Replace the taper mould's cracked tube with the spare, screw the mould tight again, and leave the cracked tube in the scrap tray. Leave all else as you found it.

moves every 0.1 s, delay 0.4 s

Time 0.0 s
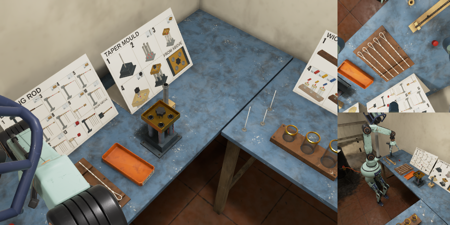C551 R418735368499600501406499535142t500418647i571541647m429541647e471642306

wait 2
B501498503
B502495505
B502493508
B503491510
B504488513
B505486515
B506484517
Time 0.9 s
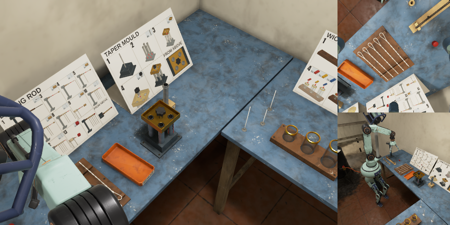C551 R419735368500600501406499534142t500418647i571541647m429541647e472642306

B507482520
B507481522
B508479525
B509477527
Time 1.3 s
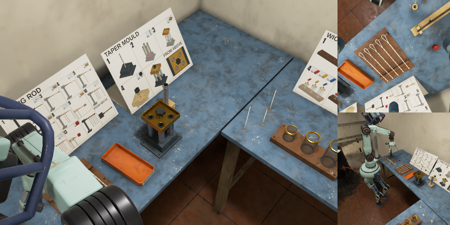C551 R421735366500600501405499530142t500418647i571541647m429541647e477642306

B510475529
B510473530
B511471532
B511470533
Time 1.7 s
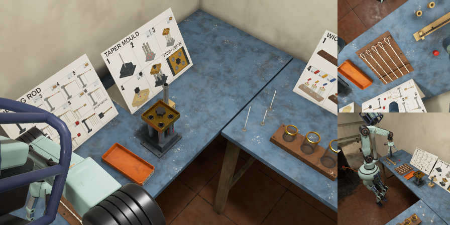C551 R426735362500600501403499524142t500418647i571541647m429541647e486642306

B512468536
B512468537
B513467538
B514465539
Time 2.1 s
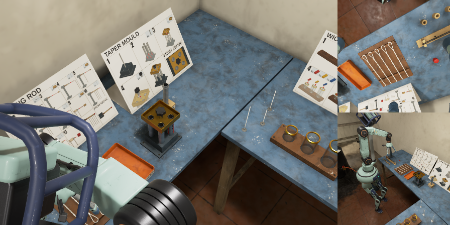C551 R434735358499600501401499514142t500418647i571541647m429541647e498642308

B514464541
B514463542
B515462543
B515462543
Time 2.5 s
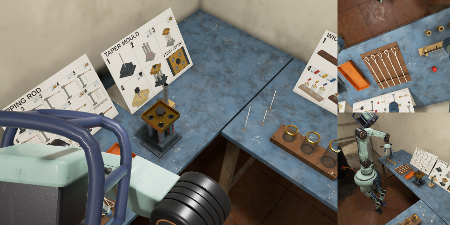C551 R441735354499600500400499504142t500418647i571541647m429541647e512642312

B515462544
B515461544
B515461544
B515461544
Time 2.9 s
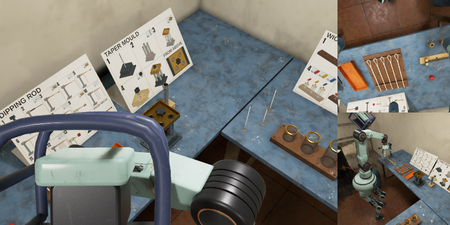C551 R453735350499600500401499489142t500418647i571541647m429541647e527642318

B516461545
B516461544
B515461544
B515462543
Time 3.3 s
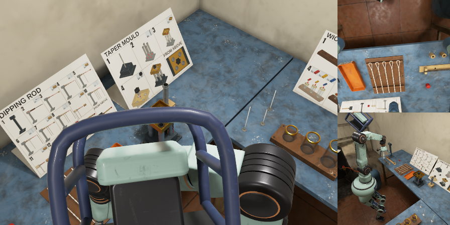C551 R465735348499600500403499476142t500418647i571541647m429541647e543642326

B515463542
B514463542
B514464541
B514465539
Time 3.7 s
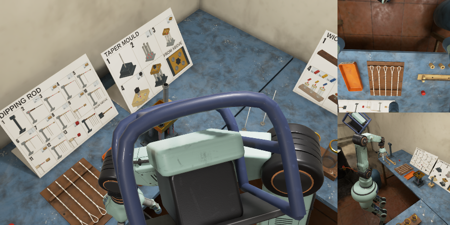C551 R475735348499600500407499464142t500418647i571541647m429541647e557642337

B513466538
B512467538
B512469536
B512470534
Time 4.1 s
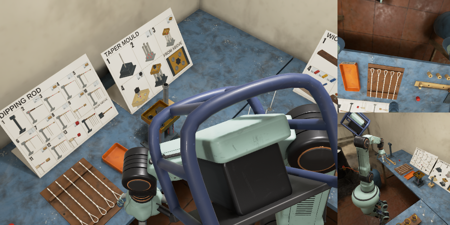C551 R488735349499600500413499451142t500418647i571541647m429541647e569642348

B511471533
B510473531
B510474529
B509476527
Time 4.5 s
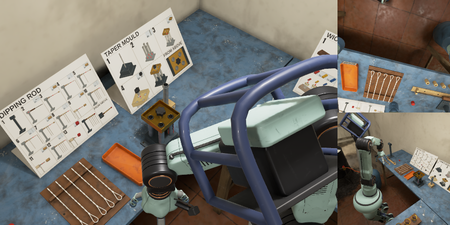C551 R497735351499600500419499441142t500418647i571541647m429541647e578642360

B508478524
B507480523
B507482521
B506484518
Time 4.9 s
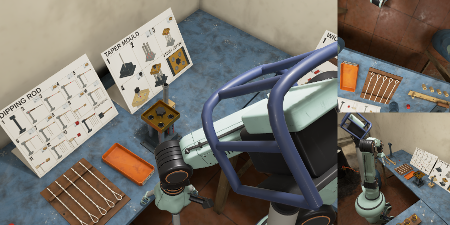C551 R505735354499600500425499434142t500418647i571541647m429541647e584642370

B505486515
B504488513
B503490511
B503493509
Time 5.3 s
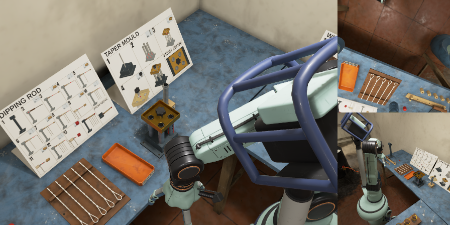C551 R510735356499600500430499429142t500418647i571541647m429541647e589642378

B502495506
B501497503
hold
hold
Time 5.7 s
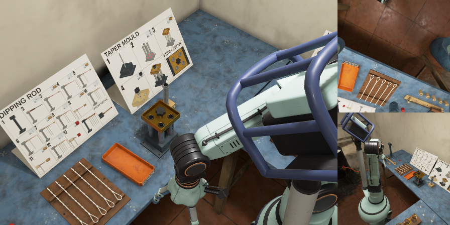C551 R513735358499600500432499426142t500418647i571541647m429541647e591642383

hold
hold
hold
R499501505500506500500t500509500i492495500m508495500
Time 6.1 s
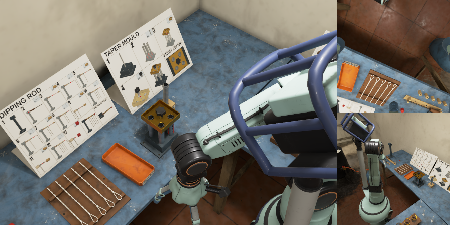C551 R514735358499600500433499426142t500418647i571541647m429541647e592642385

R498502512500513500500t500512500i490494500m510494500
R496503523500524500500t500511500i491495500m509495500
R494505534500534500500t500508499i491495499m509495499
R492506542500543500500t500506500i491495500m509495500
R491507548500550500500t500505500i491495500m509495500
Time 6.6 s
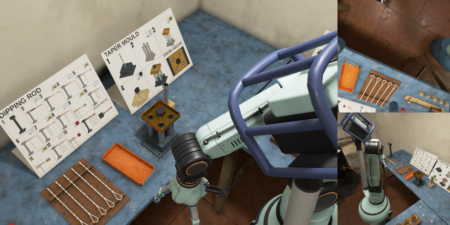C551 R514735359499600500432499427142t500419647i570541647m430541647e592642385

R490507550501553500500t500506500i490494500m510494500
R491508550501553499500t500507500i490494500m510494500
R491508551501553500500t500508500i490494500m510494500
R490507551502553500500t500508500i490494500m510494500
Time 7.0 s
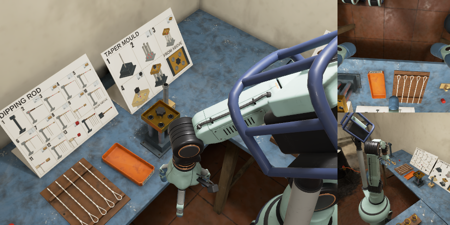C551 R511737371499600499408499461115t500433647i557533647m443533647e591642385

R490507550502553500500t500508500i490494500m510494500
R490508550501553500500t500508500i489494500m511494500
R490507551501553500500t500509500i489494500m511494500
R490507551501553500500t500512500i495497500m505497500
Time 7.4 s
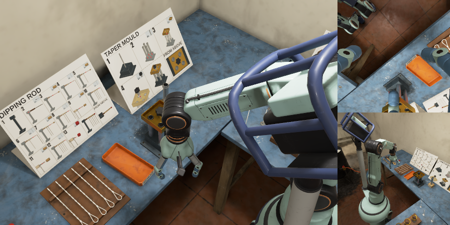C551 R507741396500600499413500549089t500443647i544525647m457525647e586643386

R490508550501552500500t500512500i496498500m504498500
R490508550502552499500t500512500
R490509551502553499500t500507498i488493496m512493496
R490510551501554500500t500504500i499499500m501500500
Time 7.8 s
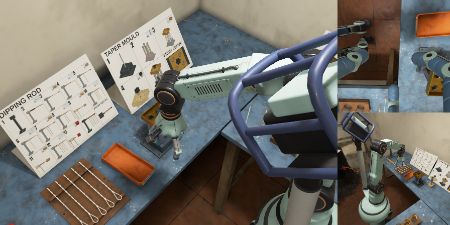C551 R503744415500600499466501594066t500452647i533519647m467519647e577646391

R490512550501553500500
R490514550502552500500
R491513545502546500500
R492511538501539500500i501501500m499500500
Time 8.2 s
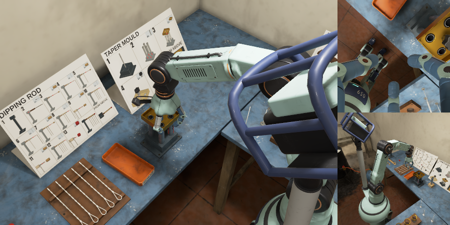C551 R498748441501600499554500584044t500468646i525514646m475514646e567652401

R494508526501528500500
R496505515501516500500
R499502506501507500500
hold
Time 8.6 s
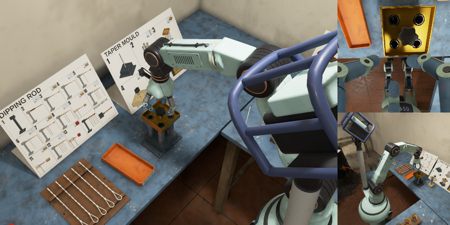C551 R494752460500600499595500530045t500469647i526515647m474516647e558660412

hold
R499500500
R499501500
R500504500500495500500
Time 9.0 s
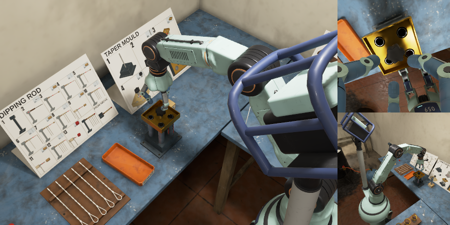C551 R492756470500600499600500493046t500469647i527515647m473515647e555665417

R501508501500488500500
R501515502500480501500
R501520501500474501500
R501520501500479500500
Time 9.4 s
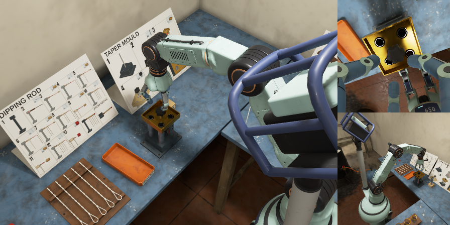C551 R492756470500600500600500493046t500469647i527515647m473515647e555665417

R501518501500487500500t500506500i495497500m505497500
R501516500500494500500
R501512500t500506500i495497500m505497500
R500506500t500501500i495497500m501500500
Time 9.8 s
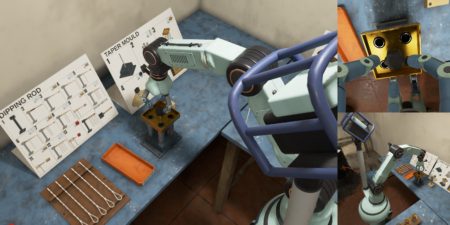C551 R492762471500600500598500522046t500469647i527515647m473515647e554667418

R500502500t500502499i498499499m502499499
Rt500513495i485492493m516490493
Rt500522490i475486485m527484485
R500500500500499500500t500522490i475485485m527484484
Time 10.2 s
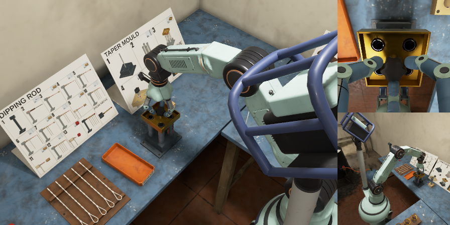C551 R493769471500600500594500533037t500474647i523513647m477514647e553669420

R500500500500492500500
R500500499500484500500i476488486m526483484
R500500499500474500500
R500500499500466500500t500522489i474487485m527482483
R500500499500457500500t500525487i471485482m530480480
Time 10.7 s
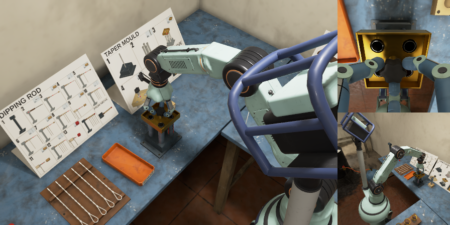C551 R493769471500600500594500534032t500476646i520511646m478514646e553669420

R500500500499448500500t500528485i468483478m533478476
R501500500499445500500t500529484i467483477m534477474
R501500500500446501500
R501500500500445501500
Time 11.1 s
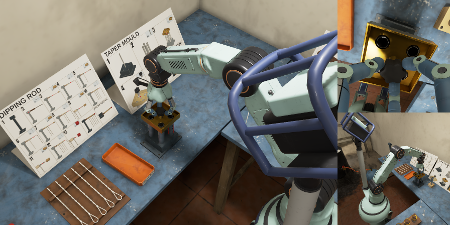C551 R493769471500600500580500560032t500476646i520511646m478514646e553669420

R501500501500445500500
R501500501500445500500
R501500501500445500500
R501500502499445500500
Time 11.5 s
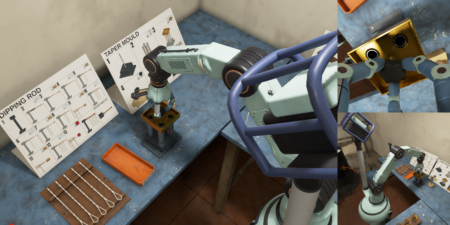C551 R492769471500600500515500599031t500476646i519511645m478513646e553669420

R501500502499445500500
R500500502500445500500i467484477m533476475
R500500502500446501500
R500500503500445501500
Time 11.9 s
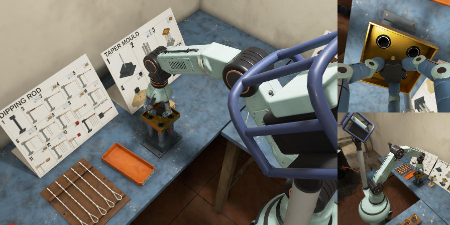C551 R492769470500600500428500570031t500476646i519510645m478513646e553669420

R499500503500445500500
R499500503500445500500
R499500502500445500500
R498500502500445501500
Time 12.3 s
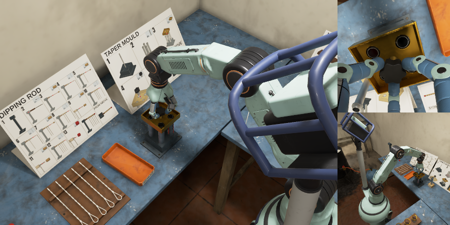C551 R493769470500600500400500493031t500476646i519510645m478513646e553669420

R498500502500445501500
R498500502500445500500
R498500501500444500500i470478477m536482475
R498499500500445500500i472475478m538485476
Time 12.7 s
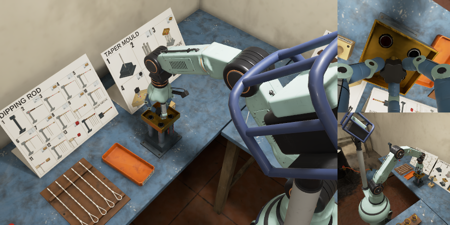C551 R493769470500600500439500421031t500476646i519511645m478513646e553669420

R498499500500449500500t500521490i478479485m529488484
R498500500500469500500t500508497i492493496m511495496
R499500500500494501500t500499500i500501500m499500500
R499500500500524501500t500497500i502502500m497501500
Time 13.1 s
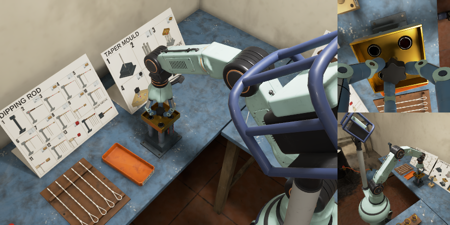C551 R493769471500600500518500402031t500477646i516517645m476506645e553669420

R499500500500547500500t500496500i503502500m495502500
R499500500500557500500t500494500i506501500m496505500
R500500500500559500500i508498500m499506500
R500500500500558499500i506497500
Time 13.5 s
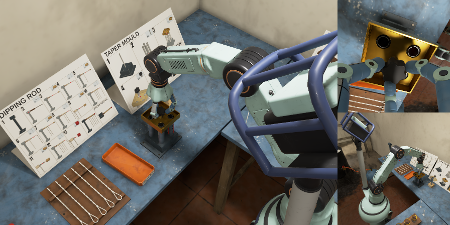C551 R493769471500600500560500420034t500476646i518518646m475507646e553669420

R500500500500558499500m501503500
R500500500501557500500
R500500500501558500500
R500500500500559500500
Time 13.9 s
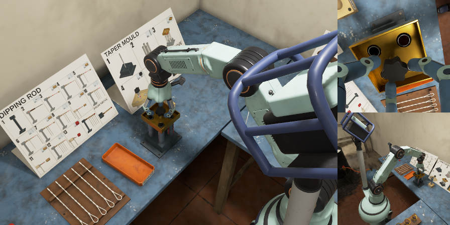C551 R493769471500600500485500401045t500470646i524518646m471512646e553669420

R500500500500558500500
R500500500500557500500m500501501
R500500500500557500500
R500500500500557500500
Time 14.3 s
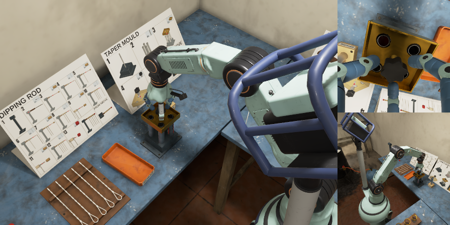C551 R493769471500600500420500440047t500469646i527516646m472515646e553669420

R500500500500558500500
R500500500500558499500
R500500500500558499500
R500500500501557500500
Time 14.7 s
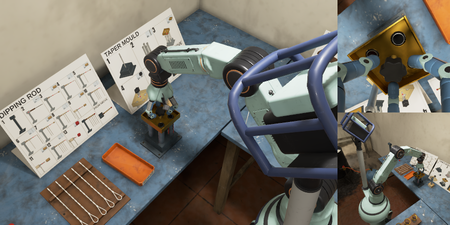C551 R493769471500600500403500524047t500469646i527516646m472516647e553669420

R500500500501557500500
R500500500500558500500
R500500500500559500500
R500500500501558500500
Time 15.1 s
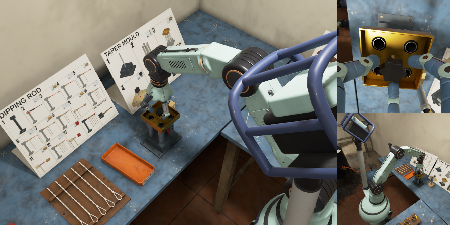C551 R493769471500600500468500595047t500469646i527516646m472516647e552669420

R500500500501558500500t500504501i497497501m505497500
R500500500500558500500
R500500500500553500500t500504500i496497500m505497499
R500500500500533500500t500506500i495497500m505497500
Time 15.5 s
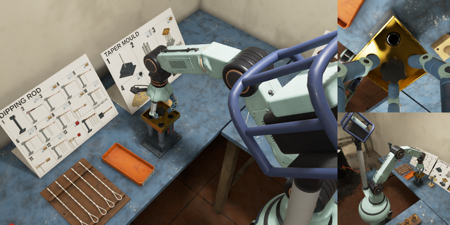C551 R493769471500600500553500585047t500469646i527516646m472516647e553669420

Ri495497500m501500500
Rt500505500i495497500
Rt500510496i487493494m514491494
R500500500500496499500t500517491i478488487m524485487
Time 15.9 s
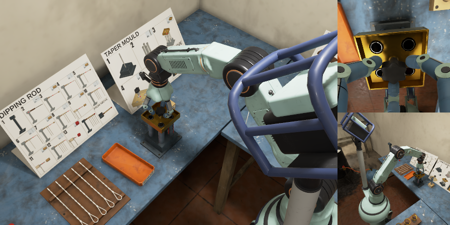C551 R493769471500600500599500515039t500473647i524514647m476514647e553669420

R500500499500476500500t500518491i477487486m525485486
R500500499500453500500t500516492i480488488m523487487
R501499500500443500500
R500499500500441500500t500518492i478487488m524487487
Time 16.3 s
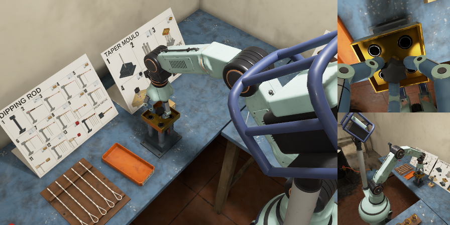C551 R493769471500600500600500505033t500476647i521512647m477514647e553669420

R500499500499442500500t500520491i476486486m526486486
R500499500499442500500t500520490m526486485
R500499500499441501500
R500499500500442501500i477486486
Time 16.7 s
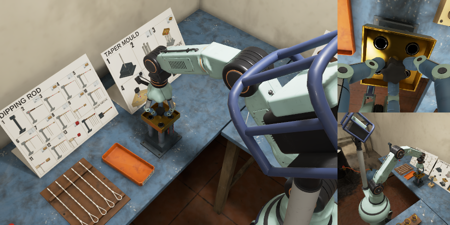C551 R493769471500600500580500560032t500476646i520512646m478512646e553669420

R500499501500442500500
R500499501500441500500t500519491m525487486
R500499501499442500500
R500499501499442500500
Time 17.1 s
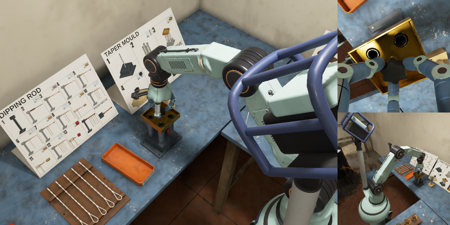C551 R493769471500600500504500600031t500477646i520512646m478512646e553669420

R500499501500442500500
R500499501500442501500
R500499501499442500500
R500499501500442500500i476488487m523486487
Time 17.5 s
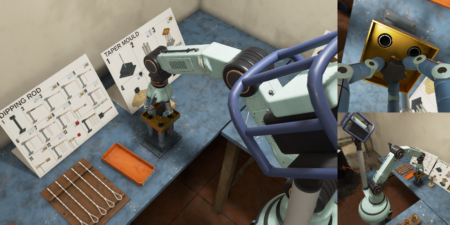C551 R493769471500600500425500566031t500476646i521511646m479512646e553669420

R499499501500442500500
R499499500500442500500
R499499500499442500500
R499499501499442500500
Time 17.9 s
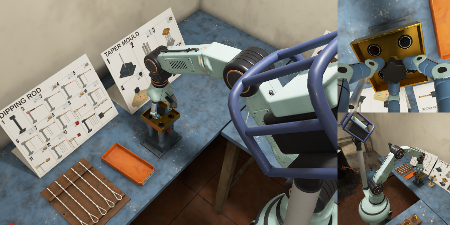C551 R493769471500600500401500484031t500476646i521511646m479513646e553669420

R499499501500442501500
R500499500500442501500
R500499500500442500500
R499499500500445500500t500514494i482489490m518489491
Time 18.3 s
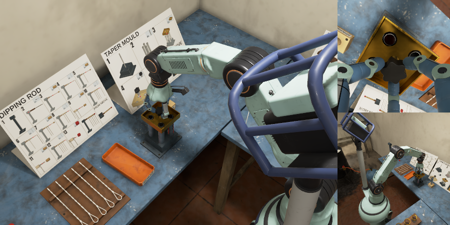C551 R493769471500600500441500419031t500476646i521512646m479512646e553669420

R499499500500466500500t500505498i494496497m507496497
R500499500500493500500t500499500i501500500m499501500
R500500500500524500500t500497500i502501500m498501500
R500500500500547500500t500495500i504502500m496502500
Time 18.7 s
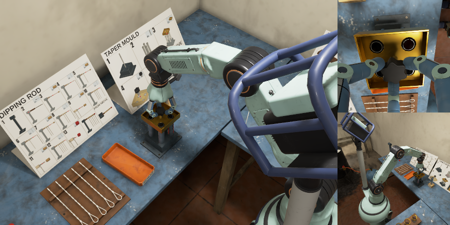C551 R493769471500600500525500403032t500477646i521512646m479512646e553669420

R500500500500557500500t500493500i505504500m495502500
R500500500500558500500t500495500
R500500500500558500500t500498500i502502500m498501500
R500500500501558499500
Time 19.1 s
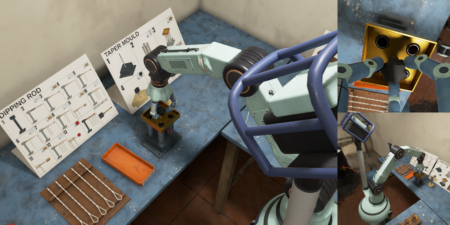C551 R493769471500600500549500413036t500475646i523512647m477514647e553669420

R500500500500557499500
R500500500500558500500
R500500500501558500500
R500500500501558500500
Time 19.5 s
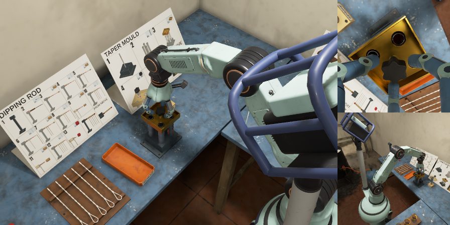C551 R493769471500600500463500407047t500468646i528516647m473516647e553668420

R500500500500558500500
R500500500500559500500
R500500500500558500500
R500500500500558500500
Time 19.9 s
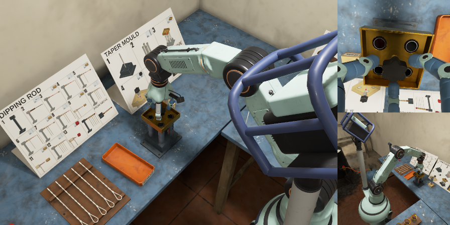C551 R493769471500600500405500469047t500468646i528516647m473516647e553668420

R500500500500558500500
R500500500500558500500
R500500500500558500500
R500500500501558499500
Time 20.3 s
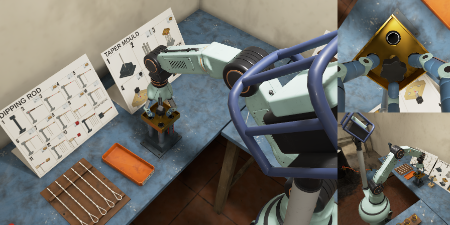C551 R493769471500600500416500555047t500468646i528516647m473516647e553668420

R500500500501558499500
R500500500500557500500
R500500500500558500500
R500500500501559500500t500504500i495497500m504498500
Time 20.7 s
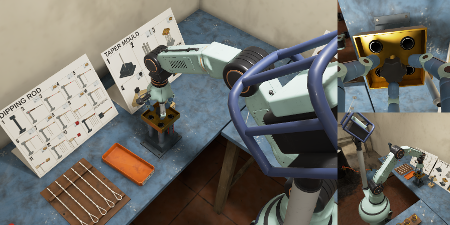C551 R493769471500600500489500599047t500468646i528516647m473516647e553669420

R500500500501558500500
R500500500500554500500t500504500i495497500m504498500
R500500500500534500500t500504500i495497500m504497500
Rt500504500i495497500m504497500
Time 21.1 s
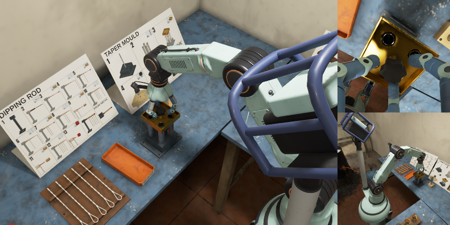C551 R493769471500600500570500571047t500468646i528516647m473516647e553669420

Rt500504501i498499500m500499500
Rt500503499i494497497m506497498
R500500500500496500500t500510495i484491492m515491493
R500500500500476500500t500517491i476486486m524486487
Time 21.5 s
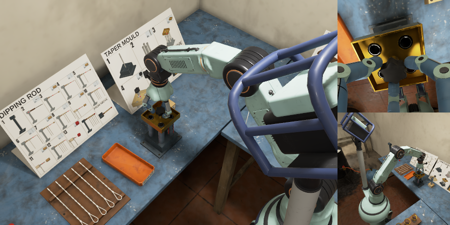C551 R493769471500600500600500506036t500474646i522513647m477514647e553669420

R500500500500453500500t500518491i475486485m525486485
R500500499500443500500i476486486m525487486
R500499499500442500500i477486486
R500499500499442500500m524487487
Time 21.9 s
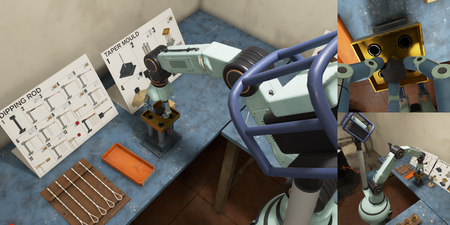C551 R493769471500600500600500507033t500476646i521512647m478513647e553669420

R500499500499442500500
R500499500499442500500
R500499500500441501500
R501499500500441501500
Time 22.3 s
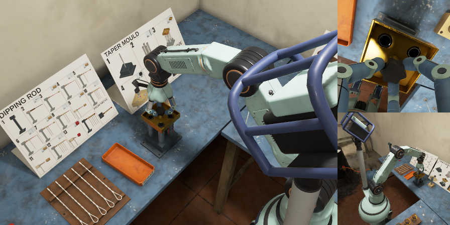C551 R493769471500600500565500576031t500476646i520512646m479512646e553668420

R501499500499442500500
R500500501499442500500
R500499501500442500500
R500499500500442500500
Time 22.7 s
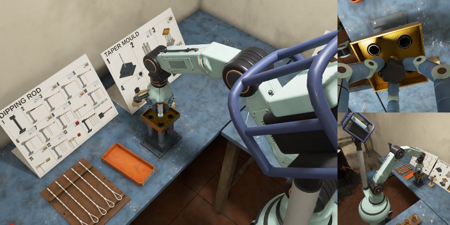C551 R492769471500600500482500598031t500476646i519512646m478512646e553668420

R500500501500441500500
R500499501500441500500
R500499501500442500500
R500499501499442500500
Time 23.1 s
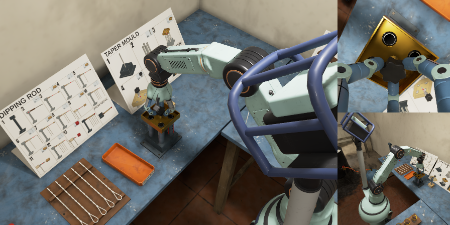C551 R493769471500600500413500548031t500476646i520511646m479511646e553669420

R500499501499442500500
R500499501500442500500
R500499501500442501500
R499499501500441501500
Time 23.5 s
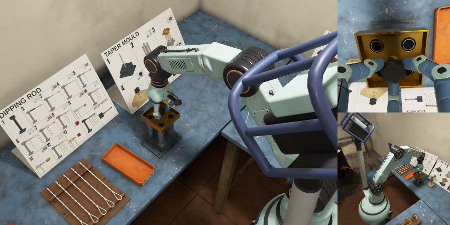C551 R493769470500600500404500472031t500476646i520511646m479512646e553668420

R499499501500441500500
R499499501500442500500
R499499500500445500500t500513495i482489491m518491491
R499499500500467500500t500505499i494496498m507497498
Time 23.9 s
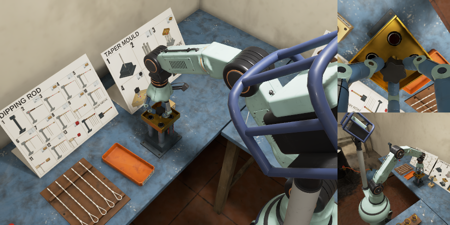C551 R493769471500600500460500408031t500476646i520511646m479512646e553668420

R499500500500494500500t500499500i501500500m499500500
R499500500500524500500t500497500i502502500m497501500
R500500500500547500500t500495500i503502500m496502500
R500500500500557500500t500494500i505504499m495502500
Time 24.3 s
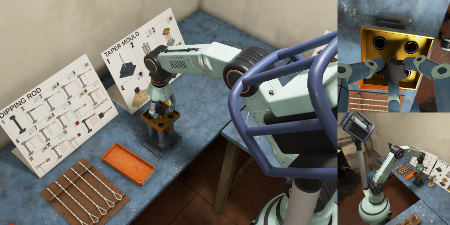C551 R493769471500600500546500411031t500476645i520512646m479512646e553668420

R500500500501558500500t500496500
R500500500501557500500i502502500
R500500500500558500500
R500500500500558500500
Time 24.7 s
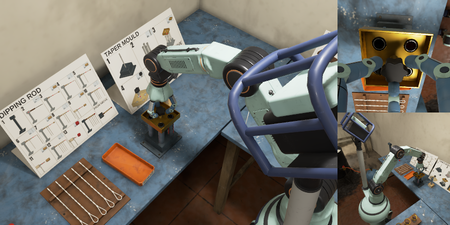C551 R493769471500600500529500404039t500473646i524513647m476514647e553669420

R500500500500557499500t500500501
R500500500500557499500
R500500500500558500500
R500500500500558500500
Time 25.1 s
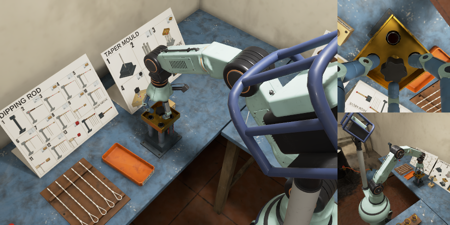C551 R493768471500600500444500417047t500469646i527516647m473516647e553668420

R500500500501558500500
R500500500501558500500
R500500500500558500500
R500500500500558500500
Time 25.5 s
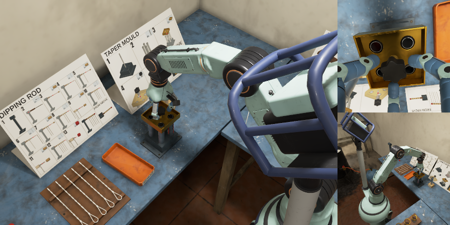C551 R493769471500600500402500480047t500469647i527516647m473516647e553668420

R500500500500558500500
R500500500500558500500
R500500500500558500500
R500500500501558500500
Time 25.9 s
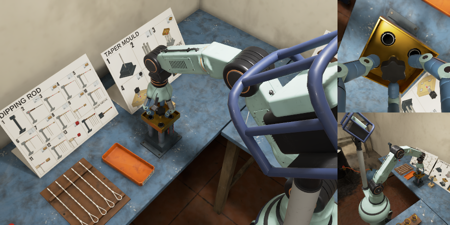C551 R493769471500600500430500572047t500469647i527516647m473516647e553668420

R500500500501558499500
R500500500500558500500
R500500500500559500500t500506500i496497500m505498500
R500500500500558500500
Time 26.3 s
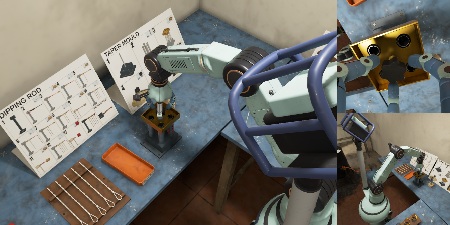C551 R493769471500600500511500599047t500469647i527516647m473516647e553669420

R500500500501554500500t500506500i496497500m504498500
R500500500501533500500t500506500i495497500m504497500
R500500500500512500500t500501500i495497500m504497500
Rt500502499i499499499m501499499
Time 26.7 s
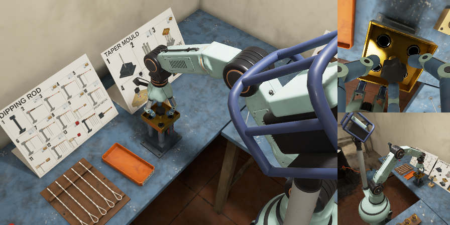C551 R493769471500600500584500554045t500470647i526516647m473515647e553668420

Rt500509496i490495495m509494495
R500500500500495500500t500517492i482490490m518489490
R500500500500475500500t500522490i476487487m524485487
R500499500500453500500
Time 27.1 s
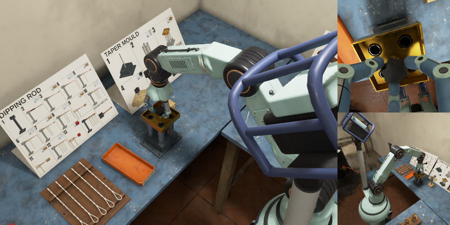C551 R493769471500600500600500504035t500475648i522513647m478513647e553668420

R500499500500444500500i478486487m524487487
R500499500500442500500t500520491
R501499500499442500500m525488487
R501499500499442500500
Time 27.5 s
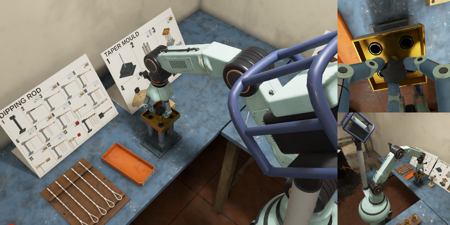C551 R493769471500600500598500521032t500477646i520512646m478512646e553668420

R500499501500441500500
R500499501500442500500
R500499501499442500500
R500499501499442500500
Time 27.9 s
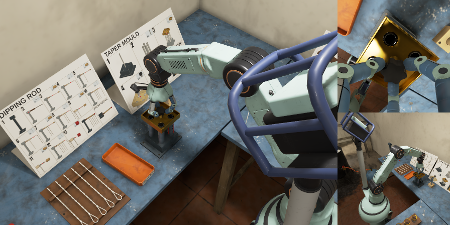C551 R493769471500600500547500588031t500477646i520512646m478512646e553669420

R500499501500442501500
R500499501500442501500
R500499501500442500500
R499499501500441500500
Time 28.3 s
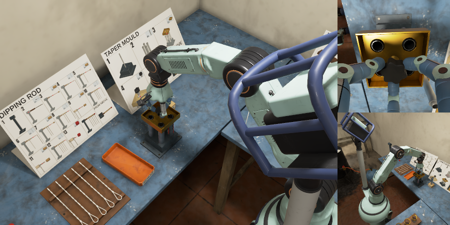C551 R493769470500600500461500592031t500477646i520512646m479512646e553669420

R499499501499441500500
R499499501499442500500
R499499501500441501500
R499499500500441501500
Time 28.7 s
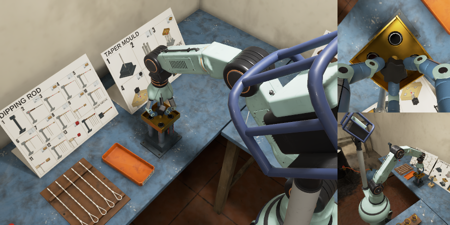C551 R493769471500600500404500528031t500477646i521512646m479512646e553668420

R499499500500442500500
R499499500500442500500
R499499500500442500500
R500499500499442500500
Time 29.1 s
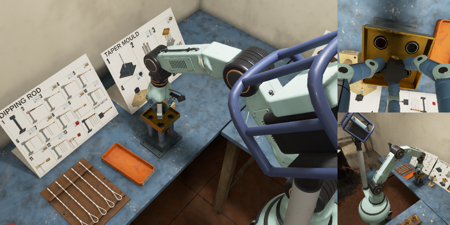C551 R493769471500600500412500452031t500477646i521512646m479512646e553668420

R500499500499441500500
R500499500500446501500t500516493i482489491m517490491
R500499500500467501500t500505498i494496498m506496498
R500499500500494500500t500499500i501500500m499500500
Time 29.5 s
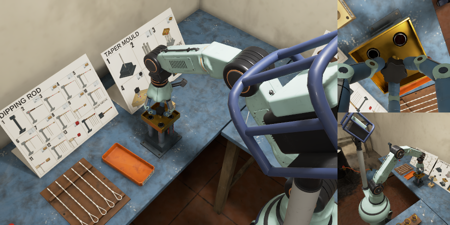C551 R493768471500600500493500400031t500477646i521512646m480513646e553668420

R500500500500524500500t500497500i503501500m498502500
R500500500500547500500t500495500i504502500m497502500
R500500500500556499500t500493500i505504500m495502500
R500500500500558499500
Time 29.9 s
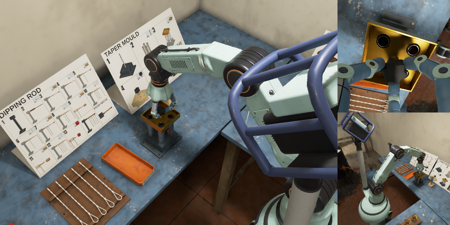C551 R493768471500600500561500421032t500477647i521512646m479513646e553668420

R500500500500558500500t500498500i502501500m498501500
R500500500501558500500
R500500500501558499500
R500500499500558500500i499500500
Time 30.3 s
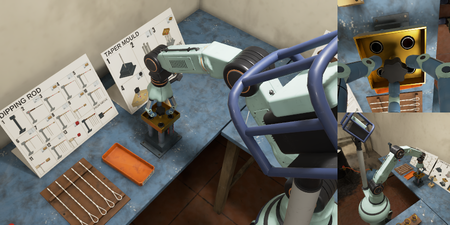C551 R493768471500600500519500402040t500472647i525514646m476515646e553668420

R500500500500558500500
R500500500500559500500
R500500500500558500500
R500500500500558500500
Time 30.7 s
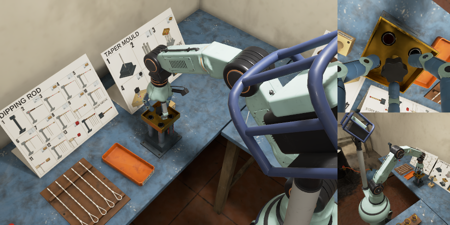C551 R493768471500600500435500424047t500468647i528516647m473516646e553668420

R500500500500558500500
R500500500500558499500
R500500500500558499500
R500500500501558500500
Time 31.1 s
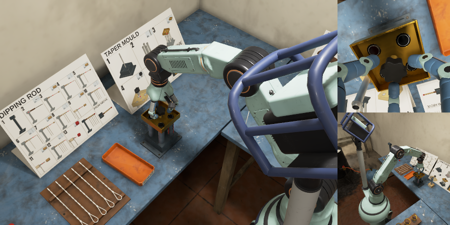C551 R493768471500600500400500502047t500469647i527516647m473516646e553668420

R500500500501558500500
R500500500500558500500
R500500500500558500500
R500500500501558500500
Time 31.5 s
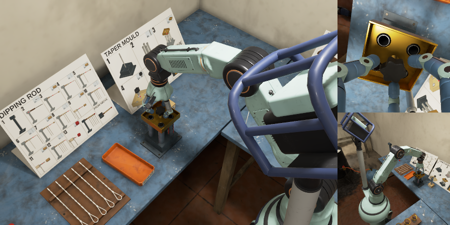C551 R493768471500600500448501585047t500469647i527516647m473516646e553669420

R500500500501558500500
R500500500500557500500t500505500i496498500m504497500
R500500500500558500500
R500500500500554499500t500505500i496498500m504497500
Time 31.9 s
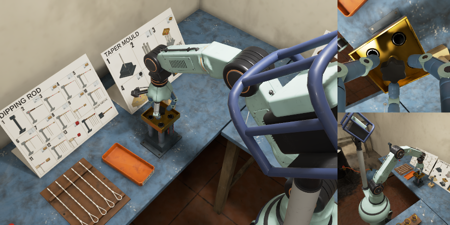C551 R493768471500600500533500594047t500469647i527516647m473516646e553668420

R500500500500533499500t500505500i496497500m504498500
R500500500501511500500t500505500i496497500m504498500
Rt500500499i496497500m499500500
R500500500500500500500t500505498i494497498m506496498
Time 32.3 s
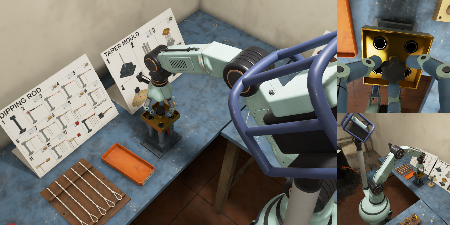C551 R493768471500600500594500534040t500472647i525514647m476514647e553668420

R500500500500496500500t500513495i486493493m514491493
R500500500500475500500t500515494i484491491m517489491
R500500500499453500500i484491491
R500499500499444500500i485490492m517491492
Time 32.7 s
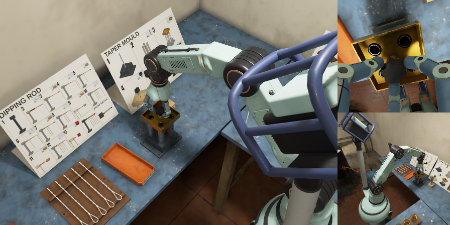C551 R493768471500600500600500504035t500475647i522512647m477514647e553668420

R500499500500442500500t500515494i484489492m519491491
R500499500500442501500t500516493i483488491m521490490
R500499500499441501500t500517492i482488490m521489489
R500499500499442500500
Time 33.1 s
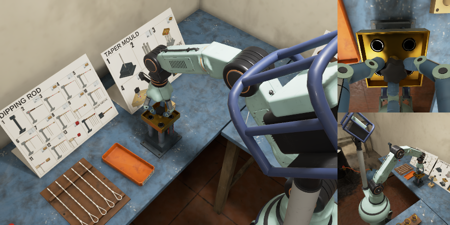C551 R493768471500600500592500540032t500476646i520513646m478512646e553669420

R500499500500442500500t500517493
R500499501500441500500
R500499501500441500500
R500499501500442500500
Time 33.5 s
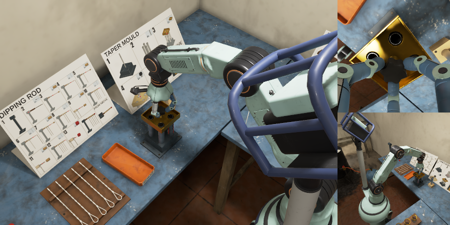C551 R493768471500600500537500593032t500476646i520512646m479512646e553668420

R500498501499442500500
R500498501499441500500m520490490
R500499501500442501500
R500498501500442501500
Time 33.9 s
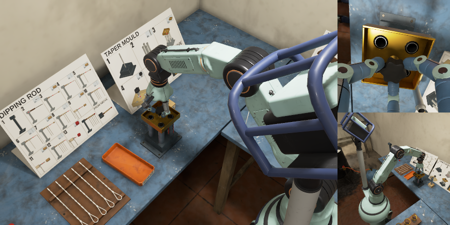C551 R493768471500600500451500587032t500476647i520512646m479512646e553668420

R500498501500441500500
R499498500500441500500
R499498500500442500500
R499498500499442500500
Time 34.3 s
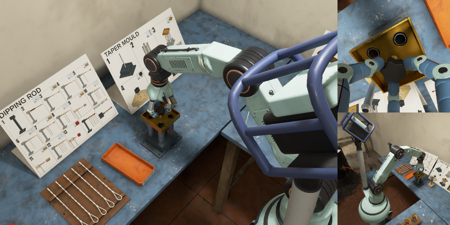C551 R493768471500600500400500506032t500476647i521512646m479512646e553668420

R499498500499443500500
R500498500500442501500
R500498500500442501500
R500498500500442500500
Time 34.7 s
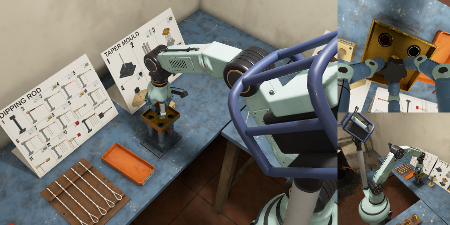C551 R493768471500600500433500426032t500476647i521512646m479512646e553668420

R500499500500446500500
R500500500499466500500
hold
R500500500500498500500t500514494i483490492m516489493
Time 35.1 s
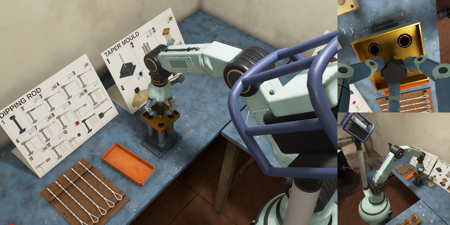C551 R493768471500600500504500400032t500477646i521512646m479513646e553668420

Rt500511495i486492493m512491494
Rm513491494
R500499500
R500492500t500512495i487492494
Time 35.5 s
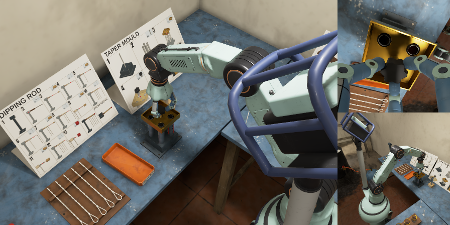C551 R493767471500600500563500422032t500477646i521512646m480513646e553668420

R500484500
R501476501500502500500
R504473503500505500500
R514481512500514500500
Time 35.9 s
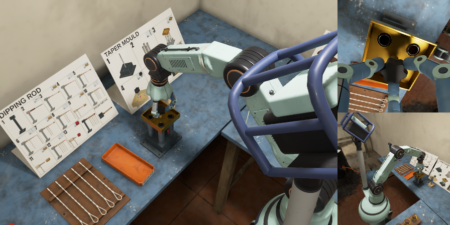C551 R493767471500600500563500422032t500476646i521512646m479512646e553668420

R525492522500525500500
R534499532500535500500
R541499538500543499500t500514495i485490493m516491493
R544500540500545499500t500515493i483489491m518490491
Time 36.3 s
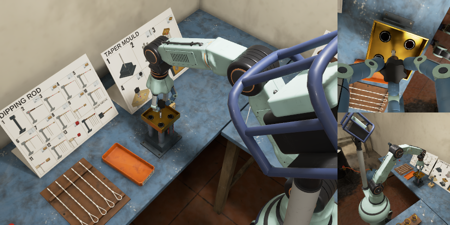C551 R493759471500600500561500421032t500476646i521512646m478512646e556665418

R545500541500546500500t500517493i481488490m520489490
R544500540501546500500
R544500541501547499500m520488490
R544503540500546499500
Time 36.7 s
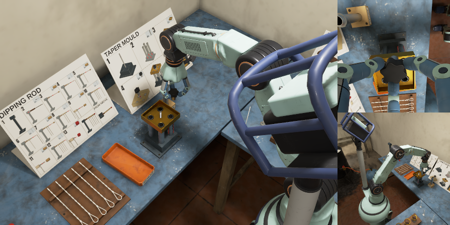C551 R507756485500600500513500401032t500476646i521512646m479512646e561664422

R543509539500545499500
R536523534501538499500
R528539526501529499500
R516552515500518500500
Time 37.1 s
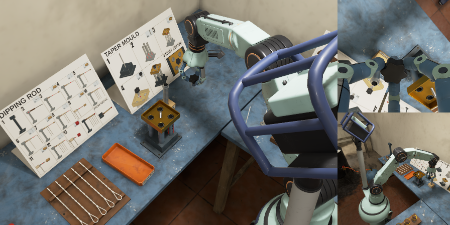C551 R527756503499600500445500416032t500477646i521512646m479513646e568667431

R506558506501508500500
R502560502
R500559500
R499553499
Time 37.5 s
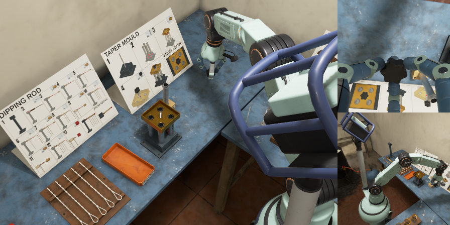C551 R543766518500600500408500461032t500477646i521512646m479513646e573674441

R499544499
R500530499500500500500
R500517500
R500510500t500514494i484490492m516489492
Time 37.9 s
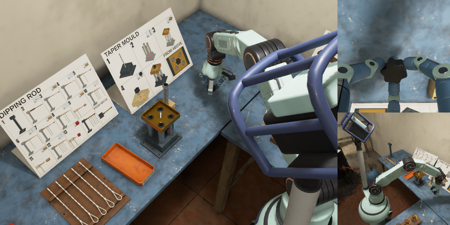C551 R545789520500600500405500468032t500477646i521512646m479513646e571685449

R500508500t500509497i490494496m510493496
Rt500503499i496498499m504498499
Rt500499500i501500500m500501500
Rt500497500i503501500m498502500
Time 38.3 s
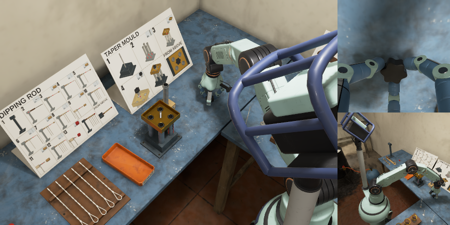C551 R545807520500600500405500468032t500477646i521512646m479513646e569693453

Rt500496500i504502500m496502500
Rt500492500i507504500m493504500
Rt500494500i505503500m495502500
hold
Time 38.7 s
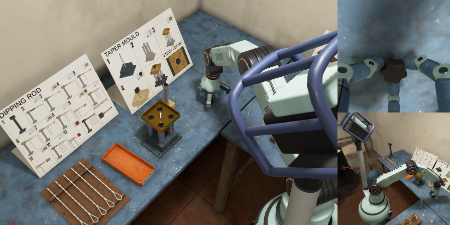C551 R545809520500600500405500468035t500475647i522513647m478513647e569694454

hold
hold
R500492500t500495500i504503500m496503500
R500482500i505503500m495503500
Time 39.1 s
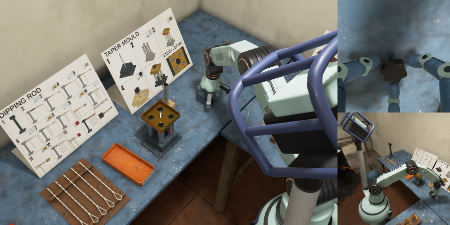C551 R545809520500600500405500468048t500468647i528516647m472517647e569694454

R500472499t500484500i514508500m486508500
R500463500t500474500i523513500m477513500
R500451500t500465500i530517500m470517500
R500443500i525515499m475514499
R498441498t500486499
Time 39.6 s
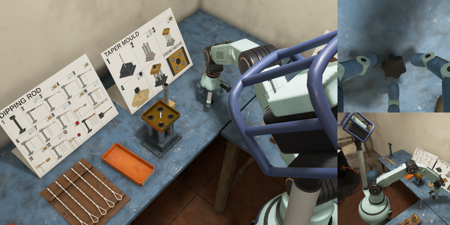C551 R545805520500600500405500467057t500463647i532518647m469518647e569692453

R493443494t500493499
R482454483i502501500
R470466472t500499500m499501500
R461482464
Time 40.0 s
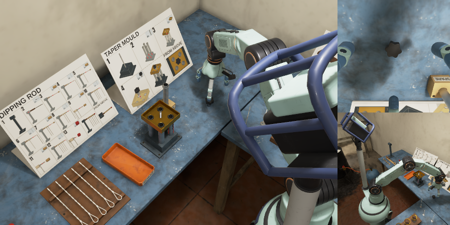C551 R545784520500600500405500468127t500428647i562535647m439535648e571681447

R457495460
R456500459
R456500459
R457500459
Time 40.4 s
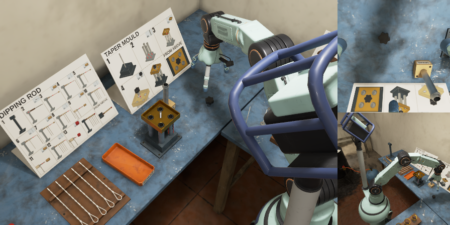C551 R540765514500600500405500467140t500421647i568539646m433538647e571671437

R457500459
R457500460
R459501462
R468508470
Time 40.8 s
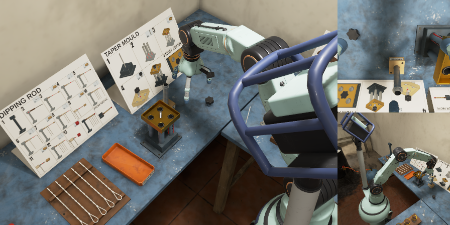C551 R518762494500600500405500468140t500422647i568539647m432539647e564666428

R479516480
R489522490
R496524496
R499522499
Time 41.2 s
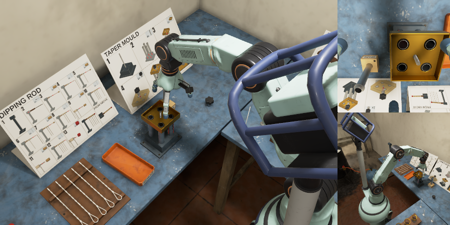C551 R500762476500600500405500468140t500422647i568539647m432539647e557666420

R500518500t500506500i495497500m505497500
R500511500t500512500i490494500m510494500
R500503500t500511500i490494500m510494500
Rt500507500i490494500m510495500
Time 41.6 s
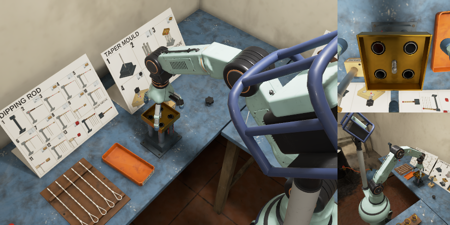C551 R494771470500600500405500468140t500422647i568539647m432539647e553669420

Rt500493500i501500500m510494500
Rm510494500
Rt500503501i493495501m503498501
Rt500512502i484491502m511494501
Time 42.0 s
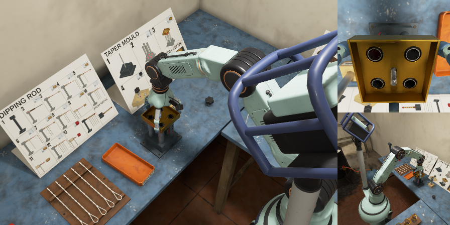C551 R493776470500600500405500468123t500431647i560535647m440535647e551670421

Rt500517502i479488501m517490500
Rt500514501i481488501
Rm518490500
Rt500512501i482486500
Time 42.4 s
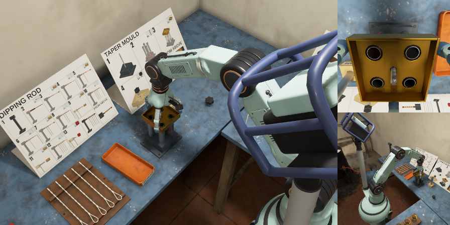C551 R493776470500600500405500468119t500427647i559534647m447530647e551670421

hold
Rm517491500
hold
R501499500
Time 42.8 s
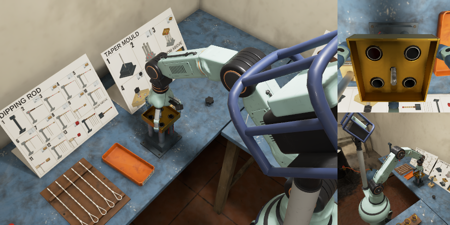C551 R493776470500600500405500467113t500431647i555534647m448530647e551670421

R501493500
R501487500i483485501m518492500
R501481499
R501479499
R501476500
R504474501
R516481508
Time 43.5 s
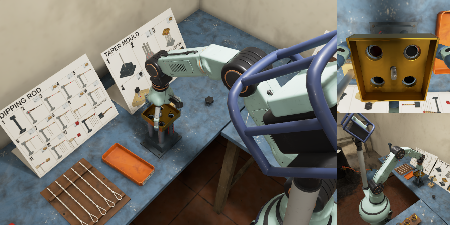C551 R493773470500600500405500467113t500431647i555534647m448530647e552670421

R528489517i482486500m513493499
R540495525
R547498529
R550504530
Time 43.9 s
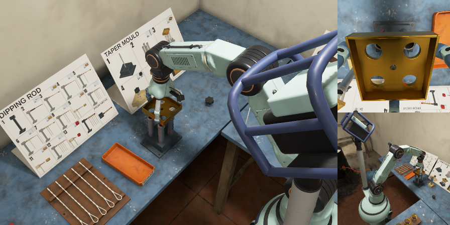C551 R495763471500600500405500467112t500431647i556533647m451530648e555666418

R547512528
R539526524
R531540519
R519551512
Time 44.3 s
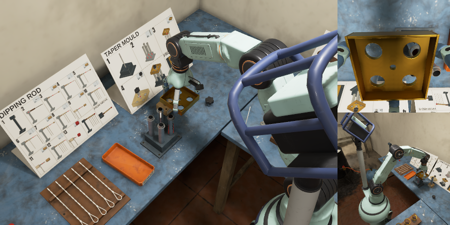C551 R513762482499600500405499467112t500430647i556533647m451529647e563663421

R508556505t500514502i483485501m512493500
R501557501
R500556499
R499550499
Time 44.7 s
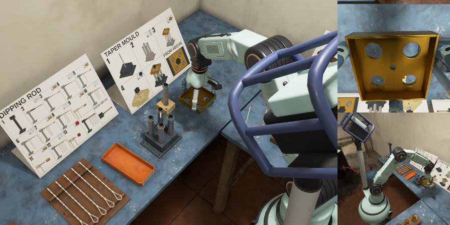C551 R529776492500600499405499467112t500430647i556533647m451529647e567665428

R499541499
R499526499
R500515499
R500508500
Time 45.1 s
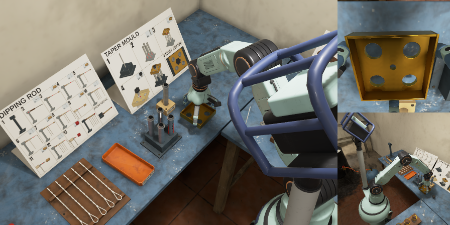C551 R530801493500600499405500467112t500430647i556533647m451529648e562677438

R500507500t500511502i487489501m509494500
Rt500504501i496496501m503498500
R500501499t500499500i501501500m499501500
Rt500497500i503502500m497502500
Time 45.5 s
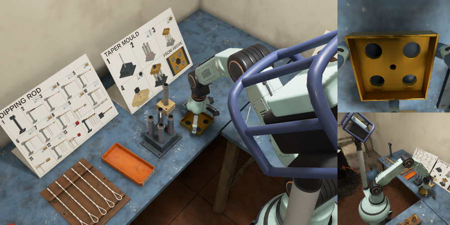C551 R530812493500600500405500467112t500430647i556533647m451529648e559684442

Rt500496500i504502500m496503500
R500500500t500490499i513507499m481511499
Rt500491499i511506499
Rt500496500i506503500m488506499
Ri501500500
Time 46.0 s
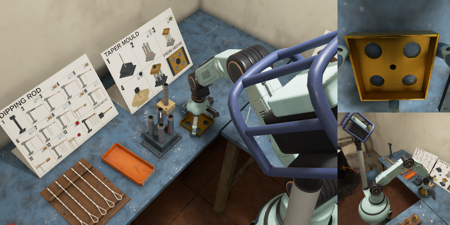C551 R530814493500600500405500468116t500427647i558534647m449530648e559685443

hold
Rt500501500
hold
hold
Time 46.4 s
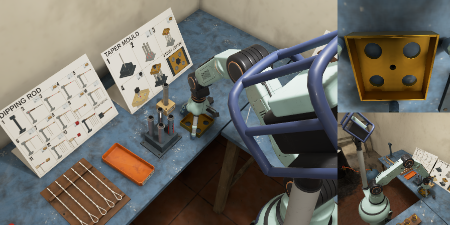C551 R530814493500600500405500467142t500418646i570541646m432540647e559686443

R500492500
R500483500
R500474500
R500466500t500506500i495497500m505497500
R500455500t500512500i490494500m510494500
R500447500t500511500i490494500
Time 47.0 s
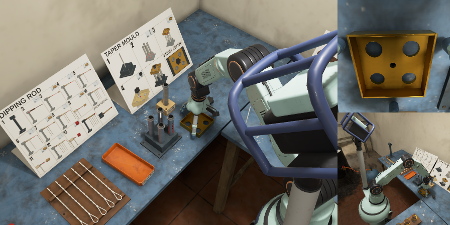C551 R530811493500600500405500467142t500419647i570540647m431540647e559685442

R500443500t500508499i491495499m509495499
R499442499t500506500i490495500m509495500
R493443495500502500500t500505500i490494500m509495500
R484447488500504500500t500506500i489494500m510494500
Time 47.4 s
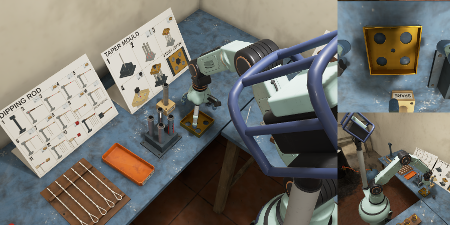C551 R530794493500600500405500468127t500429647i562536647m438535647e563676437

R472462479499507499500t500507500i490494500m510495500
R461477471499510499500t500508500i490494500m510494500
R455490467500512500500t500508500i490494500m510494500
R456498467500512500500t500509500i490494500m510494500
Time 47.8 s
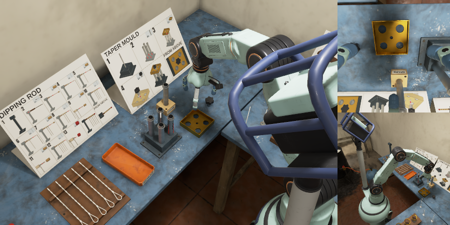C551 R528769491499600501405500470104t500437647i550529647m449529647e568664427

R466509474499509500500t500509500i490494500m510494500
R476520483499506501500t500511500i489494500m511494500
R488528492500503501500t500512500i490494500m511494500
R496530497t500512500i495497500m505497500
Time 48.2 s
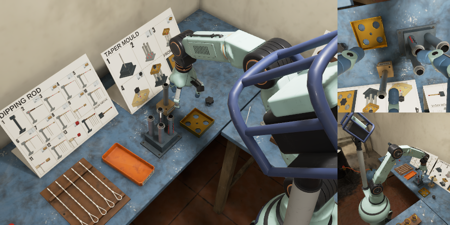C551 R511759478500600501401500485078t500447647i538522647m461522647e565661419

R500528500t500512500i496498500m505497500
R501522501t500512500i495497500m505497500
R501519500t500512500m505497500
R500516500t500509500i491495500m510494500
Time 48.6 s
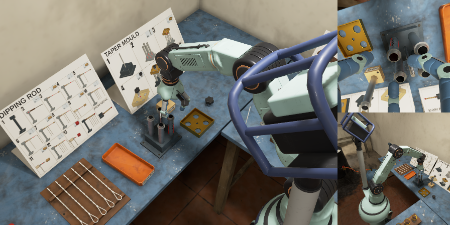C551 R502769471500600500400500493050t500461647i526515647m474515647e558664418

R500513500t500507500i498499500m505497500
R500509500t500505498i492496497m508495497
R500505500t500510495i486492492m513493492
Rt500516492i478487488m521488487
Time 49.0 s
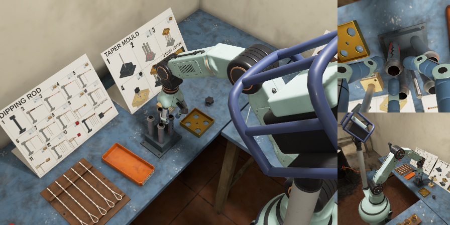C551 R502779471500600500400500493032t500476647i521512647m479512647e555667421

Ri481489489m519489489
Ri482490490m518490490
R500498500
R500492500
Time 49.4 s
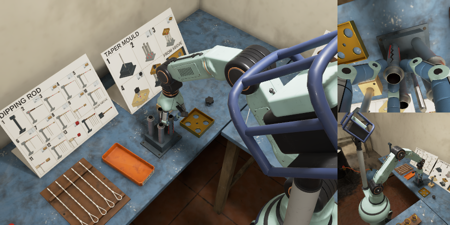C551 R502782471500600500400500493018t500482645i515508645m486508645e554669422

R500484500i482489490
R500475500
R500467500
R500459500
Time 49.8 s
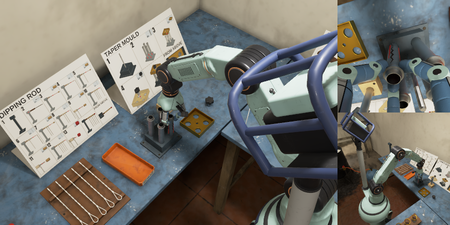C551 R502781471500600500400500493017t500483645i514508645m486508645e554669422

R501451500
R500445500
R500443500
R498445498499501500500
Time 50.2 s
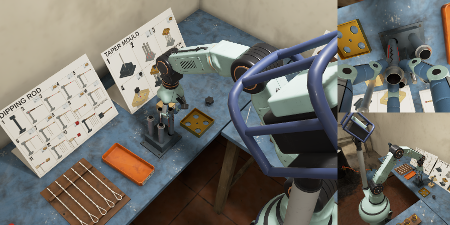C551 R502769471500600500400500493017t500483645i514508646m486507645e557665419

R495450495500503502500
R487468486504508509500
R479488477507514516500
R472500469507518521500
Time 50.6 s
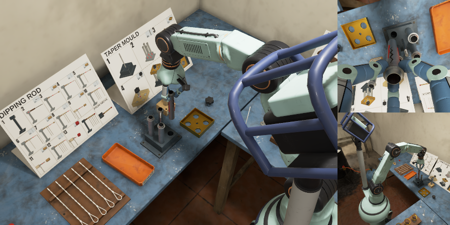C551 R502745471499600500400500493017t500483645i514508646m486507645e563659414

R468506466505520524500
R466508465503521527500
R465509464500521528500
R466513463497522529500
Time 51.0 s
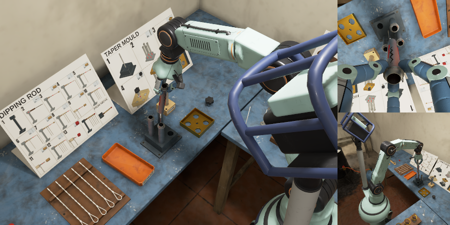C551 R495733464483598508402482508017t500483645i514508646m486507645e569652406

R469519465493523531500
R478527473491523528500
R487534480490522523500
R490539482490521522500
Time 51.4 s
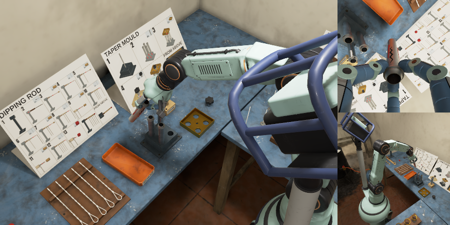C551 R479737449451585521423447536017t500483645i514508646m486507645e577647396

R494547483489521522500
R501557489488522521500
R505561493489521521500
R506560494491519520500i482488488
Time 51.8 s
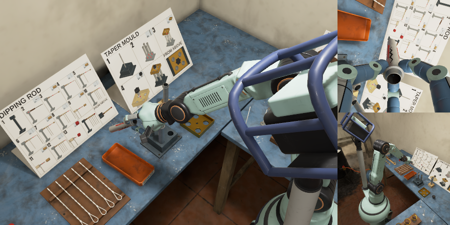C551 R470749438431565532465432564017t500483645i514508646m486507646e574647394

R506557495493516519500
R505551495495513518500
R504537496498509515500
R503523497499505510500
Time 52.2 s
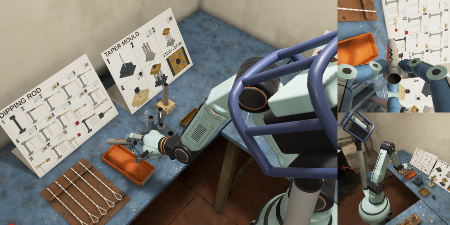C551 R470769434426551544504439579017t500483645i514508646m486507645e553659399

R502510499
R501503500500501501500
hold
hold
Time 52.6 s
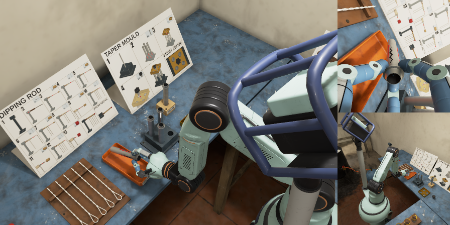C551 R472790432424535555535451580017t500483645i514508646m486507645e530682401

R500506500
R500513501
R500516501
R500515500
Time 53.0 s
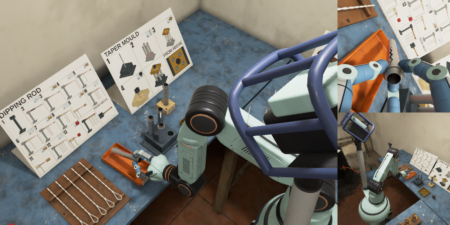C551 R472793432424533556538453580017t500483645i514508646m486507645e527686401

R500513500
R500511500
R500510500
R500508500
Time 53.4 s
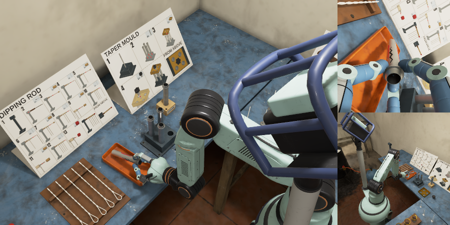C551 R472799432424533556538453579017t500483645i514508646m486507645e525690402

R500505500
hold
hold
hold
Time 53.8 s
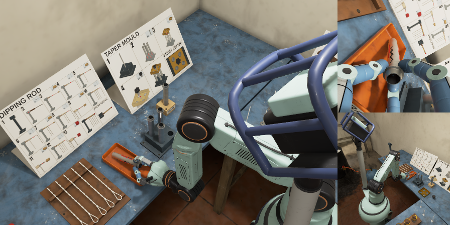C551 R472803432424533556538453579017t500483645i514508645m486507646e522695403

Rt500507497i491494495m510495495
Rt500501500i499500500m501500500
Rt500498500i502501500m498501500
Rt500496500i503502500m497502500
Rt500493500i507504500m494504500
Rt500493500i507504501m493505500
Rm496503500
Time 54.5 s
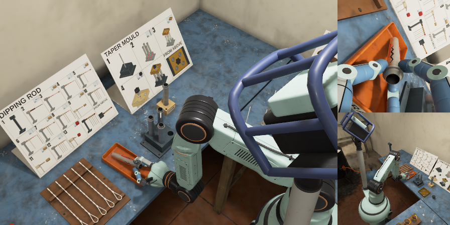C551 R472804432424533556538453579018t500482646i514508646m485507646e521697403

Rt500499500m498502500
R500496500
R500488500
R500475500501499500500
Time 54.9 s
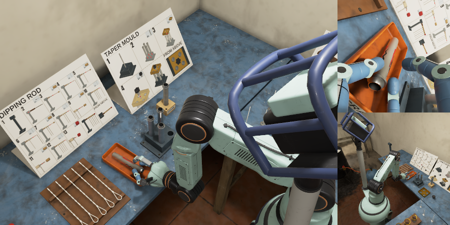C551 R472804432424533556538453579032t500475646i520512646m479511646e521697403

R501461501502498499500
R501450505503494491500
R502443509505488478500
R504441512508482469500
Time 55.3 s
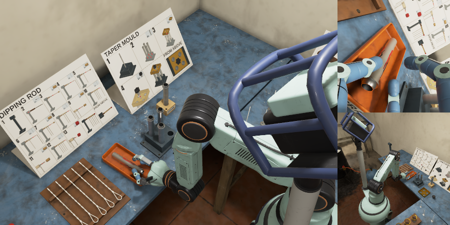C551 R472802432424533556538453579036t500473646i522513646m477513646e523694403

R504441514510476466500
R504452514508476470500
R504471513505483480500
R502485512503489487500t500500501
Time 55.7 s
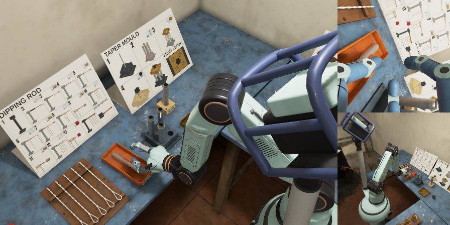C551 R472782434425542551522444580036t500474646i522513646m477513646e540670401

R502488511502491489500
R503488511502491490500
R504488513503492490500
R502489511503491490500
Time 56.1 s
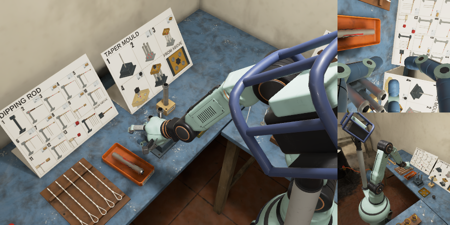C551 R475762440434566535473435571036t500474646i522513646m477513646e565652398

R503489516503489488500
R508488534502484482500
R513490549501480476500
R516496556500481476500
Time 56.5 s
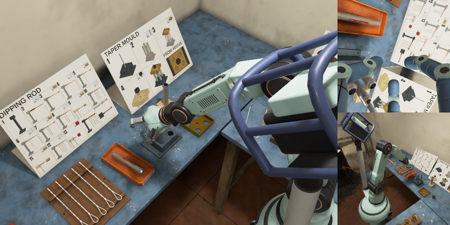C551 R476757445440575530453438563036t500474647i522513646m477513646e569650398

R516502558499483479500
R515504557497484481500
R515505557496484483500
R516505557496484484500
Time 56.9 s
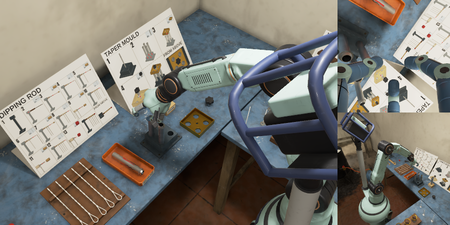C551 R480753458456587521426452546036t500474647i522513646m477513646e568652403

R515505555496484486500
R514505553497484489500
R514507550498485491500
R512516541499488494500
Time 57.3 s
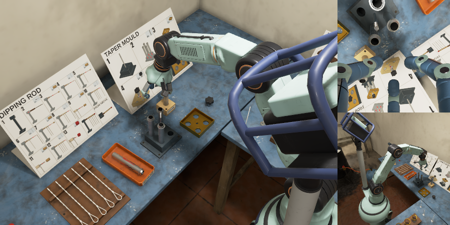C551 R487754483480598508406478525036t500474647i522513646m477513646e559664420

R508525530500491496500
R504524517501495498500
R501519506
R499510500
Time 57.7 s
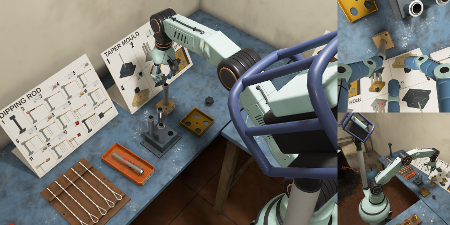C551 R494756506497600500400497502036t500474647i522513646m477513646e551687439

R499504499
hold
hold
R500505499
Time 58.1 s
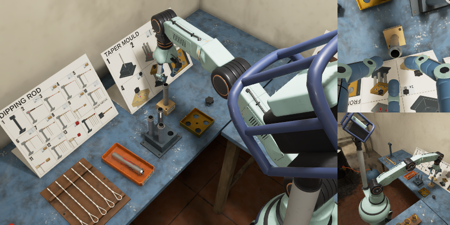C551 R497766515500600500400500493036t500474647i522513646m477513646e550701446

R500512499
R500518498
R500520498
R500518499
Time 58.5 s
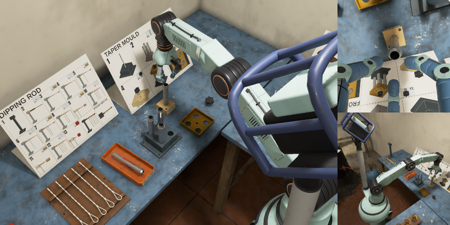C551 R497767515500600500400500493036t500474647i522513646m477513646e549700445

R500516500t500505500i496498500m504498500
R500514500
R500512500t500510500i492495500m508495500
R500509500t500506500i496497500m506497500
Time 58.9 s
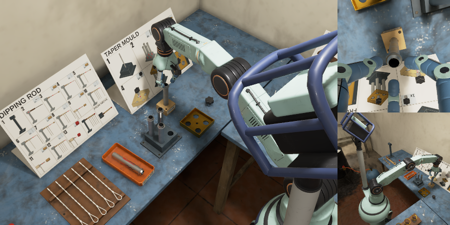C551 R497774514500600500400500493036t500474647i522513646m477513646e549700445

R500507500t500501499i499499499m501500499
Rt500505497i493496496m507496496
R500501500t500511494i486492492m513492492
Rt500515492i482489489m517490489
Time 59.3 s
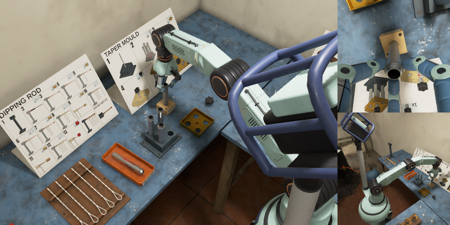C551 R497781514500600500400500493027t500479647i519511647m481511647e549702446

Rt500513493i483490490m516491490
R500499500t500512494m516491491
R500493500
R500486500
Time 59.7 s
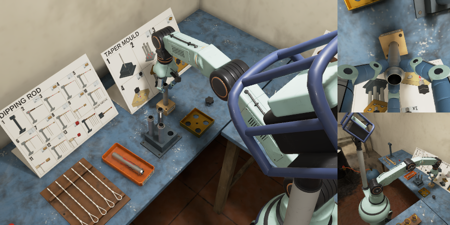C551 R497782514500600500400500493019t500483646i516509645m485509645e549703446

R500480500
R500476500
R501473499
R501473497
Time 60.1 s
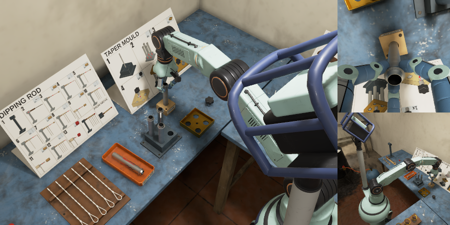C551 R497781514500600500400500493017t500484645i515508645m485508644e549702446

R505480486
R511490472
R516494459
R519498451
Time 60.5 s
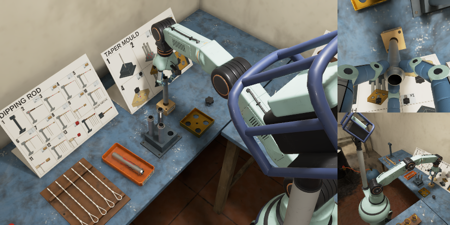C551 R497771514500600500400500493017t500484645i515508645m485508644e550699445

R520500449
R519501451
R511501459
R502503467
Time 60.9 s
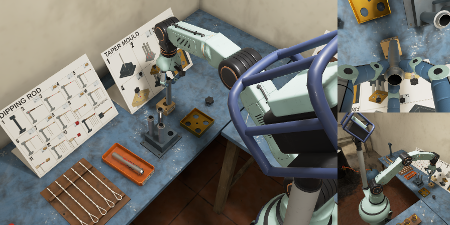C551 R501766503500600501400500493017t500484645i515508645m485508644e554682436

R493504476
R486505481
R485505486
R488504490
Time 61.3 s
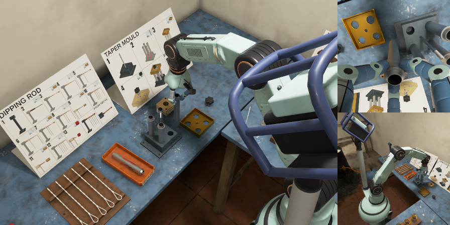C551 R508766482500600501400500493017t500484645i515508645m485508644e561665422

R493502495
hold
hold
hold
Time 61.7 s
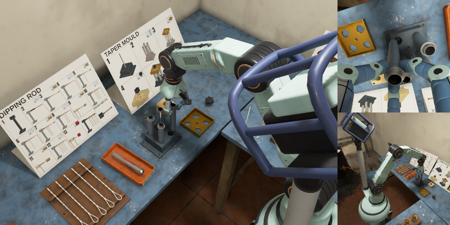C551 R504768473500600501400500493017t500484645i515508645m485508644e559664419

R500501500
R500503500i483491490m516492491
R499505500
R499505499
R500505499
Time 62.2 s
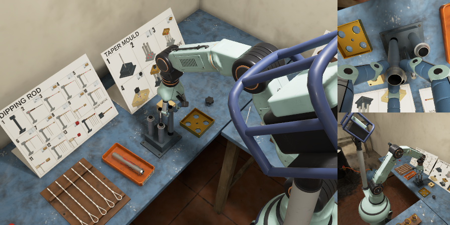C551 R502768471500600500400500493017t500484645i515508645m485508644e558664419

R500506500
R500506500
R500505500
R500505500
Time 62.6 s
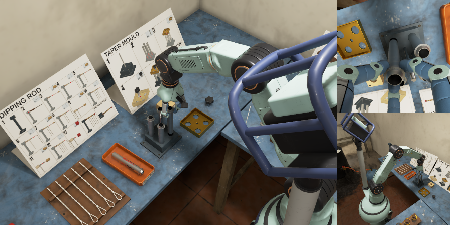C551 R502770471500600500400500493017t500484645i515508645m486509644e557665419

R500506500
R501506500
R501505500
R501505500
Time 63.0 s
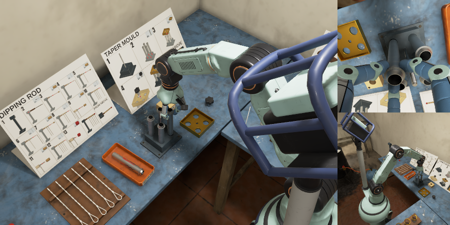C551 R502773471500600500400500493017t500484645i515508645m486509644e557666420

R501505500
R501505500
R501506500
R500506501
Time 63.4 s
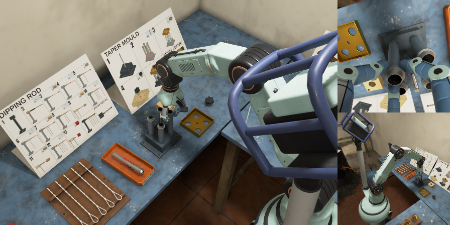C551 R502775471500600500400500493017t500484645i515508645m486509644e556666420

R500505501
R500505500
R501505500
R500505500
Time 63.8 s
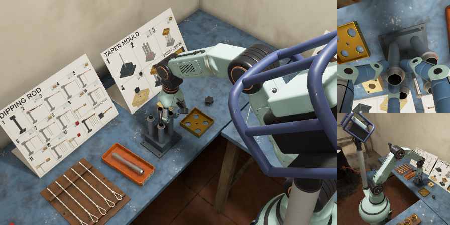C551 R503777471500600500400500493017t500484645i515508645m486509644e556667421

R500506500
R500506500
R501504500
Ri483492490m515493492
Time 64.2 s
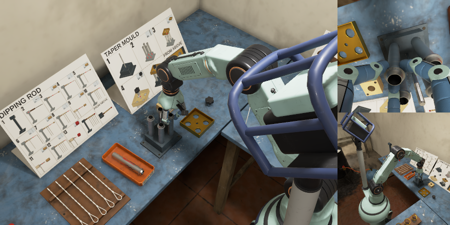C551 R503780471500600500400500493017t500484645i515508645m486509644e555668422

R500501500t500505498i492496496m508497497
Rt500499500i501500500m500500501
Rt500498500i502501500m498501500
Rt500498500i502501500
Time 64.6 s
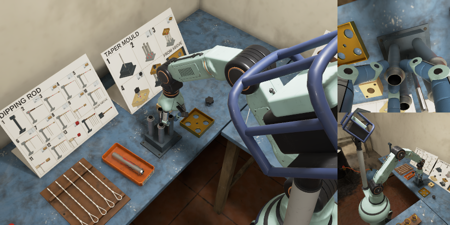C551 R503782471500600500400500493017t500484645i515508645m486509644e554669422

Rm499501499
Rt500499500
hold
hold
R500495500t500495501i503502501m496502501
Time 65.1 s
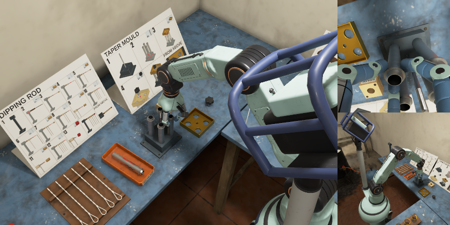C551 R503783472500600500400500493022t500482645i517509645m484510645e554669422

R500489500t500494501i504503501m495503502
R500485500t500494501i504503501m495502502
R500482500i503502501m497501501
R500473500
R501465501t500494500i506503500m494503500
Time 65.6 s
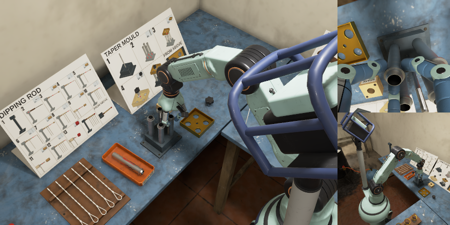C551 R503782471500600500400500493025t500480645i518510645m483511645e554669422

R509467506500497500500t500482500i516509500m484509500
R519476514500494500500t500472500i525514500m475514500
R531487524499492500500t500466500i530518500m470518500
R542497531499489500500t500468500i531518500m469518500
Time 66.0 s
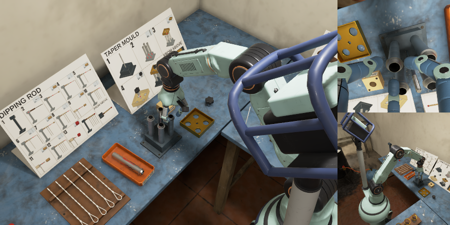C551 R503773471500600500400500493035t500474646i522513647m478513646e557665420

R545508532500488500500
R543518531500488500500t500488499
R533534523500491499500t500494499
R521547515501494499500
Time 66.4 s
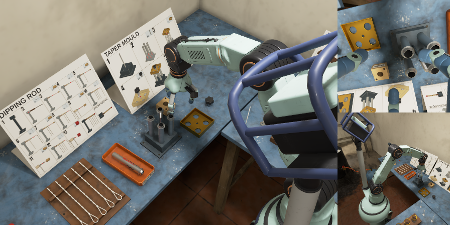C551 R509762476500600500401500487080t500451647i541524647m459523647e563661419

R510555508t500499500
R503558502t500501500
R500557500
R499552499
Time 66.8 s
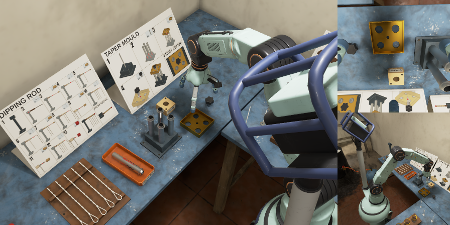C551 R529770491499600499405499469138t500422647i567539647m433538647e568664427

R499538499
R500523499
R500511499
hold
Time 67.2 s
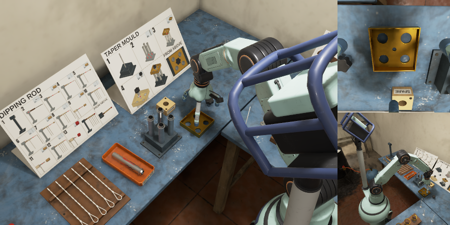C551 R531795493500600500406500466139t500422646i567539647m433539647e564674436

hold
hold
R500501500
R500503501
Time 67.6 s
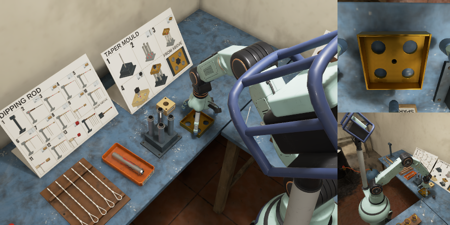C551 R531807492500600500406500467139t500422646i567539647m433539647e561681440

R500505501
R500506500
R500506500
R500505500
R500506500
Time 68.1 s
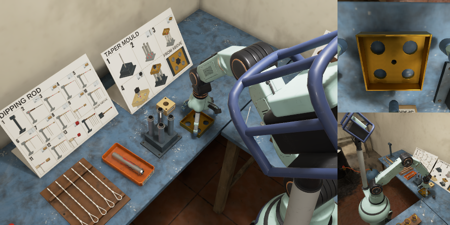C551 R531808493500600500406500467139t500422646i567539647m433539647e561681441

R500506500
R500505500
R500505500
R500505500
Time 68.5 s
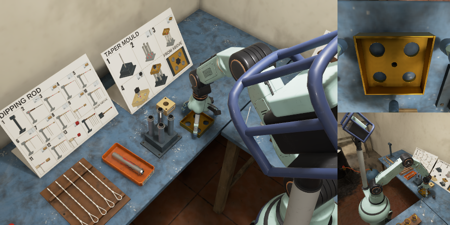C551 R531810493500600500406500467139t500422646i567539647m433539647e560683442

R500503500
hold
hold
Rt500507500i495497499m505497499
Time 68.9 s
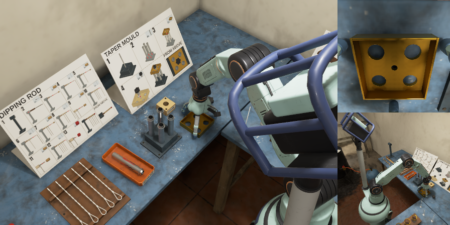C551 R531813493500600500406500467139t500422646i567539647m433539647e560684442

Rt500512500i491495499m510494499
Rt500511500i491495500m510494500
Rt500507500i490494500m510494500
Rt500494500i501500500m511494500
Rm504498500
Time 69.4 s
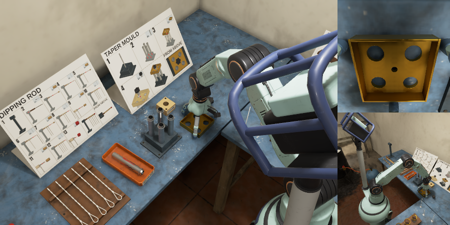C551 R531813493500600500406500467135t500424647i565538647m435538647e559685443

Rt500503502i492495502m505498501
Rt500512502i483490502m511494501
Rt500516502i479487501m517490500
hold
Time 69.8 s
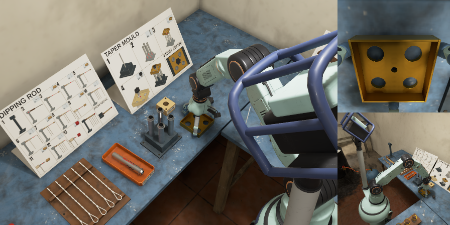C551 R531813493500600500406500467117t500431646i559535646m446531646e559685443

R500499500t500513501
R500493500
R500484500i482487501
R500472500i482486500m512494499
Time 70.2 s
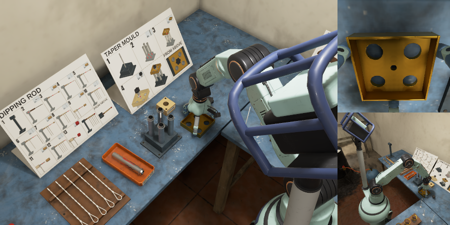C551 R531813493500600500406500467112t500431648i556534647m450529647e559685443

R500460499
R500450500t500513501i483485500
R500445500
R500445500
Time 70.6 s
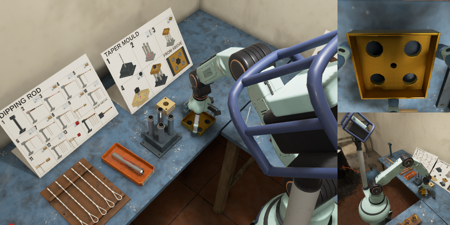C551 R531810493500600500406500467110t500432647i556535647m452527647e560683442

R498444500i483485501m512495500
R493445497
R486450492
R473461485i483484500m512495499
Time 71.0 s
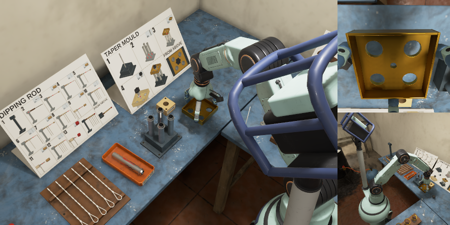C551 R531787493500600501406500467110t500432647i556534647m452527647e565671434

R461474480
R454487476
R452496474
R452499475
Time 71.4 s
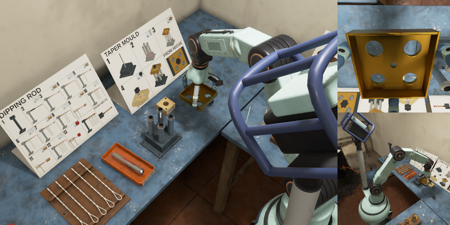C551 R527764490500600501406500467110t500432647i557534647m453527648e569662425

R455500476
R465505481500501501500i483484501
R477508487
R488511494
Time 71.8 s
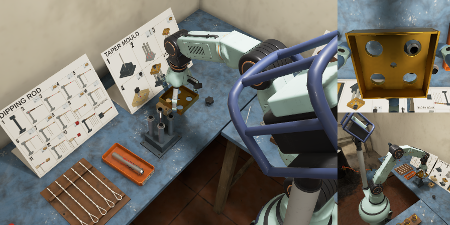C551 R506759479501600500406501467110t500431647i557533647m453527647e562663420

R496511498
R500507500
hold
hold
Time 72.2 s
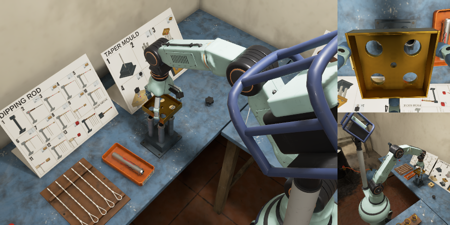C551 R493762471500600500405500468110t500431647i558533647m454528647e555666419

hold
R499500500499500499500
R499503500498501499500t501514501i483483500m509495499
R499504500498502499500
R499504500
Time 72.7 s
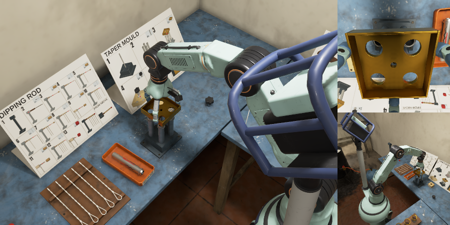C551 R492765471500600500405500467110t500431647i558533647m454528647e554668419

R500505500
R500505499t501514502i483484501
R500505500
R500505500
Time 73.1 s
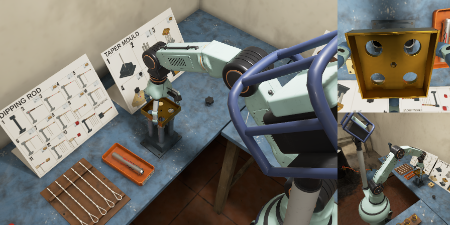C551 R492766471501600498405500469110t500431647i558532647m454527647e552669420

R501504500t501515502i482484501m508495500
R501504500t501515502
R500504500t501514502
R500505499t501514502m508495500
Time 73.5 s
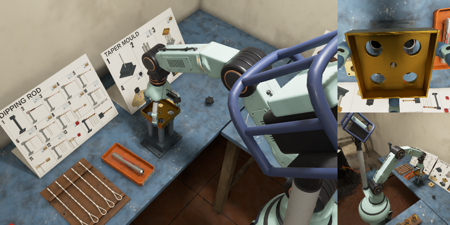C551 R492769471501600498405500469110t500431647i558532647m454527647e552670421

R500505499t501514502
R500505500t501514501
R500505500t501515501m507496499
R500504500t502515501
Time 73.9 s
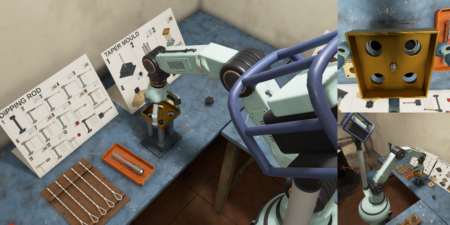C551 R492771471501600498405500469110t500431647i558533647m453527647e551671421

R500504500t502514502
R500504500t502514502m507496500
R500499500t502514501
Rt502516501
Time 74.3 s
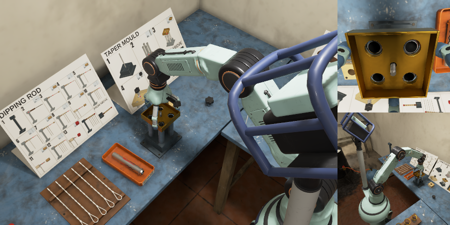C551 R492774471501600498405500469110t500431647i557533647m453527647e550672422

Rt502515502m507496500
Rt502514502i484483501
Rt502514502
Rt502514502
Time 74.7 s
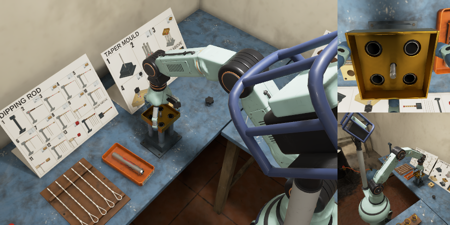C551 R492775471501600498405500469110t500431647i557533647m453527647e550672422

R500499500t502513502i483486501m506496500
R500500500t501507501i492492501m503498500
Rt500500499i501500500m500501500
Rt500498500i502501500m498501500
Rt500496500i504502500m496502500
Rt500490500i510505500m484509500
Rt500488499i512506499m480512499
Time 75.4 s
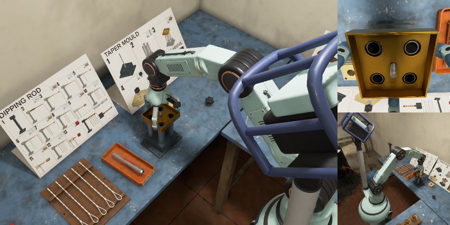C551 R492775471501600498405500469111t500431647i557533647m452527647e550672422

Rt500494499i508504499
Rt500499500i502501500
Rt500502501
Rm499501500
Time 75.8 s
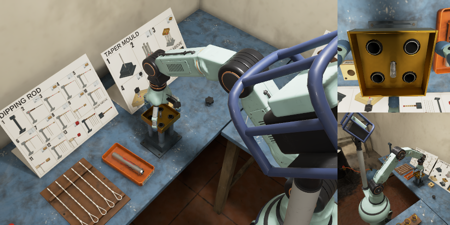C551 R492775471501600498405500469119t500427647i561535647m449529647e550672422

Rt500501500
hold
hold
R500492500501500500500
R500482500502500501500t500506500i495497500m505497500
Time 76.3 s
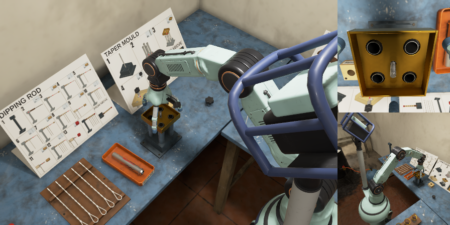C551 R492775471501600498405500469142t500420647i570540647m430540646e550672422

R502473501t500512500i490494500m511494500
R505469504t500511500i490495500m510494500
R516478515500502500500t500508500i491495500m510494500
R529489526500503500500t500506500i491495500m510494500
R539497534500503500500t500505500i491495500m510494500
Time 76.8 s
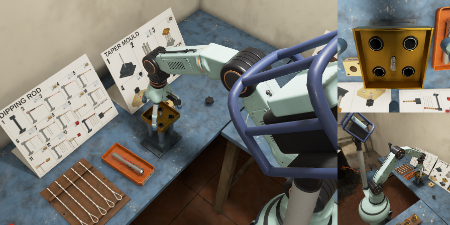C551 R492771471500600500405500469142t500421647i569539647m432540647e551670421

R543499538500503500500t500505500i491495500m510494500
R544500540500504500500t500507500i491495500m510494500
R544500540500504499500t500508500i491495500m510494500
R543500539500504499500t500508500i490494500m510494500
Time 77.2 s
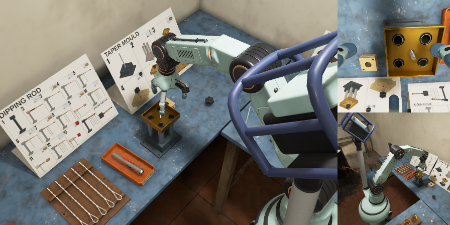C551 R499761478500600500404500471112t500435647i556532647m446532647e557666421

R544501539501504500500t500508500i490494500m510494500
R544504540501504500500t500508500i490494500m510494500
R542510538500504499500t500509500i489494500m509495500
R535524532500503499500t500512500i495497500m505497500
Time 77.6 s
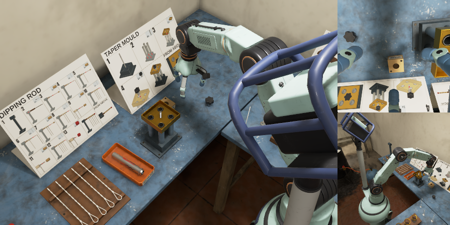C551 R520761497500600499403500477086t500444647i543525647m460523647e564667428

R527540524501502500500t500512500i495497500m503498500
R515551513t500512500
R505556504t500503499i492496498m506497498
R501557501t500504500i498499500m501500500
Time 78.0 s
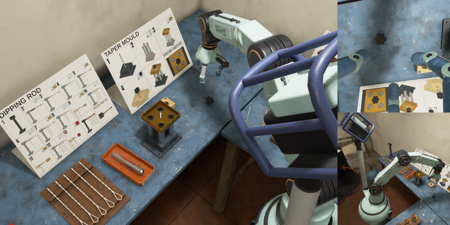C551 R539764515500600499401500483060t500455647i531518647m471517647e571672438

R500554500t500502500
R499539499i502501500
R499524499
R500511500m499500500
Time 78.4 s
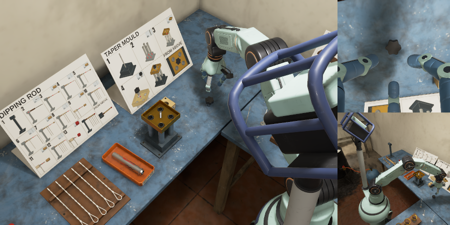C551 R545784520500600499401500484047t500467647i527515647m474515646e572682447

hold
hold
hold
R500501500500501500500
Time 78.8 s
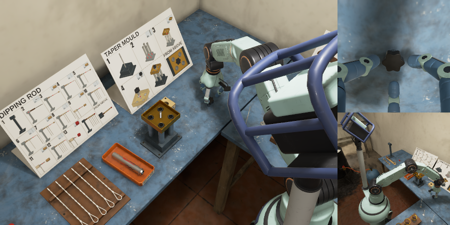C551 R545803520500600500401500484046t500469647i526515646m474515647e569690452

R500504500
R500505500500501500500
R500505500
R500506500
R500506500
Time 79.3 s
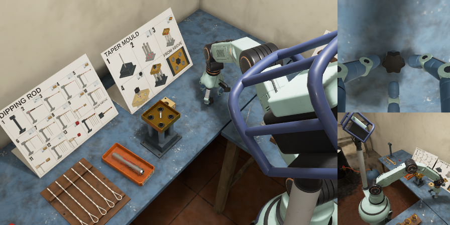C551 R545803520500600500401500485046t500469647i527516646m473515647e569691452

R500506500
R500505500
R500505500
R500505500
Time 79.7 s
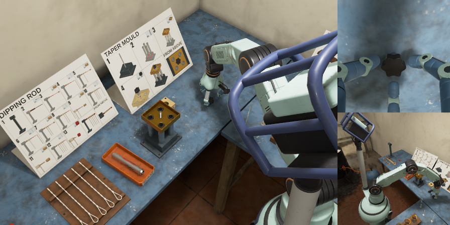C551 R545805520500600500401500486046t500469647i527516646m473515647e569692453

hold
hold
hold
Rt500510500i492495500m508495500
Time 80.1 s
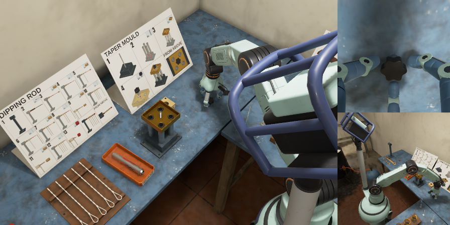C551 R545808520500600500401500486046t500469647i527516646m473515647e569694453

Rt500512500i490494500m511494500
Rt500511500i490494500
Rt500504498i495497497m506497497
Rt500509494i487492492m514492492
Rt500515491i480488487m520488487
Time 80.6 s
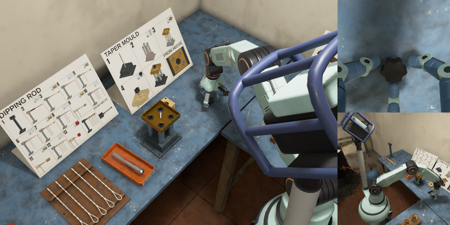C551 R545808520500600500401500486042t500471647i525515646m475514647e569694454

R500498500i480489489m519489489
R500491500i481491491m517490491
R500484500500497500500
R500476500500489500500t500514494
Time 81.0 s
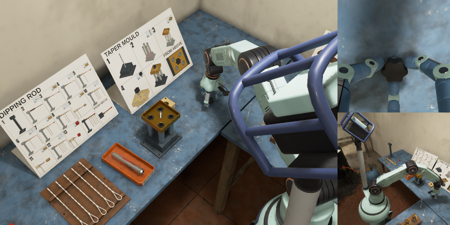C551 R545808520500600500401500486034t500476647i523513647m478512647e569694454

R500467500500481500500
R500454500500473500500
R500447500500468500500
R500443500500465500500
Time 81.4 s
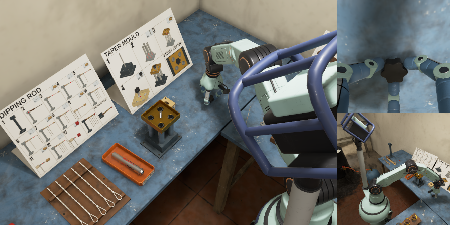C551 R545806520500600500401500485032t500476646i522512646m479512646e569692453

R499443500499464500500
R496443497499463500500
R489449490499463500500
R477463478500464500500
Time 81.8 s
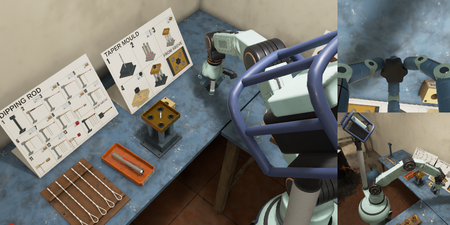C551 R545786520500600501415500448032t500476646i521512646m479512646e571682447

R466478469500467500500
R460490464500471500500
R457497462499474500500
R458500461499476500500
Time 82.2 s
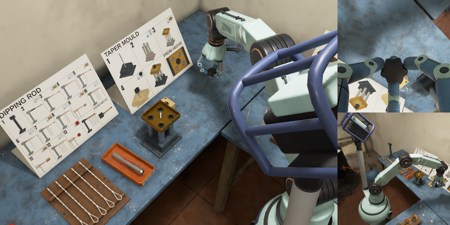C551 R543762518500600500456500410032t500476646i521512646m479512646e573673440

R458501461499476500500
R458500461500476500500
R458500461500476501500
R459500462499476501500
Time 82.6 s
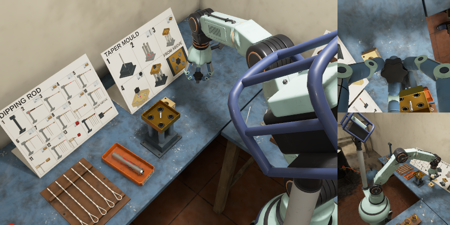C551 R526756502500600501500501400032t500476646i521512646m479512646e568666430

R462500465499478500500
R469503471499482500500
R478507480500487501500
R488511490500493501500
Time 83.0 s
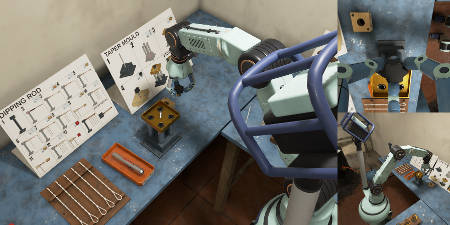C551 R507756485500600501537501407032t500476646i521512646m479512646e561664422

R496511497
R499506499
hold
hold
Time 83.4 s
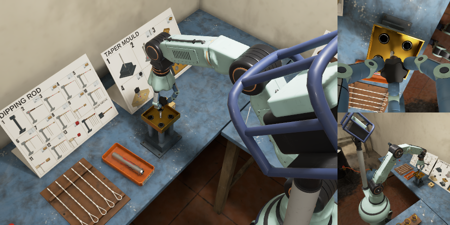C551 R494757472500600500560500420032t500476646i521512646m479512646e556665418

hold
R500501501
R501503500i482490491m517489491
R501505500
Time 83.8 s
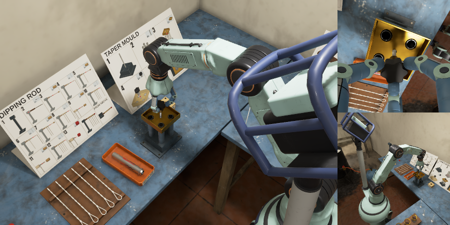C551 R492760471500600500563500422032t500476646i521512646m479512646e555666418

R500505500
R500506500
R500506500
R500506500
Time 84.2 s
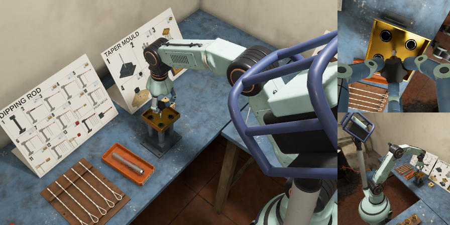C551 R493761471500600500563500422032t500476646i521512646m479512646e555666418

R500505500
R500505500
R500506500
R500506500
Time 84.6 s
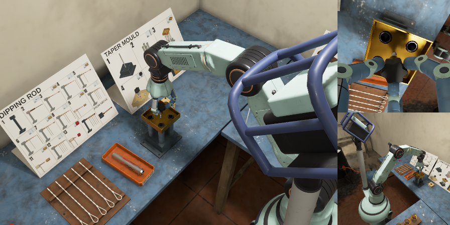C551 R493764471500600500563500422032t500476646i521512646m479512646e554667419

R500505500
R500505500
R500505500
R500503500
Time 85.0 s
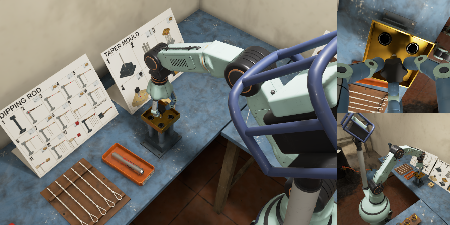C551 R493766471500600500563500422032t500476646i521512646m479512646e554667419

hold
R500501500
hold
R500501500500501500500t500515494i480489490m519488490
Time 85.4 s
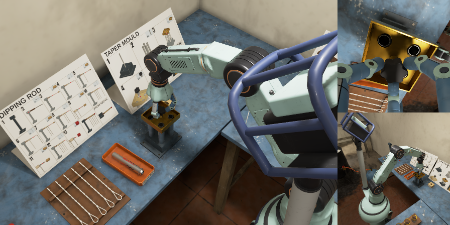C551 R493768471500600500563500422032t500476646i521512646m479512646e553668420

R500501500500519500500t500517492i478488488m521487488
R500501500500541500500
R500501500500552500500
R500501500500555499500
R500501500500555499500
R500500500500555500500
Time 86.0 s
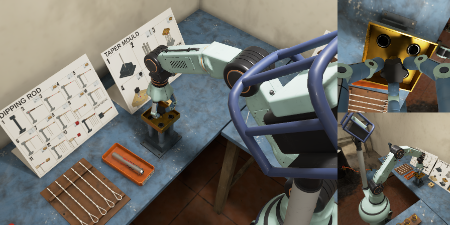C551 R493768471499600500553500415032t500476646i522512645m479512646e553668420

R500500500500555500500
R500501500500555500500
R500501500501555500500
R500500500500555499500
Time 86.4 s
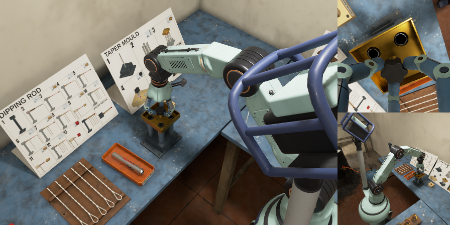C551 R493769471500600500474500403032t500476646i522511645m479512646e553668420

R500500500500555500500
R500501500500555500500
R500500500500554500500i477490488m520486489
R500500500500555500500
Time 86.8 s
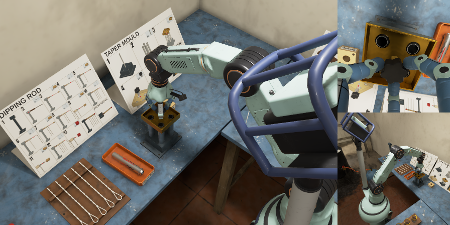C551 R493769471500600501411500455032t500476646i522511645m479512646e553668420

R500500500501556500500
R500500500500555499500
R500500501500554500500
R500500501500555500500
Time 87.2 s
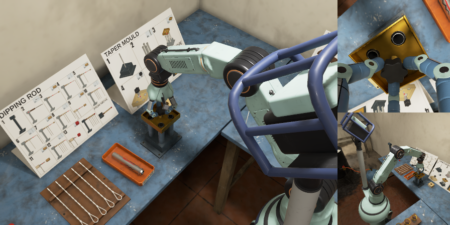C551 R493769471500600500407500536032t500476646i522512645m479512646e553668420

R500500500501555500500
R500500500501556500500
R500500500500555500500
R500500501500555500500
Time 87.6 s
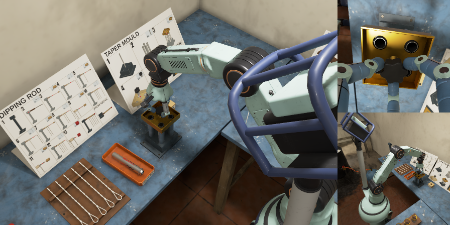C551 R493769471500600500456500590032t500476646i521512645m479512646e553668420

R500500501500555500500
R500500500500555500500
R500500500501556499500
R500500500501555499500i479488489m521487488
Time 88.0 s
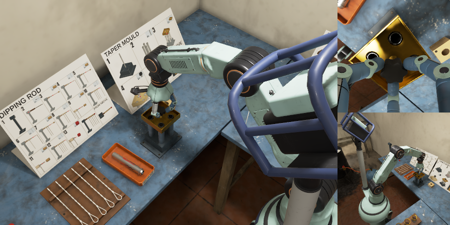C551 R493769471500600500547500588032t500476646i521512645m479511646e553668420

R500500500500555500500
R500500500500554500500t500514494i482490491m518488490
R500500500500536500500t500506498i492496497m508495497
R500500500500511500500t500499500i500501500m499500500
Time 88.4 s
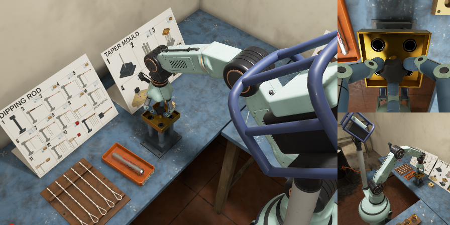C551 R493769471500600500597500523032t500476646i521512645m479511646e553668420

R500500500500482500500t500497500i502502500m498501500
R500500500500457500500t500496500i503502500m496502500
R500500500500444500500
R500500500500442500500t500498500
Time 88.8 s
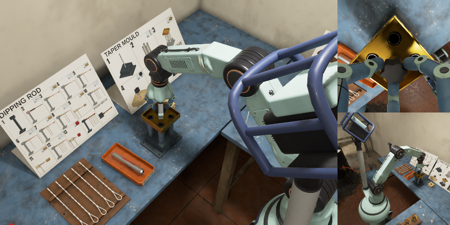C551 R493769471500600500589500453033t500476646i521512645m479512646e553668420

R500500500500442500500t500498500i502501500m498501500
R500500500499442500500m499501500
R500500500499442500500t500498501i502501501
R500500500500442501500
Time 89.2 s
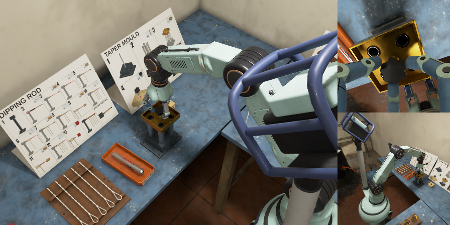C551 R493769471500600500600500505041t500471646i524514646m475514646e553668420

R500500500500443501500m499501500
R500500500499442500500
R500500500499442500500
R500500500500441500500
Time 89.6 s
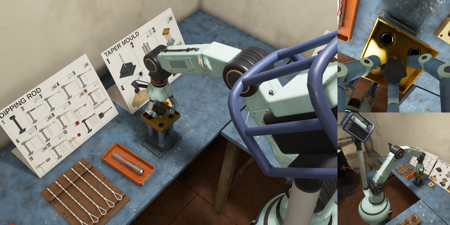C551 R493769471500600500567500574044t500470646i526515646m473515646e553669420

R500500500500442500500
R500500500500442500500
R500500501499443500500
R500500500499443500500
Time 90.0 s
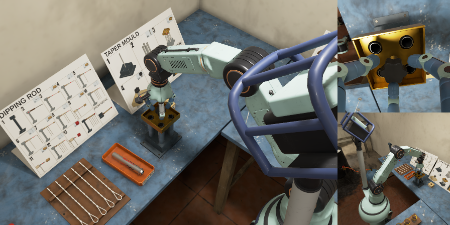C551 R493769471500600500475500597047t500468647i527516647m473516646e553668420

R500501500500442500500
R500500500500442500500
R500500500500441500500
R500500500500442500500
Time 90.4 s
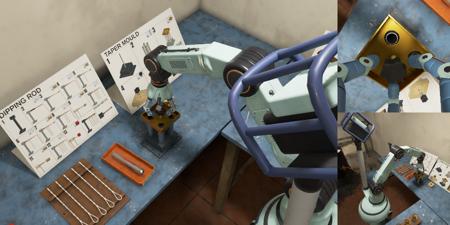C551 R493768471500600500409500542047t500468647i527516647m472516646e553668420

R500500500499443500500
R500500500499442500500t500504500i497498500m503499500
R500500500500442500500t500506500i496497500m504498500
R500500500500444501500t500506500i496498500
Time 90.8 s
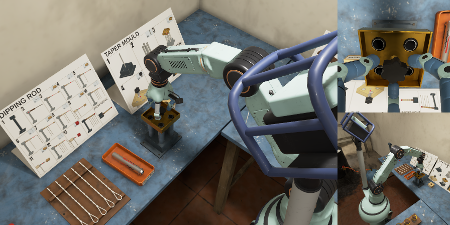C551 R493769471500600500411500455047t500468647i527516647m472516646e553668420

R500500500500462500500t500506500i496498500m504498500
R500500500500486500500t500506500i496498500m504498500
R499500500500497500500t500502499i499499500m500500501
Rt500507497i491495496m508496497
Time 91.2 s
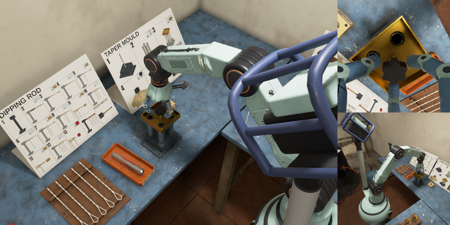C551 R493769471500600500478500403041t500472647i525514647m474515646e553668420

R500500499500502500500t500515493i482489491m517490491
R500500499500520500500t500519491i477486487m522488488
R500500500500543500500t500519491
R500500500500555500500t500520491i476487487m521487489
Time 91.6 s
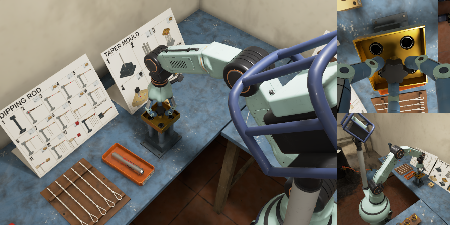C551 R493769471500600500512500401036t500476648i523513647m477513647e553668420

R500499500500558500500t500519491i476488487
R499499500500558500500m520486489
R499500500501558500500
R499499500501558500500
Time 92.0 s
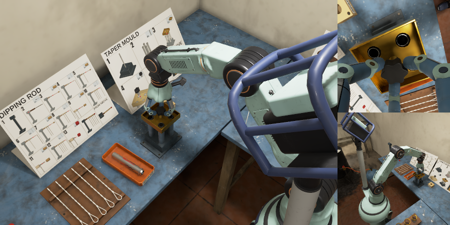C551 R493769471500600500480500402032t500477646i522511646m480513645e553668420

R499499500500558500500
R499500500500558500500
R499499500500559500500
R499499500500559500500i475489487m519485489
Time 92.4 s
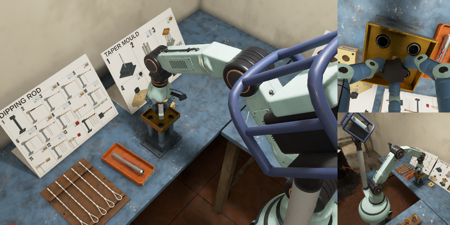C551 R493769471500600500411500454032t500477646i522511646m480513645e553668420

R499500501501558500500
R499499501501558500500
R499499501500558500500
R500500501500558500500
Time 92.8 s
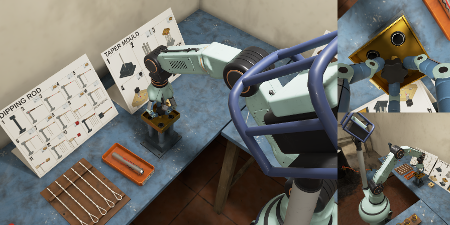C551 R493769471500600500404500529032t500477646i522511646m480513645e553668420

R500500501501559499500i477488487m522487488
R500499501501559499500
R500499501500558500500
R501500501500558500500
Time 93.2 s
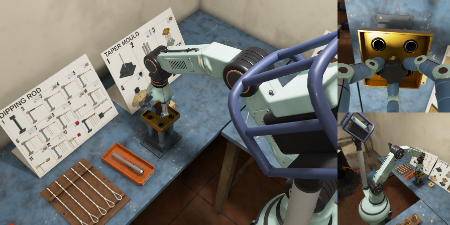C551 R493769470500600500473500596032t500477646i520512646m478511646e553669420

R501500501501558500500
R501499500501558500500
R501499500501558500500
R500500500500559499500
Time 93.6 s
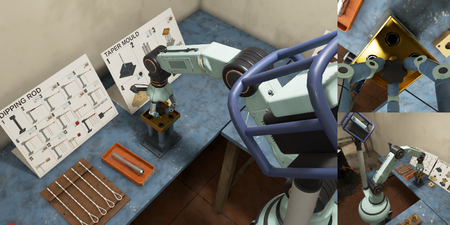C551 R493769471500600499559500581032t500477646i520512646m478512646e553669420

R500499500500557499500t500517493i481489490m519489490
R500499500500538500500t500507498i492495497m508495497
R500500500500512500500t500499500i501500500m499500500
R500500500500482500500t500497500i502502500m497501500
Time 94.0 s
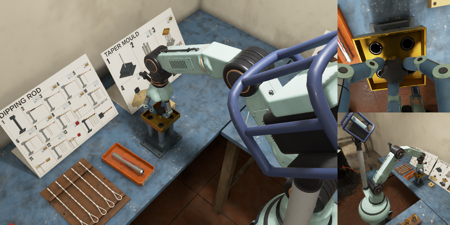C551 R493769471499600500600501506032t500477646i520512646m478512646e553668420

R500500500500456500500t500496500i503503500m496502500
R500500500500444500500t500494500i505503500m496503500
R500500500500443500500i504502500
R500500500499442500500m499501500
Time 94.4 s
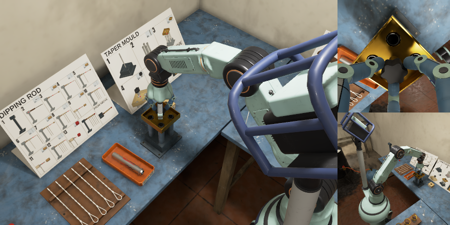C551 R493769471500600500588500453034t500476647i522512646m478513646e553669420

R500500500499442500500
R500500500499443501500
R500500500500442501500
R501500500500442500500
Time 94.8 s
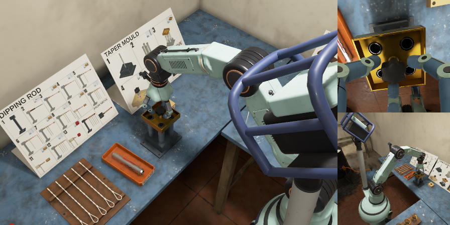C551 R493769471500600500596500527046t500469647i526516646m473515646e553669420

R500500500500442500500
R500500500499442500500
R500500500499442500500
R500500500500442500500
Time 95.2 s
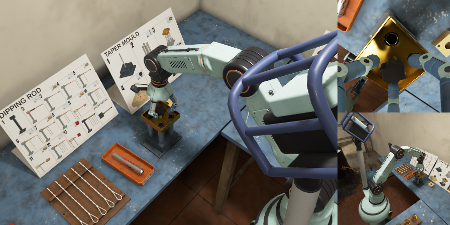C551 R493769471500600500540500592047t500469647i527516646m473516646e553669420

R500500500500443500500
R500500500499442500500
R500500500499442500500
R500500500500442500500
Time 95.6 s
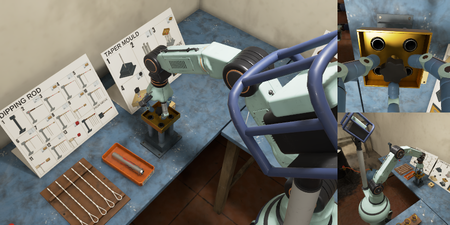C551 R493769471500600500454500589047t500469647i527516646m473516646e553669420

R500500500500442500500
R500500500499442500500
R500500500499442500500
R500500500500442501500
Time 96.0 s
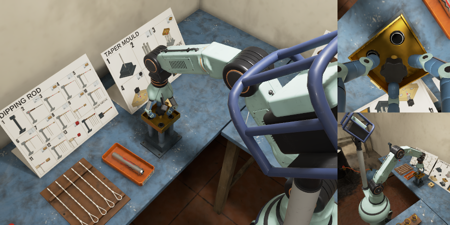C551 R493769471500600500405500531047t500469647i527516646m473516646e553669420

R500500500500442501500t500504500i497498500m503499500
R500500500500442500500t500506500i496497500m504498500
R500500500500444500500t500506500m504498500
R500500500500463500500t500506500i496498500m504498500
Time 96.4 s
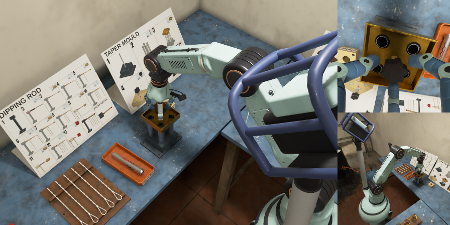C551 R493769471500600500422500437047t500469647i527516646m473516646e553669420

R500500500500486500500t500506500i496498500m504498500
R500500500500497500500t500501499i499500500m500499500
Rt500507497i492495497m508495497
R500500499500502500500t500514493i483489491m518490491
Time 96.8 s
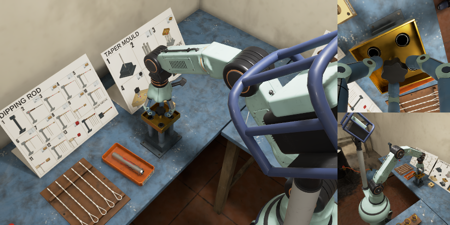C551 R493769471500600500489500401040t500473647i524514646m475514646e553668420

R500500499500520500500t500521490i476485486m525487486
R500500500500543500500i478486487
R500499500500556500500i477488488m522487488
R500499500500558500500t500519491m521486488
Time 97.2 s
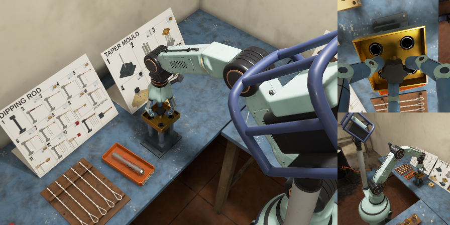C551 R493769471500600500512500401035t500476647i522514647m477513647e553668420

R500499500500558500500m520485488
R499499499501559499500
R499499500501558499500
R499499500500558500500
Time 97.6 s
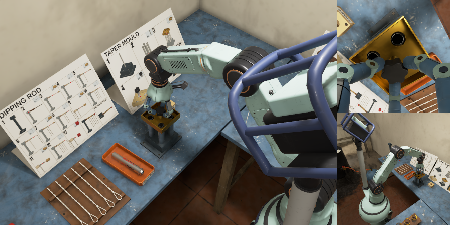C551 R493769471500600500458500409032t500477646i522511646m480514645e553668420

R499499500500558500500
R499499500501558500500
R499499500501558500500i476489487
R499499501500559500500
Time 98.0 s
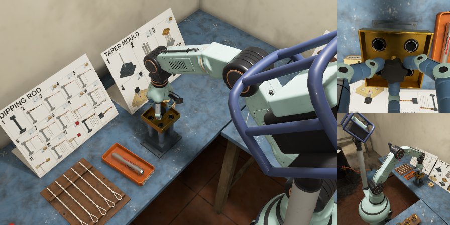C551 R493769471501600500403501475032t500477646i522511646m480513645e553669420

R499500501500559500500
R499499501501558500500
R500499501501558500500
R500499501501558500500
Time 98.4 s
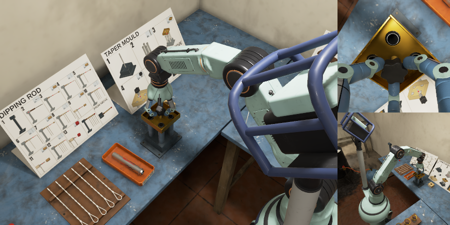C551 R493769471501600500419500559032t500477646i522511646m479512645e553669420

R500499501501559500500
R500499501500558500500
R500499501500558500500
R500499501501558499500
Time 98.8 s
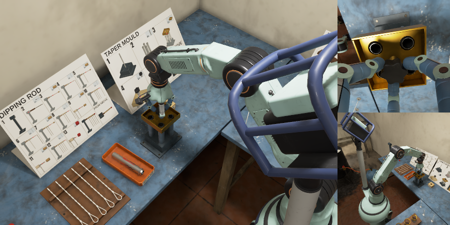C551 R493769471500600500495500600032t500477646i521512646m479512645e553669420

R500499501501559499500
R501500501501559500500
R501499500501558500500
R500499500500556500500t500517492i481490490m519488490
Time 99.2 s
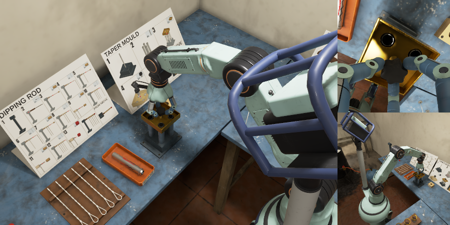C551 R493769471500600499575501567032t500477646i521512646m479512646e553669420

R500499500500538500500t500507498i492496497m508495497
R501499500500512500500t500499500i501500500m499500500
R500500500500482500500t500497500i502501500m498501500
R500500500500457500500t500496500i503502500m496502500
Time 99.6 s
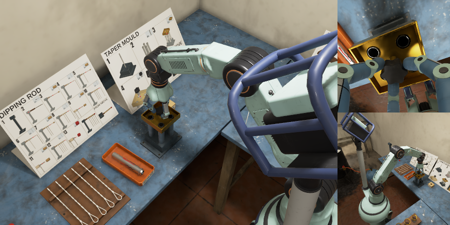C551 R493769471500600500599500484032t500477646i521512646m479512646e553669420

R500500500500444500500t500494500i505503500m496503500
R500500500500442500500i504502500
R500500500499442500500m499501500
R500500500499442500500
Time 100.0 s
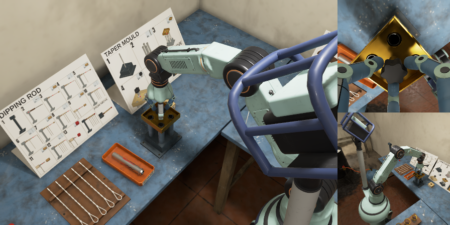C551 R493769471500600500593500463036t500475647i523513646m476513646e553669420

R500500500500442500500i500500501
R500500500500442500500
R500500500499442500500
R500500500499442500500
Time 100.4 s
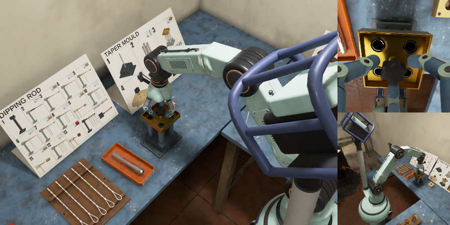C551 R493769471500600500593500537046t500469647i527515646m473515646e553669420

R500500500499442500500
R500500500500442500500
R500500500500442501500
R500500500499442500500
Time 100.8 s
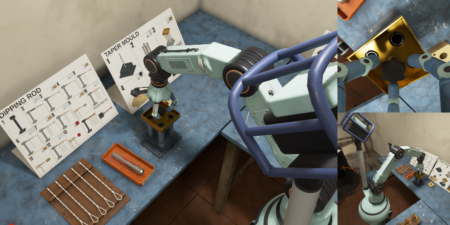C551 R493769471500600500519500598047t500469647i527515647m473515646e552669420

R500500500499443500500
R500500500500442500500
R500500500500442500500
R500500500499442500500
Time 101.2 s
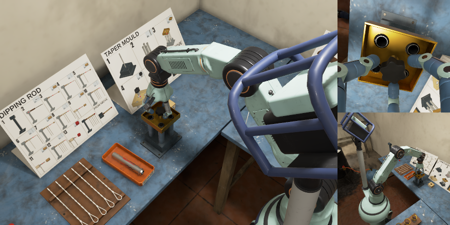C551 R493769471500600500435500576047t500469647i527515647m473515646e553669420

R500500500499442500500
R500500500500442500500
R500500500500442501500
R500500500500442500500t500504500i496498500m503499500
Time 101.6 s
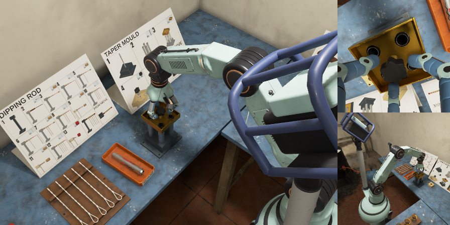C551 R493769471500600500400500499047t500469647i527515647m473515646e553669420

R500500500500442500500t500505500i495497500m504498500
R500500500499443500500t500505500i495497500
R500500500500462500500t500505500i495497500m504498500
R500500500500485500500t500505500i499500499m504498500
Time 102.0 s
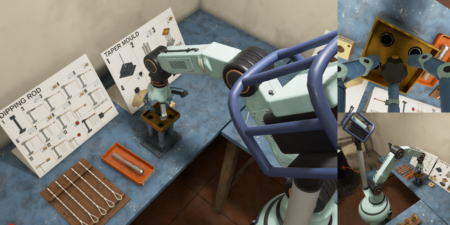C551 R493769471500600500438500422047t500469647i527515647m473515646e553669420

Rt500501500m504498500
Rt500506497i491494496m507496497
R500500500500502500500t500512494i483489492m514492493
R500500500500520500500t500515494i480487491m517490492
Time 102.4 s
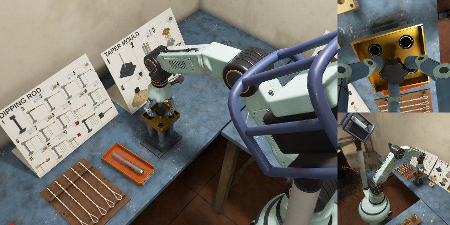C551 R493769471500600500509500400036t500474647i523513647m477514646e553669420

R500500500500543500500t500516493i479487489m519490490
R500500500501555500500t500514494i480489490m517490491
R500500500501558500500t500516493i478489489m518488490
R500499500500559500500t500518492i475487487m520486488
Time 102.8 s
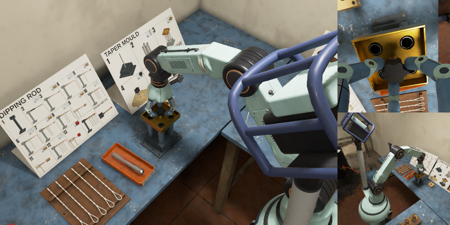C551 R493769471500600500512500401034t500476646i522513646m478513646e553669420

R500500500500559500500t500519491i474487486m521486488
R499500500500558500500
R499499500500559500500m521486488
R500500500501558499500
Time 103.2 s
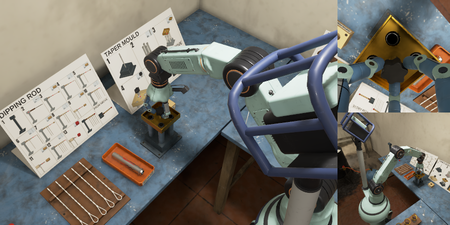C551 R493769471500600500449500414032t500477646i522511646m480513646e553669420

R500500501501557499500
R500499501500559500500
R500499501500559500500
R500500501501558500500
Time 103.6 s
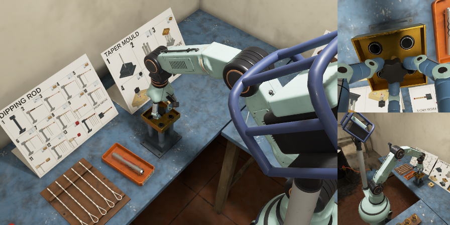C551 R493769471500600500400500498032t500477646i521511646m479512646e553669420

R500500501501558500500
R500499501500558500500
R500500501500559500500
R500500501501559500500
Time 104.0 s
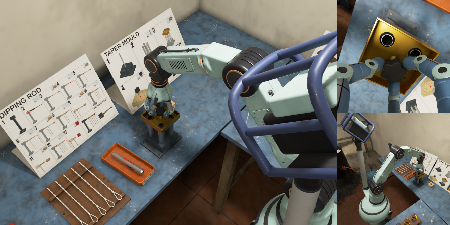C551 R493769471500600500435501576032t500476646i521512646m479512646e552669420

R500499500501559499500i476488487
R500500500500558499500
R500500501500558500500
R500499500501558500500
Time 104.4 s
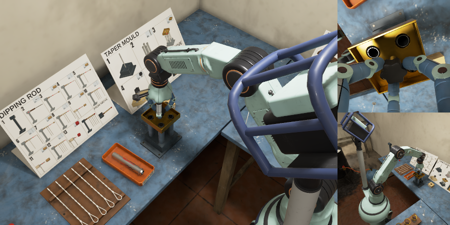C551 R493769471500600499517501598031t500476646i521511646m479512646e553669420

R500500500501557500500
R500500500500558500500
R500499500500557500500t500516493i479489490m519488490
R500500500500538499500t500507498i491495497m508495497
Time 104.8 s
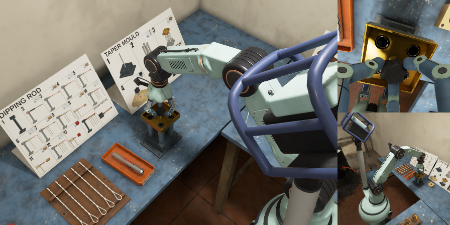C551 R493769471500600499588500548032t500476646i520512646m479512646e553669420

R500500500500512500500t500499500i501500500m499500500
R500500500500482500500t500497500i502501500m498501500
R500500500500456500500t500496500i503502500m496502500
R500500500500444500500t500494500i505503500m496503500
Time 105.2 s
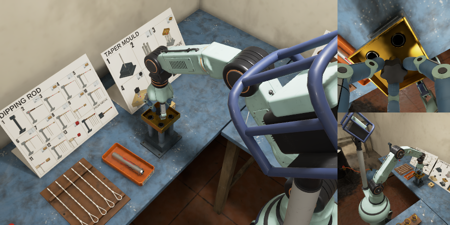C551 R493769471499600500593500463032t500477646i520512646m479512646e553669420

R500500500499442500500
R500500500499442500500
R500500500500442500500i501500500
R500500500500442501500
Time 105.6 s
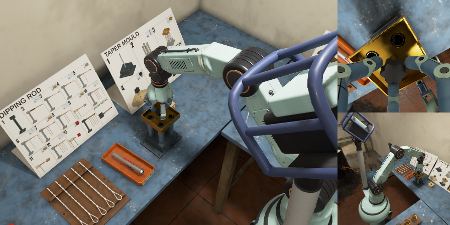C551 R493769471500600500598500482038t500473646i523514647m476513646e553669420

R500500500499443500500
R500500500499442500500
R500500500499442500500
R500500500500442500500
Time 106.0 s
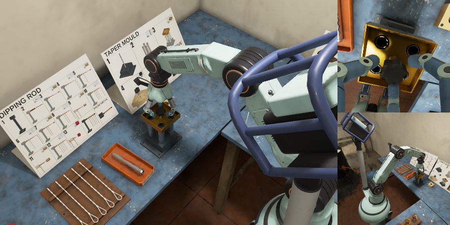C551 R493769471500600500575500566047t500468646i527516647m473516647e553669420

R500500500500442501500
R500500500499442500500
R500500500499442500500
R500500500500442500500
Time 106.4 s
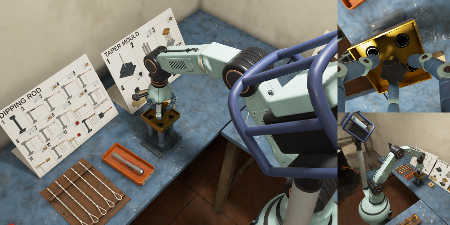C551 R493769471500600500508500600047t500468646i527516647m472516647e552669420

R500500500500442500500
R500500500499443500500
R500500500499442500500
R500500500500442500500
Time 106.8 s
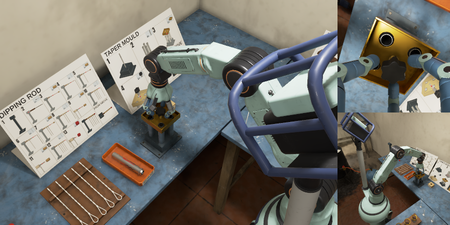C551 R493769471500600500420500561047t500468646i527516647m472516647e552669420

R500500500500442501500
R500500500500442500500
R500500500500442500500t500503500i496498500m503498500
R500500500499442500500t500505500i495497500m504498500
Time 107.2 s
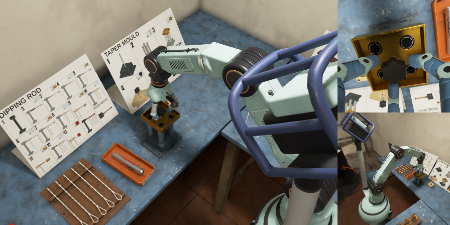C551 R493769471500600500401500488047t500468646i527516647m472516647e553669420

R500500500499444500500i495497500m504498500
R500500500500462500500t500505500i495497500m504498500
R500500500500485500500t500505500i495497500m504498500
Rt500505500i499499499m504498500
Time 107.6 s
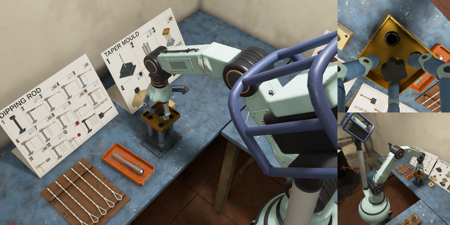C551 R493769471500600500447500415047t500468646i527516647m473516647e553669420

Rt500505498i492494496m507496497
R500500500500502500500t500512494i483489491m516491492
R500500500500518500500t500518491i474484485m524487486
R500500500501540500500t500524488i468481479m530483481
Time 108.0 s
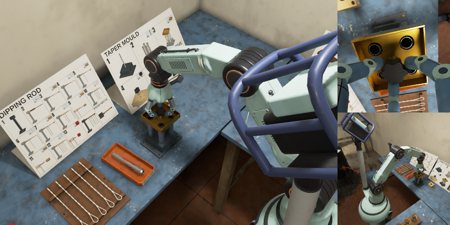C551 R493769471500600500512500401036t500475647i522513648m477513647e553669420

R500500500501552500500t500524488m529482481
R500499500500554500500
R500499500500554500500t500527485i465481475m531481478
R500499500501554500500t500529483i462480471m534479474
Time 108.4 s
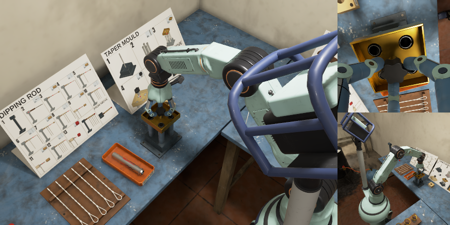C551 R493770471500600500501500400032t500476646i521512647m479513646e553669420

R500499500501554500500
R500499500500555500500
R500499501500555500500
R499499501500554500500
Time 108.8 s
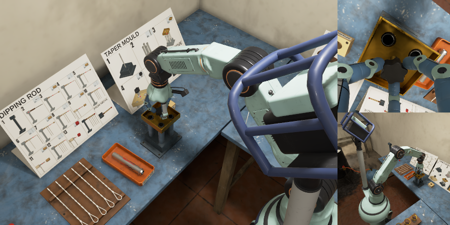C551 R493770471500600500436500423031t500477646i521511646m480512646e553669420

R499499500500555500500
R500499501501555500500
R500499501501554499500
R500499501500554500500
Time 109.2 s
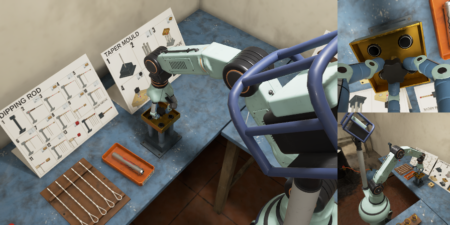C551 R493770471500600500400500506031t500477645i520512646m480512645e553669420

R500499501500554500500
R500499501500555500500
R500499501501555500500
R500499501501554499500
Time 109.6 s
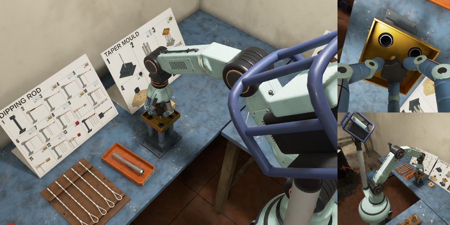C551 R493770471500600500437500578031t500477646i520512646m480512646e552669420

R500499501500551499500
R500499501500545500500
R500499500501540500500i463480473
R500499500501535500500
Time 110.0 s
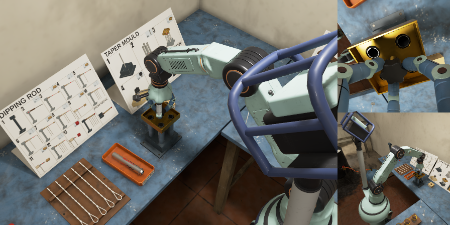C551 R493770471500600500515500599031t500477646i520512646m479512646e553669420

R500499500500530500500t500528484i464480474m533480475
R500499501500527500500t500522489i470484482m527483483
R500499501500524500500t500525487i467483478m530481480
R500499500500521500500t500528485i463482475m532478476
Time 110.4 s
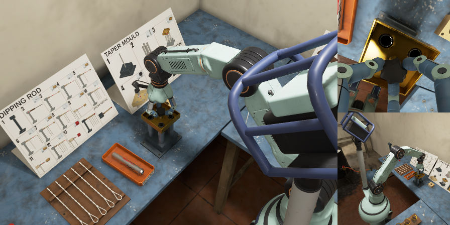C551 R493770471500600500576500565031t500477645i520512646m479512646e552669420

R500499501500521500500t500529484i461482472m533477474
R500499501500520500500m533476474
R500499500500516500500
R500499500500511500500i461483472m532475474
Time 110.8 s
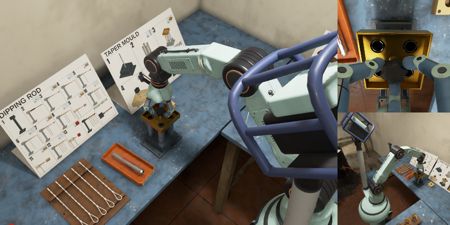C551 R493770471500600500596500529031t500477645i521511646m480514646e553669420

R500499501500508500500
R500499501500507500500
R500499500500507500500
R500499500500508500500i460485472m531473474
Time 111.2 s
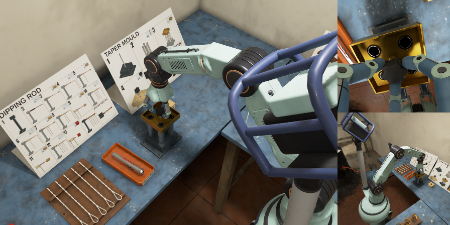C551 R493770471500600500600500501031t500477645i521510646m481514646e553669420

R500499500500508500500
R500499501500507500500
R500499501500508500500
R500500500500499500500i459486472m531472474
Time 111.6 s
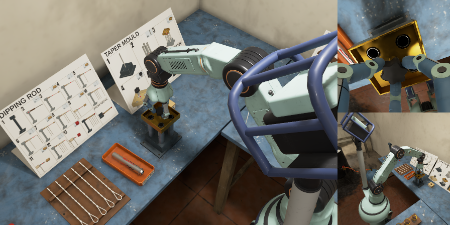C551 R493770471500600500600500491031t500477645i522510646m481514646e553669420

hold
hold
hold
hold
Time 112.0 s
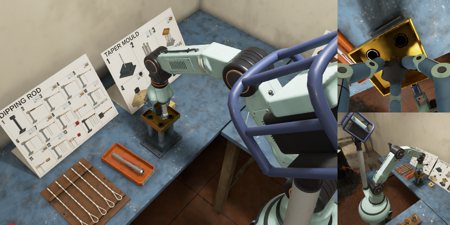C551 R493770471500600500598500482031t500477645i521510646m481514646e553669420

Rt500524488i466485479m528479480
Rt500509496i486495494m511490494
Rt500499500i500501500m499500500
Rt500497500i502502500m497501500
Rt500496500i503503500m496502500
Rt500489500i509507499m491504500
Ri509506500
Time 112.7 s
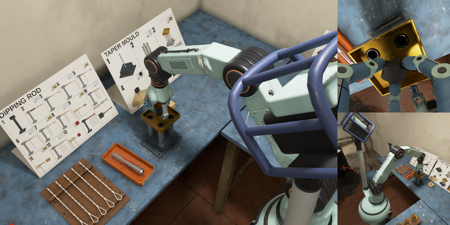C551 R493770471500600500599500485031t500477646i521511646m480514646e553669420

Ri506504500m494502500
R500499500t500498500
R500494500
R500488500t500494500i505503500m494503500
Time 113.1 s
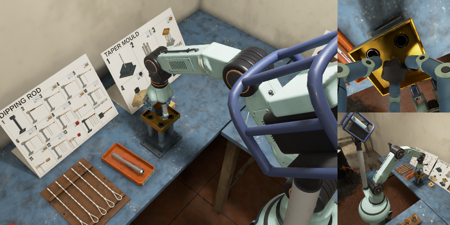C551 R493770471500600500599500484043t500470646i526514646m475516646e553669420

R500482500t500483500i514508500m485508500
R500476500t500485500
R503469497t500490500m491505500
R508464493t500497501
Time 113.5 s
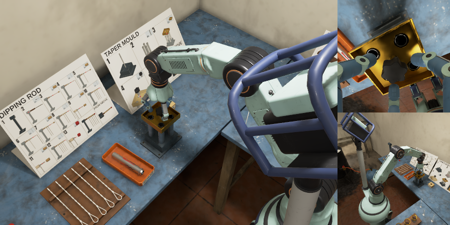C551 R493769471500600500599500484056t500464646i531518646m469518646e553668420

R519468483i502501500
R530476474
R533481471
R531485472
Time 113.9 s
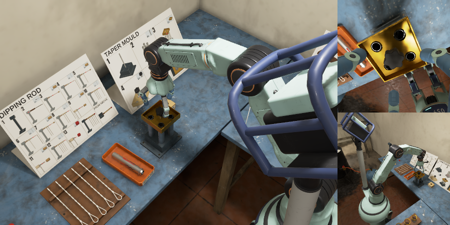C551 R493758470499600500599501484087t500448646i544525646m456526646e556665417

R523489479
R515493487
R507498494
hold
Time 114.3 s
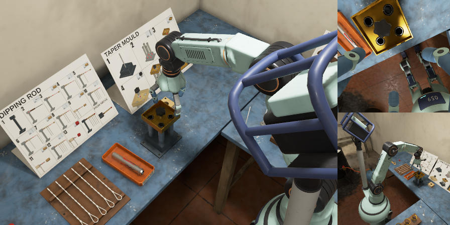C551 R502748462499600500599501484089t500447647i546526646m455526646e567654407

R500500500
hold
hold
hold
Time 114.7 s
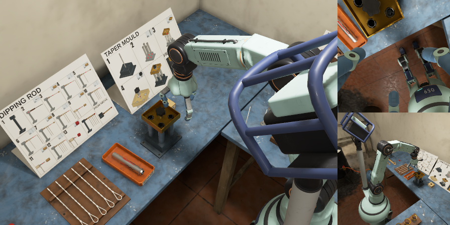C551 R512743454499600500599501484089t500447647i546526646m455526646e574649401

hold
hold
hold
hold
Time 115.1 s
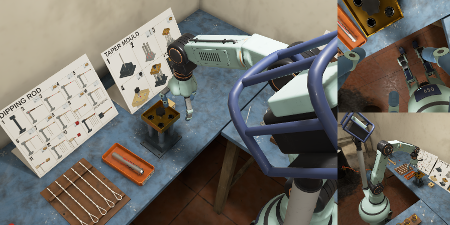C551 R512743454500600500599500484089t500447647i546526646m455526646e574649402

hold
hold
hold
hold
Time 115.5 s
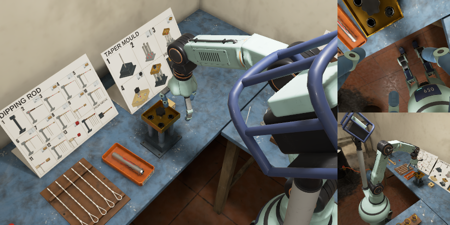C551 R512743454500600500599500484089t500447647i546526646m455526646e574649402

done
